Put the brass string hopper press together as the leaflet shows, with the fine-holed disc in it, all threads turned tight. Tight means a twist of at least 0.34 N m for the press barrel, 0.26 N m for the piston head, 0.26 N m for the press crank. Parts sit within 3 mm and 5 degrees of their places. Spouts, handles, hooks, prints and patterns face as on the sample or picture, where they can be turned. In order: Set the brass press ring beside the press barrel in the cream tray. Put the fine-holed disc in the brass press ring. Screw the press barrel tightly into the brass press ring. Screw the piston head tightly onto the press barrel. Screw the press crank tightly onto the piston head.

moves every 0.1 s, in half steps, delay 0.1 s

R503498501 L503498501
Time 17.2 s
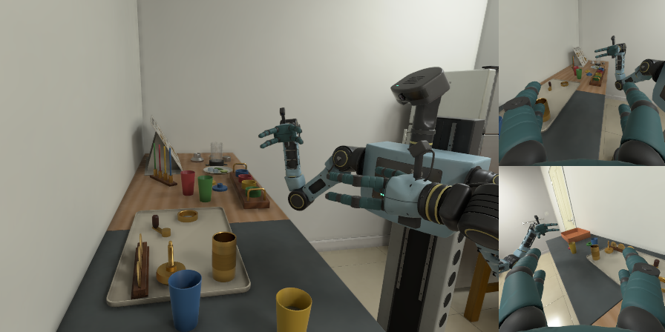C515 R527539507475507403405519526112t519434631i519566631m481566631r481434631e559610558 L553542391450507586586502550112t519566631i519434631m481434631r481566631e634584373

R503494501 L503494501
R503482501e500484500 L503482501e498482501
R502466499e502466499 L503466501e500466500
R502448499e500450500 L503448501e498448501
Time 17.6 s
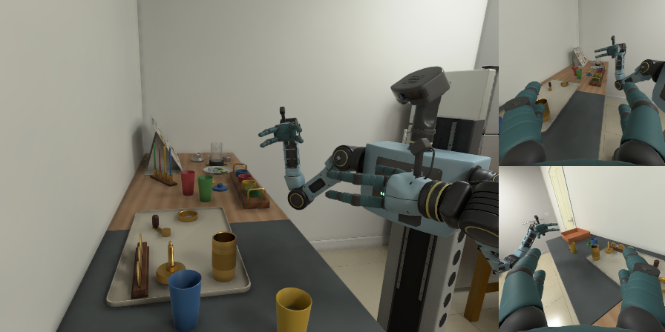C515 R527538507475507403405519526112t519434631i519566631m481566631r481434631e559609558 L552541391450507586586502550112t519566631i519434631m481434631r481566631e633584373

R504434500e493438505 L504436500e496440500
R504434500e491436505 L504434499e496438500
R503440501e497442503 L502440499e497442499
R503446501e500448500 L503446501e500446500
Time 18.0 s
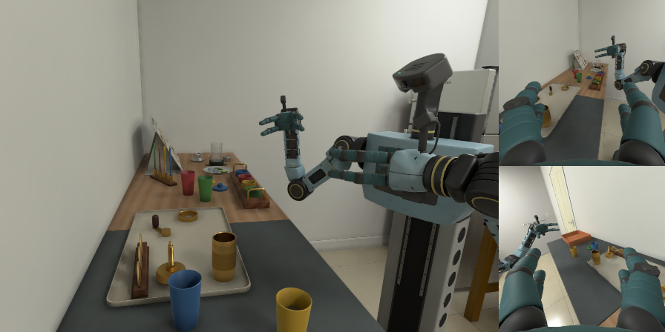C515 R527527507475507403405519526112t519434631i519566631m481566631r481434631e558599559 L553530391450507586586502550112t519566631i519434631m481434631r481566631e633574373

R503448501e502450499 L503448501e500448500
R503448501e500450500 L503448501e498448501
R502450499e502452499 L503450501e498450501
R502460499e508458493 L503458501e501456502
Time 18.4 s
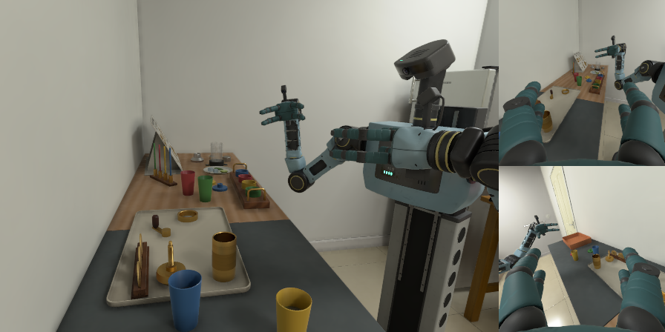C515 R527518508475507403405519526112t519434631i519566631m481566631r481434631e558590559 L553521391450507586586502550112t519566631i519434631m481434631r481566631e633565373

R502476499e510474492 Le503470501
hold
hold
R503498501
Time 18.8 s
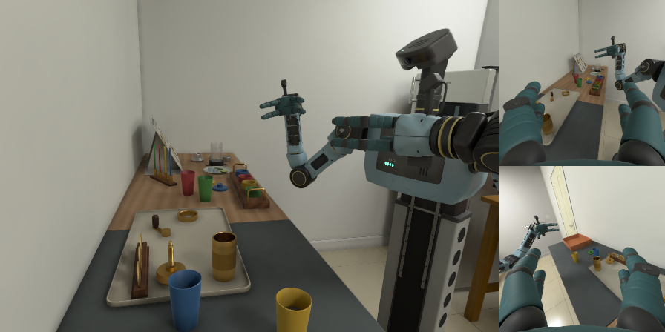C515 R527515507475507403405519526112t519434631i519566631m481566631r481434631e559585558 L553517391450507586586502550112t519566631i519434631m481434631r481566631e634559373

hold
hold
R497502508506500500500
R489508515515498501500
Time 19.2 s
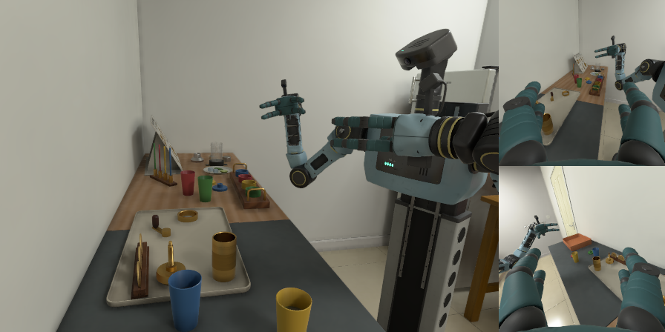C515 R527515508475507403405519526112t519434631i519566631m481566631r481434631e559585558 L552517391450507586586502550112t519566631i519434631m481434631r481566631e634559373

R472520532527496498500
R458532548536494499500
R441544563540494498500e497450555
R431552573542494499500e514442572
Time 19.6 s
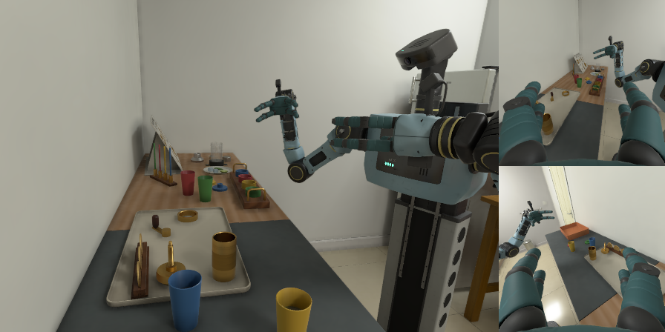C515 R521519513478522405405516526112t519434631i519566631m481566631r481434631e557580562 L553517391450507586586502550112t519566631i519434631m481434631r481566631e634559373

R425556580542496499500e527432584
R425556580544496498500e523424579
R430550574544496498500e514420565
R439544564544496498500e501424547
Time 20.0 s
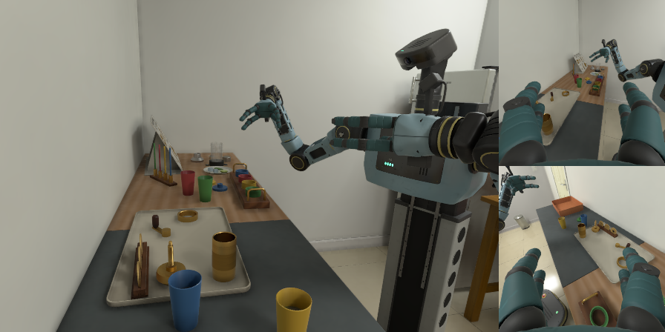C515 R508529527482545412404510525112t519434631i519566631m481566631r481434631e560570575 L553517391450507586586502550112t519566631i519434631m481434631r481566631e634559373

R454532547538496498500
R471522530530498499500
R487510516 L504498499
hold
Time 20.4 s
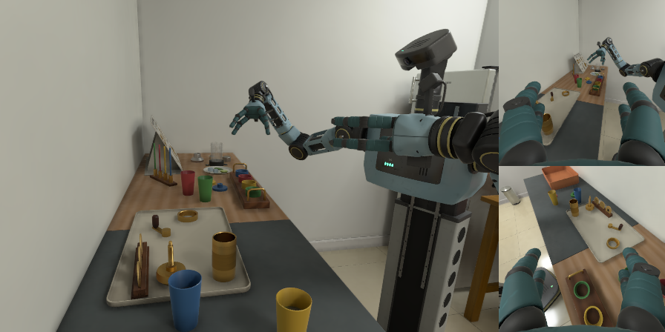C515 R500535535485562423403506524112t519434631i519566631m481566631r481434631e560559581 L552517391450507586586502550112t519566631i519434631m481434631r481566631e634559373

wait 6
R504498499
hold
hold
B502501500
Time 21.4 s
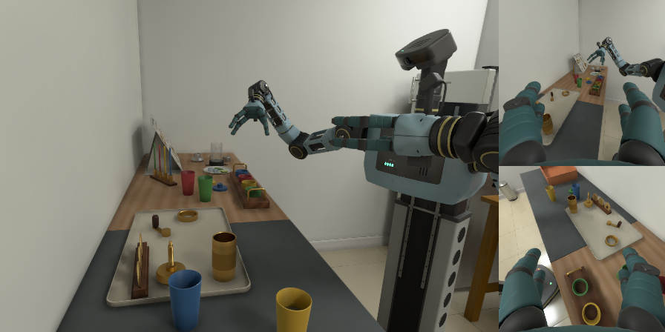C515 R500536535484563424403506525112t519434631i519566631m481566631r481434631e559558581 L552517391450507586586502550112t519566631i519434631m481434631r481566631e634559373

B510505500
R504498499 B521510500
B532516500
B541520500
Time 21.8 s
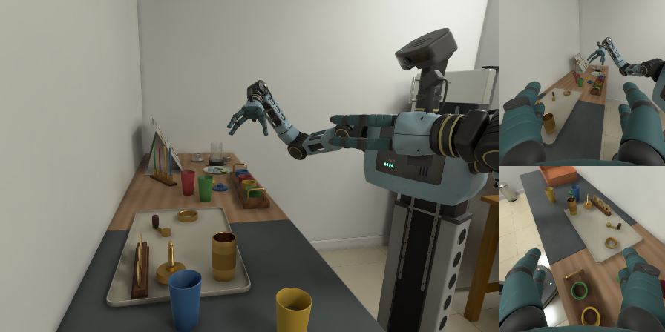C515 R498535531484563424403506525112t519434631i519566631m481566631r481434631e557558577 L550516387450507586586502550112t519566631i519434631m481434631r481566631e631559369

B548524500
B554527500
B557529501
B558529501
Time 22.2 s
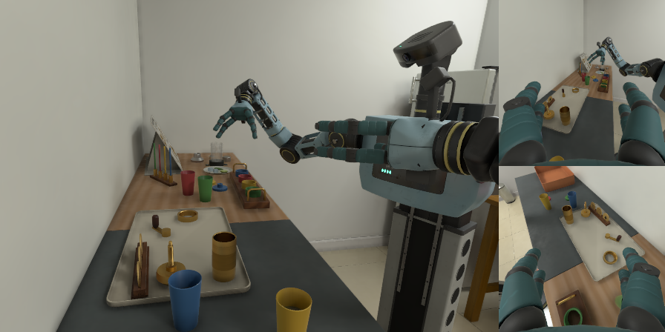C515 R487536510484563424403506525112t519434631i519566631m481566631r481434631e547558558 L539517365450507586586502550112t519566631i519434631m481434631r481566631e622559350

B557528500
R504498500501500502500 B553526500
B547523500
B540519500
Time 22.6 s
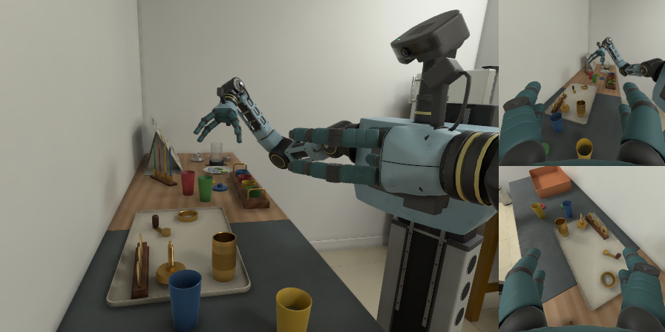C515 R474536486484564425403505525112t519434631i519566631m481566631r481434631e535558535 L527517342450507586586502550112t519566631i519434631m481434631r481566631e609559327

B531515500
R504498505 B520510500
B509505500
hold
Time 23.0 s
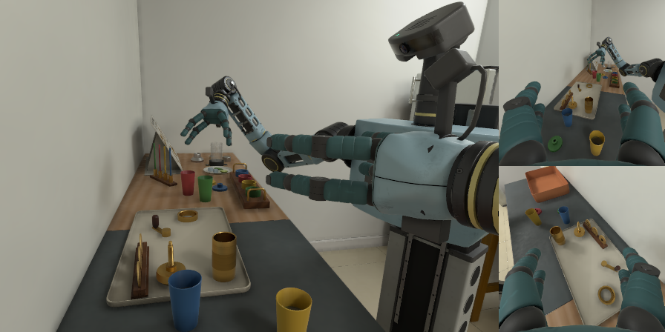C515 R468536475484564425403505525112t519434631i519566631m481566631r481434631e528558522 L521517330450507586586501550112t519566631i519434631m481434631r481566631e603559314

hold
hold
hold
hold
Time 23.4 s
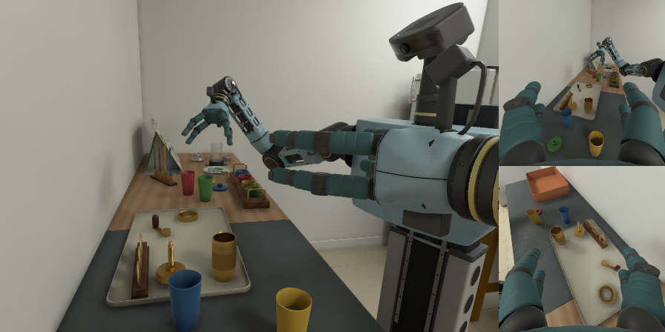C515 R469535476484563424403505525112t519434631i519566631m481566631r481434631e528558521 L521517332450507586586502550112t519566631i519434631m481434631r481566631e602559313

hold
hold
hold
hold
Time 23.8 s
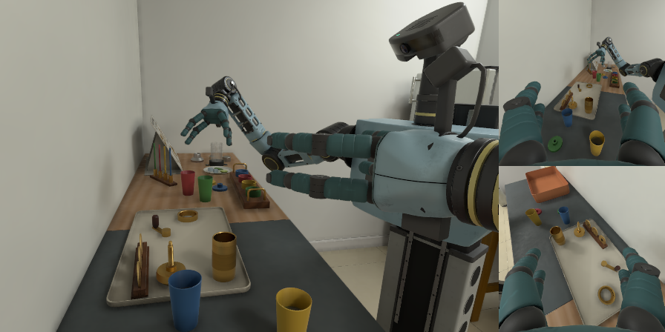C515 R468535475484564425403505525112t519434631i519566631m481566631r481434631e528558521 L521517331450507586586502550112t519566631i519434631m481434631r481566631e602559313

hold
R501506502502500499500t500504500i500496500m500496500r500504500
R498518505504500500500t500512500i500488500m500488500r500512500e509496507
R490540512508498499500e517498511
R484558519511498500500t500511500i500489500m500489500r500511500e519502510
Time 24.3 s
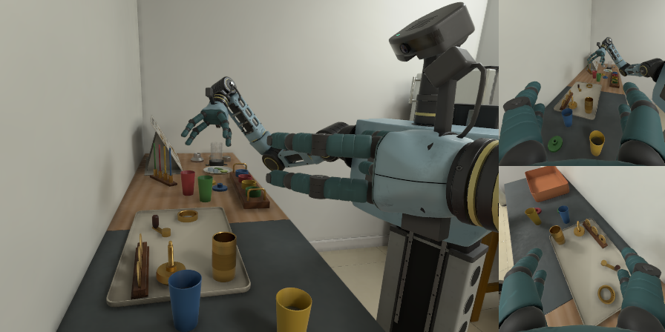C515 R468537476484564425403505525107t519438631i519562632m481562632r481438632e528558522 L521517331450507586586502550112t519566631i519434631m481434631r481566631e602559313

R476580526513498499500t500502501i500496501m500496501r500504501
R472596532513500499500t500515501i500478501m500478501r500522501
R470606535513500499500t500503499i500497499m500497499r500503499
R469610535515500499500t500501499i500499499m500499499r500501499
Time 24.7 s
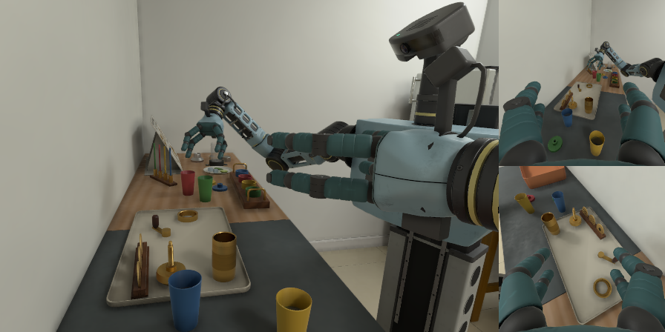C515 R465547479485568429403504524089t519447632i519553632m481553632r481447632e531559523 L521517331450507586586502550112t519566631i519434631m481434631r481566631e602559313

R469610535515498501500t500504499i500494499m500494499r500506499
R469610535515498501500t500498499i500503499m500503499r500497499
R469608535515498501500t500499500
R469606535515500501500
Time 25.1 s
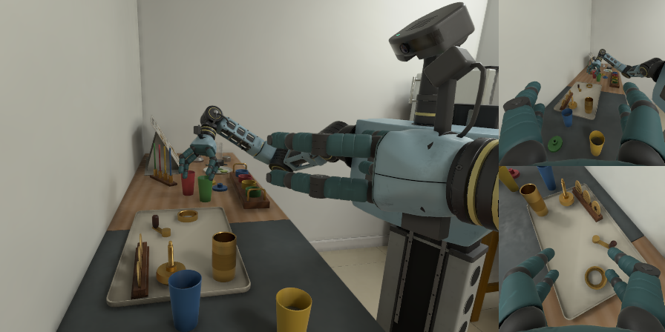C515 R458569486486574435403502523072t519455631i519543632m481543632r481457632e534563522 L521517331450507586586502550112t519566631i519434631m481434631r481566631e602559313

R472596532515500501500
R476584528513500501500i500502500m500502500r500498500
R484560519511500500500
R490540512509500501500
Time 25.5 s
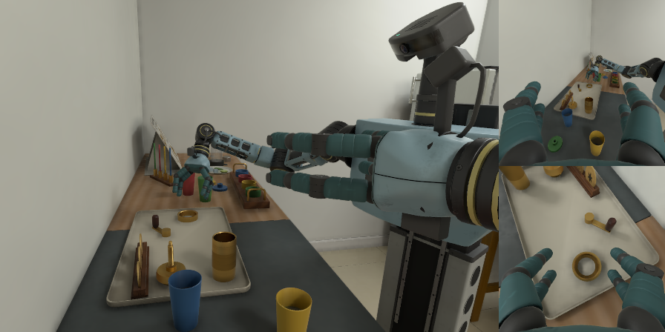C515 R453585491487579440403501522081t519451631i519548631m481548631r481452631e534563522 L521517331450507586586502550112t519566631i519434631m481434631r481566631e602559313

R496518506506500500500
hold
hold
hold
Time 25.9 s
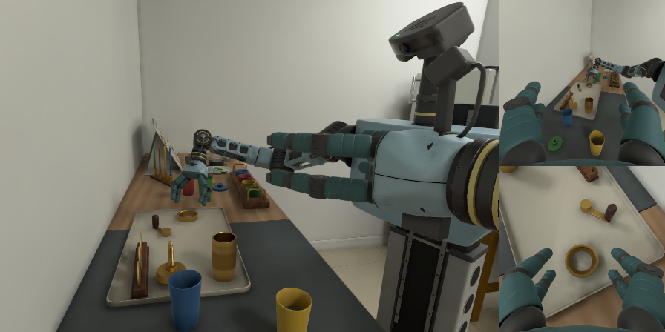C515 R451592494488582444402500522082t519451631i519549631m481549631r481451631e533563522 L521517331450507586586502550112t519566631i519434631m481434631r481566631e602559313

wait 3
R502504495
R501510491
R499520485
R497528480
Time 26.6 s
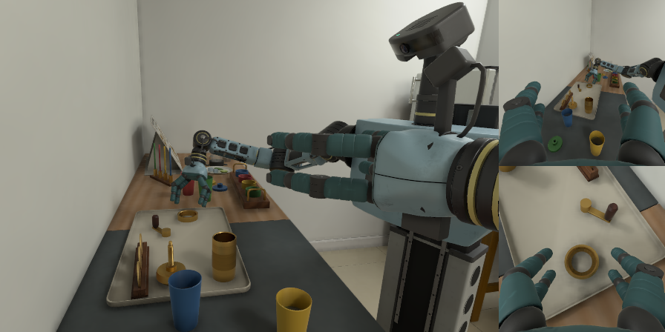C515 R451593493488582444402500522082t519451631i519549631m481549631r481451631e533563522 L521517331450507586586502550112t519566631i519434631m481434631r481566631e602559313

R497532475
R497532475
R499526479
R501520485
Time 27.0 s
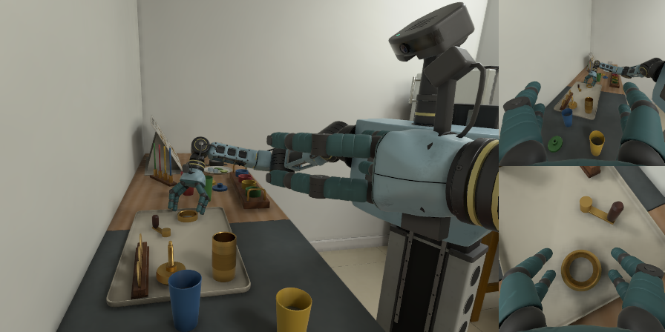C515 R450598489488582444402500522082t519451631i519549631m481549631r481451631e533564521 L521517331450507586586502550112t519566631i519434631m481434631r481566631e602559313

R501512491
hold
hold
hold
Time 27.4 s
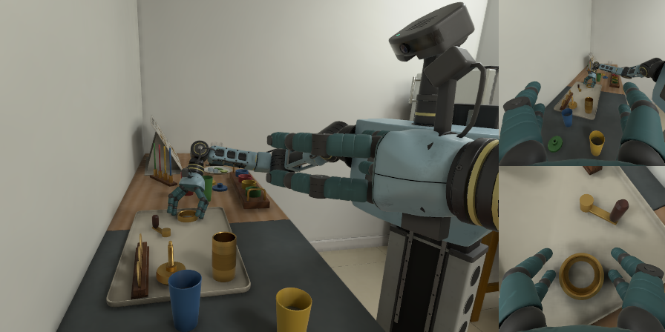C515 R449601487488582444402500522082t519451631i519549631m481549631r481451631e533565521 L521517331450507586586502550112t519566631i519434631m481434631r481566631e602559313

Rt500505500i500494500m500494500r500506500
Rt500511500i500488500m500488500r500512500
Rt500511500
Rt500508500i500486500m500486500r500514500
Rt500519497i500470494m500470494r500531494
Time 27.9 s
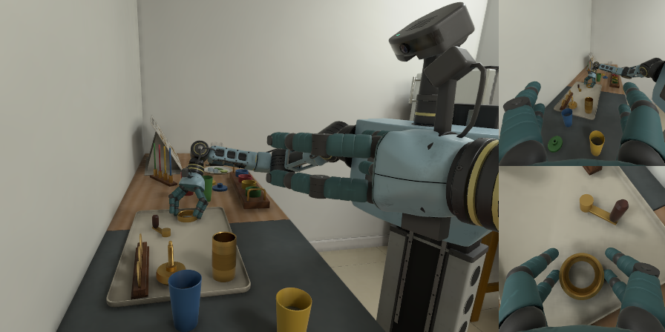C515 R449601487488582444402500522065t519460631i519541631m481541631r481459631e533565521 L521517331450507586586502550112t519566631i519434631m481434631r481566631e602559313

Rt500529492i500456484m500454484r500546484
R504496499t500498500i500506500m500498500r500502500
R504488499t500487502r500502500
R505478496m500498500
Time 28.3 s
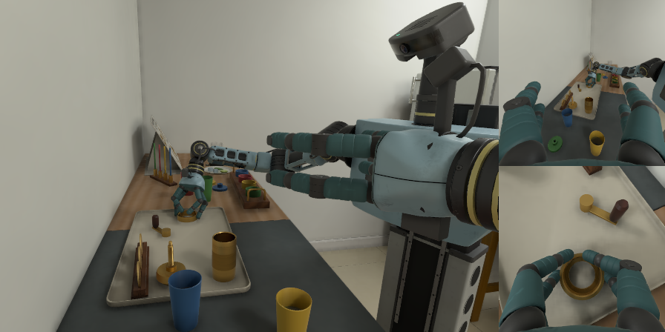C515 R449601487488582444402500522022t519477629i519515627m481539631r481461631e533565521 L521517331450507586586502550112t519566631i519434631m481434631r481566631e602559313

R511466483i500515502
R519462465m500495499r500504499
R533470434r500505499
R544482408m500494499
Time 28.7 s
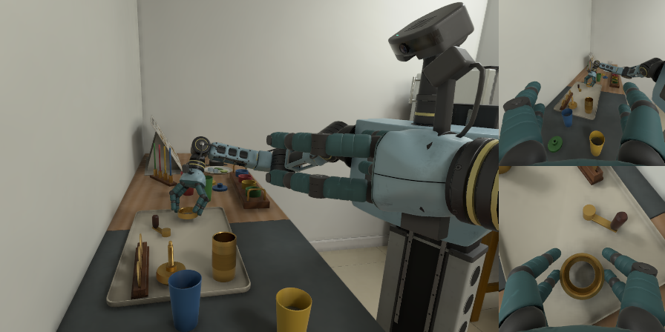C515 R451596484487582444403500522057t519463631i519536631m481540631r481460631e533564521 L521517331450507586586502550112t519566631i519434631m481434631r481566631e602559313

R552492388r500506500
R556496383m500493500r500507500
R555498381
R556498383m500493500r500508500
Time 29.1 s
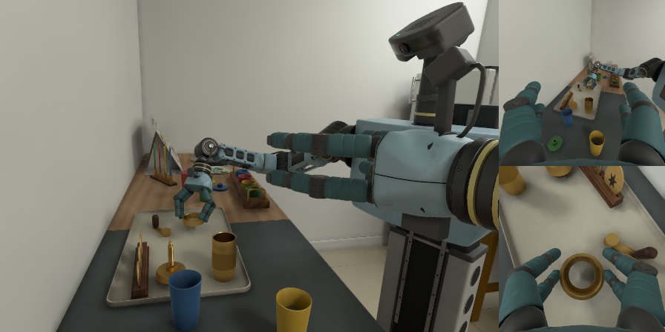C515 R458595468487582445403500522058t519463631i519537631m481540631r481460631e536567521 L521517331450507586586502550112t519566631i519434631m481434631r481566631e602559313

R556498383m500492500
R556496383r500508500
R558496382m500491499r500509499
R555498385
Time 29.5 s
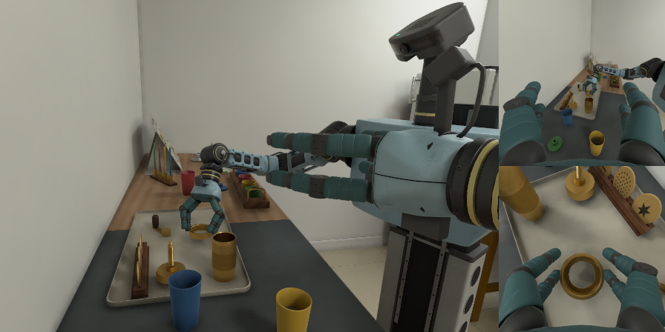C515 R468595445487582445403500522058t519463631i519537631m481539631r481461631e536568520 L521517331450507586586502550112t519566631i519434631m481434631r481566631e602559313

R546510406m500490499r500510499e466478494
R536522431
R522530462r500511499
R511530483m500489499
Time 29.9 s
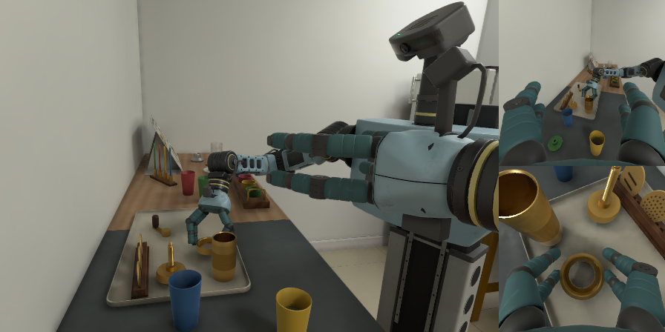C515 R475598430487582445403500522058t519463631i519537631m481539631r481461631e530565519 L521517331450507586586502550112t519566631i519434631m481434631r481566631e602559313

hold
R502510499m500488499r500512499
hold
hold
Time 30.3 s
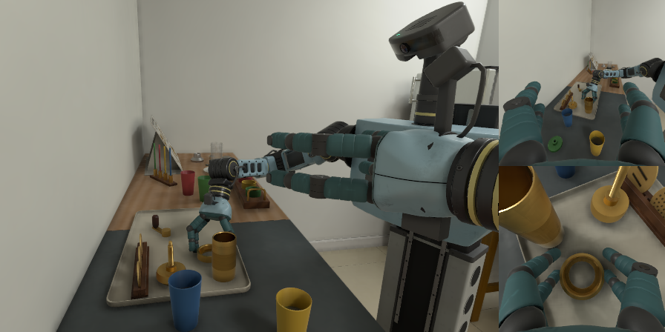C515 R476601428487582444402500522058t519463631i519537631m481539631r481461631e530565519 L521517331450507586586502550112t519566631i519434631m481434631r481566631e602559313

R503498501m500487499r500513498
Rt500493500i500507500m500494500r500507499
Rt500489500i500511500m500500501r500501500
Rm500501501r500499501
Rm500502501r500497501
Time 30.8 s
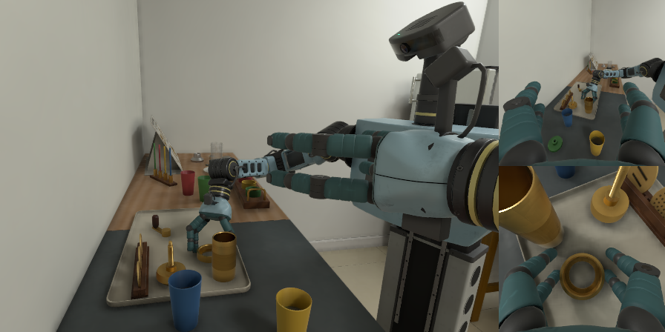C515 R476601428487582444402500522071t519456631i519543631m481541631r481460631e530565519 L521517331450507586586502550112t519566631i519434631m481434631r481566631e602559313

Rm500503500r500496500
Rm500504500r500495500
Rm500505499r500494499
Rm500505499
hold
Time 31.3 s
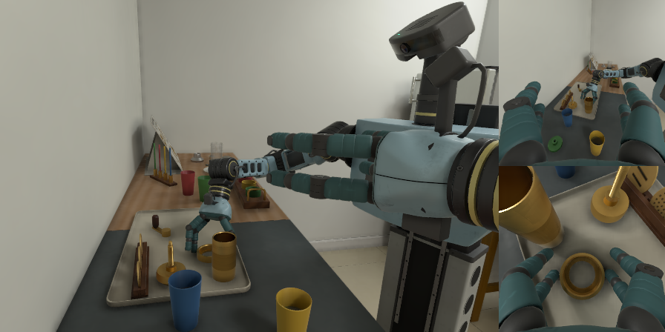C515 R476601428487582444402500522079t519452631i519547631m481544632r481456631e530565519 L521517331450507586586502550112t519566631i519434631m481434631r481566631e602559313

Rr500498500
hold
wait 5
R501488502505494502500 L502502510500498500500t500488500i500512500m500512500r500488500
R497474499510488503500 L500506523499494498500
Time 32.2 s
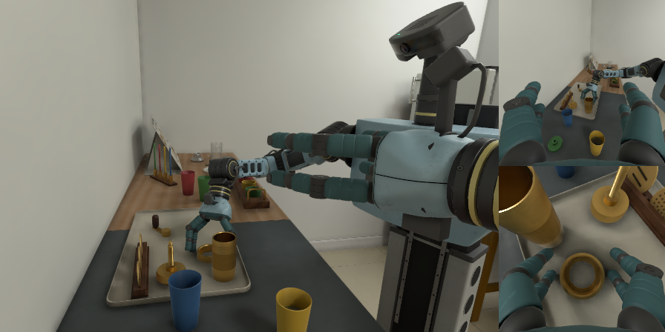C515 R476601428487582444402500522079t519452631i519547631m481548631r481452631e530565519 L521517331450507586586502550112t519566631i519434631m481434631r481566631e602559313

R485456493517478504500 L498516550497490499500t500489500i500511500m500511500r500489500
R468446489520472503500e421426477 L495522570497486497500t500491499i500510499m500510499r500490499
R444448489520472503500e418454454 L491526585497486497500t500492501i500513502m500513502r500487502
R429456486520476503500e426500430 L491528585499488496500t500497500i500503500m500503500r500497500
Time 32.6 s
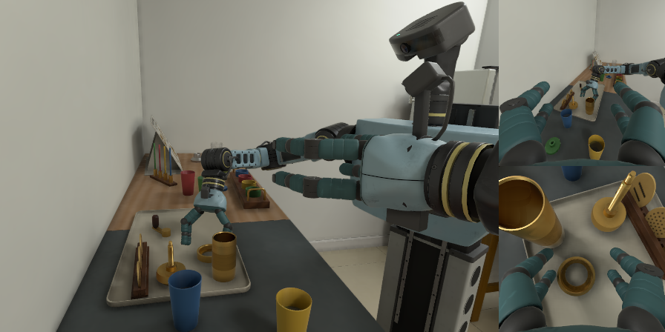C515 R472594427493587451400497509079t519452631i519547631m481548631r481452631e522558517 L520520340444509583583501556087t519551631i519448631m481448631r481552631e605563314

R418464480518476502500e429528407 L490528587497490499500t500492501i500512501m500512501r500488501
R403464470518472502500 L490532598497488499500t500480499i500529497m500529497r500471497
R390462465520468501500 L489536611497486499500t500496500i500506500m500506500r500494500
R390462463522464502500 L488540620499486496500t500506499i500492499m500492499r500508499
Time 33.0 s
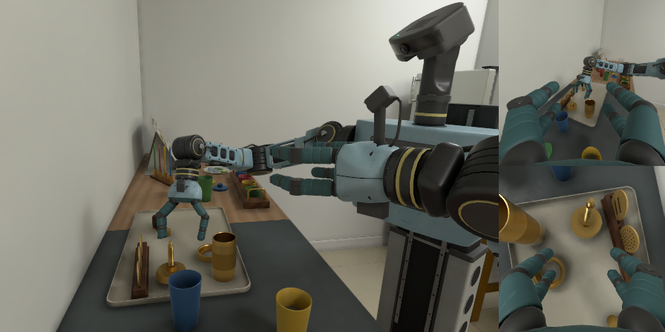C515 R457589424500592460400497493079t519452631i519547631m481548631r481452631e509559503 L517525355439511578579501562055t519537632i519466632m481466632r481534632e607570317

R401464465522464502500 L487540625499486496500
R425472473520470501500 L487540625497484497500
R451478482515476501500 L488540626497484497500
R475488490 L488540626497484497500e470522535
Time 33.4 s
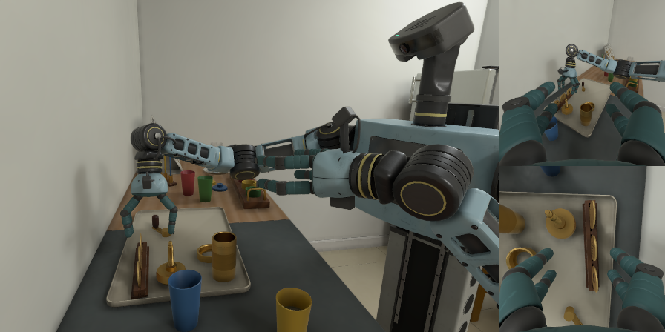C515 R442584420507595471403499475079t519452631i519547631m481548631r481452631e497554479 L514532373433514573573500568076t519547631i519454632m481454632r481546632e608574319

L488538626497484499500
L489536618497484499500
L490532602497484499500
R504498499 L492524576499486496500
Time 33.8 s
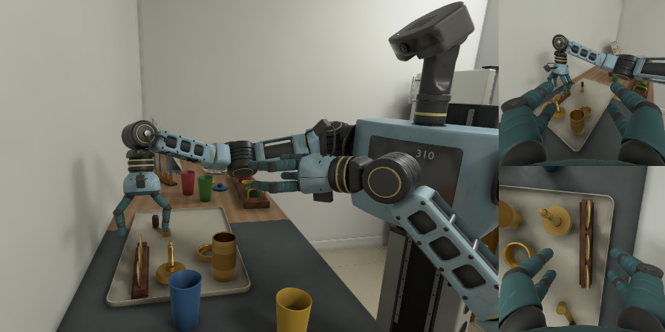C515 R439583419508597475405500469079t519452631i519547631m481548631r481452631e495551473 L511539397426516565566500575079t519548631i519452631m481452631r481548631e602578326

L496516551499490498500
L500508528499494498500
hold
hold
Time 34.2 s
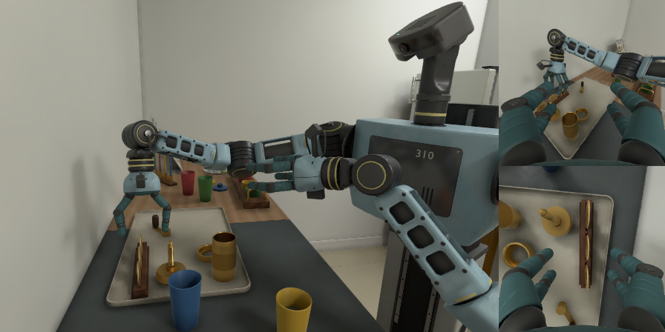C515 R439583418508597475405500469079t519452631i519547631m481548631r481452631e495551473 L510542405422517560561500579079t519548631i519452631m481452631r481548631e597581333

hold
hold
L504498499
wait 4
L506498498
hold
hold
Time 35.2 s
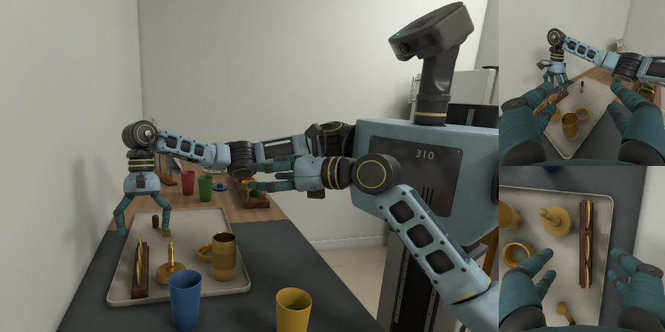C515 R439583418508597475405500469079t519452631i519547631m481548631r481452631e495551473 L510542405422517560561500579079t519548631i519452631m481452631r481548631e597581333

hold
hold
R500504496t500512500i500488500m500488500r500512500
R497512493
R493526488500502500500t500512500i500488500m500488500r500512500
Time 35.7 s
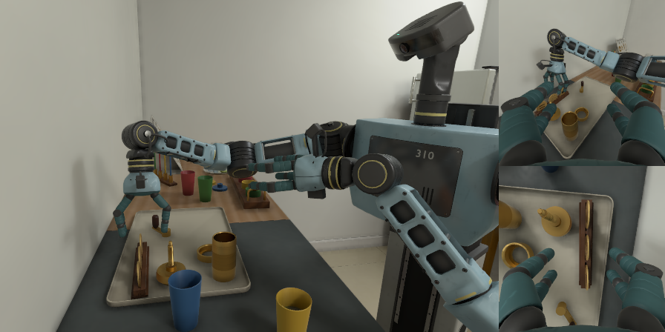C515 R438583418508597475405500469070t519457631i519543631m481544631r481456631e495551473 L510542405422518560561500579079t519548631i519452631m481452631r481548631e597581333

R492536484t500512500i500488500m500488500r500512500
R495544482t500512500i500488500m500488500r500512500
R501546485501502502500t500512500i500488500m500488500r500512500
R504538488t500505500i500489500m500488500r500512500
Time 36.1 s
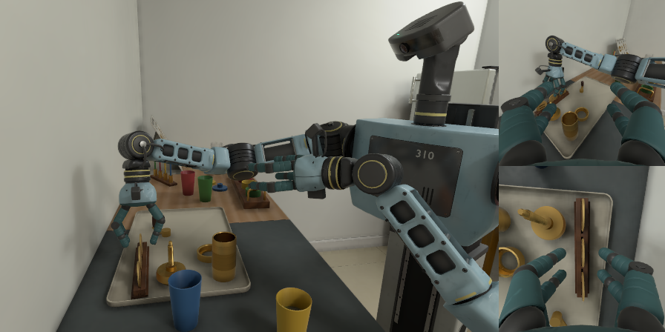C515 R437590416508597475405500470041t519472631i519530631m481530631r481470631e495552470 L510542405422518560561500579079t519548631i519452631m481452631r481548631e597581333

R505528492t500505500i500495500m500495500r500505500
R505516496t500504500i500495500m500495500r500505500
Rt500509498i500489497m500489497r500511497
Rt500501500i500498500m500498500r500502500
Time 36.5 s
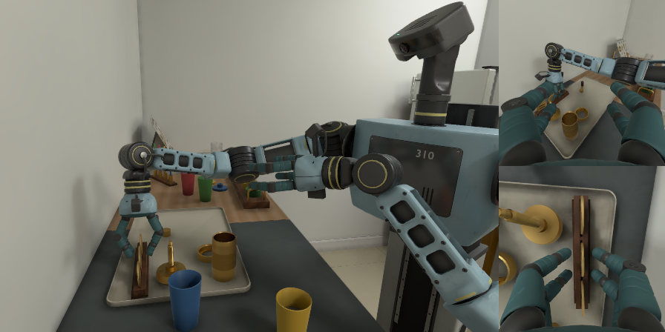C515 R437595414507597475404500471027t519479631i519522631m481522631r481478631e496554470 L510542405422517560561500579079t519548631i519452631m481452631r481548631e597581333

Rt500499500r500501500
Rt500498501r500497501
Rt500504500i500496500m500496500r500504500
Ri500495500m500496500r500504500
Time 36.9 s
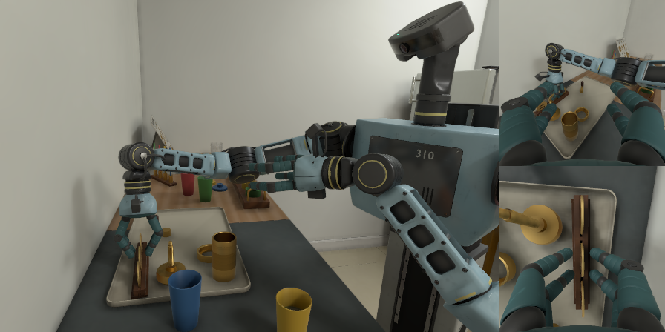C515 R437595414507597475404500471023t519480631i519519631m481519631r481481631e496554470 L510542405422517560561500579079t519548631i519452631m481452631r481548631e597581333

Rt500505500m500495500
Rt500505500i500496500m500496500r500504500
Rt500504500i500495500m500496500r500504500
Rt500505500m500496500r500504500
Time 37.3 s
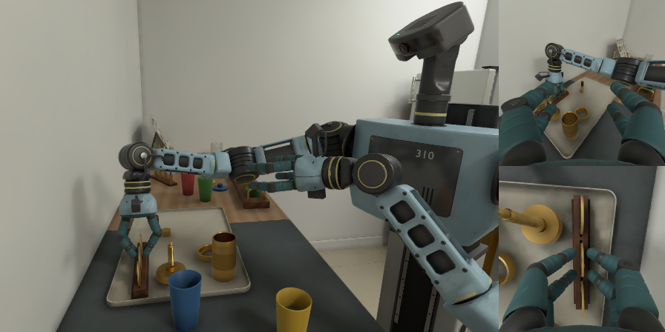C515 R437595414507597475404500471013t519485631i519514631m481515631r481485631e496554470 L510542405422517560561500579079t519548631i519452631m481452631r481548631e597581333

Rt500505500i500495500m500496500r500504500
Rt500505500i500495500m500496500r500504500
Rt500505500i500495500m500496500r500504500
Rt500505500i500495500m500501500r500504500
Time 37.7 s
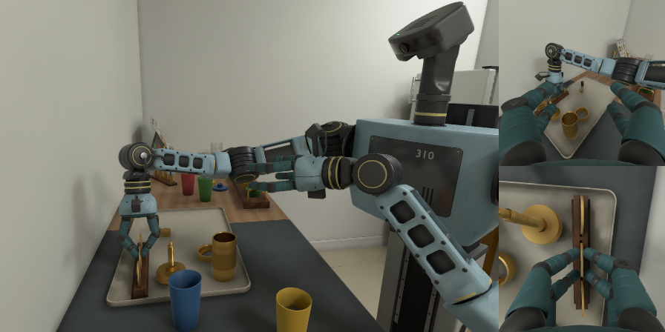C515 R437595414507597475404500471002t519491631i519509631m481510631r481489631e496554470 L510542405422517560561500579079t519548631i519452631m481452631r481548631e597581333

Rt500499500i500501500r500504500
Rm500502500r500505500
Rt500506497i500491496m500492497r500506497
Rt500515494i500479490m500480491r500517491
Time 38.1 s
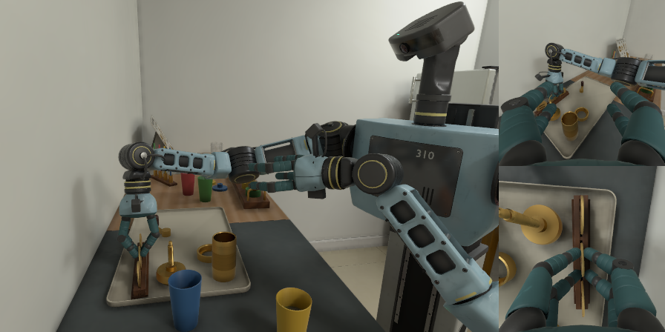C515 R437595414507597475404500471002t519492631i519510632m481511631r481493631e496554470 L510542405422517560561500579079t519548631i519452631m481452631r481548631e597581333

Rt500521489i500469482m500471483r500526483
Rt500521488i500469480m500471482r500528481
R504496499
R504486500
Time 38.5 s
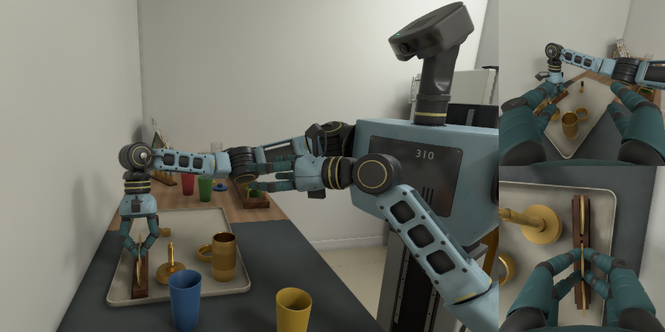C515 R437595414507597475404500471000t519495631i519507631m481508630r481495630e496554470 L510542405422517560561500579079t519548631i519452631m481452631r481548631e597581333

R504472500499502498500
R508452503497512493500
R518438508496524484500
R542440520496542472500
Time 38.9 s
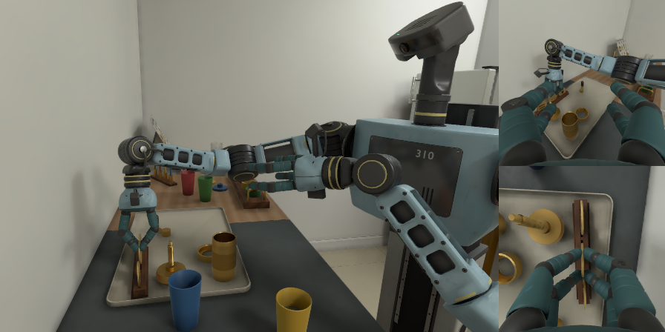C515 R437591414508596475404501472000t519495631i519507631m481508630r481495630e496553470 L510542405422517560561500579079t519548631i519452631m481452631r481548631e597581333

R568454534494556462500
R595482547495564453500e522518597
R611504556497566448500e535518619
R621518559500566444500e545514624
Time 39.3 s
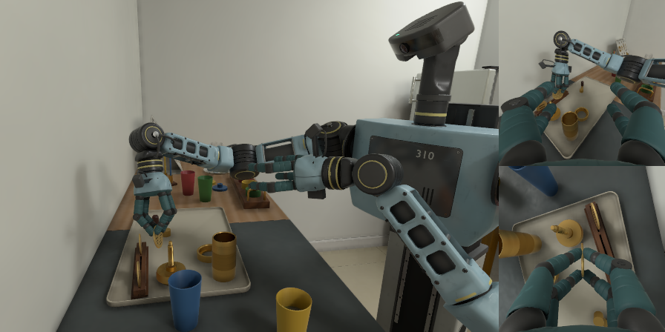C515 R449583420519592466403522505000t519495631i519507631m481508630r481495630e497554479 L510542405422517560561500579079t519548631i519452631m481452631r481548631e597581333

R621522561503564441500
R613522556505562440500
R599520548507560440500
R570520533508550448500
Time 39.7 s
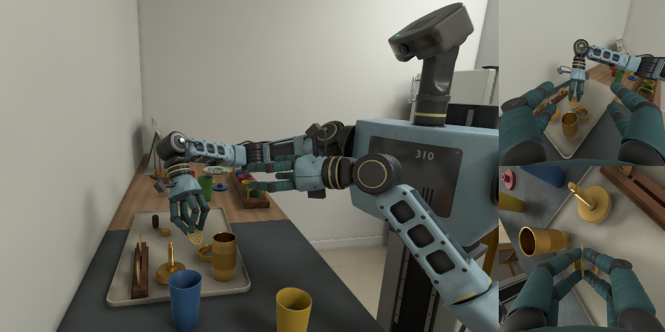C515 R468587430534584458424551540000t519495631i519507631m481507630r481495630e506555500 L510542405422517560561500579079t519548631i519452631m481452631r481548631e597581333

R541520519507538457500
R517516506505522473500
R507508502503510486500
hold
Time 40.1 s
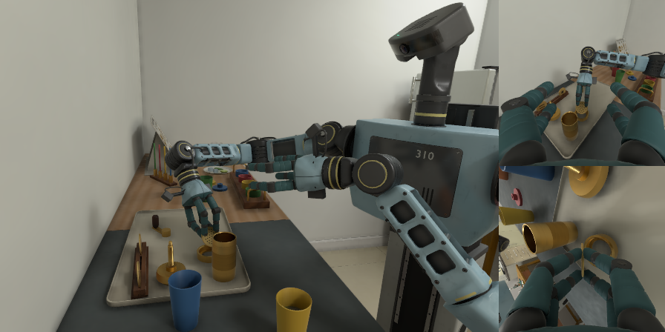C515 R475590433543577452448564556000t519495631i519507631m481507630r481495630e510553508 L510542405422518560561500579079t519548631i519452631m481452631r481548631e597581333

Ri500469479r500526482 L504498500
hold
hold
hold
R502506499
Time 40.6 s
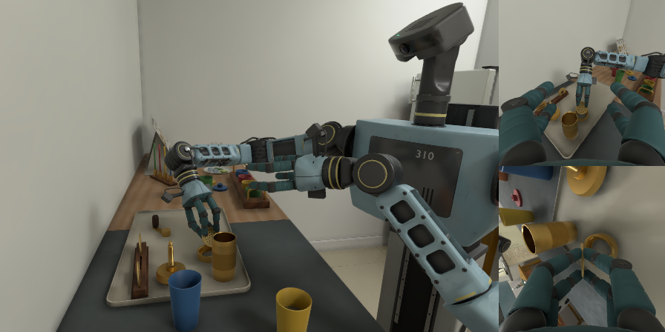C515 R475590433543577453448564557000t519495631i519507631m481508630r481495630e510553508 L510542405422517560561500579079t519548631i519452631m481452631r481548631e597581333

R503514497
R503524497
R504526494
R504526494
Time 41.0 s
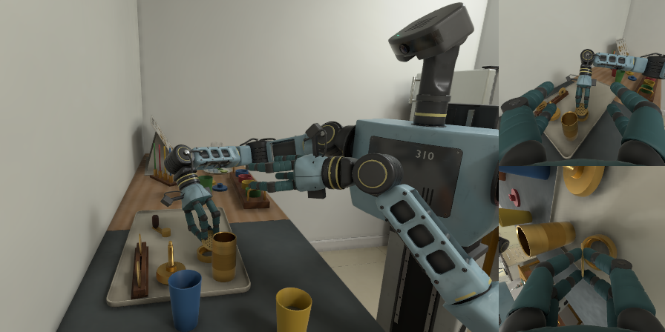C515 R475593433543577453448564557000t519495631i519507631m481508630r481495630e510554508 L510542405422517560561500579079t519548631i519452631m481452631r481548631e597581333

R507522495
R507518495
R506514498
hold
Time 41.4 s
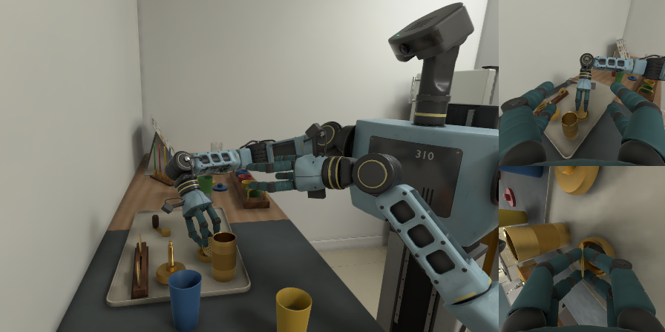C515 R476597432543577453448564557000t519495631i519507631m481508630r481495630e511555507 L510542405422518560561500579079t519548631i519452631m481452631r481548631e597581333

hold
R504500499
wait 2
Rt500510495i500483491m500485493r500514493
Rt500501500i500501500m500501500r500501500
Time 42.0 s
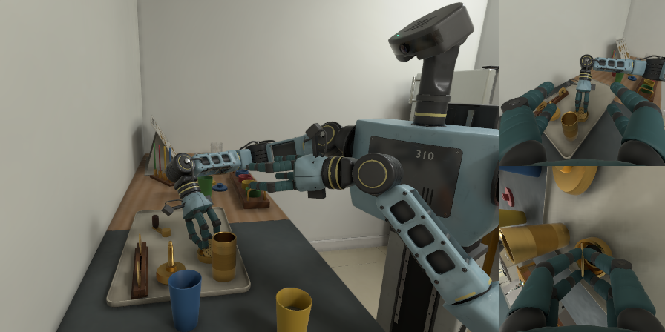C515 R476598432543577453448564557000t519495631i519507631m481508630r481495630e511556507 L510542405422517560561500579079t519548631i519452631m481452631r481548631e597581333

Rt500498500i500502500m500502500r500498500
Rt500496500i500504500m500504500r500496500
Rt500492500i500505500m500506500r500493500
Rt500492500i500505499m500507500r500492500
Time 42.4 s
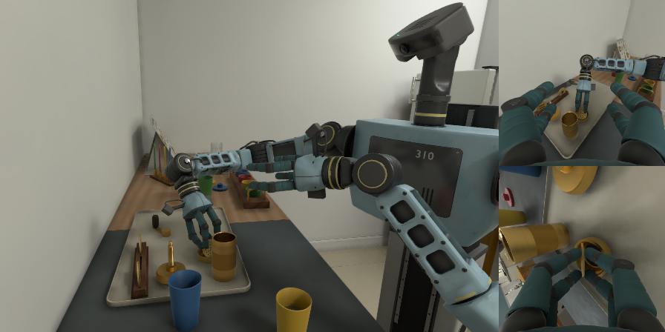C515 R476598432543577453448564557003t519492631i519511632m481511631r481492631e511556507 L510542405422518560561500579079t519548631i519452631m481452631r481548631e597581333

Rt500495500m500505500r500495500
Ri500501499
R503496501
R500492504i500499500
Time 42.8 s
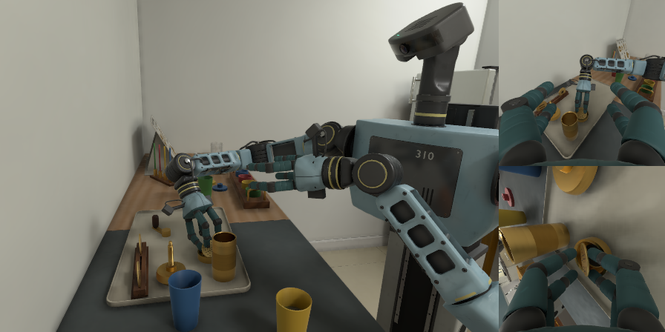C515 R476598432543577453448564557014t519486631i519515631m481517631r481486631e511556507 L510542405422517560561500579079t519548631i519452631m481452631r481548631e597581333

R498490505
R497488508
R497482508
R493474509
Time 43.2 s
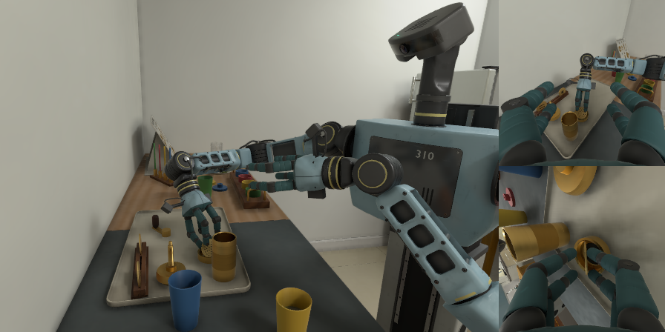C515 R475597432543577453448564557013t519486631i519515631m481517631r481486631e511555507 L510542405422517560561500579079t519548631i519452631m481452631r481548631e597581333

R490464512
R487454516m500498500
R489454517
R490462514
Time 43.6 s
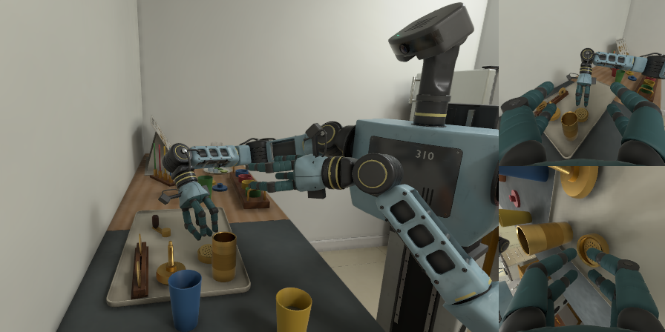C515 R473591434543577453448564557013t519486631i519515631m481517631r481486631e510554508 L510542405422517560561500579079t519548631i519452631m481452631r481548631e597581333

R495476510
R500486504
hold
hold
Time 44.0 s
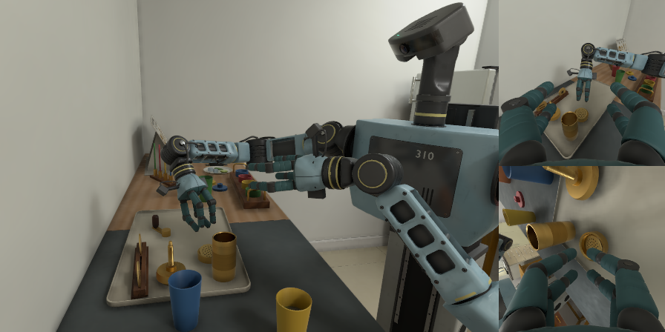C515 R472586436543577453448564557013t519486631i519515631m481515631r481486631e510552508 L510542405422517560561500579079t519548631i519452631m481452631r481548631e597581333

hold
R505508502
R508520505
R512538510
R516548513
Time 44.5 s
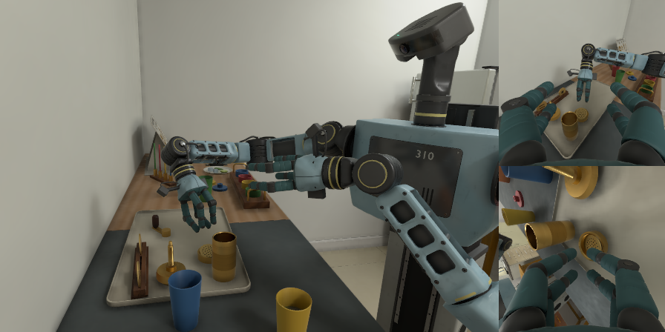C515 R472587437543577453448564557013t519486631i519515631m481515631r481486631e510552508 L510542405422517560561500579079t519548631i519452631m481452631r481548631e597581333

R518552514
R518544513
R515528505
R512514498
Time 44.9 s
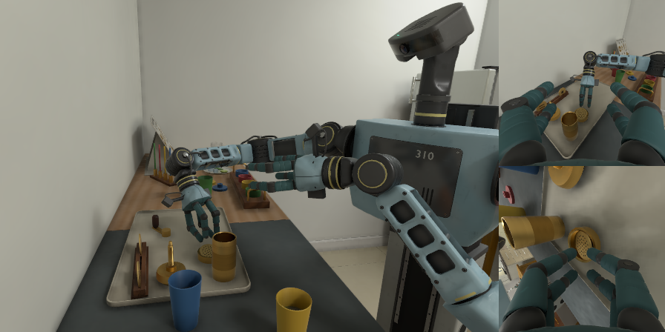C515 R474596439543577453448564557013t519486631i519515631m481515631r481486631e512552511 L510542405422517560561500579079t519548631i519452631m481452631r481548631e597581333

R512504493
R512500491
R510498492
R510498492
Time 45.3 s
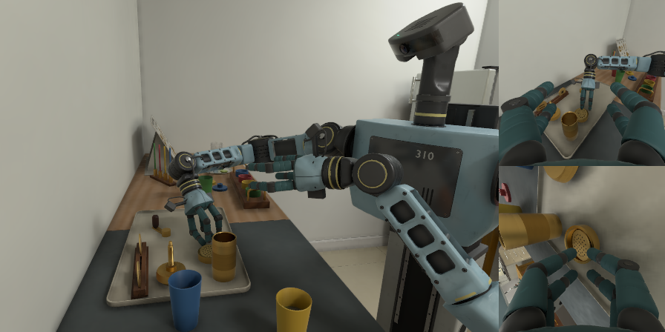C515 R476598438543577453448564557013t519486631i519515631m481515631r481486631e513551512 L510542405422517560561500579079t519548631i519452631m481452631r481548631e597581333

hold
hold
hold
hold
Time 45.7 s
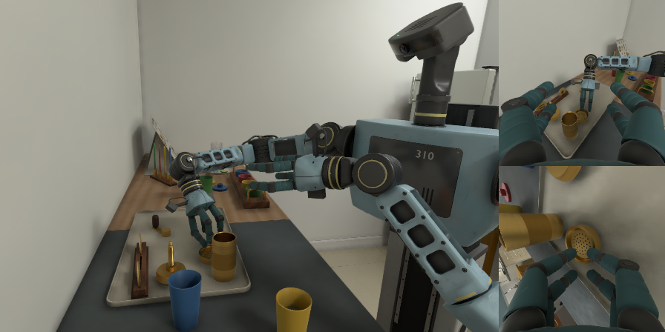C515 R477598437543577453448564557013t519486631i519515631m481515631r481486631e513551512 L510542405422517560561500579079t519548631i519452631m481452631r481548631e597581333

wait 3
R504486499502492510500t500487500i500513500m500512500r500487500
R504472499504482522500t500475500i500524500m500524500r500475500
R506444498505468536500i500523500
R508422493509458546500t500486500r500484500
R515406473513450551500
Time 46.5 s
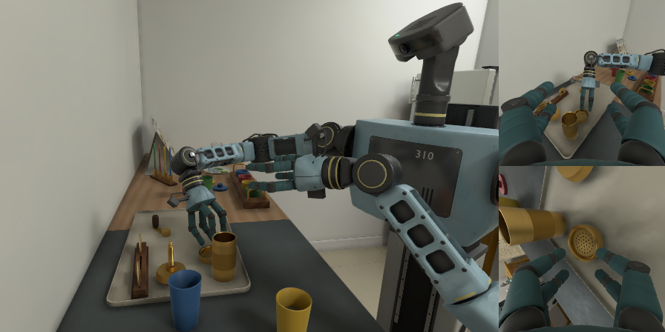C515 R477594437539582458437557553050t519466631i519532631m481532631r481468631e513549512 L510542405422517560561500579079t519548631i519452631m481452631r481548631e597581333

R523406448517444551500m500503500
R535424416518442549500e446534414
R541444395521440545500e435518392
R545462389523440543500e436494383
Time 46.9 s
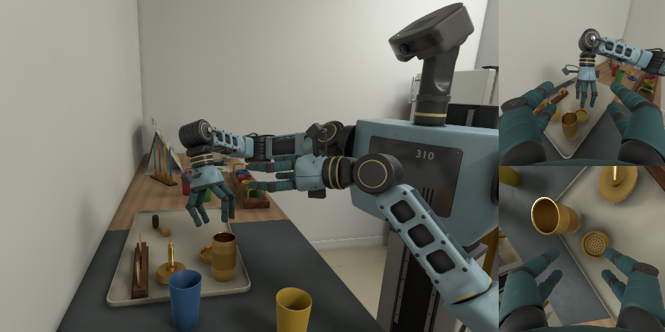C515 R480580431523594475410530532061t519461631i519539631m481539631r481461631e507551505 L510542405422517560561500579079t519548631i519452631m481452631r481548631e597581333

R543472398526440539500e443470389
R535478423523448532500e458466407
R523486448519460523500e472466432
R513492474511476513500
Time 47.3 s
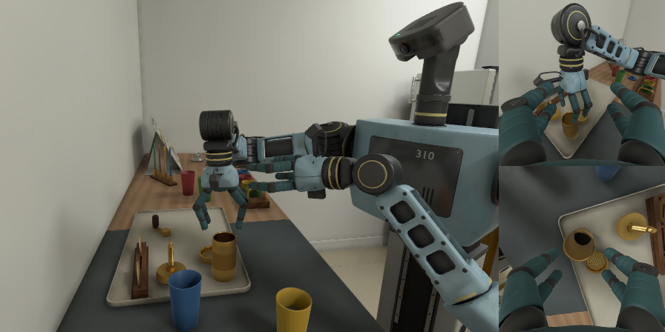C515 R486575413505600495400505500061t519461631i519539631m481539631r481461631e497548486 L510542405422517560561500579079t519548631i519452631m481452631r481548631e597581333

hold
hold
hold
hold
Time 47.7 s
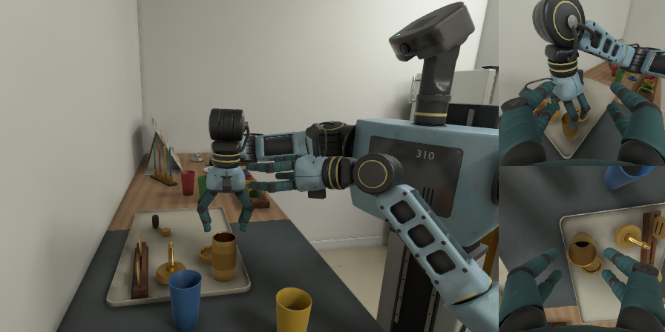C515 R487574410500600500401500490061t519461631i519539631m481539631r481461631e496545481 L510542405422517560561500579079t519548631i519452631m481452631r481548631e597581333

hold
hold
R502508499
R502520499e501496508
R502536499e502494516
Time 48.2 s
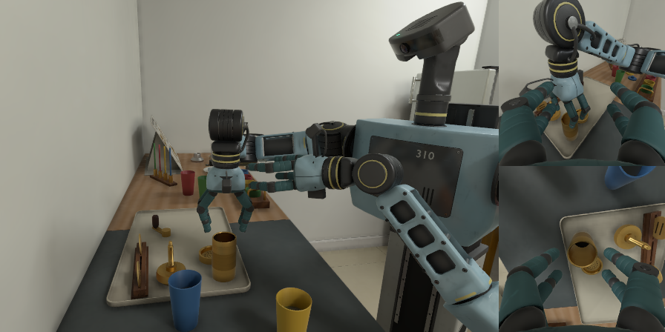C515 R487574410500600500400500490061t519461631i519539631m481539631r481461631e496546481 L510542405422517560561500579079t519548631i519452631m481452631r481548631e597581333

R502546499
R503544501
R503536501
R503522501
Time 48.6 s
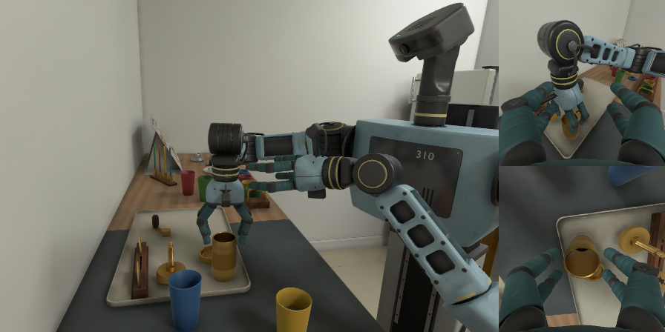C515 R487582410500600500400500490061t519461631i519539631m481539631r481461631e496546483 L510542405422517560561500579079t519548631i519452631m481452631r481548631e597581333

hold
hold
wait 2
Rt500512500i500488500m500488500r500512500
hold
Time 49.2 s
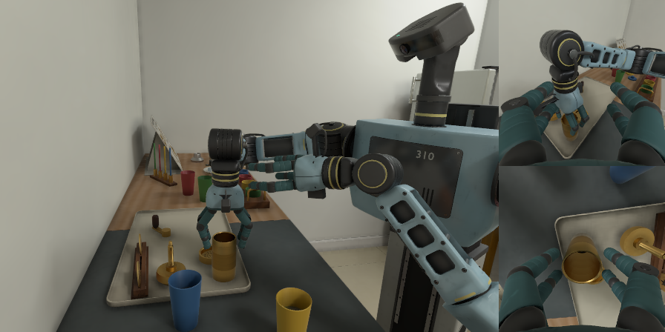C515 R487584410500600500400500490061t519461631i519539631m481539631r481461631e496546484 L510542405422517560561500579079t519548631i519452631m481452631r481548631e597581333

Rt500512500i500488500m500488500r500512500
Rt500505499i500493499m500493499r500507499
Rt500514495i500478493m500478493r500521493
Rt500525490i500462483m500463484r500536484
R502492499t500529487i500456477m500458478r500542478
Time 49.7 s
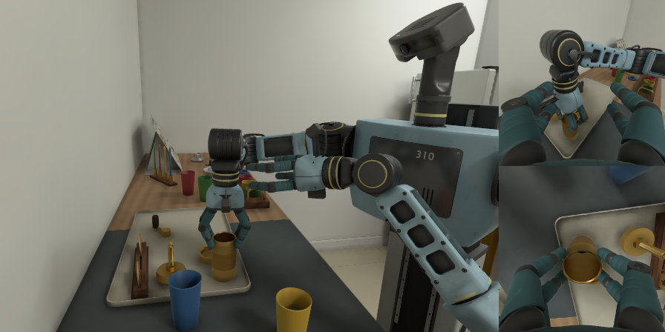C515 R487584410500600500400500490040t519472631i519529631m481528631r481473631e496546484 L510542405422517560561500579079t519548631i519452631m481452631r481548631e597581333

R502482499t500529487i500456476m500458477r500542477
R500470506500492500500t499524491i500460481m500462482r500536483
R496456517500476500500t499522492i500463483m500464483r500534484e499476509
R484452538500452500500t499518494i500468487m500470487r500529488e505464535 L503504501
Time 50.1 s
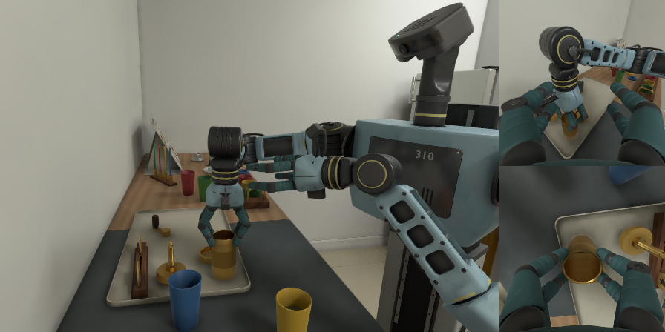C515 R487583410500600500400500490037t520475629i519528631m481526630r481475630e496546484 L510542405422518560561500579079t519548631i519452631m481452631r481548631e597581333

R472458566500428500500t499521493i500464484m500466485r500532486 L498512505
R462470585500412500500t499523491i500461481m500463482r500536483 L490528512
R461480588500404500500t499525490i500459479m500461480r500538481 L478546521
R467490570500410500500 L468566527
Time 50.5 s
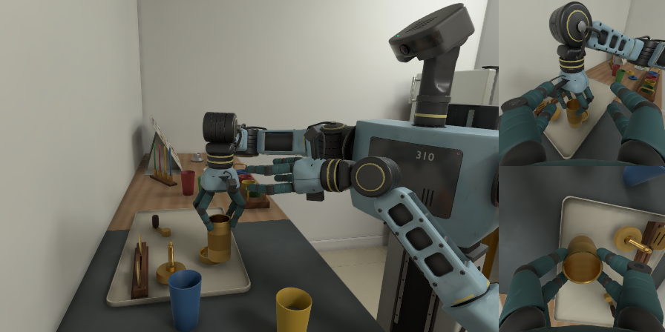C515 R483576420500600500411500455037t519474630i519528631m481526630r481475630e498540492 L509544406422517560561500579079t519548631i519452631m481452631r481548631e597582334

R480500544500424500500t499525491i500459480 L462582529
R493504520500448500500r500537482 L461588532
R500504506 L459592533
L460590535
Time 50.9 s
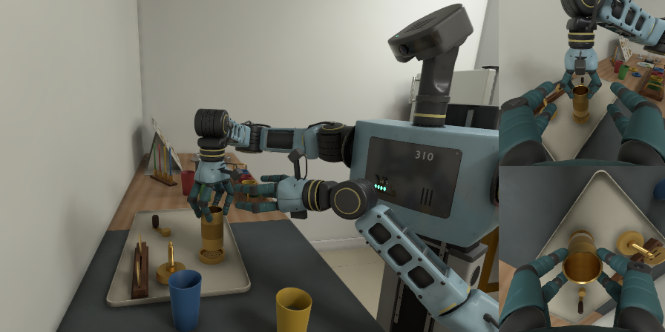C515 R478576429500600499441500419037t519474630i519527631m481526630r481475630e502539500 L502557411422517560561500579079t519548631i519452631m481452631r481548631e598586338

R503498501503498501500t499524491i500460480m500462481 L458590535
L458590535
L457590533
R504496499500500500500 L457590533
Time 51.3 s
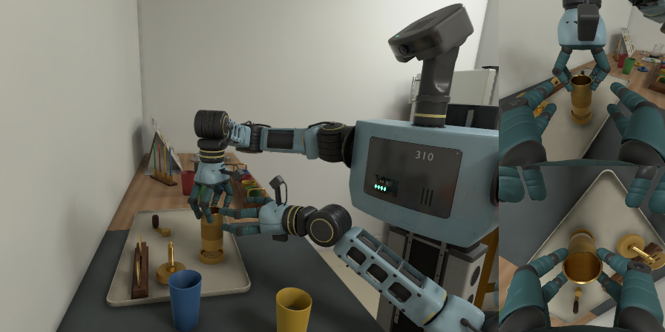C515 R478576430500600500445500417037t519474630i519528631m481526630r481475630e502539500 L494572417422517560561500579079t519548631i519452631m481452631r481548631e597588343

L459590533
L459586533
L463578531
L466564528
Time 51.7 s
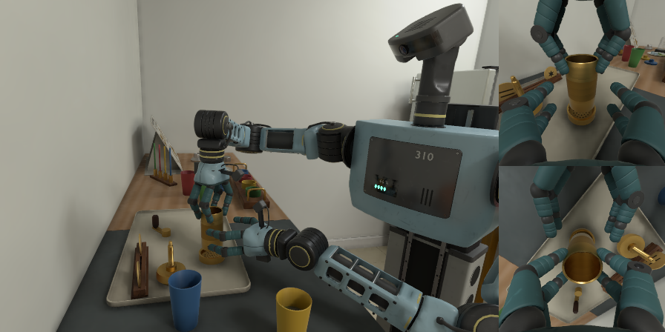C515 R478576430500600500445500417037t519474630i519528631m481526630r481475630e502539500 L487588423422517561561500579079t519548631i519452631m481452631r481548631e594589349

L469548525
L474532521
L479522519
L485512512
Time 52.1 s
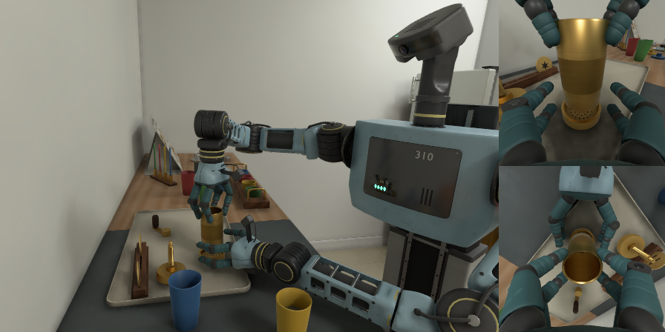C515 R478576430500600500445500417037t519474630i519528631m481526630r481475630e502539500 L481597427422517560561500579079t519548631i519452631m481452631r481548631e588586353

L492506507
L499500503
hold
hold
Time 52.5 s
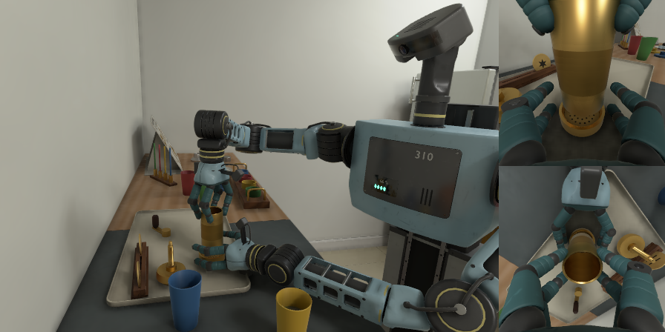C515 R478576430500600500445500417037t519474630i519528631m481526630r481475630e502539500 L478600429422517560561500579079t519548631i519452631m481452631r481548631e586584355

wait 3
R504504499 L506498500
R504510499 L508496499
R504518499
R502522499
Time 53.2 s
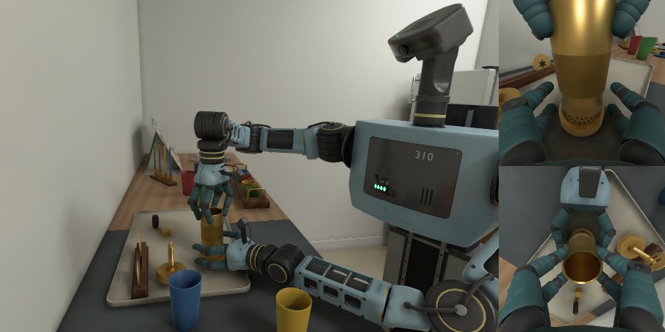C515 R478577429500600500445500417037t519474630i519528631m481526630r481475630e502540500 L478600429422517560561500579079t519548631i519452631m481452631r481548631e586585355

R502520499
R502514499
R504506500
L504498499
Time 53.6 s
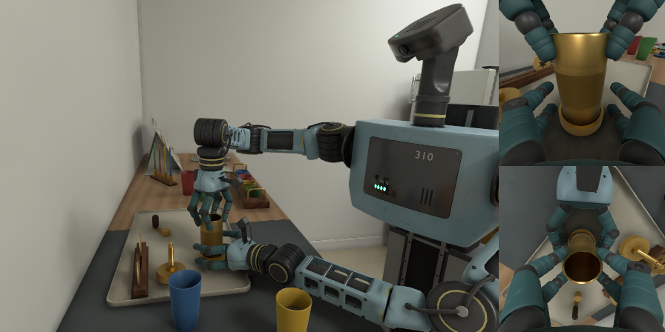C515 R477581429500600500445500417037t519474630i519527630m481526630r481475630e502541500 L479600429422518560561500579079t519548631i519452631m481452631r481548631e586585355

hold
Rt499524492i501460480m501462481r501537482
Ri501460480m501461481r501537482
Ri501460479m501461480r501537481 Lt500494500i500505500m500505500r500495500
R502500499500504500500i501460480m501462481r501537482 Lt500496500i500504500m500504500r500496500
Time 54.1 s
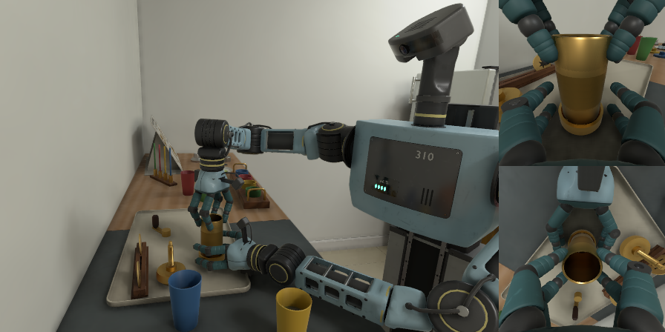C515 R478581429500600500445500417037t519474630i519527630m481526630r481475630e502540500 L479600429422517560561500579079t519548631i519452631m481452631r481548631e586585355

R502500499500510500500 Lt500485500i500522499m500522499r500478499
R502500499500526500500 Lt500495500i500504500m500504500r500496500
R502500499500546500500 Lt500495500i500504500m500499500r500496500
R502500499500578500500 Lt500493499i500511498m500515498r500486498
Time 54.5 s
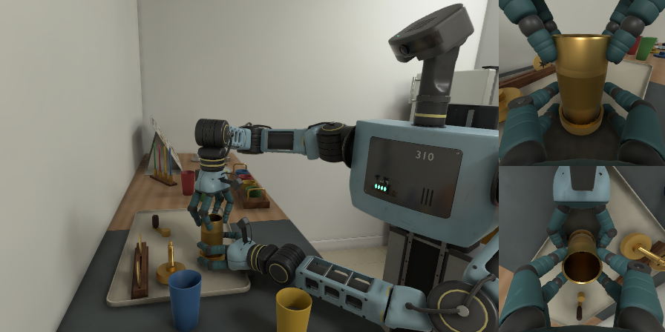C515 R478581429500600500437500422037t519474630i519527630m481526630r481475630e502541500 L479600429422517560561500579057t519537631i519464631m481459632r481539631e586585355

R502500499500608500500i501461480m501462481r501537482 Lt500499500i500500499m500505500r500497500
R502500499500628500500i501461480m501462481r501537482 Lt500501500m500506499
R502500499500636500500i501461480m501462481r501537482e501498502 Li500497500m500506500r500498500
R502500499500636500500i501461481m501462481r501537482 Li500498500m500507499
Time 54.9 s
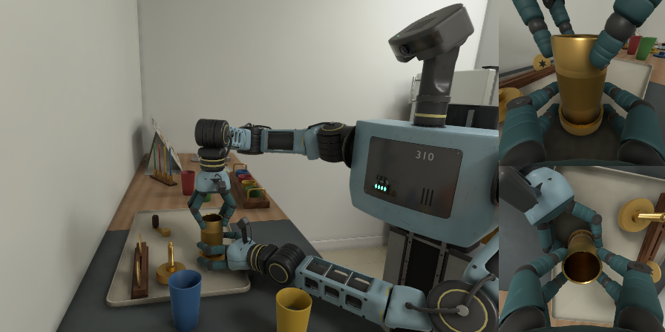C515 R478581429500600500404500473037t519474630i519527630m481526630r481474630e502541500 L479600429422518560561500579056t519536631i519464631m481459631r481539631e586585355

R502500499498636501500i501461481m501462481r501537482 Li500499500m500508499r500496499
R502500499498636501500i501461480m501462480r501537481
R500500500500636500500i501461480m501462480r501537481 Lm500509499
R500500500500636500500i501461480m501462481r501537481 Lr500495499
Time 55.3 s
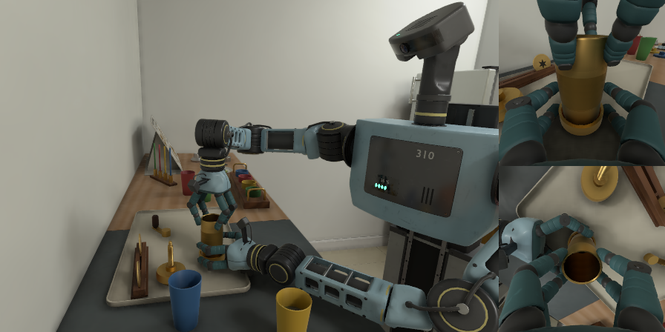C515 R478581429500600500414500551037t519474630i519527630m481526630r481474630e502541500 L479600429422517560561500579058t519537631i519463631m481460631r481539631e586584355

R500500500501636502500t499525491i501460480m501462481r501538481 Lm500510499r500495500
R502500499501638502500i501460480m501462481r501538481 Lr500494500
R500500500501638502500i501460479m501462480r501538480e500498500 Lm500511499
R500500500501636502500i501460479m501462480r501538480 Le501502502
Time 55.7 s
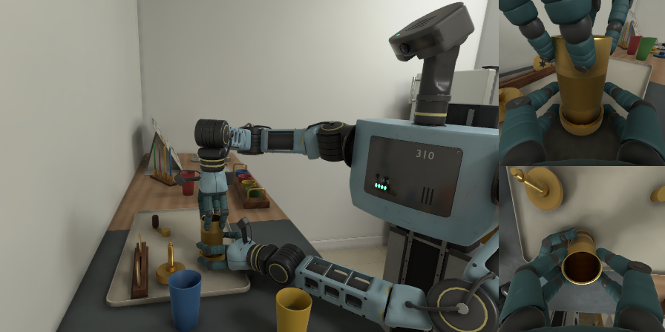C515 R478581429500600500477500597037t519474630i519527630m481526630r481474630e502541500 L479600429422517560561500579058t519537631i519463631m481460631r481539631e586584355

R500500500501636502500i501460479m501462480r501538480 Lm500512499r500493500
R500500500501636502500i501460479m501461480r501538480
R500500500501636502500i501460479m501461480r502538480 Lm500512499r500492500
R500500500500636500500i501460479m502461480r502538480e499498498 Lm500513499r500491500
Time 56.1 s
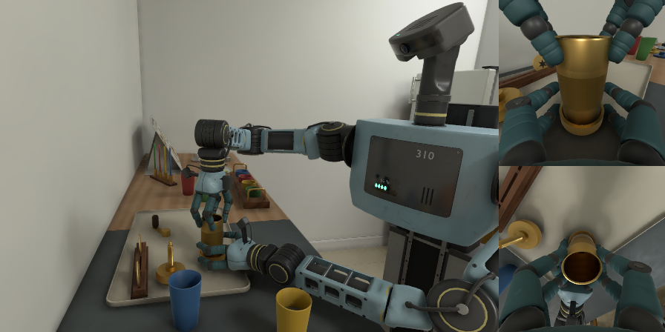C515 R478581429500600500555500584037t519474630i519527630m481526630r481474630e502541500 L479600429422517560561500579058t519537631i519463631m481461631r481540631e586584355

R500500500500636500500i502460479m502461480r502538480
R500500500501638502500i502460479m502461480r502538480 Lr500490500
R500500500501638502500i502460479m502461480r502538480 Lm500513499
R502500499501636502500i502460480m502461480r502538481 Lm500514499
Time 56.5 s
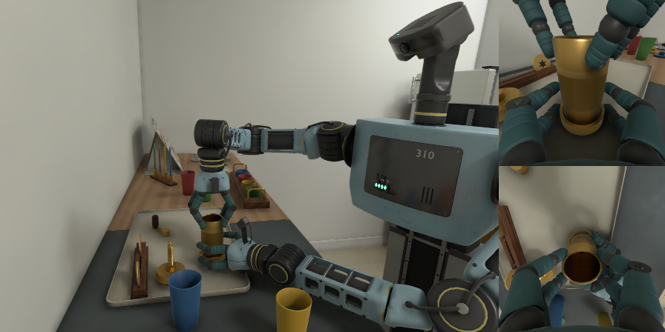C515 R478581429501600500596500528037t519474630i519527630m481526630r481474630e502541500 L479600429422517560561500579058t519537631i519463631m481461631r481540631e586584355

R502500499500636500500i502460480m502461480r502538481 Lr500489499
R502500499500636500500i502460479m502462480r502538480 Lr500488499
R502500499500636500500i502460479m502462480r502538480e499498498 Lm500514499
R500500500500636500500i502460479m502462480r502538480 Lm500515499r500487499
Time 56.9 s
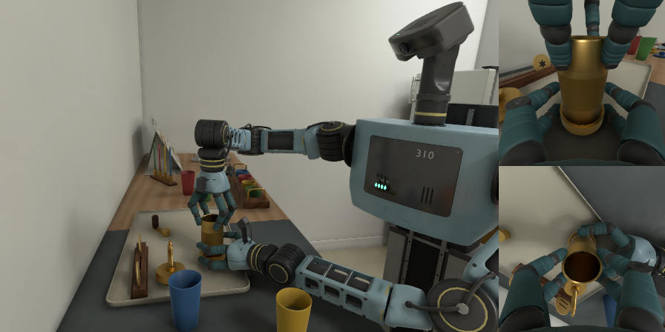C515 R478582429500600500581500441037t519474630i519527630m481526630r481474630e502542500 L479600429422517560561500579058t519537631i519463631m481461631r481540631e586584355

R500500500500632500500i502460479m502461480r502538480
R502500499500616500500i502460479m502461480r502538480 Lr500486498
R502500499500590500500i502459479m502461480r502539480
R502500499500556500500i502460479m502461480r502539480 Lm500516498r500485498
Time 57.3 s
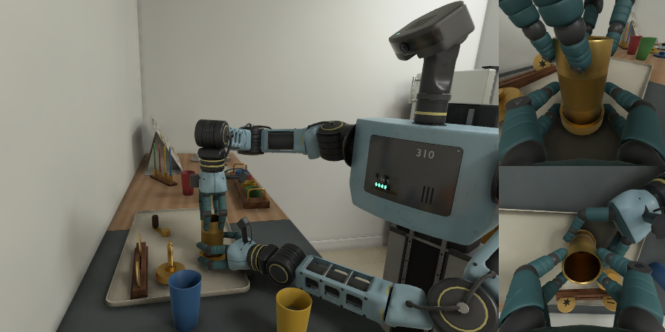C515 R478582429500600500520500402037t519474630i519527630m481526630r481474630e502541500 L479600429422517560561500579058t519537631i519463631m481461632r481539631e586584355

Ri502460479m502461480r502539480
Ri502460479m502461480r502538480
Ri502460479m502461480r502538480 Lm500517497r500485498
Ri502460479m502461480r502538480
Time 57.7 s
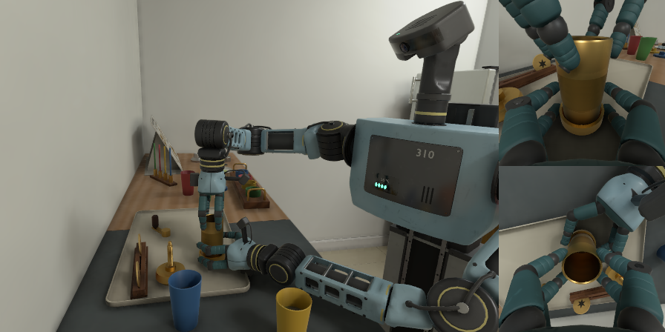C515 R478582429500600500503500400037t519474630i519527630m481526630r481474630e502541500 L479600429422517560561500579058t519537631i519463631m481461631r481539631e586584355

R502502499t499519494i501468487m501469487r501530487 Lm500518497r500484498
R502502499500498500500t500507498i501488497m501489497r501511497
R502502499500494500500t500499500i500501500m500501500r500499500 Lr500483498
R502502499500480500500t500497500i500503500m500503500r500497500
R502502499500462500500t500495500i500505500m500505500r500496500 Lm500519497
R502502499500430500500t499493500i500507500m500508500r500493500 Lr500482498
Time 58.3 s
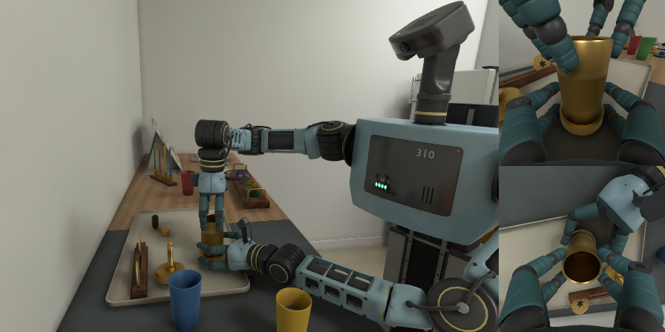C515 R478582429500600500506500400042t519471630i519529630m481528630r481472630e502541500 L479600429422517560561500579058t519537631i519463631m481461631r481539631e586584355

R502500499500400500500t499493501i500507501m500508501r500492501
R502498499500378500500t499496501i500504501m500505501r500495501 Lm500519497
R504498499500370500500t500499501i500501501e497492499 Lr500481497
R504498499500368500500 Lm500520496
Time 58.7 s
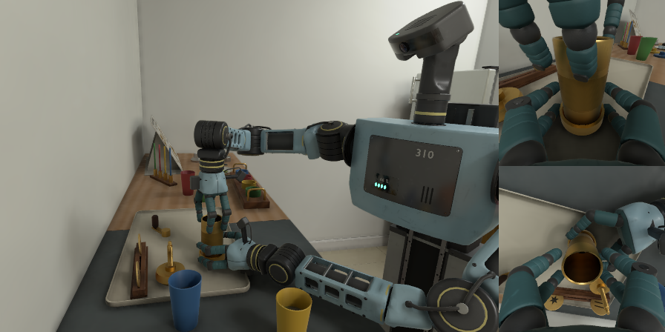C515 R478582429500600500554499416055t518464631i519536631m481535631r481465631e502542500 L479600429422517560561500579058t519537631i519463631m481462631r481539631e586584355

R503498501500370500500i500499500 Lr500480497
R503498501500370500500
R503498501500370500500
R504498499501368502500 Lm500521496r500479497
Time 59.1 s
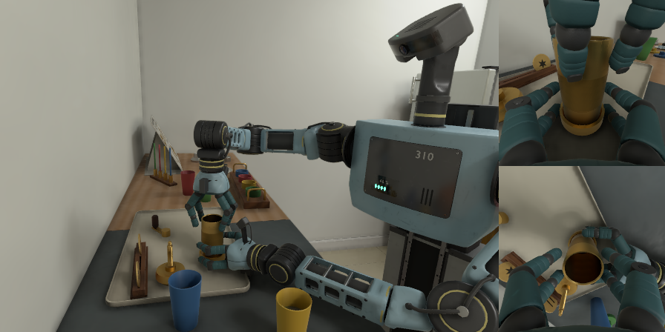C515 R478582429501600500598499478055t519464631i519535631m481536631r481464631e502541500 L479600429422517560561500579058t519537631i519463631m481462631r481539631e586585355

R504498499501368502500 Lm500521497
R504498499500368500500 Lr500478497
R502498499500368500500
R502498499500368500500 Lm500522497
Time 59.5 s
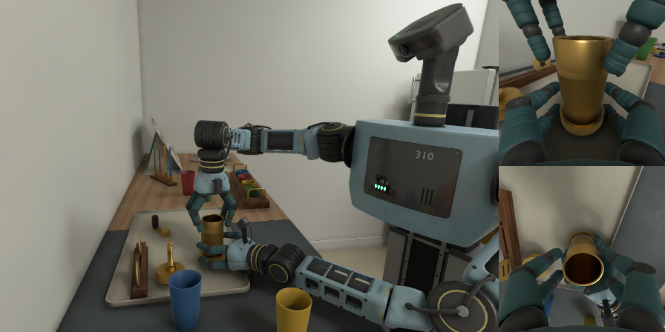C515 R478582429500600500585500553054t519465631i519535631m481536631r481464631e502541500 L479600429422517560561500579058t519537631i519463631m481462631r481539631e586585355

R503498501500370500500
R504500500500370500500 Lr500477496
R504500500500370500500
R502500499500368500500 Lm500523496r500476496
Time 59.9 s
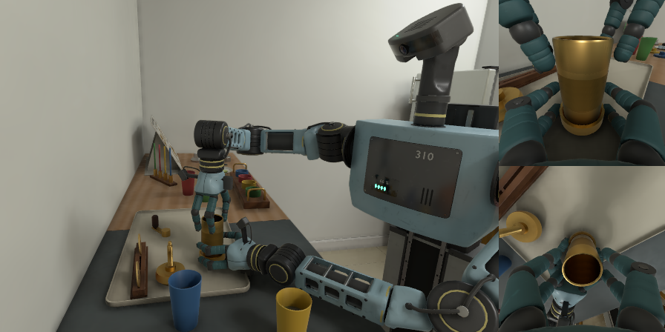C515 R478582429500600501533499595054t519465631i519535631m481536631r481464631e502541500 L479600429422517560561500579058t519537631i519463631m481462631r481539631e586585355

R502498499500368500500e501496502
R502498499500368500500
R502498499498368501500
R504498500498368501500 Lm500524496r500475496
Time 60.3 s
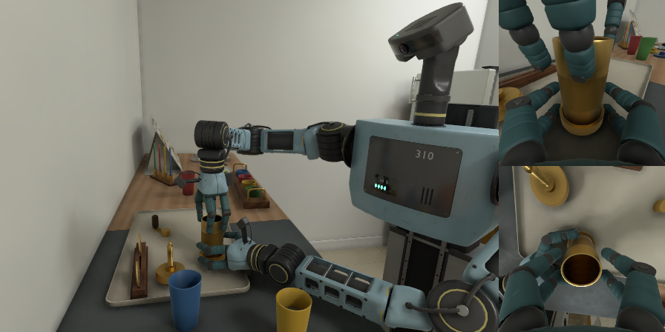C515 R478582429500600501448499585054t519465631i519535631m481536631r481464631e502541500 L479600429422517560561500579058t519537631i519463631m481462631r481539631e586584355

R504498500500370500500
R503498501500370500500
R502498499500372500500 Lr500474496
R502498499500388500500
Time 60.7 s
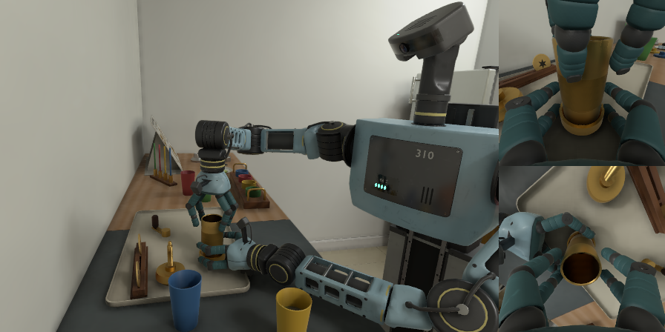C515 R478582430500600500406500534054t519465631i519535631m481536631r481464631e502541501 L479600429422517560561500579058t519537631i519463631m481462631r481539631e586584355

R502498499500412500500 Lm500525495r500474495
R502498499500446500500
Lr500474495
R504498499500492500500 Lm500526495r500473495
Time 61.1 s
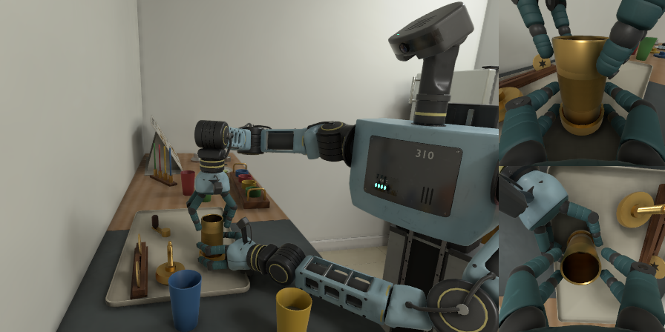C515 R478582430500600500404500472054t519465631i519535631m481536631r481464631e502541501 L479600429422517560561500579058t519537631i519463631m481461631r481538631e586584355

hold
hold
R502498499500504500500t500506500i500495500m500494500r500506500 Lm500527495
R502498499500510500500t500510500m500489500r500510500 Lr500472494
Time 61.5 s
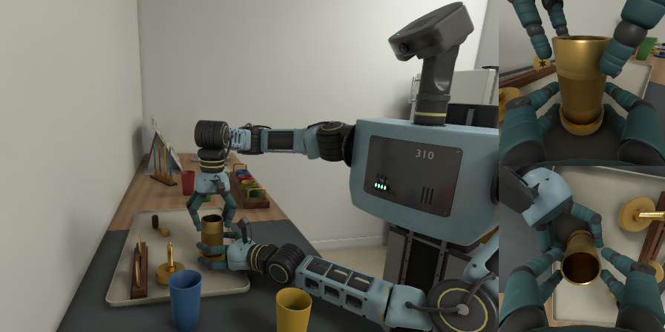C515 R478582429500600500406500465054t519465631i519535631m481536631r481465631e502541501 L479600429422517560561500579058t519537631i519463631m481461631r481538631e586584355

R504500499500526500500t500505500i500495500m500494500r500506500
R504500500500546500500t500501500i500495500m500495500r500505500
R502500499500578500500t500499500i500495500m500499500r500499500e501496502 Lm500528495r500472494
R502498499500604500500t500501500i500499500r500501500 Le498500501
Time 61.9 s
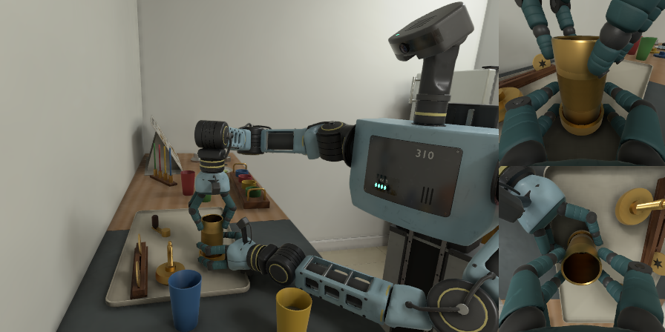C515 R478582429500600500402500482044t519470631i519530631m481529631r481471631e502541500 L479600429422517560561500579058t519537631i519463631m481461631r481538631e586584355

R504498499501622502500t500515496i500481495m500480494r500521494
R504500499501628502500t500528490i500464484m500462483r500539483 Lm500529494
R504498499501630502500t500535484i500453473m500453472r500549472e499498498 Lr500472494
R502498499500630500500t500532486i500455474m500454473r500546473 Lm500530494r500471494e498498501
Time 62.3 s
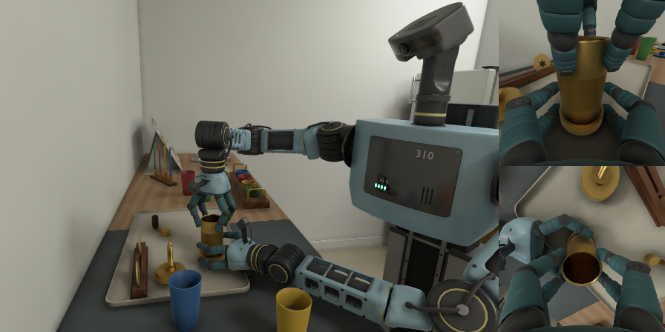C515 R478582429500600500414500550038t519473630i519527631m481526631r481473631e502541500 L479600429422517560561500579058t519537631i519463631m481461631r481538631e586584355

R502498499500630500500t499529488i500457476m500456475r500544476
R502498499500630500500t499527489i500458478m500458477r500541478e497496499
R502498499500630500500t499527490i500459479m500459479r500540479 Lm500531493
R502496499501630502500t499526490i500460480m500460479r500539480
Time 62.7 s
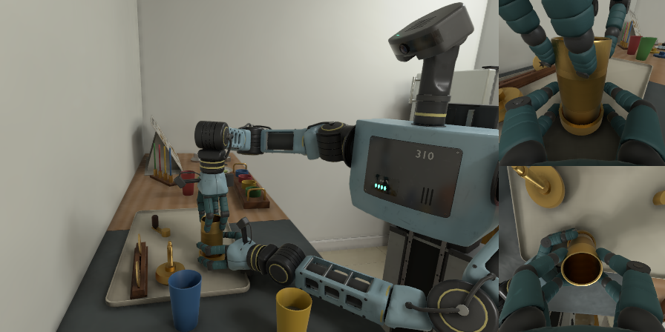C515 R478582429500600500464500593037t519474630i519527631m481526631r481474631e502541500 L479600429422517560561500579058t519537631i519463631m481461631r481538631e586584355

R503496501501630502500i500461480
R503498501501630502500 Lm500532493r500471493
R503498501498630501500t499525491i500461481m500461480r500539481
R502496499500630500500
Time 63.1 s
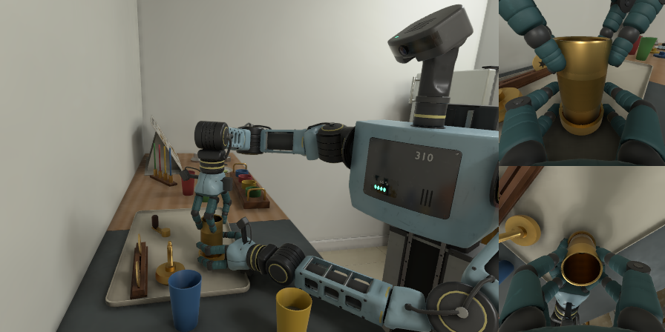C515 R478582429500600501539499592037t519474630i519527631m481526631r481474631e502541500 L479600429422517560561500579058t519537631i519463631m481461631r481538631e586585355

R502496499500630500500 Lm500533492
R502498499501630502500
R502498499501630502500 Lr500470493
R503496501501630502500 Lm500534492
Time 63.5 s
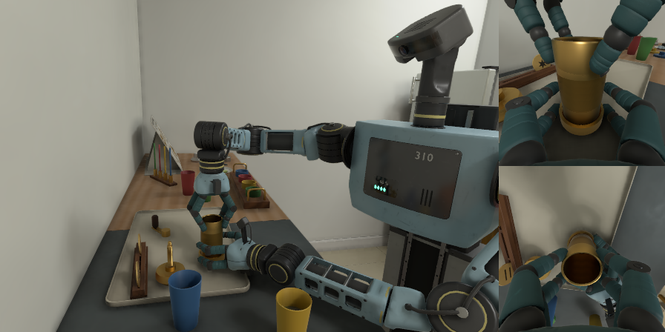C515 R478582429500600500595500530037t519474630i519527631m481526631r481474631e502541500 L479600429422517560561500579058t519537631i519463631m481461631r481538631e586585355

R503496501500630500500r500538481
R503496501500630500500 Lm500534491
R502496499500630500500 Lm500534491
R504496499502630499500e499496496
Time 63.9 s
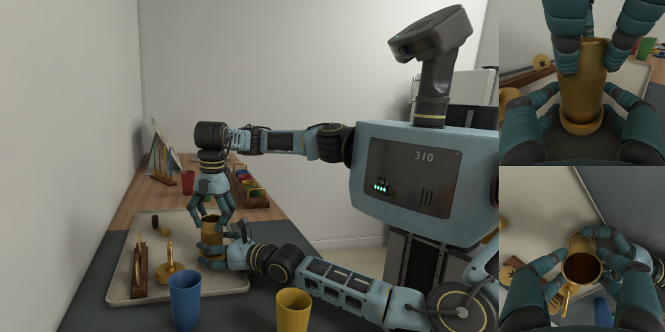C515 R478583429501600499589499455037t519474630i519527631m481526631r481474631e502542501 L479600429422517560561500579058t519537631i519463631m481461631r481538631e586585355

R504496499503630501500 Lm500535491
R504496500501626502500
R504498500501610502500 Lm500535490
R503496501500588500500 Lr500469492
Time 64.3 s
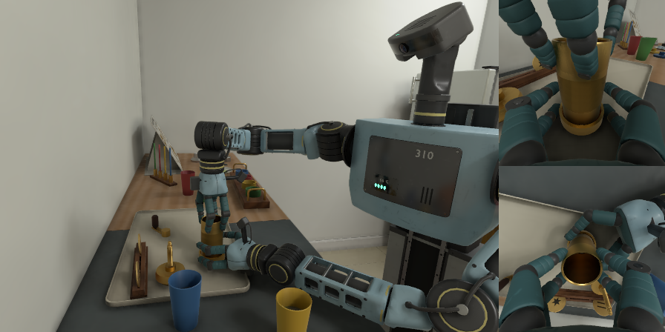C515 R478583429500600500534500406037t519474630i519527631m481526631r481474631e502541500 L479600429422517560561500579058t519537631i519463631m481461631r481538631e586584355

R502496499500554500500 Lm500536490
R502496499500526500500
Rt499522493i501464484m501463483r501535484 Lr500468492
Rt499517495i501472489m501471488r501528489
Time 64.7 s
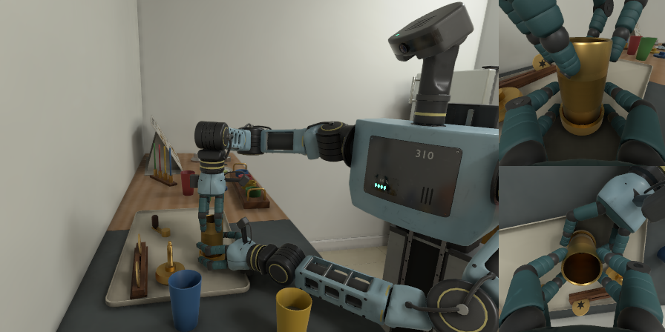C515 R478583429500600499503499400037t519474630i519527631m481526631r481474631e502541501 L479600429422517560561500579058t519537631i519463631m481462631r481538631e586584355

Ri501472489m501470488r501528489
Ri501472489m501470488r501528489 Lr500467492
Rt499518495i501471489m501469488r501529489 Lm500536489
Ri501470488m501469487r501530488
hold
R502496499 Lm500537489
Lr500466491
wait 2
Rt500510498i501484496m501484496r501516496
R502496499500494500500t500501500i500501500m500501500r500501500 Lr500465491
R502496499500482500500t500498500i500502500m500502500r500498500
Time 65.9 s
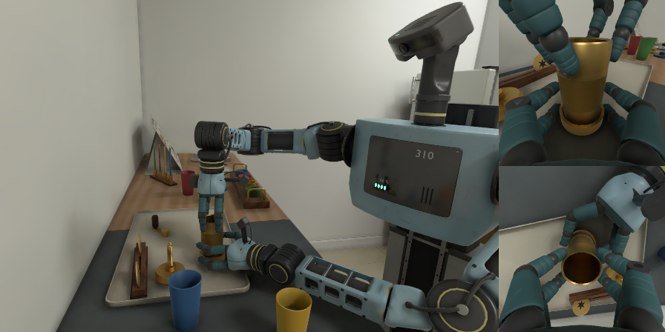C515 R478582429500600500503500400039t519473630i519527631m481527631r481473631e502541501 L479600429422517560561500579058t519537631i519463631m481462631r481538631e586584355

R502496499500462500500t500496500i500504500m500504500r500496500
R502496499500428500500t500493500i500506500m500507500r500493500 Lm500538489
R502498499500394500500t499493500i500506500m500508500r500493500
R504498500500370500500m500505500r500495500 Lr500464490
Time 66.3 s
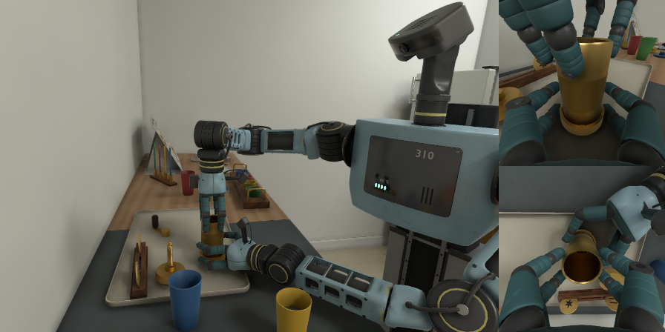C515 R478582429500600500530499405049t519467631i519532631m481532631r481468631e502541500 L479600429422517560561500579058t519537631i519463631m481462631r481538631e586584355

R504500500500362500500t499499500i500502500r500498500
R504498500500360500500
R502498499500360500500
R502498499501360502500e499496498 Lr500463490
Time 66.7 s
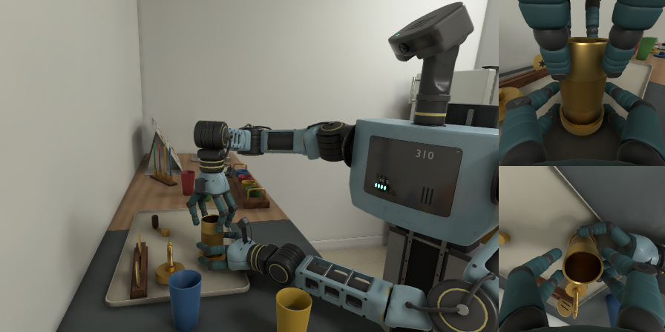C515 R478582429501600500590499456054t518465631i519535631m481535631r481465631e502542500 L479600429422517560561500579058t519537631i519463631m481462631r481538631e586584355

R502498499501360502500 Le498498501
R504498499500360500500
R504500499500360500500 Lm500539488
R504498499500360500500e501496502
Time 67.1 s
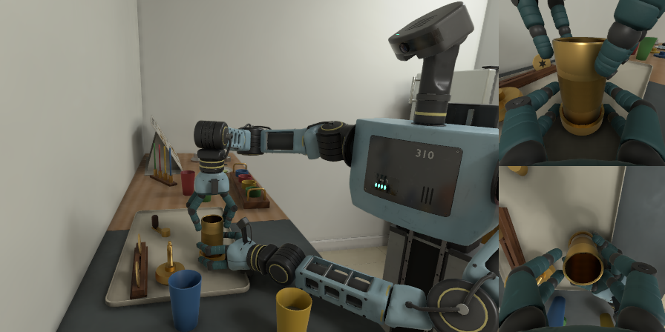C515 R478582429500600500593499537054t518465631i519535631m481535631r481465631e502541500 L479600429422517560561500579058t519537631i519463631m481462631r481538631e586584355

R503498501500360500500 Le497498499
R503498501500360500500 Lr500462489
R503498501500360500500e501498502
R502498499498360501500 Le498500501
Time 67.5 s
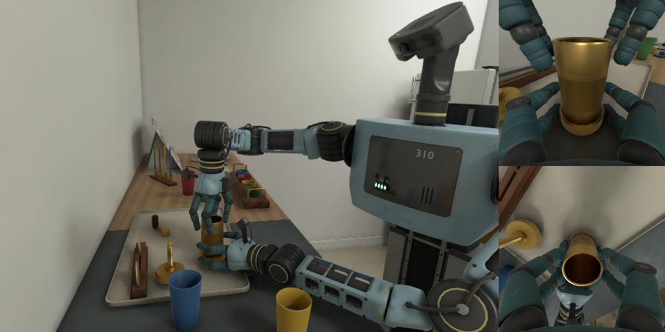C515 R478582429500600501536499593054t518465631i519535631m481535631r481465631e502541500 L479600429422517560561500579058t519537631i519463631m481462631r481538631e586584355

R504498499500360500500
R504500499500360500500 Lr500461489
R504498499500360500500e500496500
R503498501500360500500 Lm500540488
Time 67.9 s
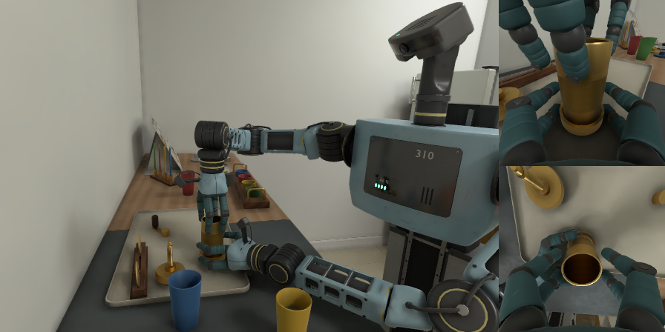C515 R478582429500600500455499589054t518465631i519535631m481535631r481465631e502541500 L479600429422517560561500579058t519537631i519463631m481462631r481538631e586584355

R503498501500360500500
R503498501500360500500
R504498499500364500500 Lr500461488
R504498499499382498500 Lr500460488
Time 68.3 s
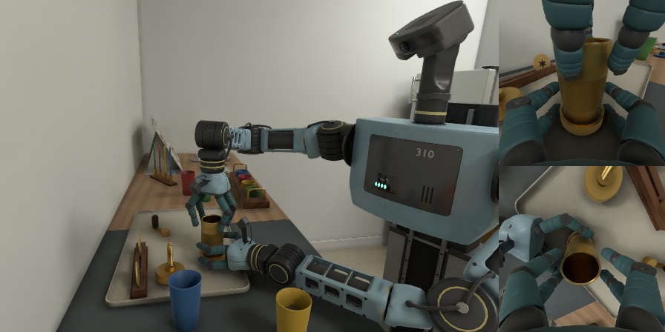C515 R478582429500600500407499537054t518465631i519535631m481535631r481465631e502541500 L479600429422517560561500579058t519537631i519463631m481462631r481538631e586584355

R504498499500408500500
R502498499500444500500
hold
Lm500541488
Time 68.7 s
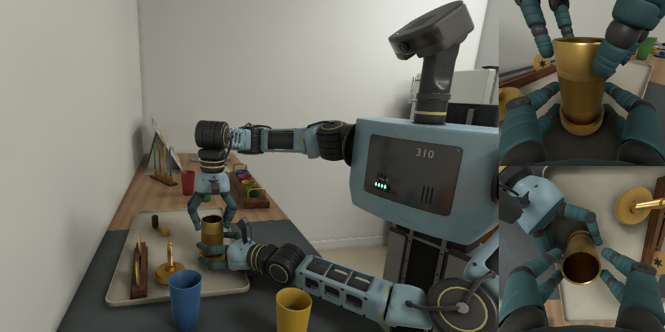C515 R478582429500600500402500479054t518465631i519535631m481535631r481465631e502541500 L479600429422517560561500579058t519537631i519463631m481462631r481538631e586584355

hold
hold
Lr500459488
hold
R504500499
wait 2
R503500501500504500500t500510500i500490500m500490500r500505500
R503500501500510500500
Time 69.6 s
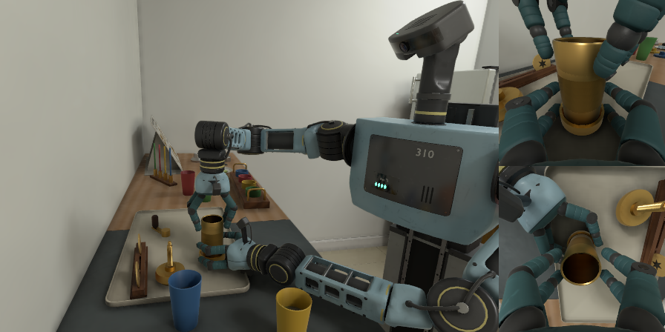C515 R478582429500600500403500476054t518465631i519535631m481535631r481465631e502541500 L479600429422517560561500579058t519537631i519463631m481462631r481538631e586584355

R503500501500526500500t500505500i500495500m500495500r500505500
R502498499500546500500t500498500i500495500m500495500r500505500
R502498499500580500500i500500499m500500499r500505500
R502498499500610500500t500501500i500499500m500499500r500501500
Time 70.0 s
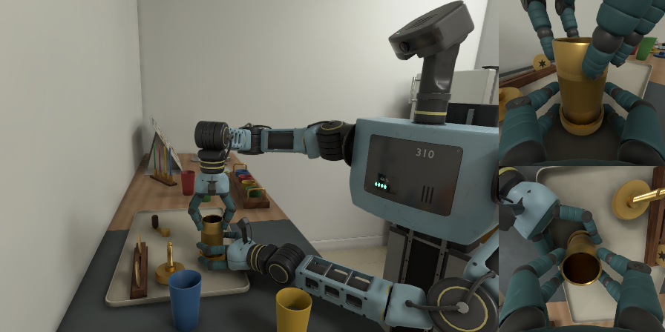C515 R478582429500600500401500488043t518470631i519529631m481529631r481470631e502541501 L479600429422517560561500579058t519537631i519463631m481462631r481538631e586583355

R504498500500630500500t500514497i500481494m500481494r500519494
R504498499501636502500t500526491i500463484m500463484r500537484e498494501
R504498499501638502500t500534485i500453472m500452472r500548472
R504498499501638502500m500454473r500547474
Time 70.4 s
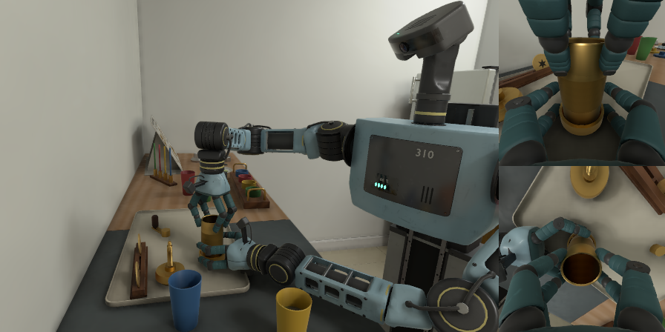C515 R478583429500600500422500563036t519473630i519526631m481526630r481473630e502541501 L479600429422517560561500579058t519537631i519463631m481462631r481538631e586584355

R502498499500638500500t500529488r500545475
R502496499500638500500i500456475m500456475r500543476
R503496501500638500500t499527489i500457476m500457476r500542477
R502496499501640502500i500458477m500458477r500542478
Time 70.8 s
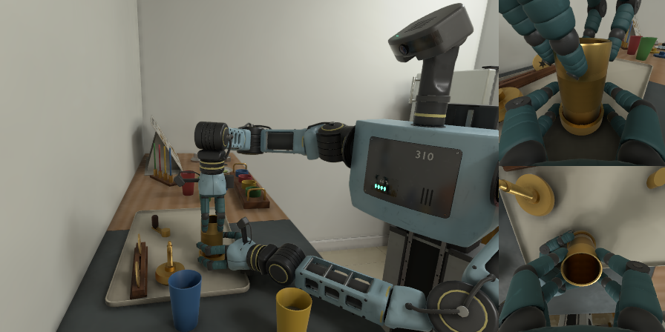C515 R478583429500600500493500600035t520474629i519526630m481526630r481473630e502541500 L479600429422517560561500579058t519537631i519463631m481461631r481538631e586585355

R502496499501640502500t499526490i500459478m500459478r500541479
R504496499501638502500
R504496499501638502500
R502498499501638502500
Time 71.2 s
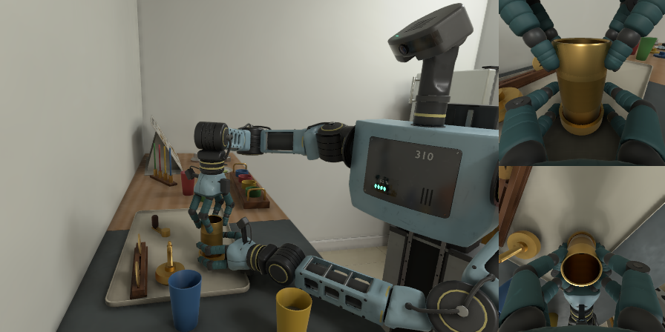C515 R478583429500600501568499573036t519474630i519526630m481526630r481473630e502541500 L479600429422517560561500579058t519537631i519463631m481461631r481538631e586585355

R502496499500638500500
R502496499500638500500
R502496499501638502500e501496502
R502496499501640502500
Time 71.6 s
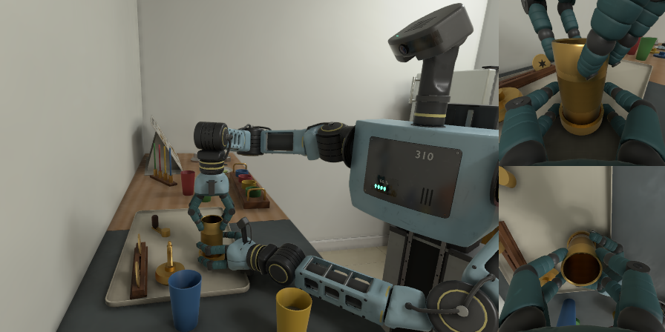C515 R478583429501600500600499500036t519474629i519526630m481526630r481473630e502542500 L479600429422517560561500579058t519537631i519463631m481461631r481538631e586585355

R503496501501638502500
R504498500500638500500
R504496500500638500500
R503496501500636500500
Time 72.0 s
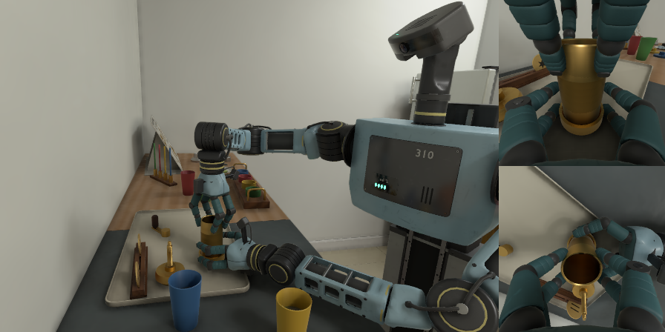C515 R478583429500600500568499427036t519474630i519526630m481526630r481473630e503541501 L479600429422517560561500579058t519537631i519463631m481461631r481538631e586584355

R502496499502616499500
R502496499502592499500
R504496499502556499500t499525491m501459479r501540480
hold
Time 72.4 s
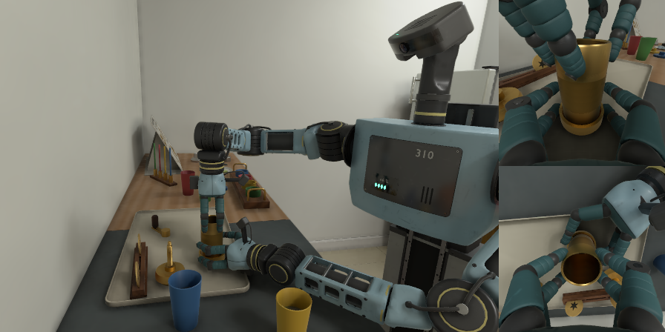C515 R478583429501600500509500400036t519474630i519526630m481526630r481473630e502542500 L479600429422517560561500579058t519537631i519463631m481462631r481538631e586584355

hold
R503496501
hold
Rt499520494i501467486m501467486r501532487
R503496501500498500500t500507498i500488497m500488497r500511497
R503496501500494500500t500499500i500501500m500501500r500499500
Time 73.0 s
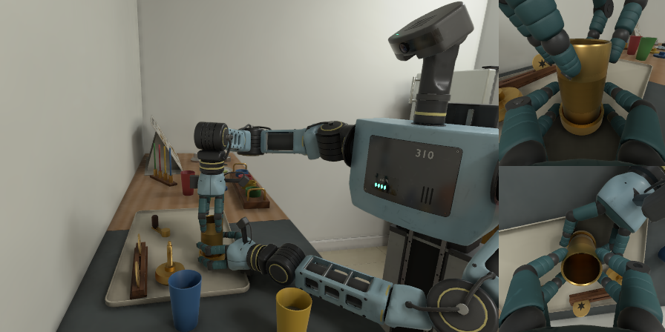C515 R478583429501600500503500400036t519474630i519526631m481526630r481473630e502542500 L479600429422517560561500579058t519537631i519463631m481462631r481538631e586584355

R504498499501480502500t500497500i500503500m500503500r500497500
R504498499501462502500t500495500i500504500m500505500r500495500
R502498499500428500500t499493501i500507500m500507500r500493500
R502498499500396500500t499492501i500508500m500508500
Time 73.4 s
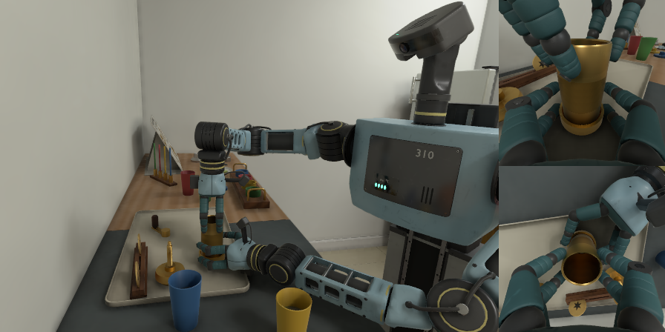C515 R478583429500600500512500401043t520471630i519529631m481529631r481470631e503542500 L479600429422517560561500579058t519537631i519463631m481462631r481538631e586584355

R502498499500372500500t499496501i500505500m500505500r500496500e497492499
R504498499500364500500i500502500m500502500
R504498500500362500500t500501500
R503498501500362500500
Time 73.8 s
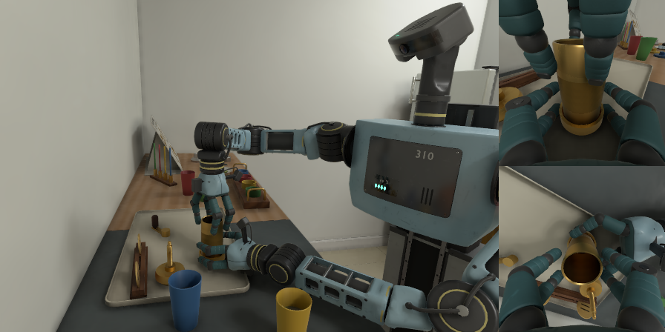C515 R478583429500600500572500430055t519464631i519535631m481535631r481465631e502541501 L479600429422517560561500579058t519537631i519463631m481462631r481538631e587585355

R503498501500360500500
R502498499500360500500
R504498499501362502500
R504498499501362502500
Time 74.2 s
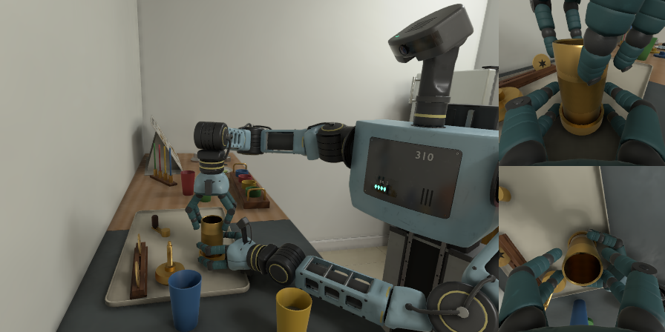C515 R478583429501600500600499505054t519465631i519535631m481535631r481465631e502541500 L479600429422518560561500579058t519537631i519463631m481462631r481538631e587585355

R504498499500362500500
R502498499500362500500
R502498499500362500500
R503498501498362501500
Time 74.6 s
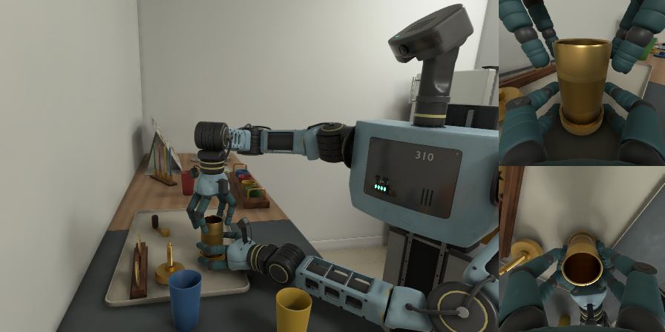C515 R478583429500600501564499576054t519465631i519535631m481535631r481465631e502541500 L479600429422517560561500579058t519537631i519463631m481462631r481538631e587585355

R503500501500360500500e501494502
R503500501500360500500
R504498499500360500500
R504498499500362500500
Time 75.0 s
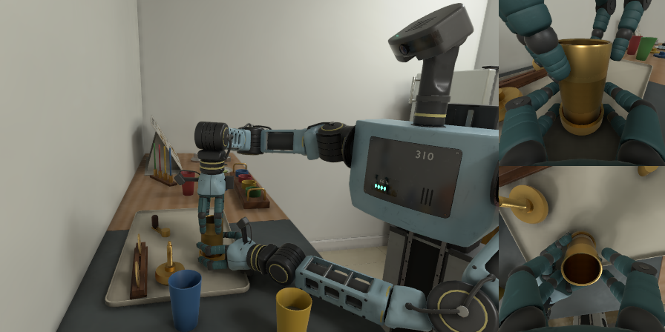C515 R478583429500600500488500599054t519465631i519535631m481535631r481465631e502541500 L479600429422517560561500579058t519537631i519463631m481462631r481538631e587585355

R504498499500362500500
R503498501500362500500
R503498501500362500500
R503498501500362500500
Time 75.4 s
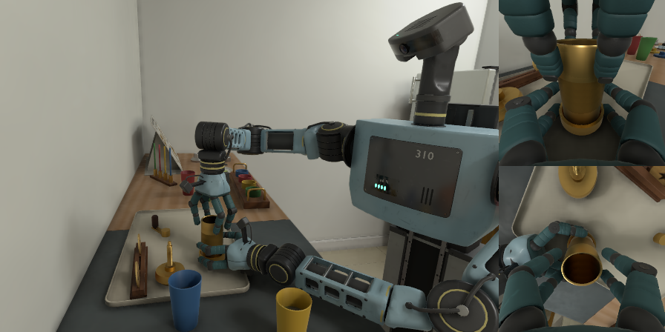C515 R478583429500600500419500559054t519465631i519535631m481535631r481465631e502541500 L479600429422517560561500579058t519537631i519463631m481462631r481538631e586585355

R502498499500362500500
R502498499500364500500
R502498499500384500500
R504498499500408500500
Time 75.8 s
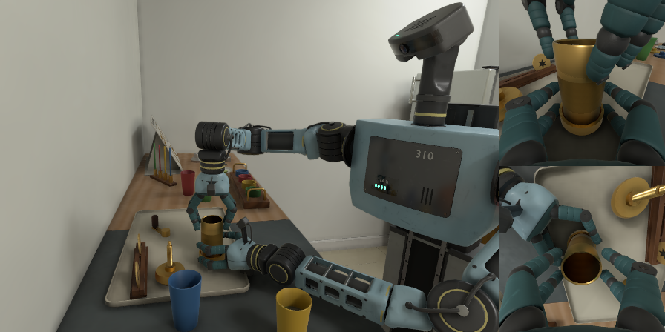C515 R478583429500600500402500481054t519465631i519535631m481535631r481465631e502541501 L479600429422517560561500579058t519537631i519463631m481462631r481538631e586585355

R504498499500444500500
hold
hold
hold
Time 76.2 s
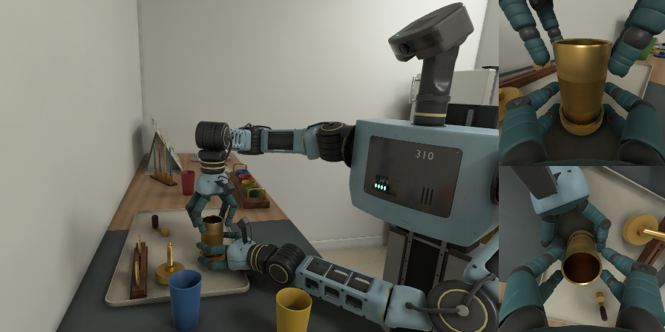C515 R478583429500600500418500443054t519465631i519535631m481535631r481465631e502541501 L479600429422517560561500579058t519537631i519463631m481462631r481538631e586585355

hold
R503500501500504500500t500510500i500490500m500490500r500510500
R503500501500510500500t500509499i500487498m500487498r500513498
R503500501500526500500t500504500i500496500m500496500r500504500e500496500
R502498499500548500500t500499500m500499500r500500501
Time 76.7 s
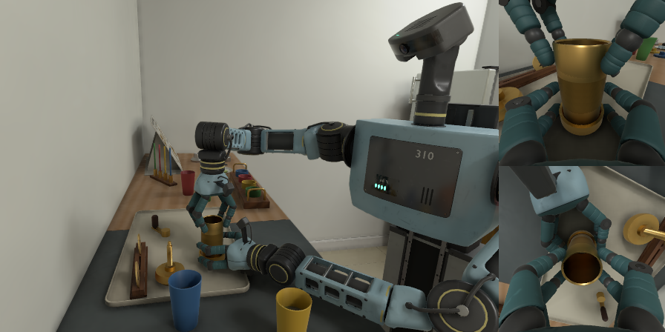C515 R478583429500600500416500445042t519471631i519529631m481529630r481472630e503541501 L479600429422517560561500579058t519537631i519463631m481462631r481538631e586585355

R502498499500580500500t500513497i500481495m500481495r500518496
R502498499500610500500t500527491i500462485m500463485r500537485
R502498499500630500500t500534485i500453474m500453474r500547474
R502498499500638500500r500546473
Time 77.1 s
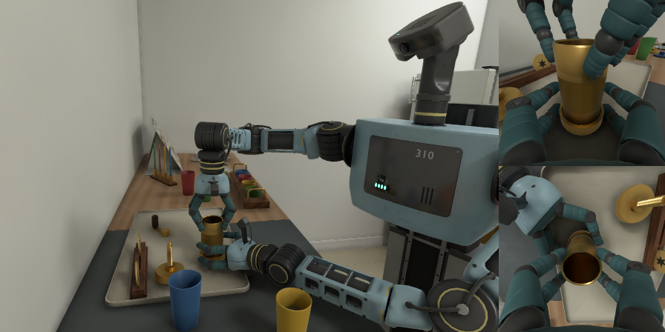C515 R478583429500600500400500491037t519473630i519526630m481526630r481473631e502541501 L479600429422517560561500579058t519537631i519463631m481462631r481538631e586584355

R502498499501640502500t499530487i500456475m500457476r500544475
R502498499501640502500t499529488i500457477m500459477r500543477
R502498499501638502500t499527489i500459478m500460478r500541478e498492501
R502498499498638501500i500459479m500460479r500541479
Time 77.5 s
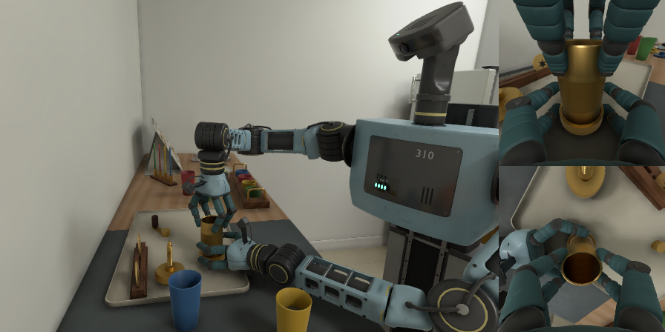C515 R478583429500600501426500567036t519474630i519526630m481525630r481474630e502541500 L479600429422517560561500579058t519537631i519463631m481461631r481538631e586584355

R502498499498638501500t499527490i500460480m500461480r500540480
R502498499500640500500t499526490
R502498499500640500500
R502498499501640502500
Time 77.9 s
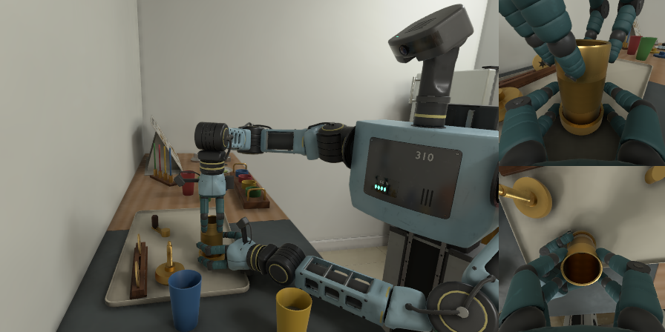C515 R478583429500600500498500600037t519474630i519526630m481526630r481474631e502541501 L479600429422517560561500579058t519537631i519463631m481461632r481537631e586585355

R503498501501640502500
R503498501501640502500
R503498501500638500500
R502496499500638500500
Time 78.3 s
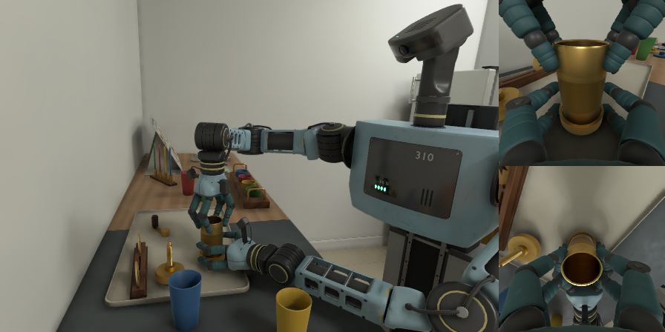C515 R478583429500600500572500569037t519474630i519526631m481526630r481474631e502541501 L479600429422517560561500579058t519537631i519463631m481461632r481538631e586585355

R502496499500638500500
R502498499501638502500
R503498501501628502500
R503496501500612500500
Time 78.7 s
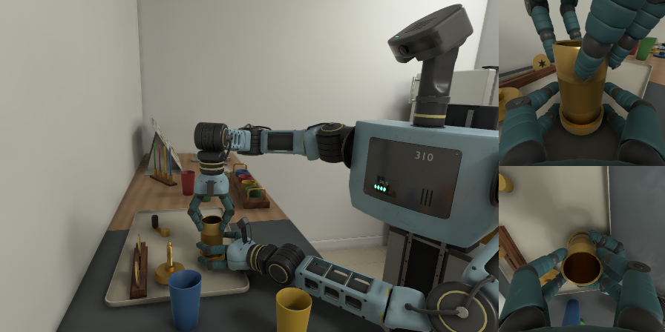C515 R478583429500600500600500495037t519474630i519526630m481526630r481474630e502541500 L479600429422517561561500579058t519537631i519463631m481461632r481537631e586585355

R503496501500594500500 Lm500542487
R502496499500578500500
R503498501502562499500
R503496501502548499500 Lm500542487
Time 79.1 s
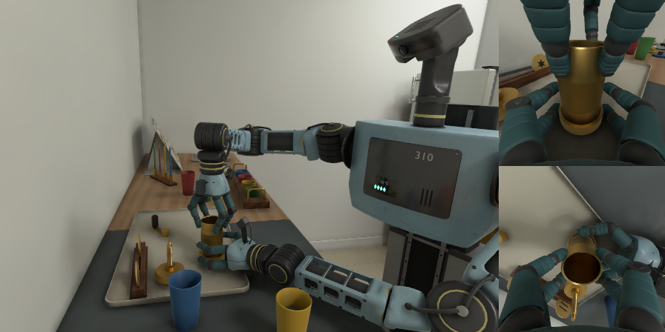C515 R478583429500600499586499449037t519474630i519526630m481526630r481474630e502542501 L479600429423517561562500578058t519537631i519463631m481461632r481537631e586585354

R503496501500530500500 Lr500461488
R502498499 Lm500542487
R502498499501508502500
hold
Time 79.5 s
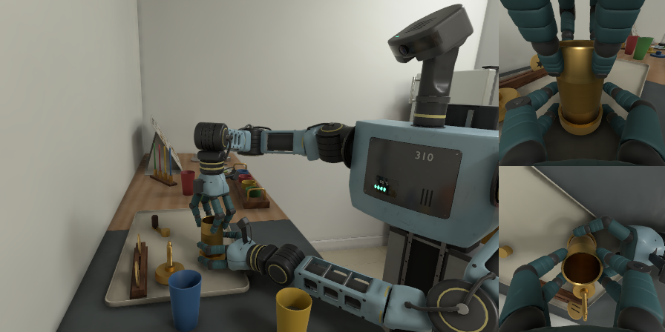C515 R478583429501600499574499433037t519474630i519526630m481526630r481474630e503542501 L479600429424518562563500578058t519537631i519463631m481460632r481536631e585583353

Lm500542487
Rt500520494i500469487m500469487r500530487 Lr500462489
Rt500507498i500489497m500489497r500511497
R503496501500504500500t500499500i500501500m500501500r500499500
R503496501500502500500t500497500i500503500m500503500r500497500 Lr500463489
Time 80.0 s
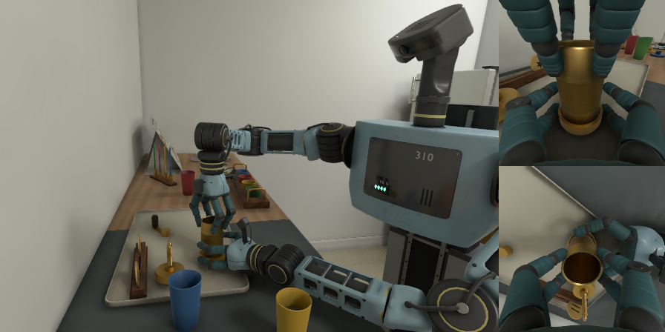C515 R478583429500600500575499433037t519473630i519527631m481527630r481474630e502542500 L479600429424518562563500578058t519537631i519463631m481460632r481536631e585583353

R503496501500498500500t500495500i500504500m500504500r500495500 Lm500541487
R503492501501486502500t500483500i500517500m500516500r500481500 Lr500463490
R502486499501470502500t500485501i500519500m500518500r500478500e499494496
R501474497500446500500t500489501i500515500m500513500r500484500e495488493
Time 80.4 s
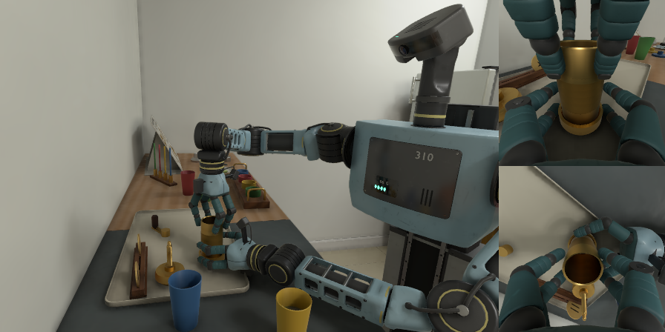C515 R478583430501600500576499435045t519469630i519530631m481531631r481471631e502542501 L479600429423518561562500578058t519537631i519463631m481460632r481536631e586584354

R500464494500426500500i500505500m500505500r500494500
R496456489500412500500m500499500r500501500
R488452481500408500500i500498500
R475456467500406500500 Lm500539488r500461489
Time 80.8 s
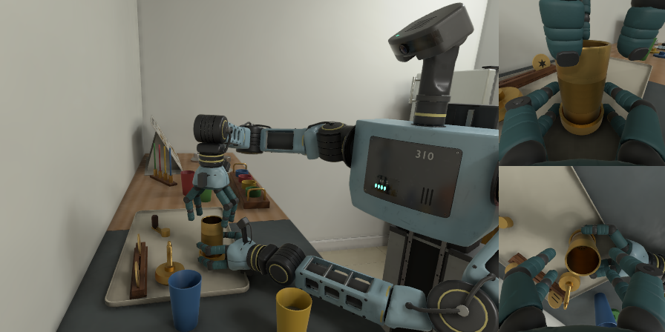C515 R477578429500600500595500469074t519456631i519546631m481545631r481454631e502540499 L479600429422517560561500579058t519537631i519463631m481462632r481538631e586585355

R464464451500406500500
R455476438501406502500e471488430
R449488432501408502500e474482424
R445496429499408503500
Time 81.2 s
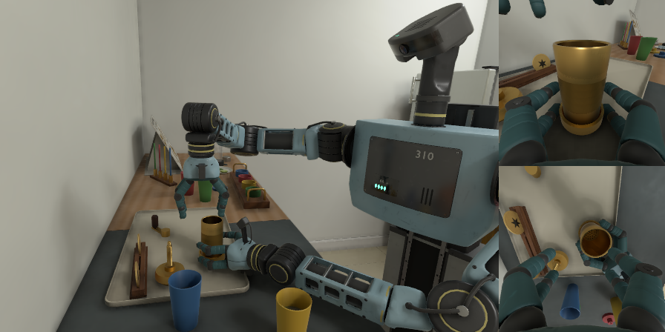C515 R471571422501600500597499524072t519456631i519544631m481544631r481455631e497539490 L479600429422517560561500579058t519537631i519463631m481462632r481538631e587585355

R445498429499408503500 Lm500538488r500460488
R449504434499406503500
R456510442499406503500
R472520459499406503500
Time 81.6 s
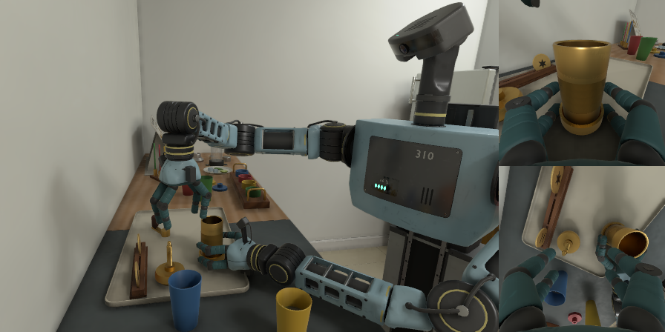C515 R462571410501600500570499571072t519456631i519544631m481544631r481455631e494537476 L479600429422517560561500579058t519537631i519463631m481462632r481538631e587585355

R485530478499410503500
R497530493499422503500
R500524500498440501500
R503512501498464501500
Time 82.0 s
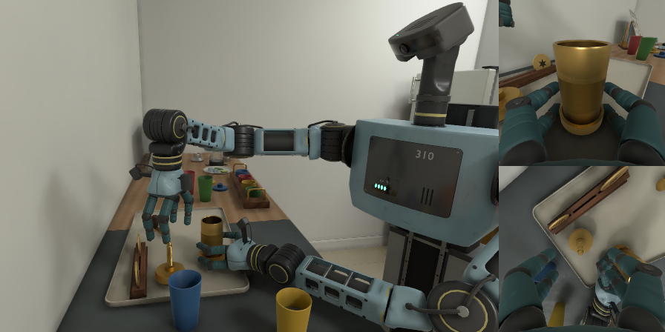C515 R458575405501600501524499597072t519456631i519544631m481544631r481455631e493537470 L479600429422517560561500579058t519537631i519463631m481462632r481538631e587585355

hold
R504500499
hold
hold
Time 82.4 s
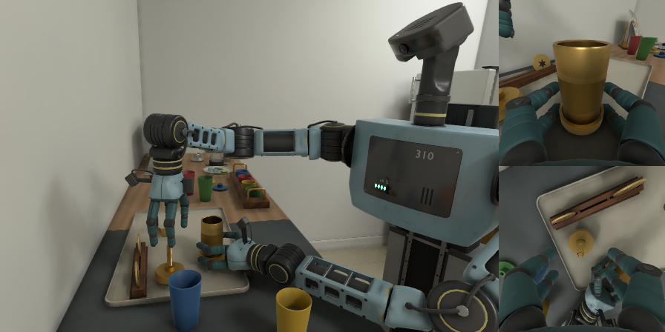C515 R458577405500600500508500600072t519456631i519544631m481544631r481455631e493538471 L479600429422517560561500579058t519537631i519463631m481462632r481538631e587585355

Lm500537488
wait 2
R502508499 Lm500537489
R501518497
R499538498
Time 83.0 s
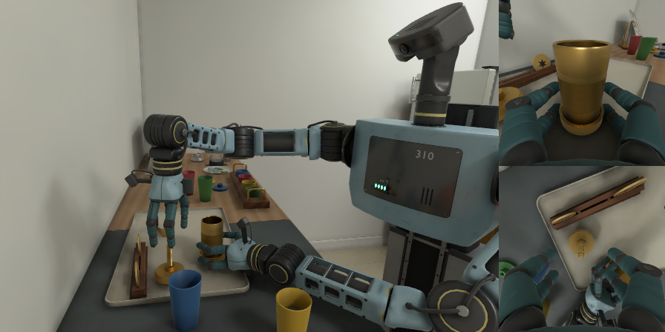C515 R458577404500600500508500600072t519456631i519544631m481544631r481455631e493538471 L479600429422517560561500579058t519537631i519463631m481462631r481538631e587585355

R499556498 Lr500461488
R501576497 Lm500538489
R502584499
R504580499
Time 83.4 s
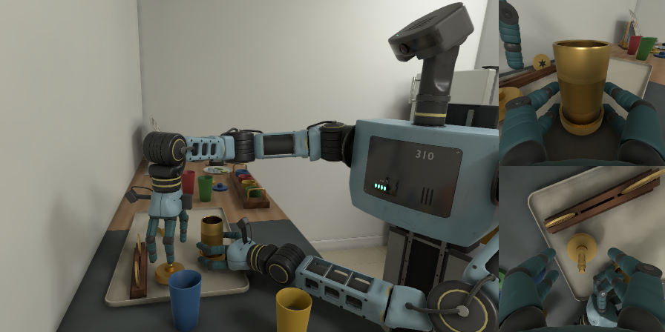C515 R457588404500600500508500600072t519456631i519544631m481544631r481456631e493541471 L479600429422517560561500579058t519537631i519463631m481462631r481538631e587585355

R502568499
R504550499
R504534499
hold
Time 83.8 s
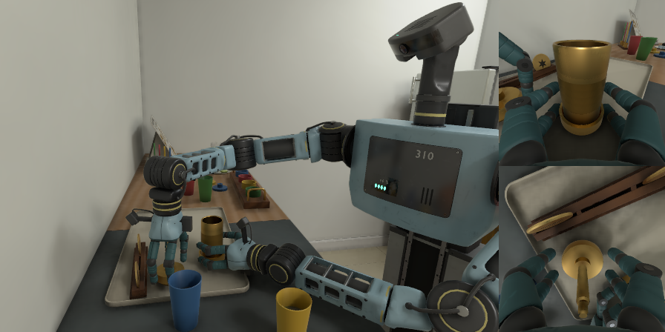C515 R457599404501600500508500600072t519456631i519544631m481544631r481456631e494546471 L479600429422517560561500579058t519537631i519463631m481462631r481538631e587585355

R503506501
hold
hold
hold
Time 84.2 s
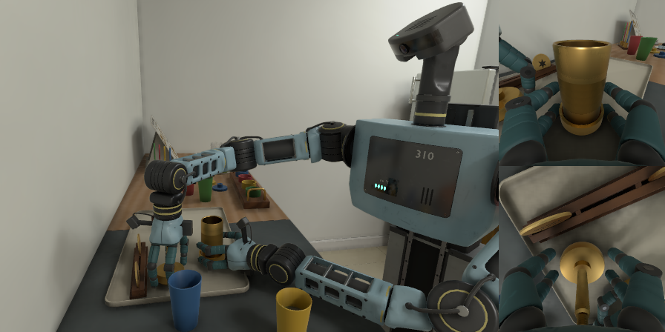C515 R457601404500600500508500600072t519456631i519544631m481544631r481456631e494547471 L479600429422517560561500579058t519537631i519463631m481462631r481538631e587585355

Rt500506500i500494500m500494500r500506500
Rt500512500i500488500m500488500r500512500
Rt500512500i500488500m500488500r500512500
Rt500508499i500487499m500487499r500513499
Rt500501500i500499500m500499500r500504500
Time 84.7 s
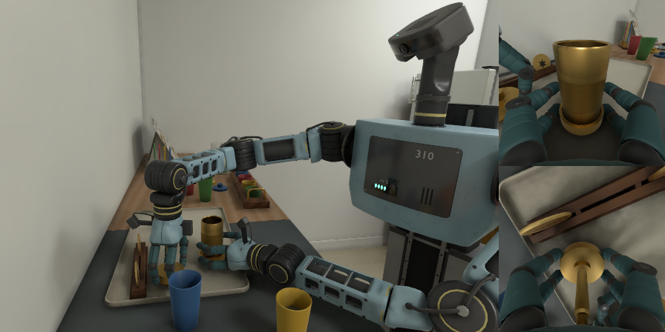C515 R457601404500600500508500600053t519466631i519535631m481535631r481465631e494547471 L479600429422517560561500579058t519537631i519463631m481462631r481538631e587585355

Rt500511498i500484497m500484497r500516497 Lm500539488
Rt500523494i500466490m500467490r500534490
Rt500532488i500453479m500453479r500546479
Rt500527491i500458483m500459483r500541483
R504490499t499522494i500466488m500466488r500533488
R504482499501496502500t499516497i500472492m500472492r500527493
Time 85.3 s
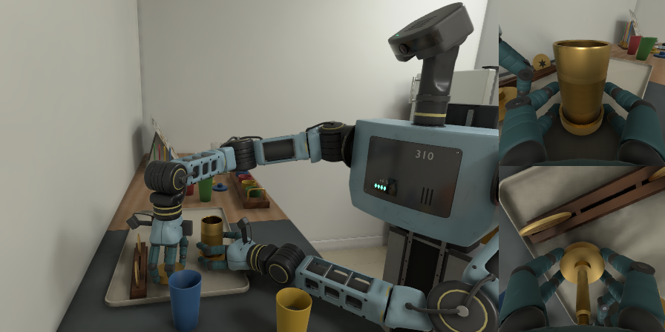C515 R457601404500600500508500600047t520469630i519533631m481532631r481468631e494547471 L479600429422517560561500579058t519537631i519463631m481462631r481538631e587585355

R504464499501484502500t499513498i500476494m500476494r500522495
R503448501500466500500t499511498i500479495m500479495r500519496
R503424501500444500500t499511498i500482496m500482496r500518496
R503410501500426500500t499510498m500483496r500517496
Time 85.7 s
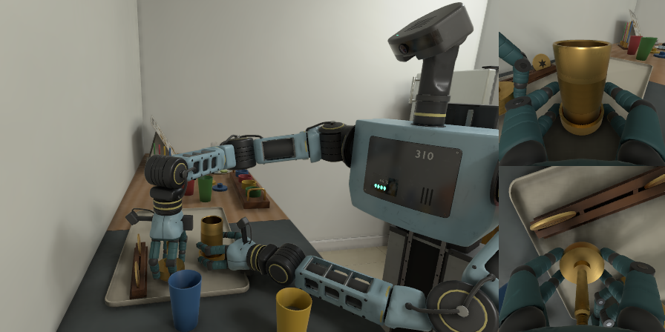C515 R457598404500600500503500600049t519468630i519533631m481533631r481467631e494545471 L479600429422517560561500579058t519537631i519463631m481462631r481538631e587585355

R509400507500414500500
R517402517500410500500t499511498m500482496r500518496
R533416537500408500500t499513497i500480495m500480495r500520495
R548434554500408500500i500479495m500478495r500521495
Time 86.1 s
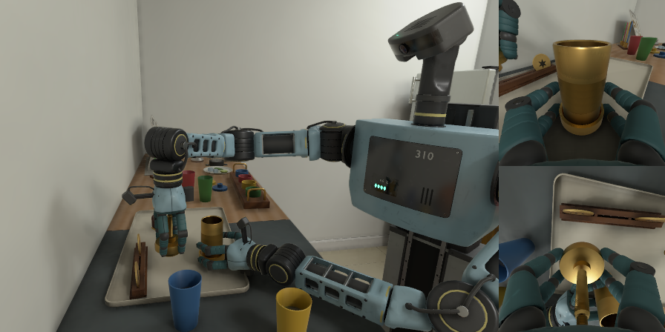C515 R458582405500600500455500589049t519468630i519533631m481533631r481467631e493539472 L479600429422517560561500579058t519537631i519463631m481462631r481538631e587585355

R560454569500408500500i500478495
R565470576502408499500t500513498
R566478578502408499500i500479495m500479495
R564482574501408497500
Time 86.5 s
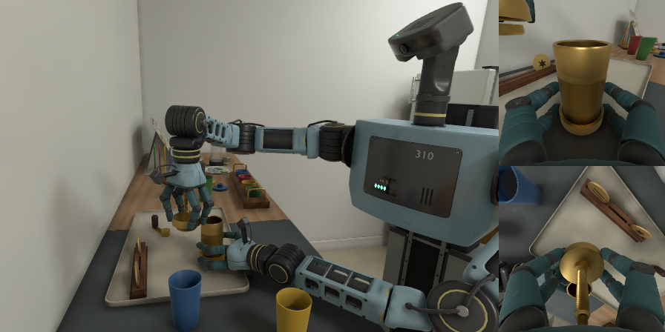C515 R466573415499600499415499553049t519468630i519533631m481533631r481467631e495537484 L479600429422517560561500579058t519537631i519463631m481462631r481538631e587585355

R557486566501408497500 Lm500540488
R548490554501410497500
R532498535502424499500t499512498i500480496m500480496r500520496
R520506518502440499500
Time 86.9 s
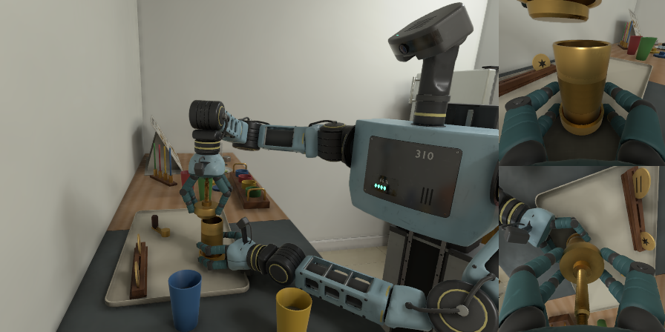C515 R476570427499600499400499500049t519468631i519533631m481533631r481467631e500536497 L479600429422517560561500579058t519537631i519463631m481462631r481538631e587585355

R508506505502464499500i501481496m501481496r501519496
hold
Ri501481496m501481496r501519496
Ri501481496m501481496r501519496
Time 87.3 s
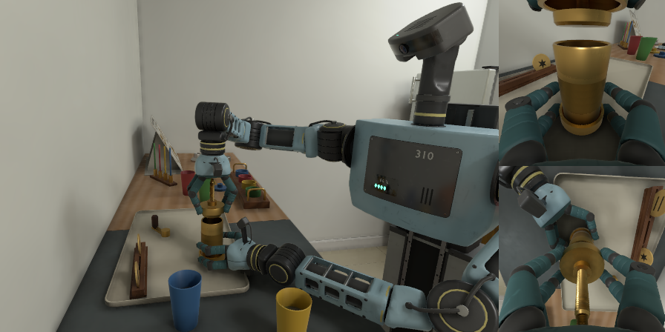C515 R478571429500600500404500473049t519468631i519533631m481533631r481467631e501536499 L479600429422517560561500579058t519537631i519463631m481462631r481538631e587585355

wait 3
R504504500
R504512500
R504520500 Lr500462488
R504524500
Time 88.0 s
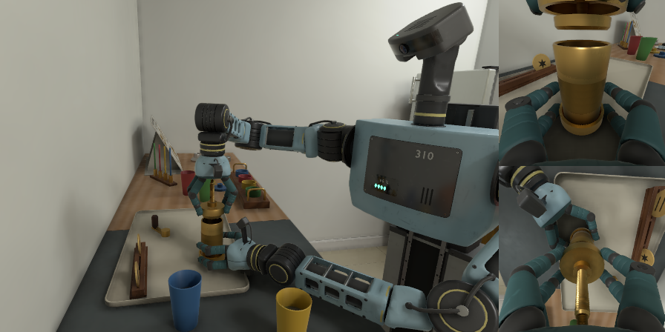C515 R478572429500600500404500473049t519468631i519533631m481533631r481467631e502537500 L479600429422517560561500579058t519537631i519463631m481462631r481538631e587585355

R504526500
R504526500
R504520499
R504516499
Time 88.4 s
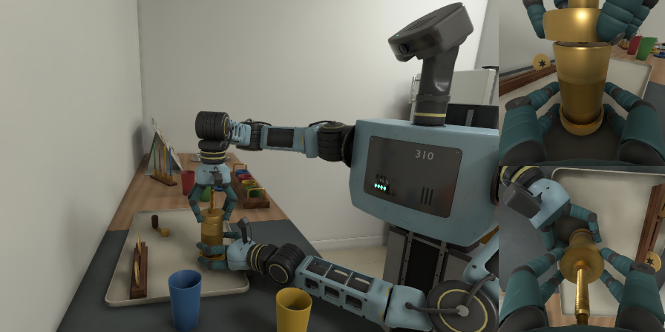C515 R478577429500600500404500473049t519468631i519533631m481533631r481467631e502538500 L479600429422517560561500579058t519537631i519463631m481462631r481538631e587585355

hold
hold
hold
hold
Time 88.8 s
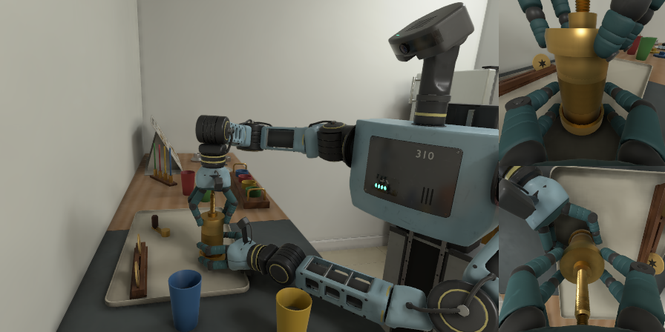C515 R478579429500600500404500473049t519468631i519533631m481533631r481467631e502538501 L479600429422517560561500579058t519537631i519463631m481462631r481538631e587585355

R503502501499504498500
R503502501499510498500 Lm500541487
R503504501500526500500
R503504501500546500500
R503504501500580500500e501496502
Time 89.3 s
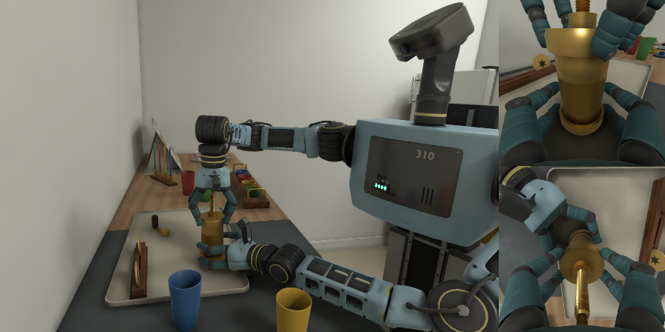C515 R478579429500600500402500479049t519468631i519533631m481533631r481467631e502538501 L479600429422517560561500579058t519537631i519463631m481462631r481538631e586584355

R503504501500610500500
R503502501500632500500
R503504501500638500500
R503504501500640500500
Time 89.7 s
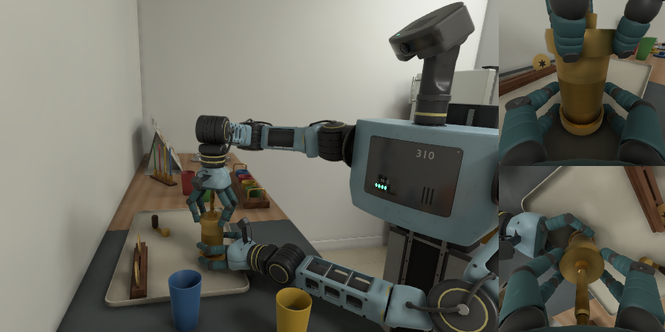C515 R478579429500600500406500534049t519468631i519533631m481533631r481467631e502538501 L479600429422517560561500579058t519537631i519463631m481462631r481538631e586584355

R503504501500640500500
R504502500500640500500
R503502501500640500500i501480495m501481495r501519495e500498500
R503504501500640500500i501480495m501481495r501519495
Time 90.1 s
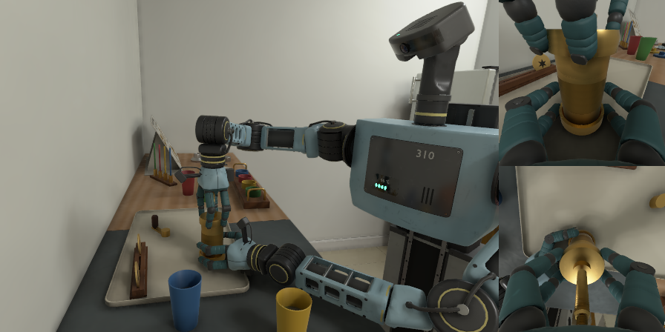C515 R478579429500600500461500592049t519468631i519533631m481533631r481467631e502538501 L479600429422517560561500579058t519537631i519463631m481462631r481538631e586584355

R504502500500640500500i501480496m501481496r501519496
R504502500500640500500i501480496m501480496r501520496 Lr500461488
R504502499500640500500i501480495m501480495r501521495
R504502499502642499500t499513498i501479495m501479495r501521495
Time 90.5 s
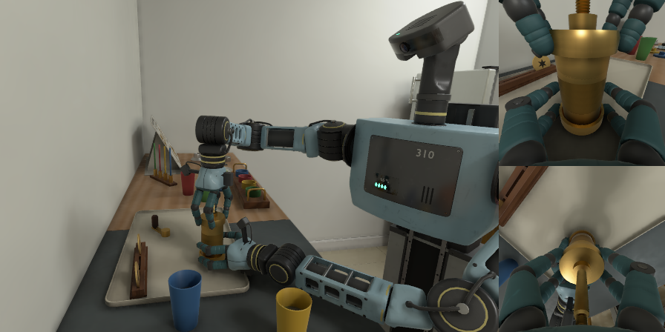C515 R478579429500600500550500587049t519468631i519533631m481533631r481467631e502538501 L479600429422517560561500579058t519537631i519463631m481462631r481538631e586584355

R504502500502642499500e497494499
R504502500500640500500i501479495m501479495r501521495
R503502501500640500500i501479495m501480495r501521495
R502502499500640500500i501479495m501480495r501521495
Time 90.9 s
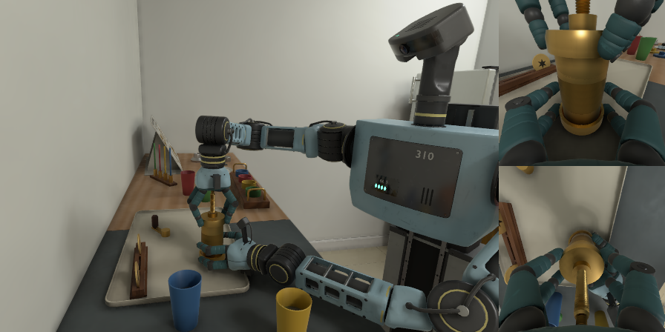C515 R478579429500600500597500522049t519468631i519533631m481533631r481467631e502537501 L479600429422517560561500579058t519537631i519463631m481462631r481538631e586585355

R502502499500640500500i501479495m501479495r501521495
R502502499500640500500i501479495m501479495r501521495
R504502500500640500500i501479495m501479495r501521495
R504502500500640500500i501479495m501479495r501521495
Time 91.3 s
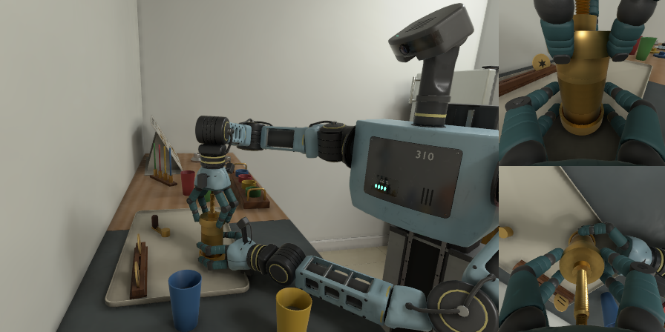C515 R478579429500600500583500444049t519468631i519533631m481533631r481467631e502537501 L479600429422517560561500579058t519537631i519463631m481462631r481538631e586585355

R504502500500636500500i501479495m501479495r501521495
R503502501499618498500i501479495m501479495r501521495
R503502501499592498500i501479495m501479495r501521495
R503502501500558500500i501479495m501479495r501521495
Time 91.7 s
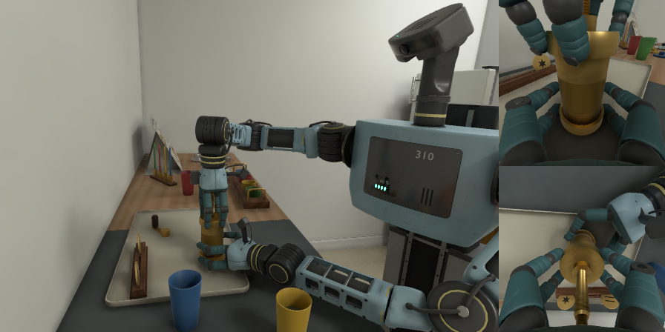C515 R478579429500600500528500404049t519468631i519533631m481533631r481467631e502538501 L479600429422517560561500579058t519537631i519463631m481462631r481538631e586585355

Ri501479495m501479495r501521495
Ri501479495m501479495r501521495
Ri501479495m501480495r501521495
Ri501480495m501480495r501521495
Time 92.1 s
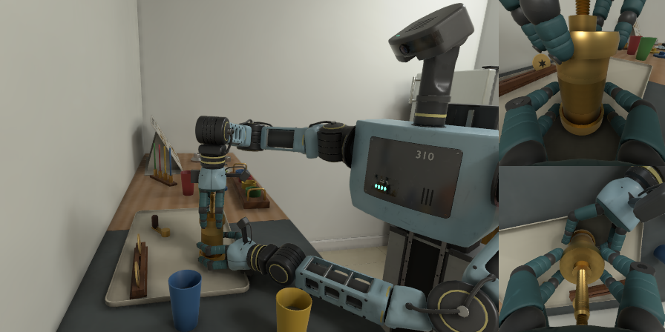C515 R478579429500600500504500400049t519468631i519533631m481533631r481467631e502538501 L479600429422517560561500579058t519537631i519463631m481462631r481538631e586585355

R504504500t500510499i501484497m501484497r501516497
R504504500502498499500t500503499i500495499m500495499r500505499
R504504500502494499500t500499500i500501500m500501500r500499500
R504504499499482498500t500497500i500503500m500503500r500497500
R502504499499464498500t500495500i500505500m500505500r500495500
R503502501500430500500t500493500i500506500m500507500r500493500
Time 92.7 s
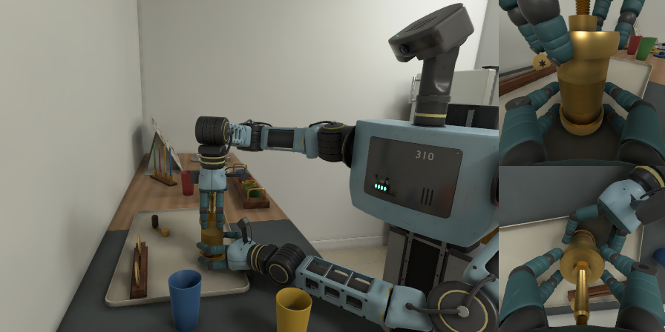C515 R478580429500600500507500400053t519466631i519535631m481534631r481465631e502538501 L479600429422517560561500579058t519537631i519463631m481462631r481538631e587585355

R503500501500398500500t499493500m500507500e500496500
R504498500500378500500t499497500m500503500r500497500
R504498499500370500500i500501500
R504500499500370500500r500501500
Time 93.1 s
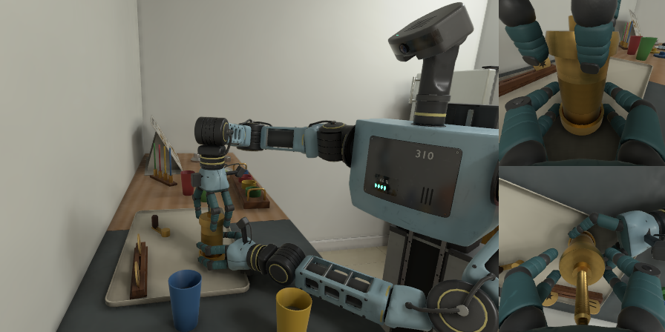C515 R478580430501600500563500422065t518459631i519540631m481541631r481459631e502538501 L479600429422517560561500579058t519537631i519463631m481462631r481538631e587585355

R504498499500368500500
R503498501500368500500
R503498501500368500500 Lr500462488
R502498499500370500500
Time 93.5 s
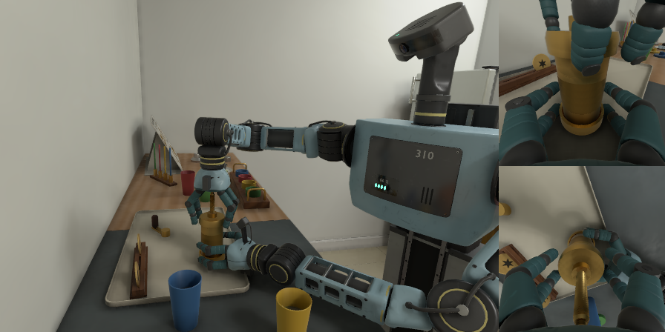C515 R478580430501600500599499489065t518459631i519540631m481541631r481460631e502538501 L479600429422517560561500579058t519537631i519463631m481462631r481538631e586584355

R504498499498370501500e500496500
R504498499498370501500
R504498500498368501500
R503498501501368502500
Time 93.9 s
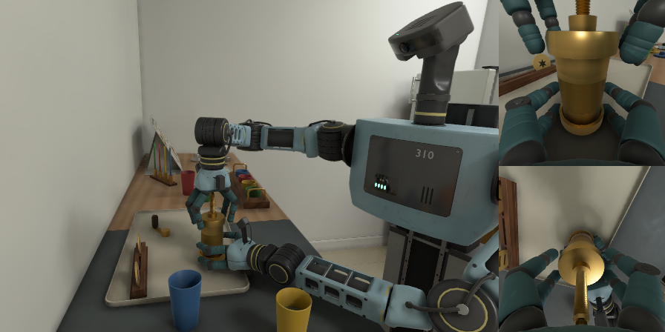C515 R478580429501600500584500554065t518459631i519540631m481541631r481460631e502538501 L479600429422517560561500579058t519537631i519463631m481462631r481538631e586584355

R502498499501368502500
R502498499500368500500
R504498499500370500500
R503500501500370500500
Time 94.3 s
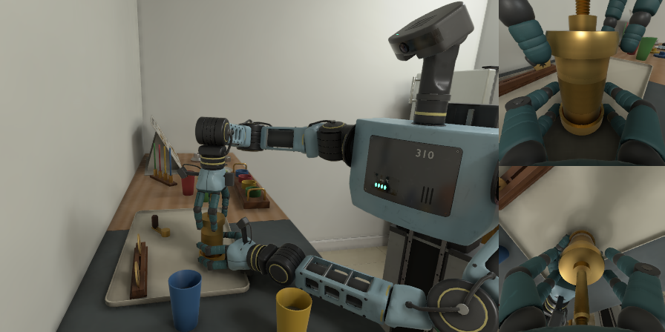C515 R478580429500600500512500599065t518459631i519540631m481541631r481460631e502538501 L479600429422517560561500579058t519537631i519463631m481462631r481538631e586584355

R504500500500370500500e501496502
R502500499500368500500
R502498499500368500500
R502498499500368500500
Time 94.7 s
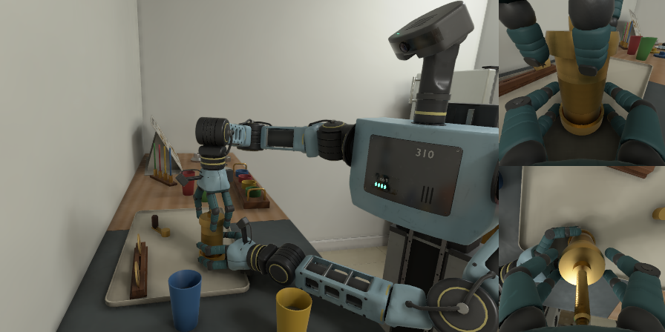C515 R478580430500600500439500580065t518459631i519540631m481541631r481460631e502538501 L479600429422517560561500579058t519537631i519463631m481462631r481538631e586584355

R502498499500368500500
R504498499500368500500
R504498500499372498500
R503498501499390498500
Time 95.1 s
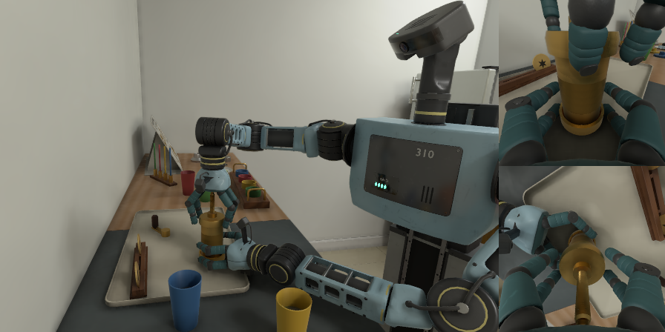C515 R478580429500600500403500523065t518459631i519540631m481541631r481460631e502538501 L479600429422517560561500579058t519537631i519463631m481462631r481538631e586584355

R503498501500412500500
R502498499500446500500
hold
hold
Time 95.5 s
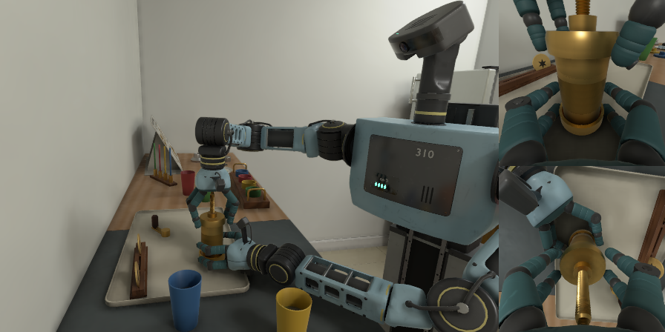C515 R478580430500600500406500466065t518459631i519540631m481541631r481460631e502538501 L479600429422517560561500579058t519537631i519463631m481462631r481538631e586584355

hold
hold
R502498499500504500500t500506500i500495500m500494500r500505500
R502498499500510500500
R502498499500526500500i500495500r500505500
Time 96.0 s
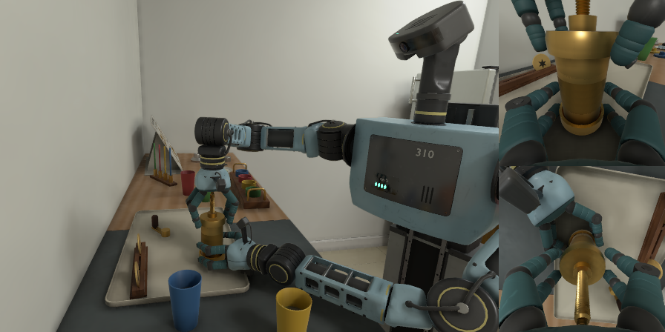C515 R478580429501600500406501466061t518462631i519539631m481539631r481462631e502538501 L479600429422517560561500579058t519537631i519463631m481462631r481538631e586584355

R504500500501546502500t500505500i500495500m500495500r500505500
R504500500501576502500t500506500i500491500m500491500r500509500e499492503
R504500500501604502500t500519496i500471493m500471493r500529493
R502498499498622501500t500530490i500455481m500454481r500544481
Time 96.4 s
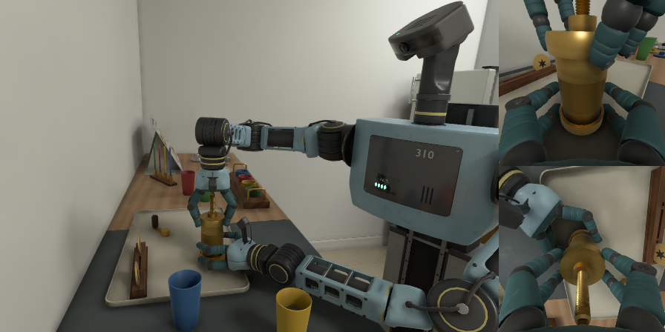C515 R478580429500600500400500496052t518466631i519534631m481535631r481467631e502538501 L479600429422517560561500579058t519537631i519463631m481462631r481538631e586584355

R502498499498628501500t500532489i500453479m500453479r500545479
R502498499500630500500t500527492i500459484m500459484r500539484
R503498501500630500500t500522494i500465488m500464488r500534488
R503498501500630500500t500519496i500469491m500469491r500529491
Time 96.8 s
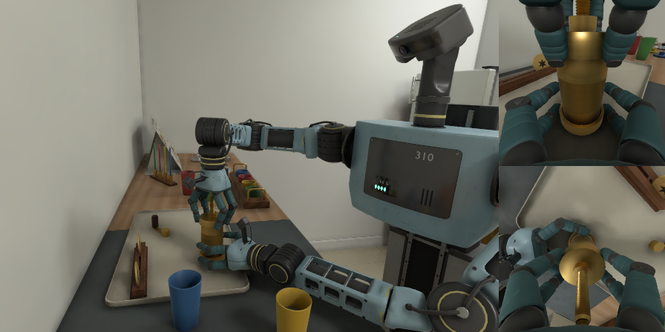C515 R478580429500600500424500565049t519468630i519533631m481533631r481468631e502538501 L479600429422517560561500579058t519537631i519463631m481462631r481538631e587585355

R503498501500630500500t500517496i500473492m500472492r500526492
R504498500500630500500t500515497i500475493m500474493r500524493 Lr500461488
R504498500501630502500i500476494m500476494r500523494
R504498500501630502500t499515497
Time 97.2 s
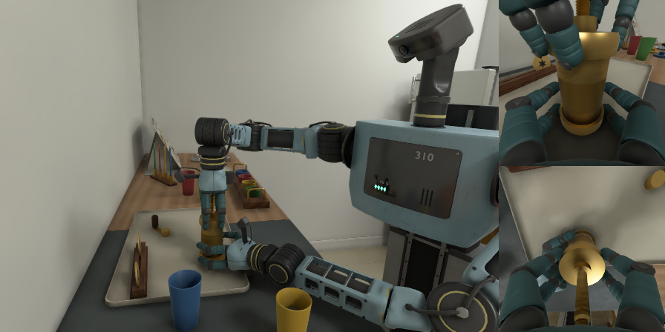C515 R478580429500600500482500598049t519467630i519533631m481533631r481468631e502538501 L479600429422517560561500579058t519537631i519463631m481462631r481538631e587585355

R504498499501630502500
R504498499500630500500i500475494m500475494r500524494e499494498
R504498500500630500500
R504498500500630500500
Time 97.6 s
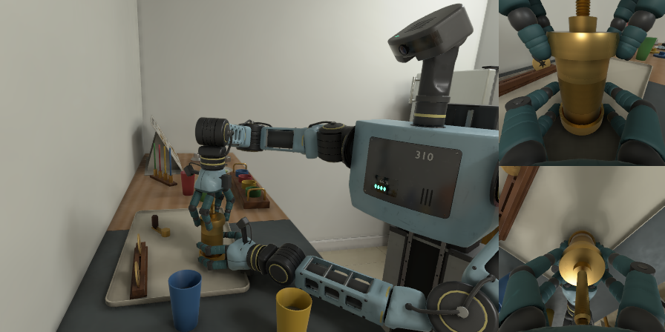C515 R478580429500600500555500583050t518467630i519533631m481533631r481468631e502538501 L479600429422517560561500579058t519537631i519463631m481462631r481538631e587585355

R504498500500630500500t500516497i500474493m500474493r500525493
R504498500500630500500
R504498500500628500500
R504498500500628500500
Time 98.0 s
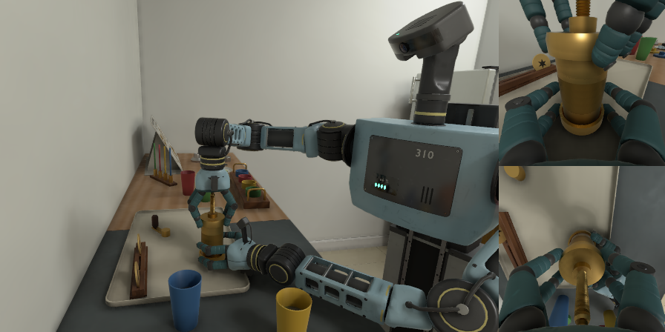C515 R478580429500600500598500521050t519467630i519533631m481533631r481468631e502538501 L479600429422517560561500579058t519537631i519463631m481462631r481538631e586584355

R504498500502630499500
R504498499502630499500
R504498499500630500500
R504498500500630500500e500498500
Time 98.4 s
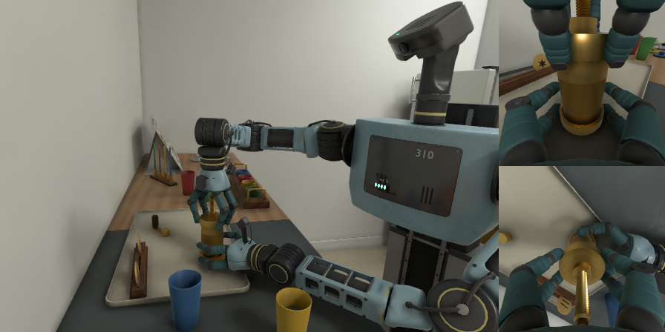C515 R478580429500600500580500440050t519467630i519533631m481533631r481468631e502538501 L479600429422518560561500579058t519537631i519463631m481462631r481538631e586584355

R504498500500626500500
R504498500500610500500
R504498499500588500500
R504498500500554500500
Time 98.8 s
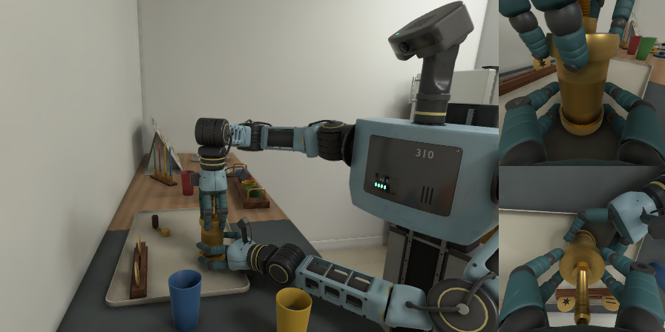C515 R478581429500600500521500402050t519467630i519533631m481533631r481468631e502538501 L479600429422518560561500579058t519537631i519463631m481462631r481538631e586584355

R504498500500526500500
hold
hold
hold
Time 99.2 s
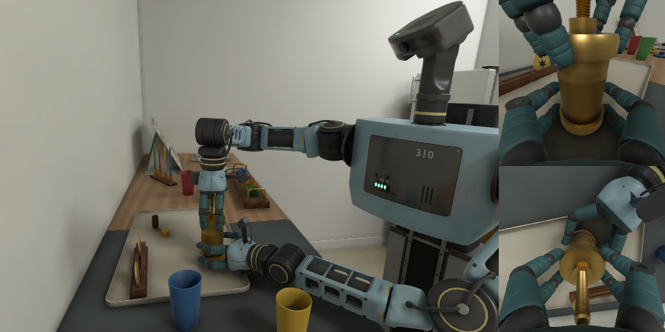C515 R478581430500600500503500400050t519467630i519533631m481533631r481468631e502538501 L479600429422518560561500579058t519537631i519463631m481462631r481538631e586584355

R504498499500498500500t500508499i500487498m500487498r500513498
R504498499500494500500t500499500i500499500m500499500r500501500
R504498499500480500500t500498500i500502500m500502500r500498500
R504498499500462500500t500496500i500504500m500504500r500496500
R504498500500428500500t500494500i500506500m500506500r500494500
R503498501500400500500t500494500m500506500r500494500
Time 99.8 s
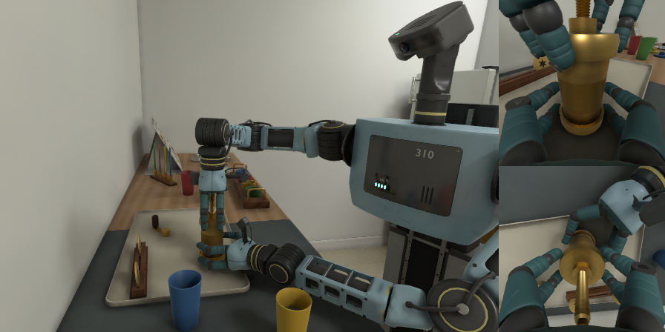C515 R478580429500600500509500400054t519465631i519535631m481535631r481465631e502538501 L479600429422518560561500579058t519537631i519463631m481462631r481538631e587584355

R503498501500380500500t500497500m500504500
R502498499500374500500i500501500m500501500r500498500e497492497
R502498499500372500500
R502498499500372500500
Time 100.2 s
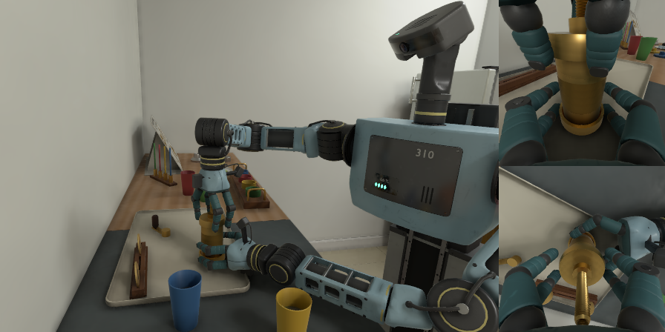C515 R478580430500600500562499422064t519460631i519540631m481540631r481460631e502538501 L479600429422517560561500579058t519537631i519463631m481462631r481538631e586584355

R504498499500372500500
R504498499501372502500
R504498499501372502500
R502498499500372500500
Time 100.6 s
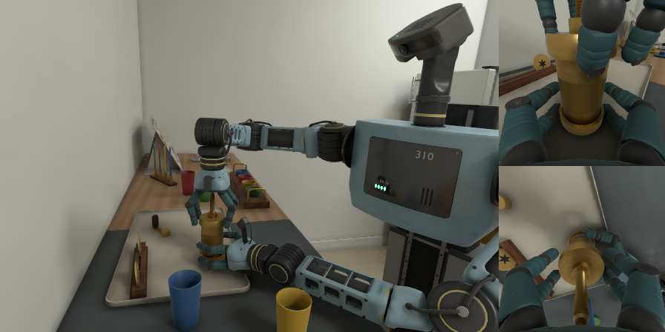C515 R478580429500600500600500495064t519460631i519540631m481540631r481460631e502538501 L479600429422517560561500579058t519537631i519463631m481462631r481538631e587585355

R503500501500372500500
R503500501500372500500
R504498500500372500500
R504498499500372500500
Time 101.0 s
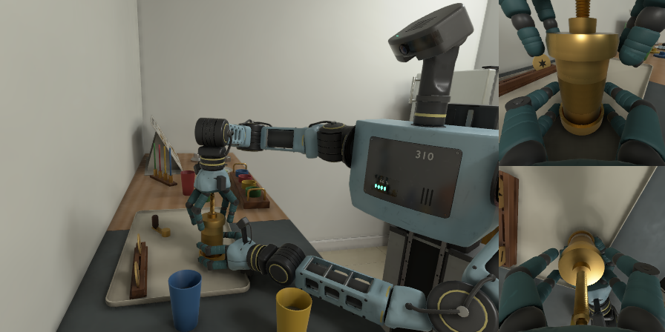C515 R478581430500600500576500565064t519460631i519540631m481540631r481460631e502538501 L479600429422517560561500579058t519537631i519463631m481462631r481538631e587585355

R504498499500372500500
R502498499500372500500e501496502
R503498501498370501500
R503498501498370501500
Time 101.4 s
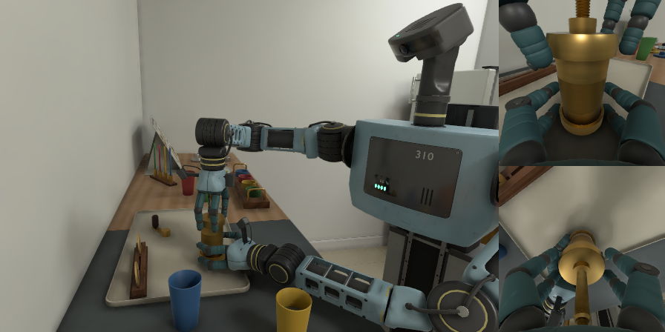C515 R478580429500600500519500598064t519460631i519540631m481540631r481460631e502538501 L479600429422517560561500579058t519537631i519463631m481462631r481538631e587585355

R503500501500372500500
R502498499500372500500
R502498499500372500500
R504498499500372500500
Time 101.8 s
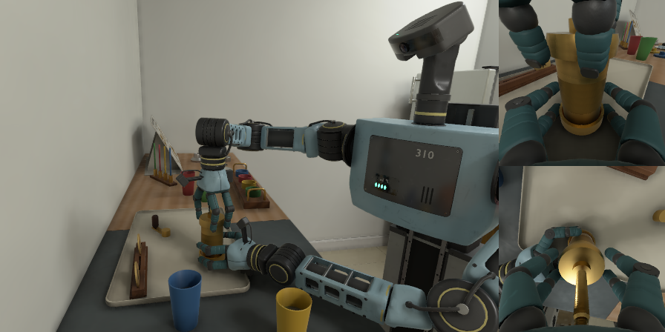C515 R478580430500600500438500579064t519460631i519540631m481540631r481460631e502538501 L479600429422517560561500579058t519537631i519463631m481462631r481538631e586584355

R504498499500372500500
R504498499500374500500
R502498499500390500500e498492501
R502500499500412500500
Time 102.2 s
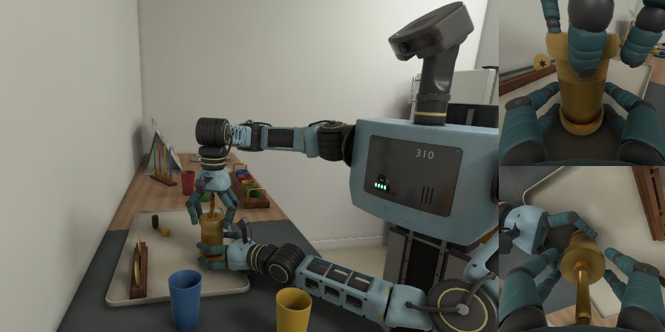C515 R478580429500600500403500523064t519460631i519540631m481540631r481460631e502538501 L479600429422517560561500579058t519537631i519463631m481462631r481538631e586584355

R503498501500446500500
hold
hold
hold
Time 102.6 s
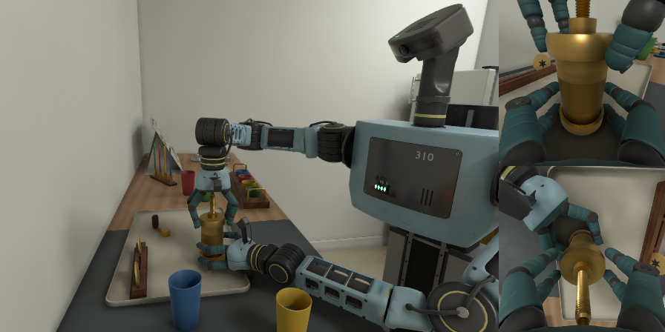C515 R478580430500600500403500474064t519460631i519540631m481540631r481460631e502537501 L479600429422518560561500579058t519537631i519463631m481462631r481538631e587585355

hold
R502500499500504500500t500506500i500495500m500495500r500505500
R502500499500510500500
R502498499500526500500i500495500m500495500r500505500
R504498499500546500500t500505500i500495500m500495500r500505500
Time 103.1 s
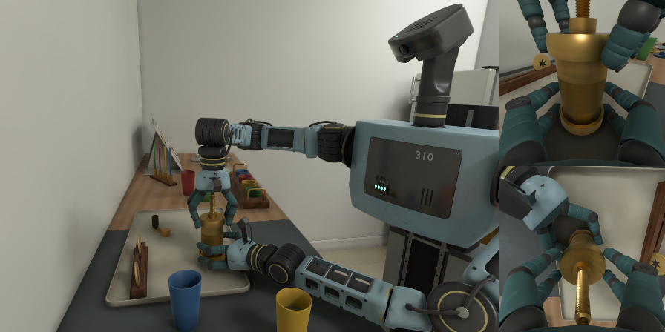C515 R478581430500600500403500476057t519464631i519537631m481538631r481462631e502537501 L479600429422517560561500579058t519537631i519463631m481462631r481538631e587585355

R504498499500580500500t500501500i500499500m500499500r500501500
R502498499500610500500t500513498i500480496m500480496r500520496
R502498499501630502500t500525493i500461487m500461487r500538487
R502498499501636502500t500533488i500451477m500451477r500548478
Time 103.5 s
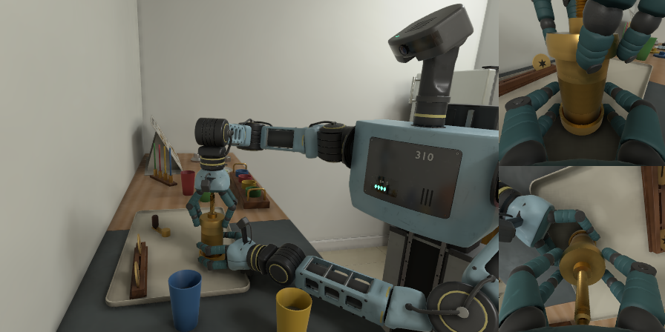C515 R478581429501600500401501516052t519467631i519535631m481535631r481466631e502537501 L479600429422517560561500579058t519537631i519463631m481462631r481538631e587585355

R504498499501638502500t500529491i500457482m500457482r500543482
R504498500500638500500t499524493i500463486m500463486r500536486
R503498501500640500500t499519495i500469490m500469490r500530490
R503498501500640500500t499516497i500473493m500474493r500526493
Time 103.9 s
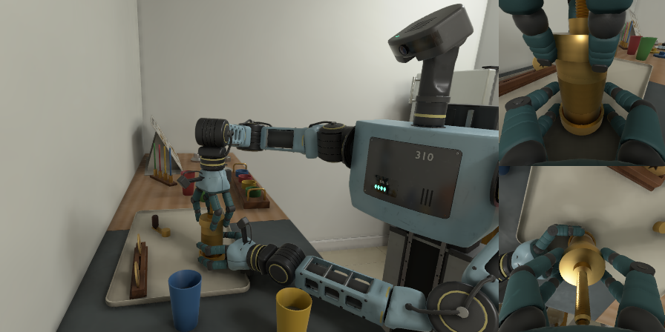C515 R478581429500600500444500583048t519469630i519533631m481533631r481468631e502538501 L479600429422517560561500579058t519537631i519463631m481462631r481538631e587585355

R504498500501638502500t500514497i500476494m500477494r500523494
R504498500501638502500t500514498i500477495m500478495r500522495e500496500
R504498499501638502500i500478495r500521495
R504498499500638500500r500522495
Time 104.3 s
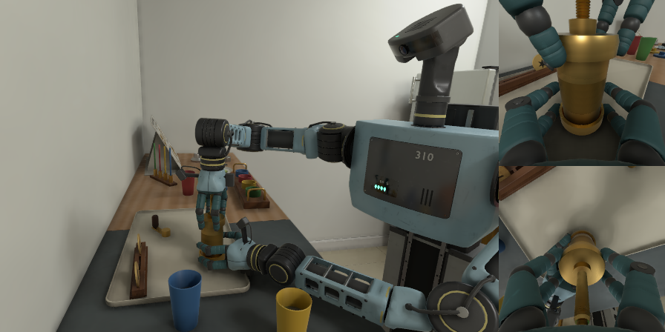C515 R478581429500600500512500599049t519468630i519533631m481533631r481467631e502538501 L479600429422517560561500579058t519537631i519463631m481462631r481538631e587585355

R504498499500638500500
R504498499500638500500
R502498499502640499500
R502498499502640499500
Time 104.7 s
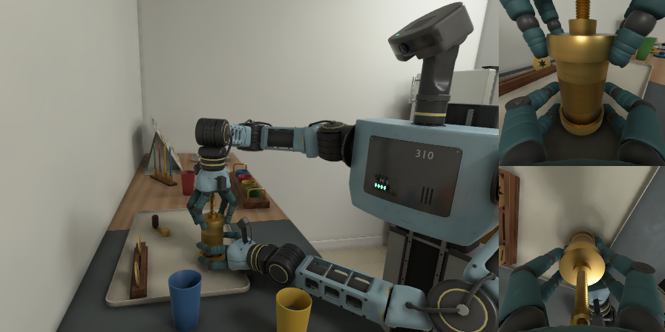C515 R478581429500600500581500559050t519468631i519533631m481533631r481467631e502538501 L479600429422517560561500579058t519537631i519463631m481462631r481538631e586584355

R503498501500638500500
R504498500500638500500e500496500
R504498500500638500500
R504498500500640500500t499513497m500479495r500521495
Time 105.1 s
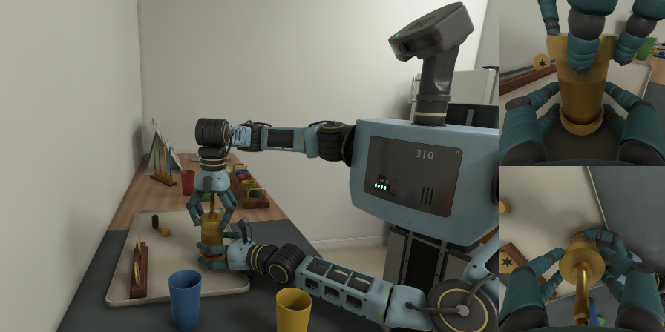C515 R478581429500600500598500481050t519468631i519533631m481533631r481467631e502538501 L479600429422517560561500579058t519537631i519463631m481462631r481538631e586584355

R504498499500638500500
R504498499500634500500
R504498499500616500500t500514498m500478495r500522495
R502498499500592500500t500515497i500476494m500477494r500523494
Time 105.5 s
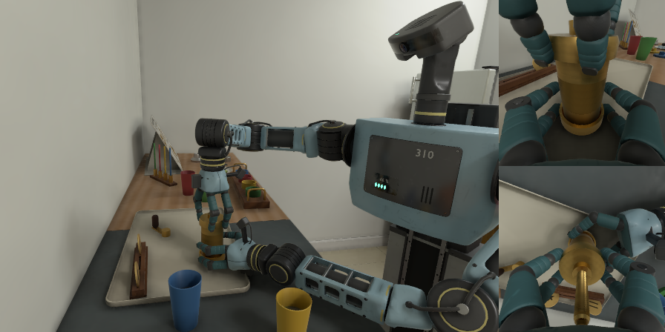C515 R478581429500600500544500410050t519467630i519533631m481533631r481467631e502538501 L479600429422518560561500579058t519537631i519463631m481462631r481538631e586584355

R502498499500556500500m500476494r500524494
hold
Rm500477494r500523494
hold
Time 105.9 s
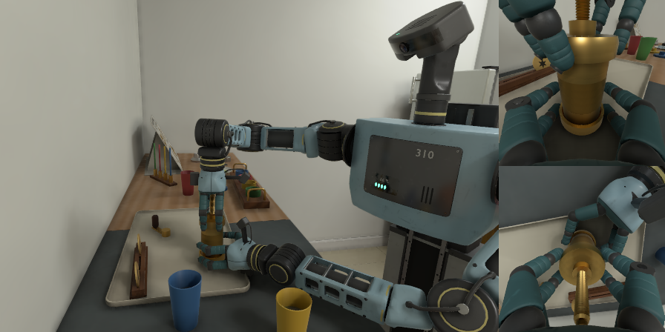C515 R478581429500600500505500400050t519468630i519533631m481533631r481467631e502538501 L479600429422518560561500579058t519537631i519463631m481462631r481538631e586584355

hold
R504498500500498500500t500507499i500488498m500488498r500512498 Lt500495500i500505500m500512499r500489499
R504498500500494500500t500499500i500499500m500499500r500501500 Lm500503499r500497499
R504498500500482500500t500498500i500502500m500502500r500498500 Lt500495500i500505500m500501500r500499500
R504498499500462500500t500496500i500504500m500504500r500496500 Li500504500m500506500r500494500
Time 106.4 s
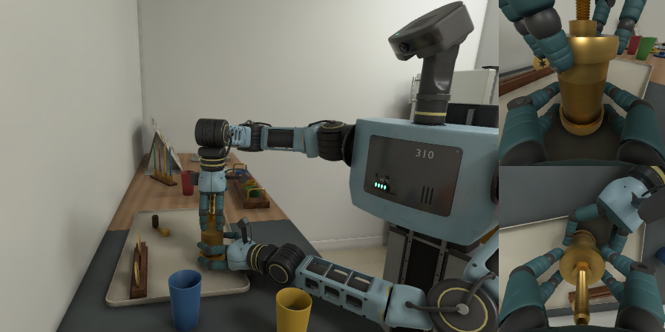C515 R478581429500600500506500400052t519466631i519535631m481534631r481466631e502538501 L479600429422518560561500579052t519534631i519466631m481460631r481540631e586584355

R504498499500428500500t500494500i500506500m500506500r500494500 Lt500485497i500523495m500527495r500473495
R502498499500394500500t500494500i500506500m500506500r500494500e498492501 Lt500472491i500541484m500546484r500454484
R502498499500372500500i500503500m500504500r500496500 Lt500467487i500548476m500554476r500446476
R502498499500364500500t500499501r500499500
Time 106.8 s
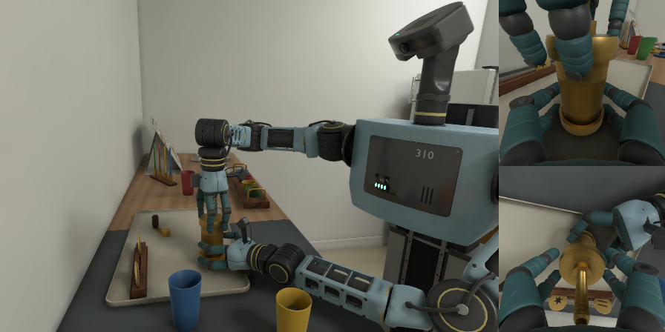C515 R478581429500600500540500408062t519461631i519539631m481539631r481461631e502538501 L479600429422518560561500579047t519532631i519468631m481461631r481538631e586584355

R504498499500362500500 Lt500470489i500546477m500552477r500450478
R504498499500362500500 Lt500471490i500545479m500550480r500451480
R504498500500362500500 Lt500472490i500544480m500549481r500452481
R504498500500362500500 Lm500548481r500453481
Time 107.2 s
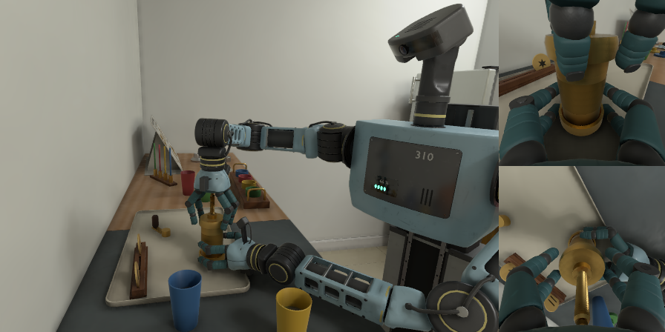C515 R478581429500600500597500475064t519460631i519540631m481540631r481460631e502538501 L479600429422518560561500579046t519531630i519468631m481461631r481537631e587585355

R503498501500360500500 Lt500473491i500543481m500548482r500454482
R502498499500360500500
R502498499500360500500 Lm500547482
R504498499500362500500
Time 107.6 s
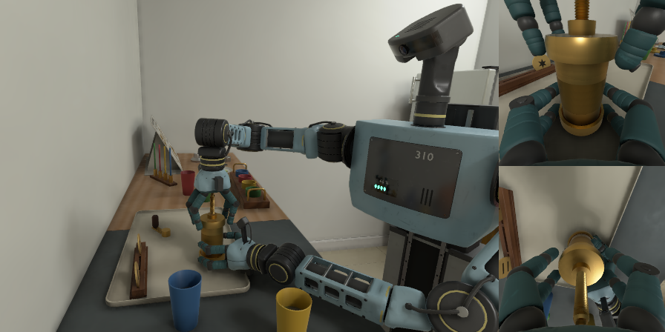C515 R478581430500600500589500546064t519460632i519540631m481540631r481460631e502538501 L479600429422518560561500579046t519531630i519468631m481461631r481537631e587585355

R504498499500362500500e501496502
R504498499500362500500
R503500501500362500500
R503500501498362501500
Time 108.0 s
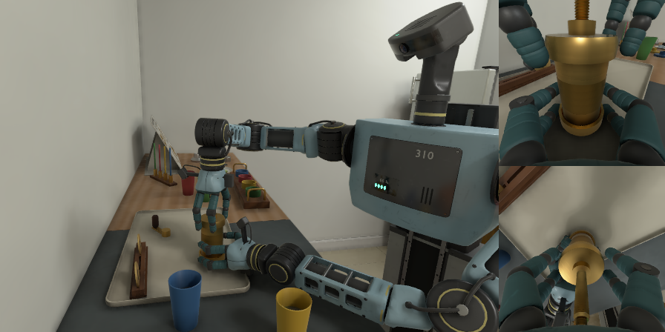C515 R478581429500600500527500596064t519460632i519540631m481540631r481460631e502538501 L479600429422518560561500579046t519531630i519468631m481461631r481537631e586584355

R503498501498362501500
R502498499498360501500
R504498499500360500500
R504498499500360500500
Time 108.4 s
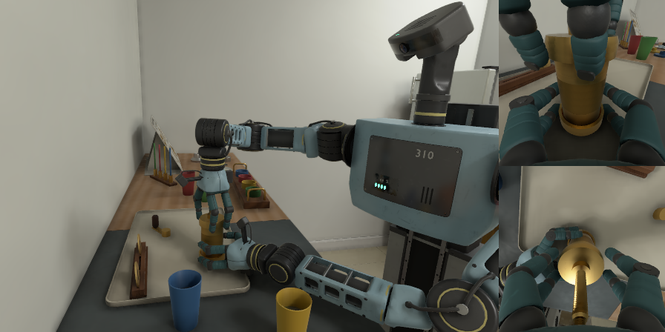C515 R478581430500600500439500580064t519460632i519540631m481540631r481460631e502538501 L479600429422518560561500579046t519531630i519468631m481461631r481537631e586584355

R504498499500362500500
R502498499500362500500e498492501
R502498499500362500500
R502498499500366500500
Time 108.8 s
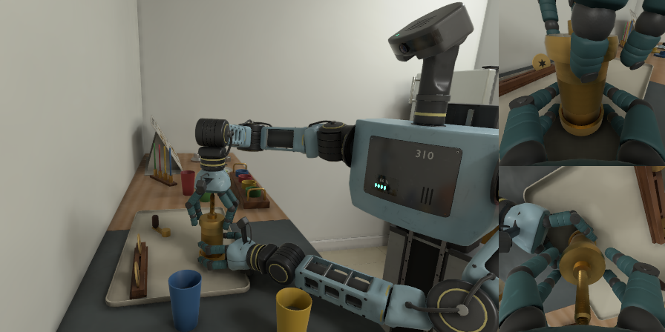C515 R478581429500600500400500510064t519460632i519540631m481540631r481460631e502538501 L479600429422518560561500579046t519531630i519468631m481461631r481537631e586584355

R502498499500384500500
R502498499500408500500
R502498499500444500500
hold
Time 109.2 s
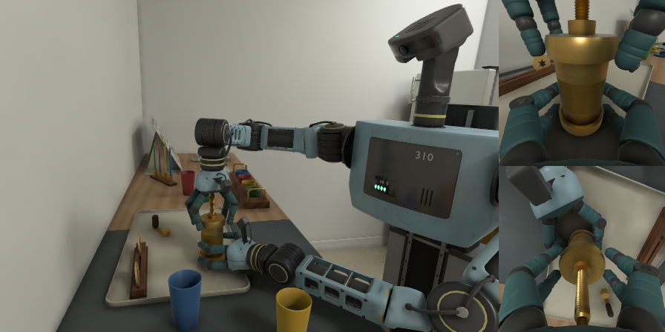C515 R478581429500600500415500447064t519460632i519540631m481540631r481460631e502538501 L479600429422518560561500579046t519531630i519468631m481461631r481537631e587585355

hold
hold
hold
R504498500500504500500t499504500i500495500m500495500r500505500
R504498500500510500500
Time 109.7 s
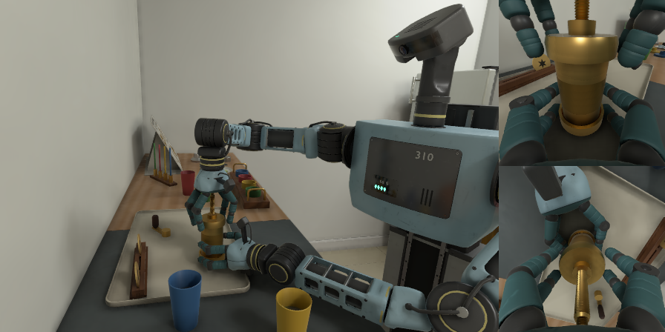C515 R478581429500600500419500441064t519460632i519540631m481540631r481460631e502538501 L479600429422518560561500579046t519531630i519468631m481461631r481537631e587585355

R504498500500526500500t500505500m500495500r500505500
R504500499500546500500t500505500i500495500m500495500r500505500
R502500499500580500500t500501500i500499500m500499500r500501500
R503500501501610502500t500508498i500487498m500487498r500513498
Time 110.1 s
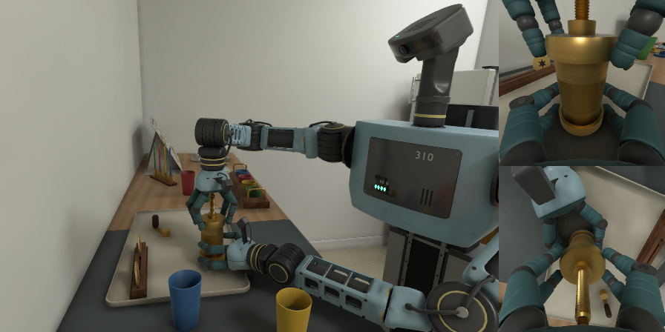C515 R478581429501600500412500452055t519465632i519536631m481536631r481465631e502538501 L479600429422518560561500579046t519531630i519468631m481461631r481537631e587585355

R503498501501630502500t500520495i500468491m500468491r500532491
R503498501501638502500t500532488i500453479m500453479r500547479
R503498501500640500500t500529490i500455481m500456481r500544481
R504498500500640500500t500524493i500462486m500463486r500538486
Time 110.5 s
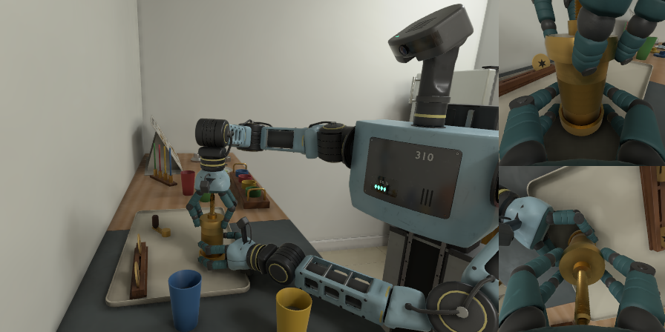C515 R478581429500600500402500520049t519468631i519533631m481533631r481468631e502538501 L479600429422518560561500579046t519531630i519468631m481461631r481537631e586585355

R503498501500640500500t499519495i500468490m500469490r500531490e500494500
R503498501500638500500t499515497i500473493m500474493r500526493
R503498501501638502500t499513497i500476494m500478494r500523494
R503498501501638502500t499512498i500478495m500479495r500522495
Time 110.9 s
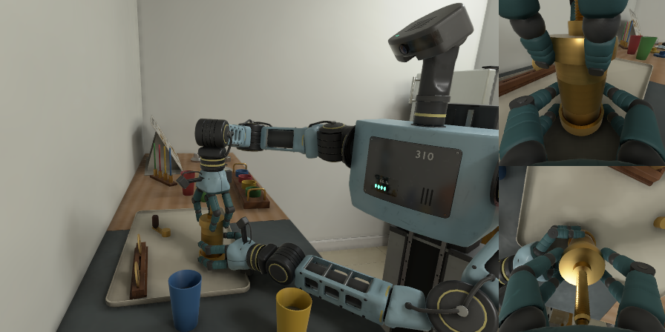C515 R478581429500600500448500586049t519468630i519533631m481532631r481467631e502538501 L479600429422518560561500579046t519531630i519468631m481461631r481537631e586585355

R504498500501640502500i500479495m500480495r500522495
R504498500500640500500t499514497i500477494m500478494r500524493
R504498500500640500500t500516497i500476494m500476494r500526493
R503498501500640500500i500475494 Lt500474491m500548481
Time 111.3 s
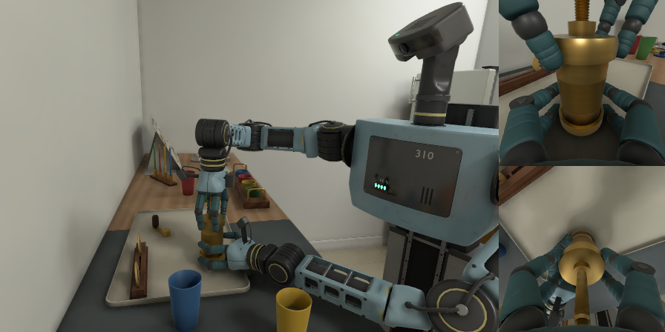C515 R478581429500600500517500598050t519467631i519533631m481533631r481467631e502538501 L479600429422518560561500579046t519531630i519468631m481461631r481537631e586584355

R503498501501640502500
R503498501501640502500
R503498501502638499500e497494499
R503498501502636499500
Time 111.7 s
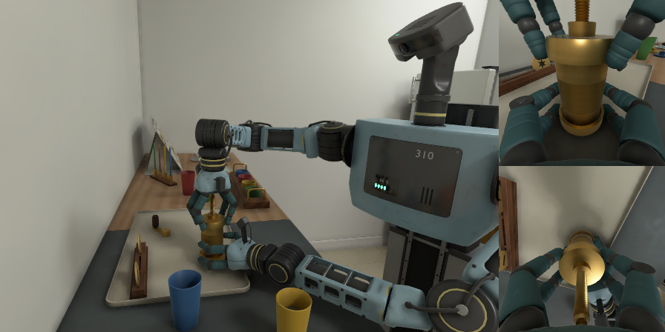C515 R478581429500600500589500545050t519467631i519533631m481532631r481467631e502538501 L479600429422518560561500579047t519531630i519468631m481462631r481537631e586584355

R503498501500626500500
R504498500500612500500t499514497i500477494m500477494r500524493
R504498500500594500500
R504498500502578499500
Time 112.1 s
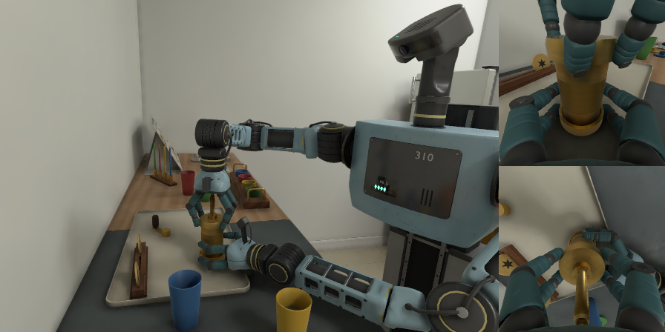C515 R478581429500600500596500471050t519467631i519533631m481533631r481467631e502538501 L479600429422518560561500579047t519531630i519468631m481462631r481537631e586585355

R504498500502560499500
R504498500500544500500
R503496501500528500500t500515497i500475494m500475494r500525493
hold
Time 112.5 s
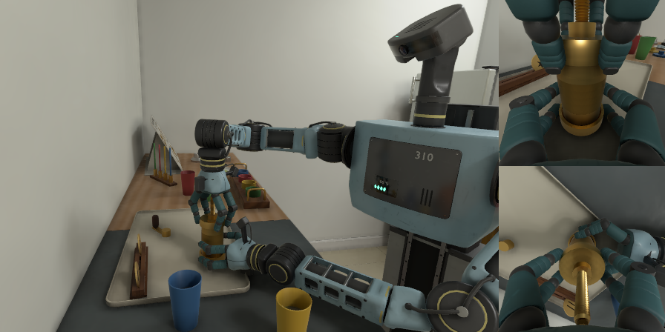C515 R478581429500600500579500439050t518467630i519533631m481533631r481467631e502538501 L479600429423518561562500579046t519531630i519468631m481462631r481537631e586585355

Lt500474492m500547482r500455483
hold
hold
Rt500508499i500487498m500487498r500513498
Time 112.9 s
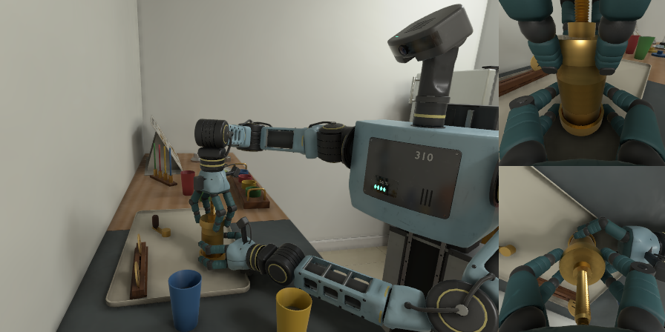C515 R478581430501600500574500433050t518467630i519533631m481533631r481468631e502538501 L479600429423518562563500578046t519531630i519468631m481461631r481537631e586584354

R504498499500502500500t499500500i500499500m500501500r500501500
Rt500498500i500502500m500502500r500498500
R504496499500500500500t500496500i500504500m500504500r500496500
R503486501501494502500t501496500i500504500m500503500r500495500
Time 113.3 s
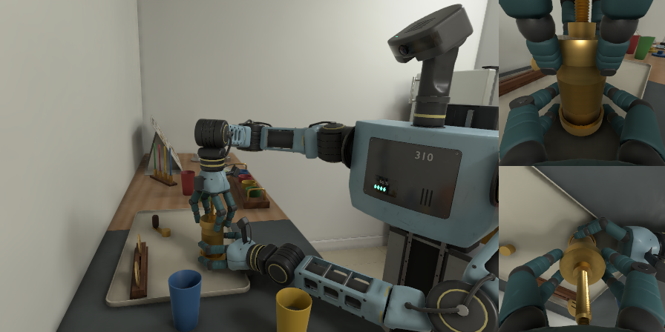C515 R478581429501600500575499434054t518465631i519535631m481536631r481466631e502538501 L479600429423518561562500578046t519531630i519468631m481461631r481537631e586584354

R503472501501484502500t500497500m500503500
R503444501500470500500t500498500r500497500
R502418499500458500500m500501500
R493396505500450500500
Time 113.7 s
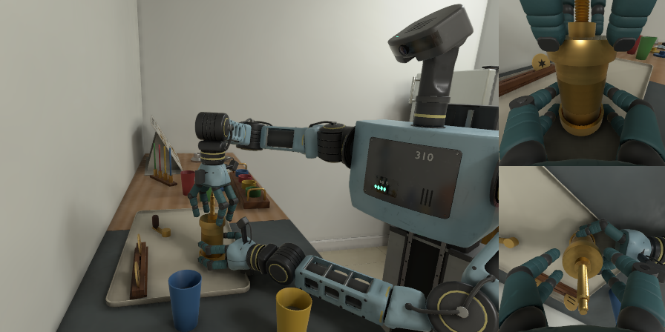C515 R478575430500600500582500443060t518462631i519538631m481539631r481462631e502537501 L479600429422518560561500579046t519531630i519468631m481461631r481537631e586585355

R480390516500448500500
R455410539500448500500
R431438560500448500500
R411468576503448501500
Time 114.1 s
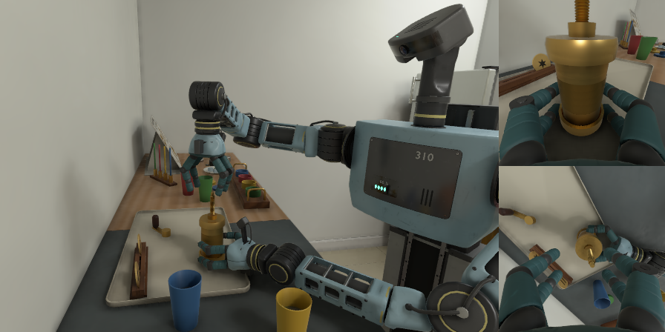C515 R475560432500600499594499466061t518462631i519538631m481539631r481462631e501533498 L479600429422518560561500579046t519531630i519468631m481461631r481537631e587585355

R402486584503448501500
R398496586501450502500e505492509
R398500586501450502500
R398502586501450502500
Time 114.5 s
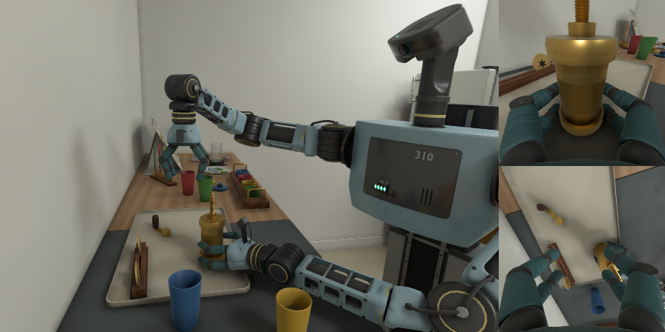C515 R456556447501600499600499500061t518462631i519539631m481539631r481462631e502532500 L479600429422518560561500579046t519531630i519468631m481461631r481537631e587585355

R401510583501448504500
R412538574501448504500
R431570560501448504500
R458602537501448504500
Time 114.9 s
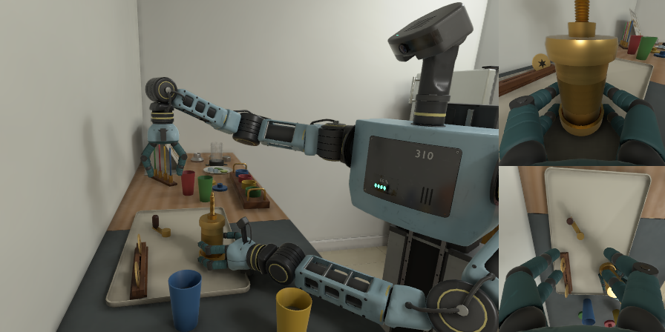C515 R439559461501600499595499530061t518462631i519539631m481539631r481462631e501531498 L479600429422518560561500579046t519531630i519468631m481461631r481537631e587585355

R479618519501448504500
R496620506501448504500
R501610504501450502500
R504584500501458502500
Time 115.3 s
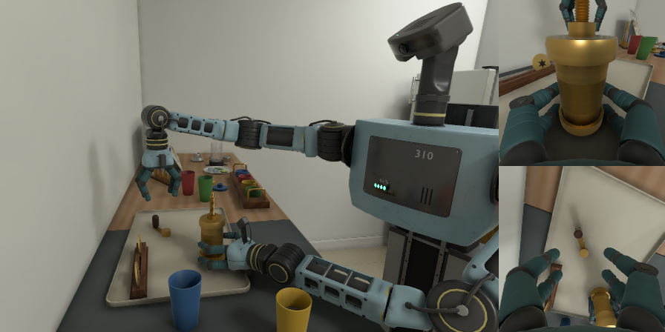C515 R435579464501600500581499558061t518462631i519539631m481539631r481462631e501536499 L479600429422518560561500579046t519531630i519468631m481461631r481537631e587585355

R504556500501468502500
R504528499501480502500
hold
hold
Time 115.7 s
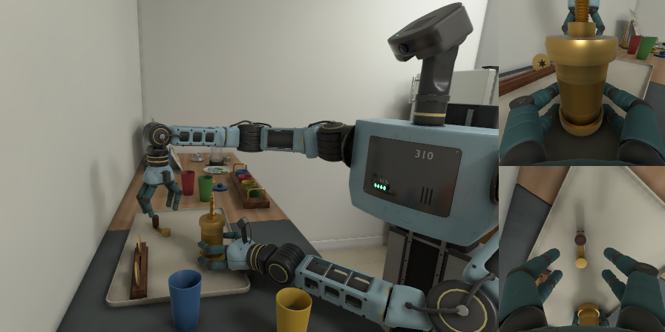C515 R435589464500600501569499572061t518462631i519539631m481539631r481462631e502539501 L479600429422518560561500579046t519531630i519468631m481461631r481537631e587585355

hold
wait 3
R504506499t500512500i500488500m500488500r500512500
R504516499
R503536497i500489500m500488500
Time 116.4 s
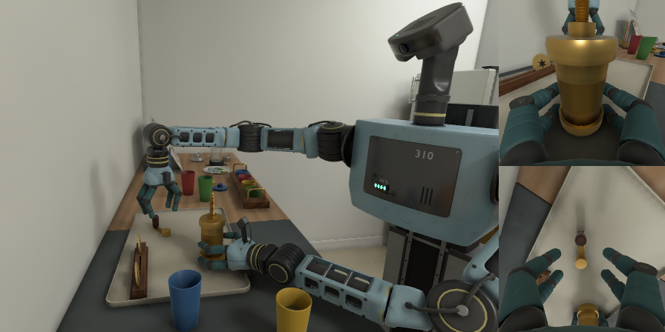C515 R435589464500600501569500572052t518467631i519535631m481535631r481466631e502539501 L479600429422518560561500579046t519531630i519468631m481461631r481537631e587585355

R502552495498500501500t500508498i500487497m500487497r500513497 Lt500474493i500543480r500454483
R503558497t500502500i500497500m500497500r500503500
R504556499t500510498i500484496m500484496r500516496
R504544499t500498501i500503501m500503501r500497501
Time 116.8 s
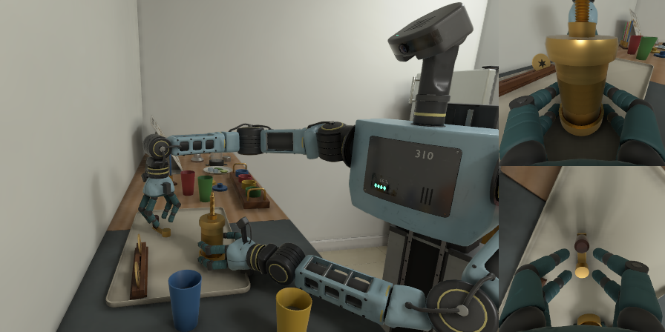C515 R435598464500600500569500572032t518475630i519523630m481523630r481477630e502541501 L479600429422518560561500579047t519531630i519468631m481461631r481537631e587585355

R504532499r500496501
R504518499
R502506499 Lt500475493i500542481m500546483r500455484
hold
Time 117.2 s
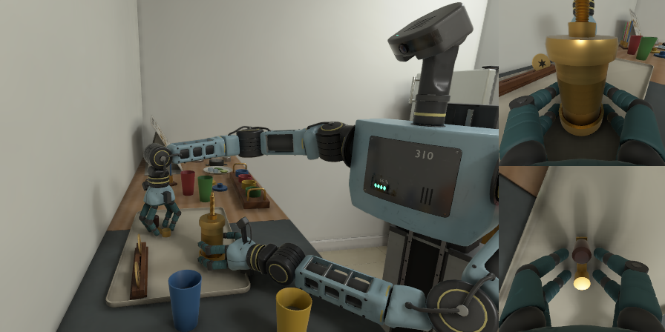C515 R435604464500600500569500572035t518474631i519525631m481525631r481475631e503543500 L479600429422518560561500579047t519531630i519468631m481461631r481537631e587585355

hold
Rt500505500i500494500m500494500r500505500
Rt500511500i500488500m500488500r500511500 Lm500547482
Rt500511500i500488500r500511500
Rt500511500i500489500m500489500r500511500
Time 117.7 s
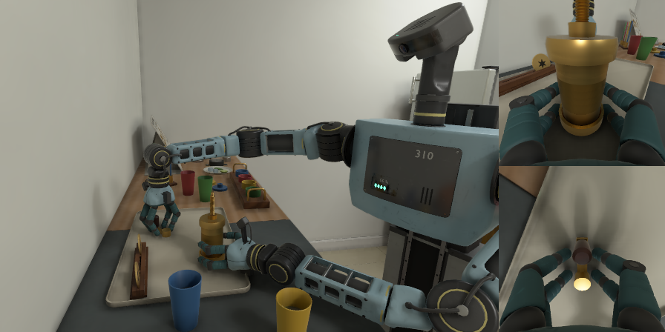C515 R435604464500600500569500572023t518480631i519519631m481519631r481480631e502543500 L479600429422518560561500579047t519531630i519468631m481461631r481537631e587585355

Rt500507498i500488496m500488496r500511497
Rt500516492i500474486m500474486r500526487
Rt500521488i500467478m500466478r500534478
Rt501517491i500473484m500472483r500529483
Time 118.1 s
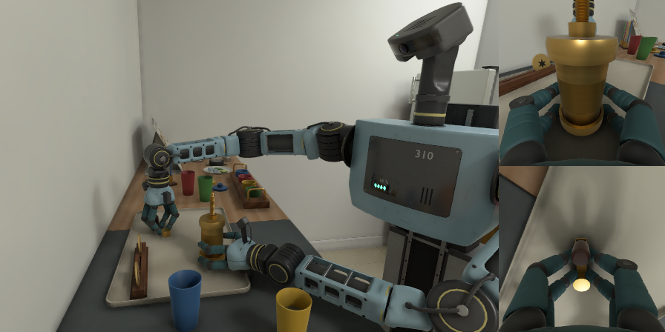C515 R435604464500600500569500572006t518488629i519511630m481512630r481487630e502543500 L479600429422518560561500579047t519531630i519468631m481462631r481537631e587585355

R504496499t501517491i500473483m500472483r500528483
R504486499
R504470500500502500500
R503442501500508500500
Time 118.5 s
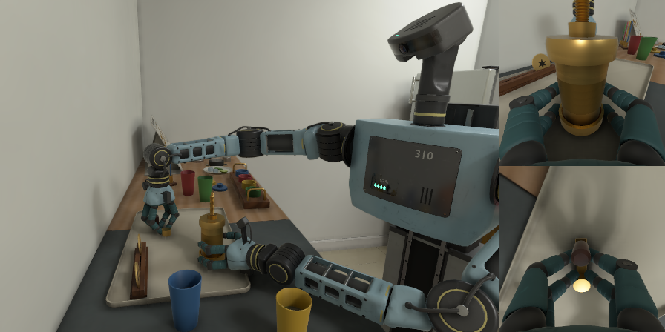C515 R435603463500600500569500572005t518489629i519510629m481511629r481488629e502543500 L479600429422518560561500579047t519531630i519468631m481462631r481537631e587585355

R504416499500518500500
R509390496500530500500t501518490i500471481m500470481r500530481
R520376490500540500500t501521488i500467477m500466477r500534477
R543380477502546499500t501524486i500464473m500463473r500537473
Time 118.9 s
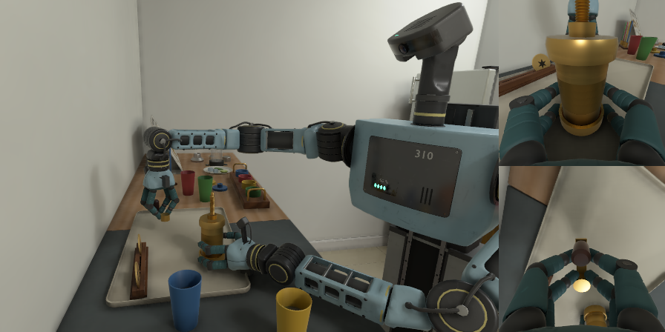C515 R435592463500600500575500566005t518489629i519510629m481511629r481488629e503540501 L479600429422518560561500579047t519531630i519468631m481462631r481537631e587585355

R567396462502548499500t501525485i500462471m500462471r500538471
R587416448502548499500
R601430440500548500500
R609438437499550498500e508486514
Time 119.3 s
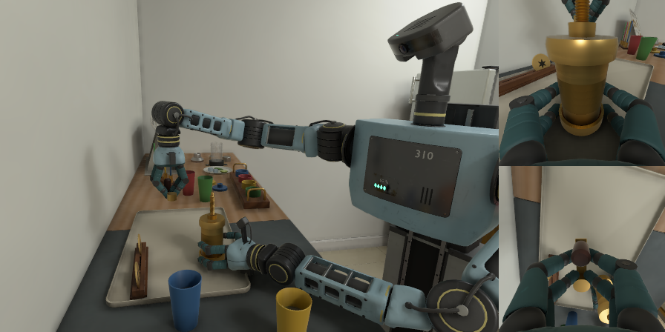C515 R446572457499600500592501540005t518489629i519510629m481510629r481488629e504536504 L479600429422518560561500579047t519531630i519468631m481462631r481537631e587585355

R611440437499550498500e504486505
R610442435499550498500e501486497
R610444435499548498500e494488489
R603448439499548498500
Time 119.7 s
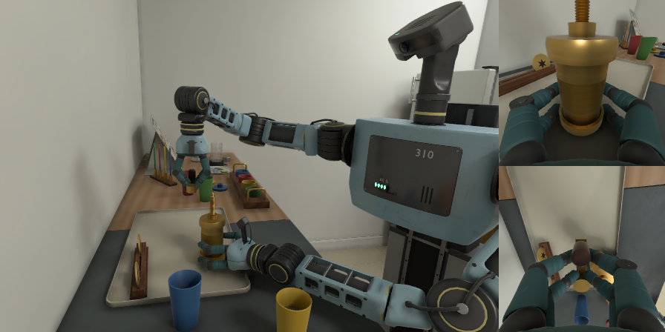C515 R464562446498600500599501512005t518489629i519510629m481510629r481488629e505533506 L479600429422518560561500579047t519531630i519468631m481462631r481537631e586584355

R591454446499546496500
R565472463499540496500
R540490476499532496500
R519500488499520498500
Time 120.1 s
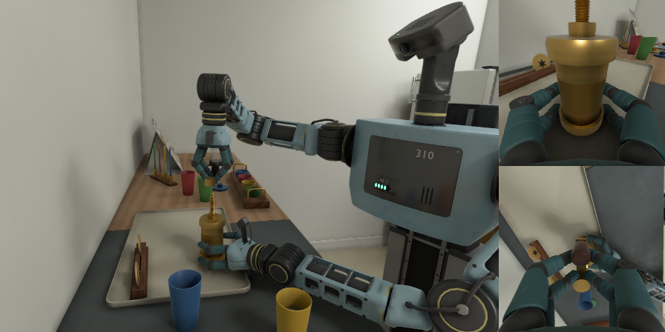C515 R478555438499600500599501486005t518489629i519510629m481510629r481488629e504532503 L479600429422518560561500579047t519531630i519468631m481462631r481537631e586584355

hold
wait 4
R504498500
hold
hold
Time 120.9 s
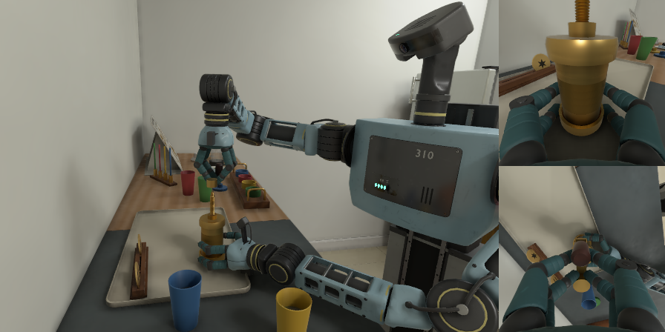C515 R479555437500600500598500480005t518489629i519510629m481510629r481488629e503532503 L479600429422518560561500579047t519531630i519468631m481462631r481537631e586584355

hold
R505504496506500500500
R507512495512500498500
R507520495512500498500
R506524498
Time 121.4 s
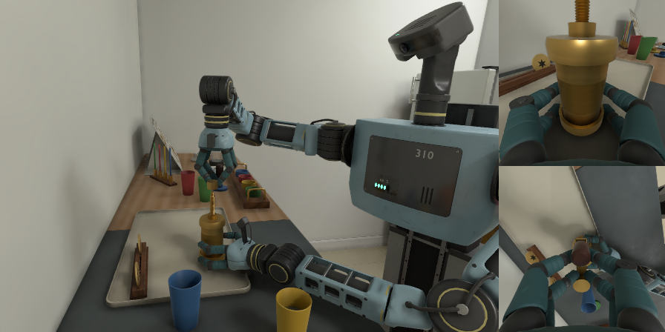C515 R480557437501600504598500480005t518489629i519510629m481510629r481488629e503532501 L479600429422518560561500579047t519531630i519468631m481462631r481537631e586584355

R504522499
R503518501
hold
hold
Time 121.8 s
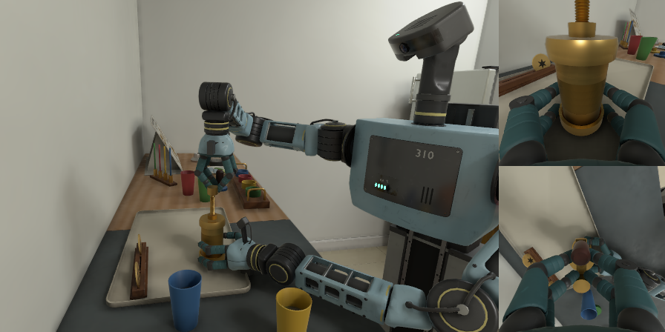C515 R480560437501600505598500479005t518489629i519510629m481510629r481489629e502533501 L479600429422518560561500579047t519531630i519468631m481462631r481537631e586584355

R504504499
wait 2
R507504497504516499500
R512504498502534499500
R519506493500562500500e503496503
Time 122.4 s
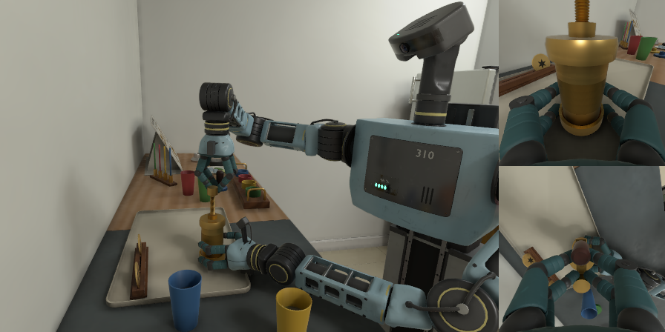C515 R480560437501600504597500478004t518489629i519510629m481510629r481489629e503533502 L479600429422518560561500579047t519531630i519468631m481462631r481537631e586584355

R524506489498584501500e504494505
R526506484498602501500
R525506480496610501500 Li500542480m500546483r500455483
R519504478499600503500
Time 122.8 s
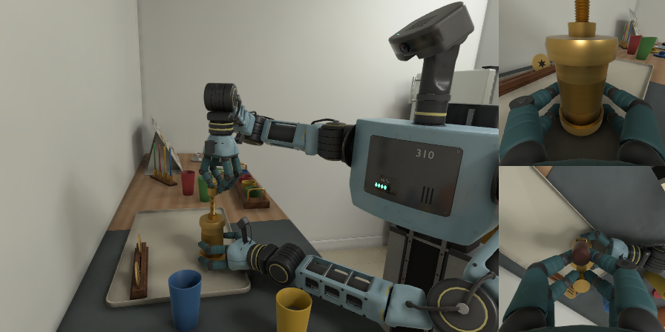C515 R483560435501600502579500439004t518489629i519510629m481510629r481489629e503532503 L479600429422518560561500579047t519531630i519468631m481461631r481537631e586584355

R514500480499582503500 Lm500547482
R510496486500556500500
R507494489498536501500
hold
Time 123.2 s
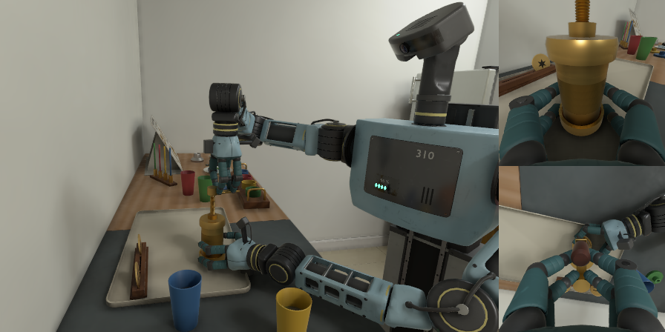C515 R485560432500600501539500408004t518489629i519510629m481510629r481489629e502532501 L479600429422518560561500579046t519531630i519468631m481462631r481537631e586584355

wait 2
R504494499t502524486i499463470m499463472r499538471
hold
Rt501518490i499470479m499470481r499531480
R504496500t500507497i500489495m500489495r500512495
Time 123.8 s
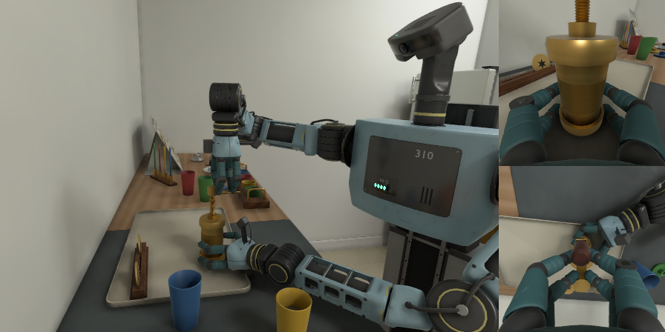C515 R486560431501600500532500405004t518489629i519510629m481510629r481489629e502532501 L479600429422518560561500579046t519531630i519468631m481462631r481537631e587584355

R504498500t500499500i500501500m500501500r500499500
R504500500t500497500i500503500m500503500r500497500
R504500499t500495500i500505500m500504500r500496500
R504498499t501482501i500520500m500518500r500483500
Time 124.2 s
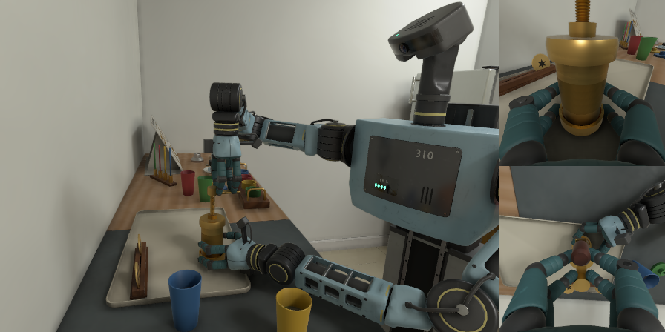C515 R486560432500600500532500405009t517487629i519512630m481513630r481485630e502532501 L479600429422518560561500579046t519531630i519468631m481462631r481537631e586584355

R504492499t501478502i500523501m500521501r500480501
R508484499t501484502i500517501m500516501r500483501
R512478498500502500500t501495501i500507501m500507501r500493501
R520476497i500500501m500501500r500499500
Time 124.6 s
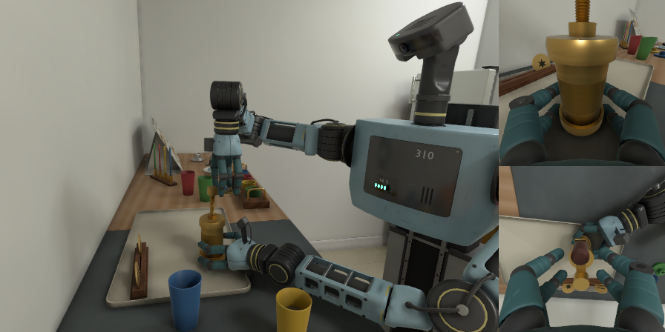C515 R486559431500600500532500405047t518468631i519531631m481530631r481469631e502532501 L479600429422518560561500579046t519531630i519468631m481462631r481537631e586584355

R524478495t500502500i500499500r500502500
R522482496i500499500
R518488495r500501500
R517492487e496488491
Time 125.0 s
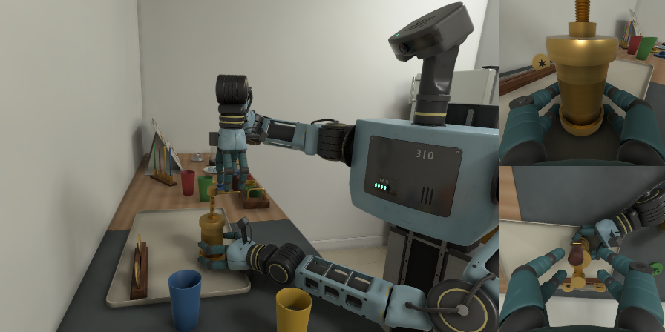C515 R489556431500600500531500405046t519469631i519531631m481531631r481469631e502531500 L479600429422518560561500579046t519531630i519468631m481462631r481537631e586584355

R519496476500496500500e494482483
R522498462500494500500e488480475
R523498447500490500500e483478460
R515498426500488500500e478468442
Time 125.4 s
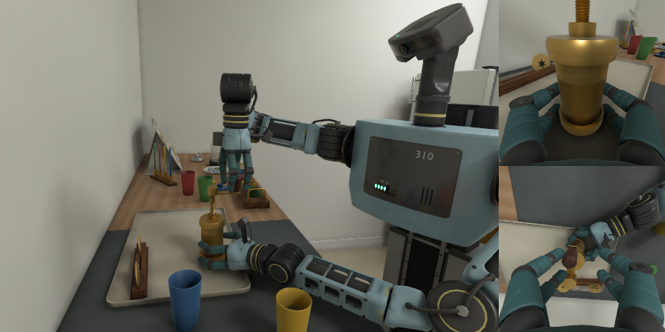C515 R492555427500600500533500406047t518468631i519531631m481531631r481469631e501529498 L479600429422518560561500579046t519531630i519468631m481462631r481537631e586585355

R502498409500486500500e477460428
R478498402500484500500t500501500e478460414
R451498405500482500500e481474415
R422498425498480501500e485484422
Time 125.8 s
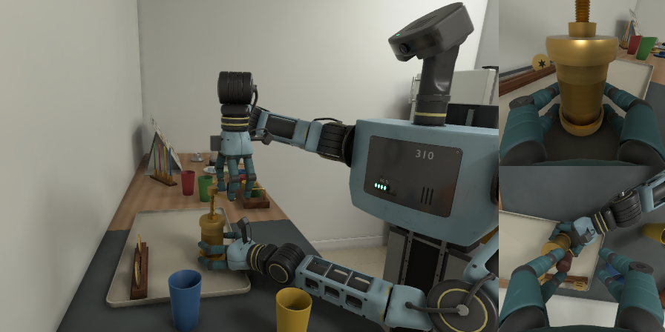C515 R492555414501600501540500408047t518468631i519531631m481531631r481469631e497522486 L479600429422518560561500579046t519531630i519468631m481462631r481537631e586584355

R402500451498478501500
R393500489497478503500t500501500
R394500525499480503500
R408498563499480503500
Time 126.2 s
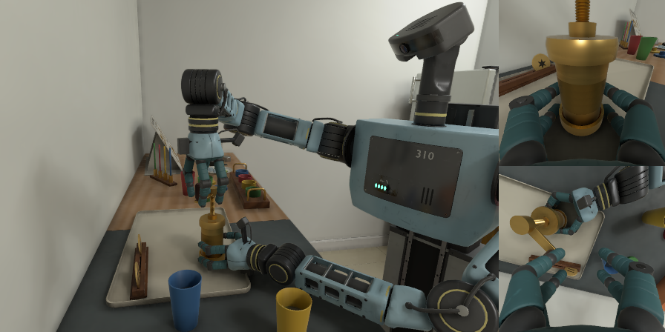C515 R474555404501600500552500415046t519469631i519531631m481531631r481469631e495521475 L479600429422518560561500579046t519531630i519468631m481462631r481537631e586584355

R430498591499480503500
R463500610499480503500t500499500
R498500618501480502500
R537498614501480502500
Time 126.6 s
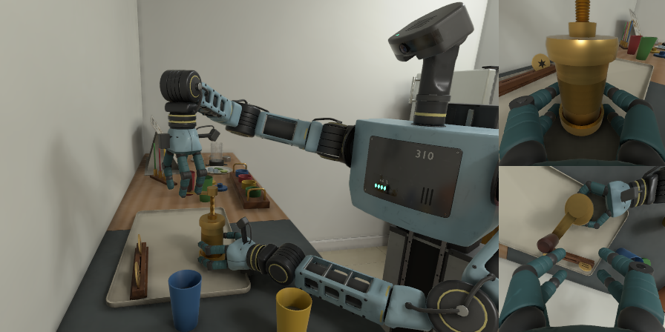C515 R463555419500600500562499421045t519470631i519531631m481531631r481469631e496522482 L479600429422518560561500579046t519531630i519468631m481462631r481537631e586585355

R569498602500480500500t500499500
R597498576502480499500t500498500
R617498548502480499500t500499500
R627498508502480499500t500499500
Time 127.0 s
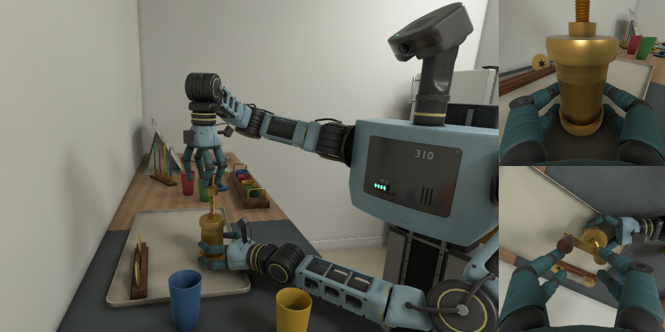C515 R474555436499600499571500429046t518469631i519531631m481531631r481469631e502526500 L479600429422518560561500579046t519531630i519468631m481462631r481537631e586584355

R626498476501480497500
R610498439501480497500e484482468
R587498414501480497500
R553498392501480497500t500501500
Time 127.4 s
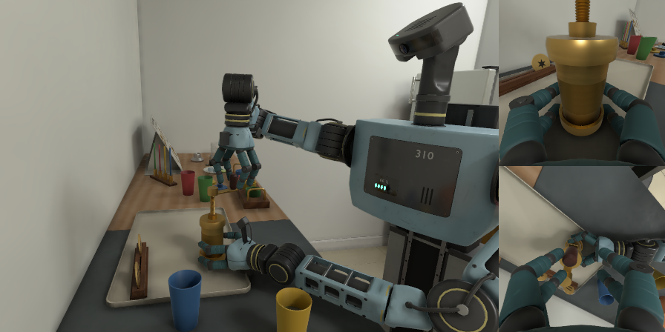C515 R494555431499600500579501438047t518467631i519531631m481531631r481469631e504526503 L479600429422518560561500579046t519531630i519468631m481462631r481537631e586584355

R521498385501480497500
R482500389499480498500t500502500
R452500401497480499500
R427500427497480499500t500503500
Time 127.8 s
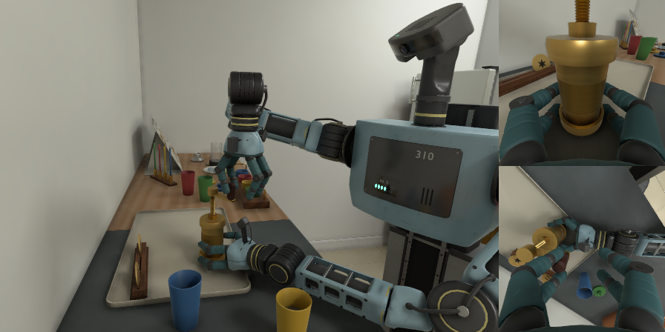C515 R496555412500600501586500448047t519468631i519531631m481531631r481469631e497522487 L479600429422518560561500579046t519531630i519468631m481462631r481537631e586585355

R417500455498482501500
R422498480499486503500t500501500
R437498498499488503500t500499500
R463498503
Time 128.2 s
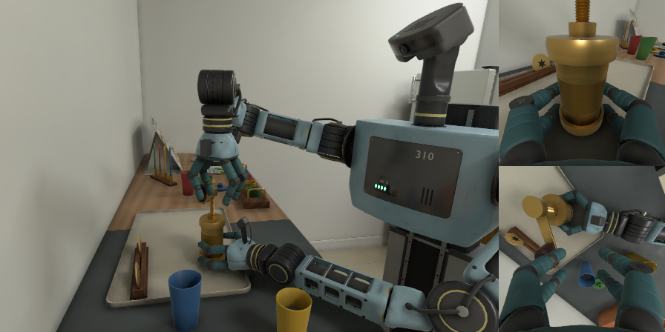C515 R482555405501600501590499457045t519470631i519531631m481531631r481469631e495521477 L479600429422518560561500579046t519531630i519468631m481462631r481537631e586585355

hold
hold
Rt500499500
R502498499t500498500
R498498501
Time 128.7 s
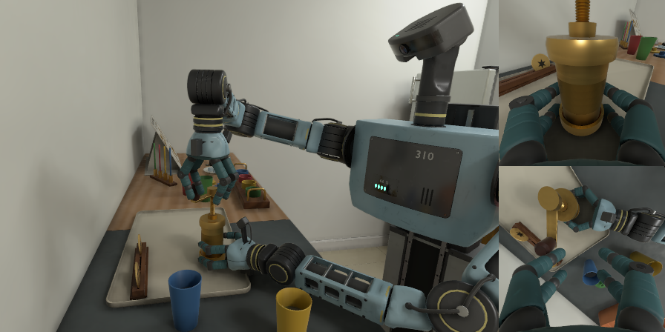C515 R479555405500600500591500459045t519470631i519531631m481531631r481469631e495522476 L479600429422518560561500579046t519531630i519468631m481462631r481537631e587585355

R486498508500498500500
R471500520500494500500
R454500541500488500500
R446500565500486500500
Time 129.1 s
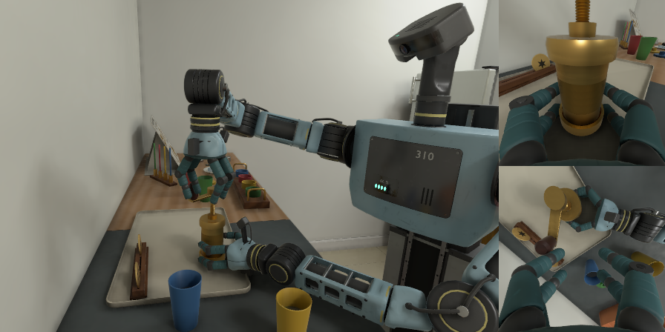C515 R477555406500600500592500460046t519469631i519531631m481531631r481469631e495522477 L479600429422518560561500579046t519531630i519468631m481462631r481537631e586585355

R456498592500482500500
R475498610501482502500
R510498618501480502500
R542498617501480502500t500501500e544510605
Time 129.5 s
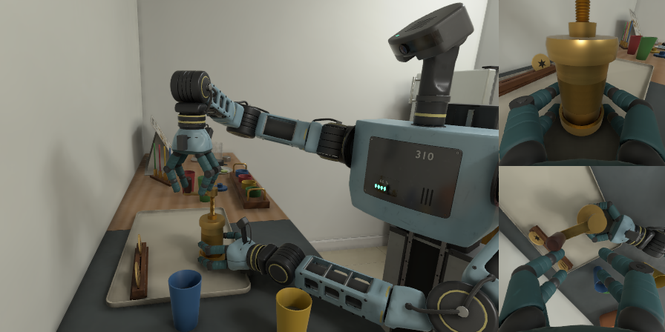C515 R468555420501600500595499469047t519468631i519531631m481531631r481469631e497524487 L479600429422518560561500579046t519531630i519468631m481462631r481537631e586585355

R577498597500480500500e548514597
R601498575502480499500e549512584
R619498538502480499500
R624498506502480499500
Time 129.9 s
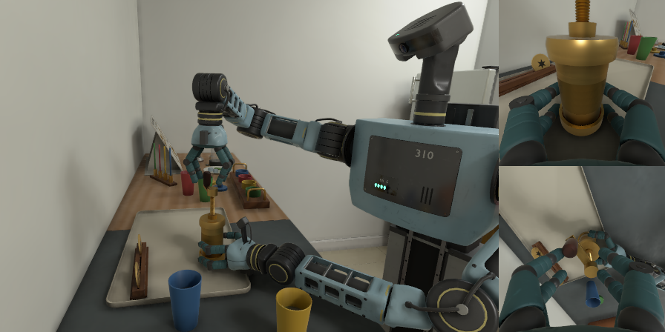C515 R477555438499600499598501481046t518469631i519531631m481531631r481469631e505526504 L479600429422518560561500579046t519531630i519468631m481462631r481537631e586584355

R618498468501480497500
R604500437503480497500
R577500409501480497500
R546498391501478497500
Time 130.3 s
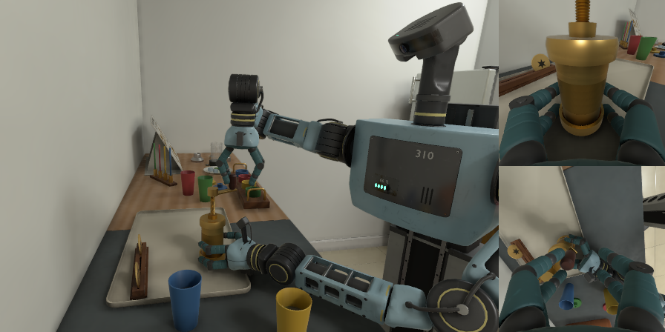C515 R495555437499600500600501491046t518469631i519531631m481531631r481469631e506526506 L479600429422518560561500579046t519531630i519468631m481462631r481537631e586584355

R508498386499478498500
R474498392499480498500 Li501542479
R439500412497480499500e474488420
R413500435497480499500e484492440
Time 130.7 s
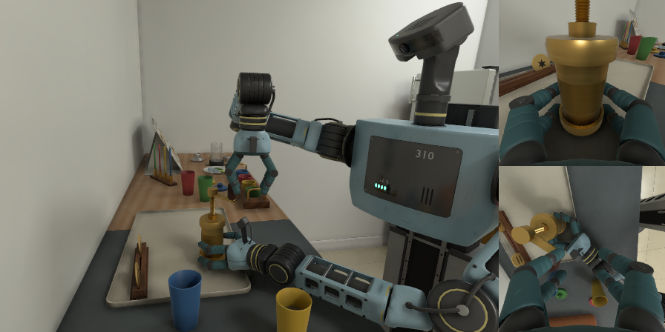C515 R500555417500600501600500505046t519469631i519531631m481531631r481469631e498522489 L479600429422518560561500579046t519531630i519468631m481462631r481537631e586584355

R395500471498480501500
R388498504499480503500t500499500
R393498545499480503500
R409498575499480503500
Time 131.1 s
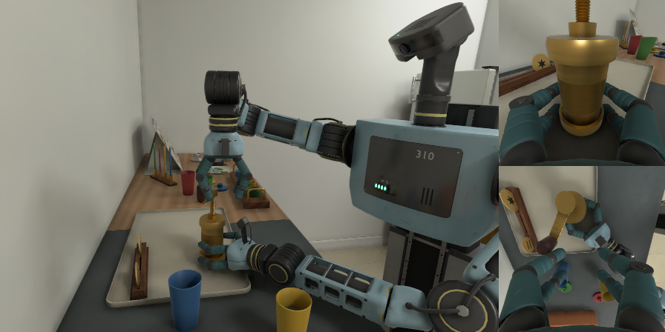C515 R484555410501600501598499517045t519470631i519531631m481531631r481469631e496522482 L479600429422518560561500579046t519531630i519468631m481462631r481538631e586585355

R438498603499480503500
R467498617499480503500
R502498617501482502500
R526498603501484502500
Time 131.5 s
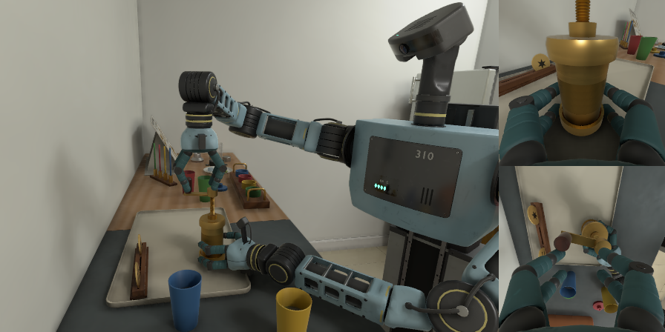C515 R471555425501600500596500529046t519469631i519531631m481531631r481469631e499524492 L479600429422518560561500579046t519531630i519468631m481462631r481538631e586585355

R541498579503486501500
R542498555502490499500
R534498532502492499500
R523498515
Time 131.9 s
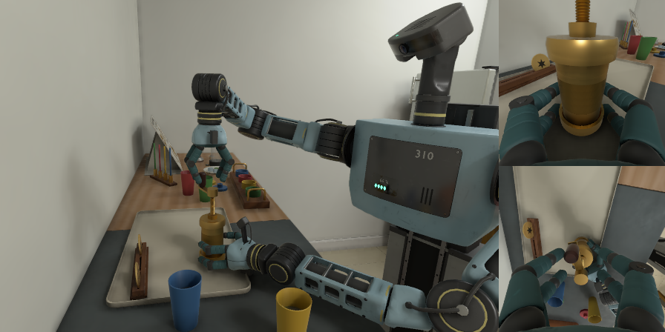C515 R475555439499600500593501537047t519468631i519531631m481531631r481469631e505527505 L479600429422518560561500579046t519531630i519468631m481462631r481538631e586585355

R513500499
R505504485
R498508467t500501500
R495514453
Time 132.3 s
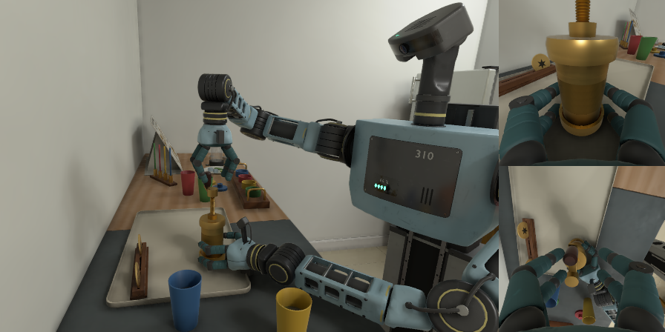C515 R478555442500600500592500539047t519468631i519531631m481531631r481469631e506528507 L479600429422518560561500579046t519531630i519468631m481462631r481538631e586585355

R494522455
R496530467
R500532483
R502528493
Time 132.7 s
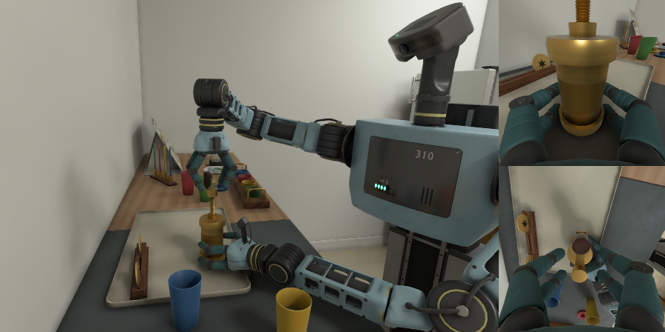C515 R476559435500600501592500539046t519469631i519531631m481531631r481469631e503528502 L479600429422518560561500579046t519531630i519468631m481462631r481538631e587585355

hold
hold
R504500500
hold
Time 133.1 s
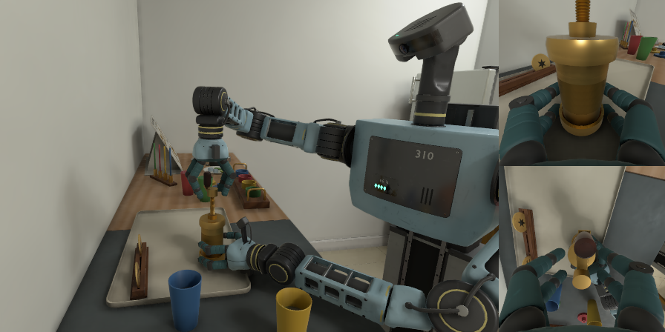C515 R476563434500600500592500539046t519469631i519531631m481531631r481469631e503529502 L479600429422518560561500579046t519531630i519468631m481462631r481538631e587585355

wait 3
Rt500512500i500488500m500488500r500512500
hold
Rt500512500i500488500m500488500r500512500
Rt500511500i500488500m500488500r500512500
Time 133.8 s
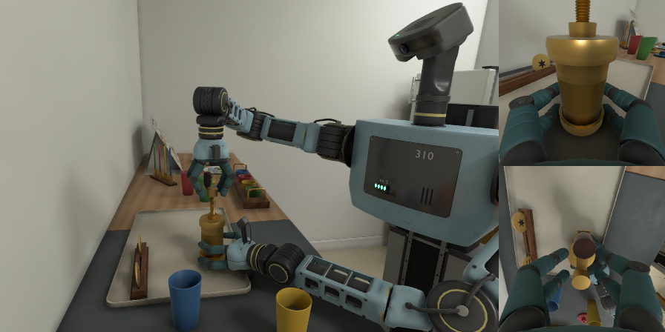C515 R476563434500600500592500539037t519474631i519527631m481527631r481473631e503529502 L479600429422518560561500579046t519531630i519468631m481462631r481538631e587585355

Rt500504498i500494498m500495498r500506498
Rt500511495i500481492m500481492r500520492
Rt500519488i500468480m500467480r500536479
Rt500526484i500461471m500459470r500544469
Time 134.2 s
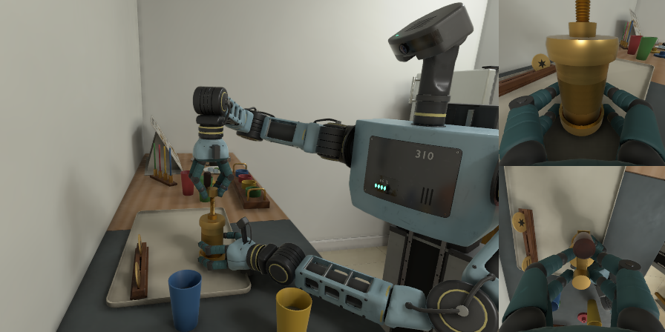C515 R476563434500600500592500539013t519486630i519515630m481518631r481480631e503529502 L479600429422518560561500579046t519531630i519468631m481462631r481538631e587585355

R506496500500512500500t500524485
R509496501500534500500t500523487i500463473m500460471
R511496500500554500500e503490503
R513496499500564500500r500542471e504490505
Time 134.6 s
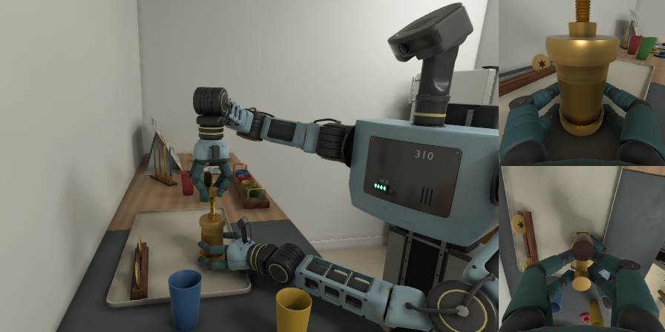C515 R476563434500600500593500536009t518488628i519513629m481516630r481482630e503529502 L479600429422518560561500579046t519531630i519468631m481462631r481538631e587585355

R515496499500568500500e503492503
R515496499500568500500e501500502
R514496497501562502500
R510496498500550500500
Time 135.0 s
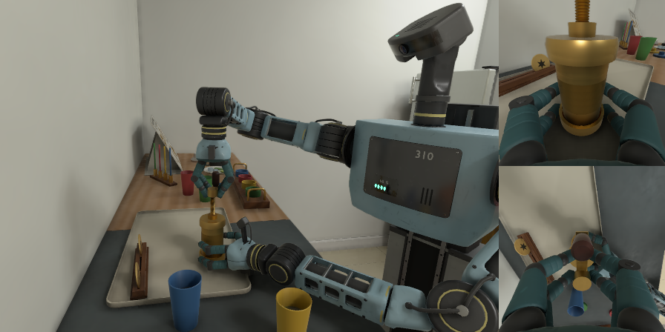C515 R478563434500600500600500500009t518488628i519513629m481517630r481483630e504528503 L479600429422518561561500579046t519531630i519468631m481462631r481538631e586585355

R507496497500538500500
R507496497500530500500
R507496497500528500500i500465474r500539472
R507496495500530500500
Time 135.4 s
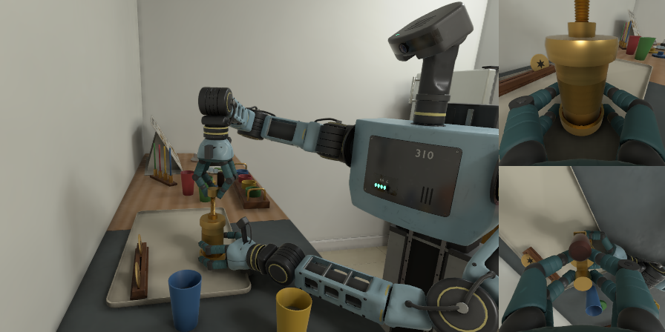C515 R479563434500600500596500472009t518487628i519512629m481518630r481484630e504528503 L479600429423518561562500578046t519531630i519468631m481462631r481538631e586583354

R507498495500526500500t501525486i500467476m500457470r500538474
hold
Ri500469477r500536475
hold
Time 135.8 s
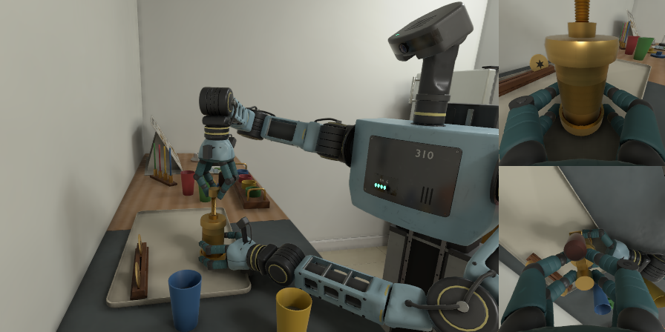C515 R480563434501600500591500459009t518485629i519510628m481521630r481486629e504528503 L479599429423518562563500578046t519531630i519468631m481462631r481537631e585583353

hold
R502498499500502500500t500514494i500483491m500474489r500520490 Lt500487498i500523493m500526495r500476496
R502498499500496500500t499500500i500499500m500501500r500501500 Lt500499500i500499500m500499500r500499500
Rt500498500i500502500m500502500r500498500 Lt500502500i500498500m500498500r500502500
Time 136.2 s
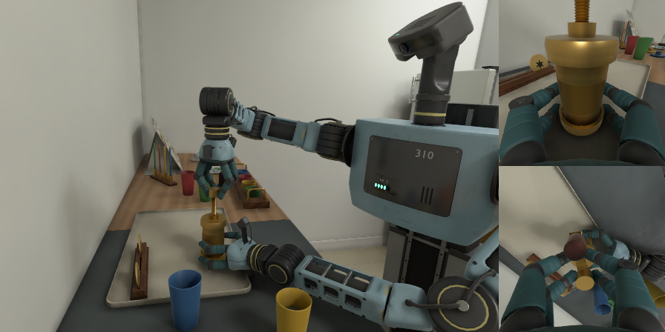C515 R480563434501600500591500459010t518484629i519510628m481521631r481486629e504528503 L479599429424518562563500578047t519531630i519468631m481461631r481538631e585582353

R504498499t501496500i500504500m500504500r500496500 Lt500504500i500496500m500496500r500504500
Rt501490501i500515501m500510500r500488500 Lt500513500i500489500m500491500r500510500
Rt501487501i500517501r500486500 Lt500520500i500481500m500484500r500517500
Rt501487501i500514501m500505500r500486500 Lt500515500i500486500m500489500r500511500
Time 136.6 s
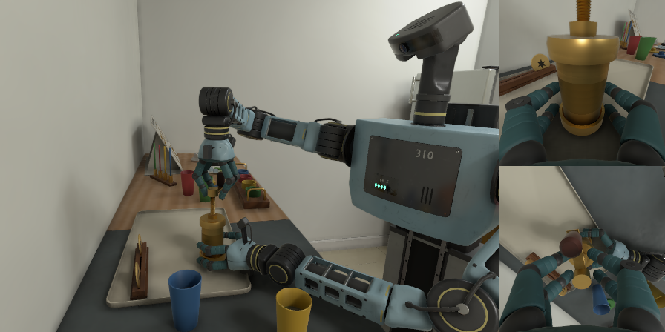C515 R480563433501600500592499461025t518477630i519518629m481527631r481478630e504528503 L479600429422518561562500579062t519539631i519461631m481455631r481544631e586584355

Rt500495501i500508501r500494500 Lt500507500i500492500m500497500r500504500
Rr500499501
Ri500502501 L503498501m500503500r500498500
hold
L503498501r500499500
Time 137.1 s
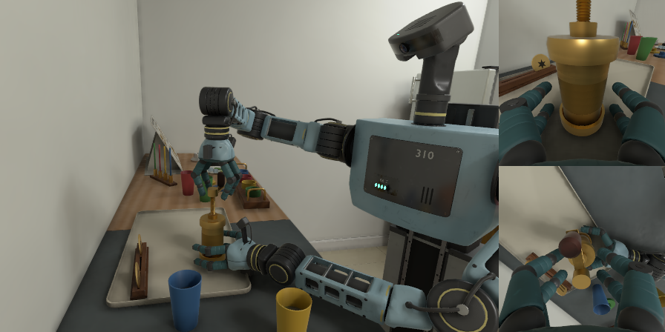C515 R480563433501600500592499460044t518469631i519529631m481530631r481470631e504528503 L479600429422517560561500579084t519550631i519450631m481449631r481551631e587584355

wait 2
R504488500 L509494495
R504474500 L515488490
R504448500 L523482483
R504426499 L529476480
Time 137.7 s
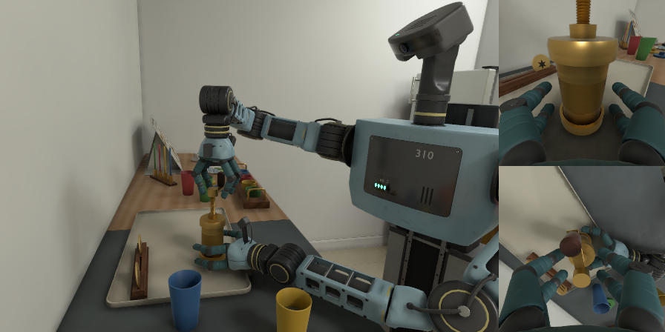C515 R480561434501600500592499460044t518469631i519530631m481530631r481470631e504527503 L479599429422518560561500579084t519550631i519450631m481449631r481551631e587585355

R502412499 L535470474
R504410499 L542464469
R503428501501500502500e495472481 L546458463
R504450500e500472489 L548458463
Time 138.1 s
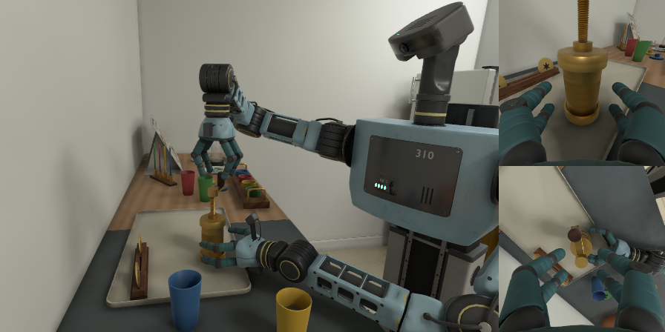C515 R480548434501600500592499460044t518469631i519530631m481530631r481470631e502524500 L485595425422518560561500579084t519550631i519450631m481449631r481551631e593588351

R504472500 L540464470
L528474479
L515484490
hold
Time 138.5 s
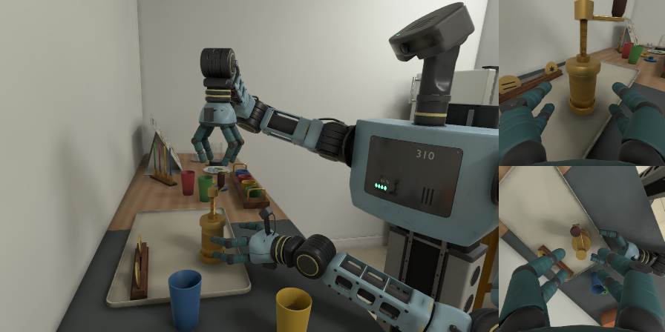C515 R481541434500600500592500460044t518469631i519530631m481530631r481470631e502520498 L491588419422518560561500579084t519550631i519450631m481449631r481551631e599590346

hold
hold
hold
hold
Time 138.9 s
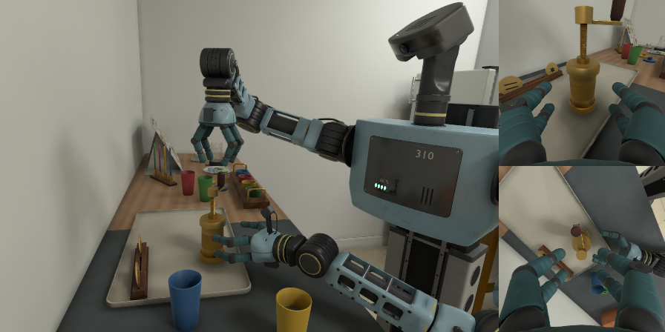C515 R480541434500600500592500460044t518469631i519530631m481530631r481470631e502520498 L492588419422518560561500579084t519550631i519450631m481449631r481551631e599590346

hold
hold
hold
hold
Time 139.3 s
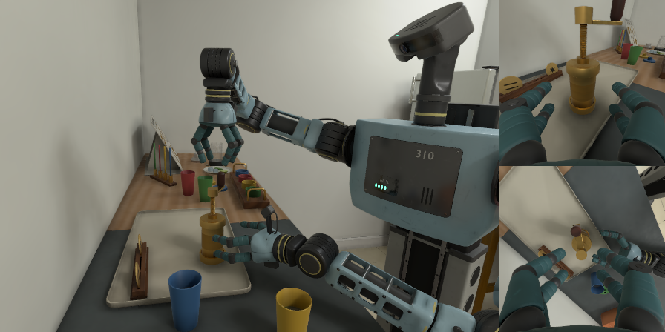C515 R480541434500600500592500460044t518469631i519530631m481530631r481470631e502520498 L492588419422517560561500579084t519550631i519450631m481449631r481551631e599590346

hold
hold
hold
hold
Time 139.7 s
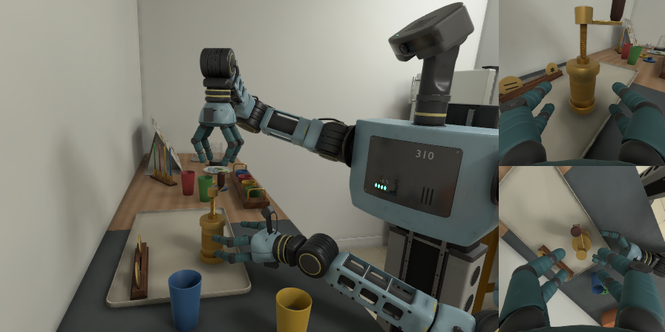C515 R480541434500600500592500460044t518469631i519530631m481530631r481470631e502520498 L492588419422517560561500579084t519550631i519450631m481449631r481551631e599590346

done
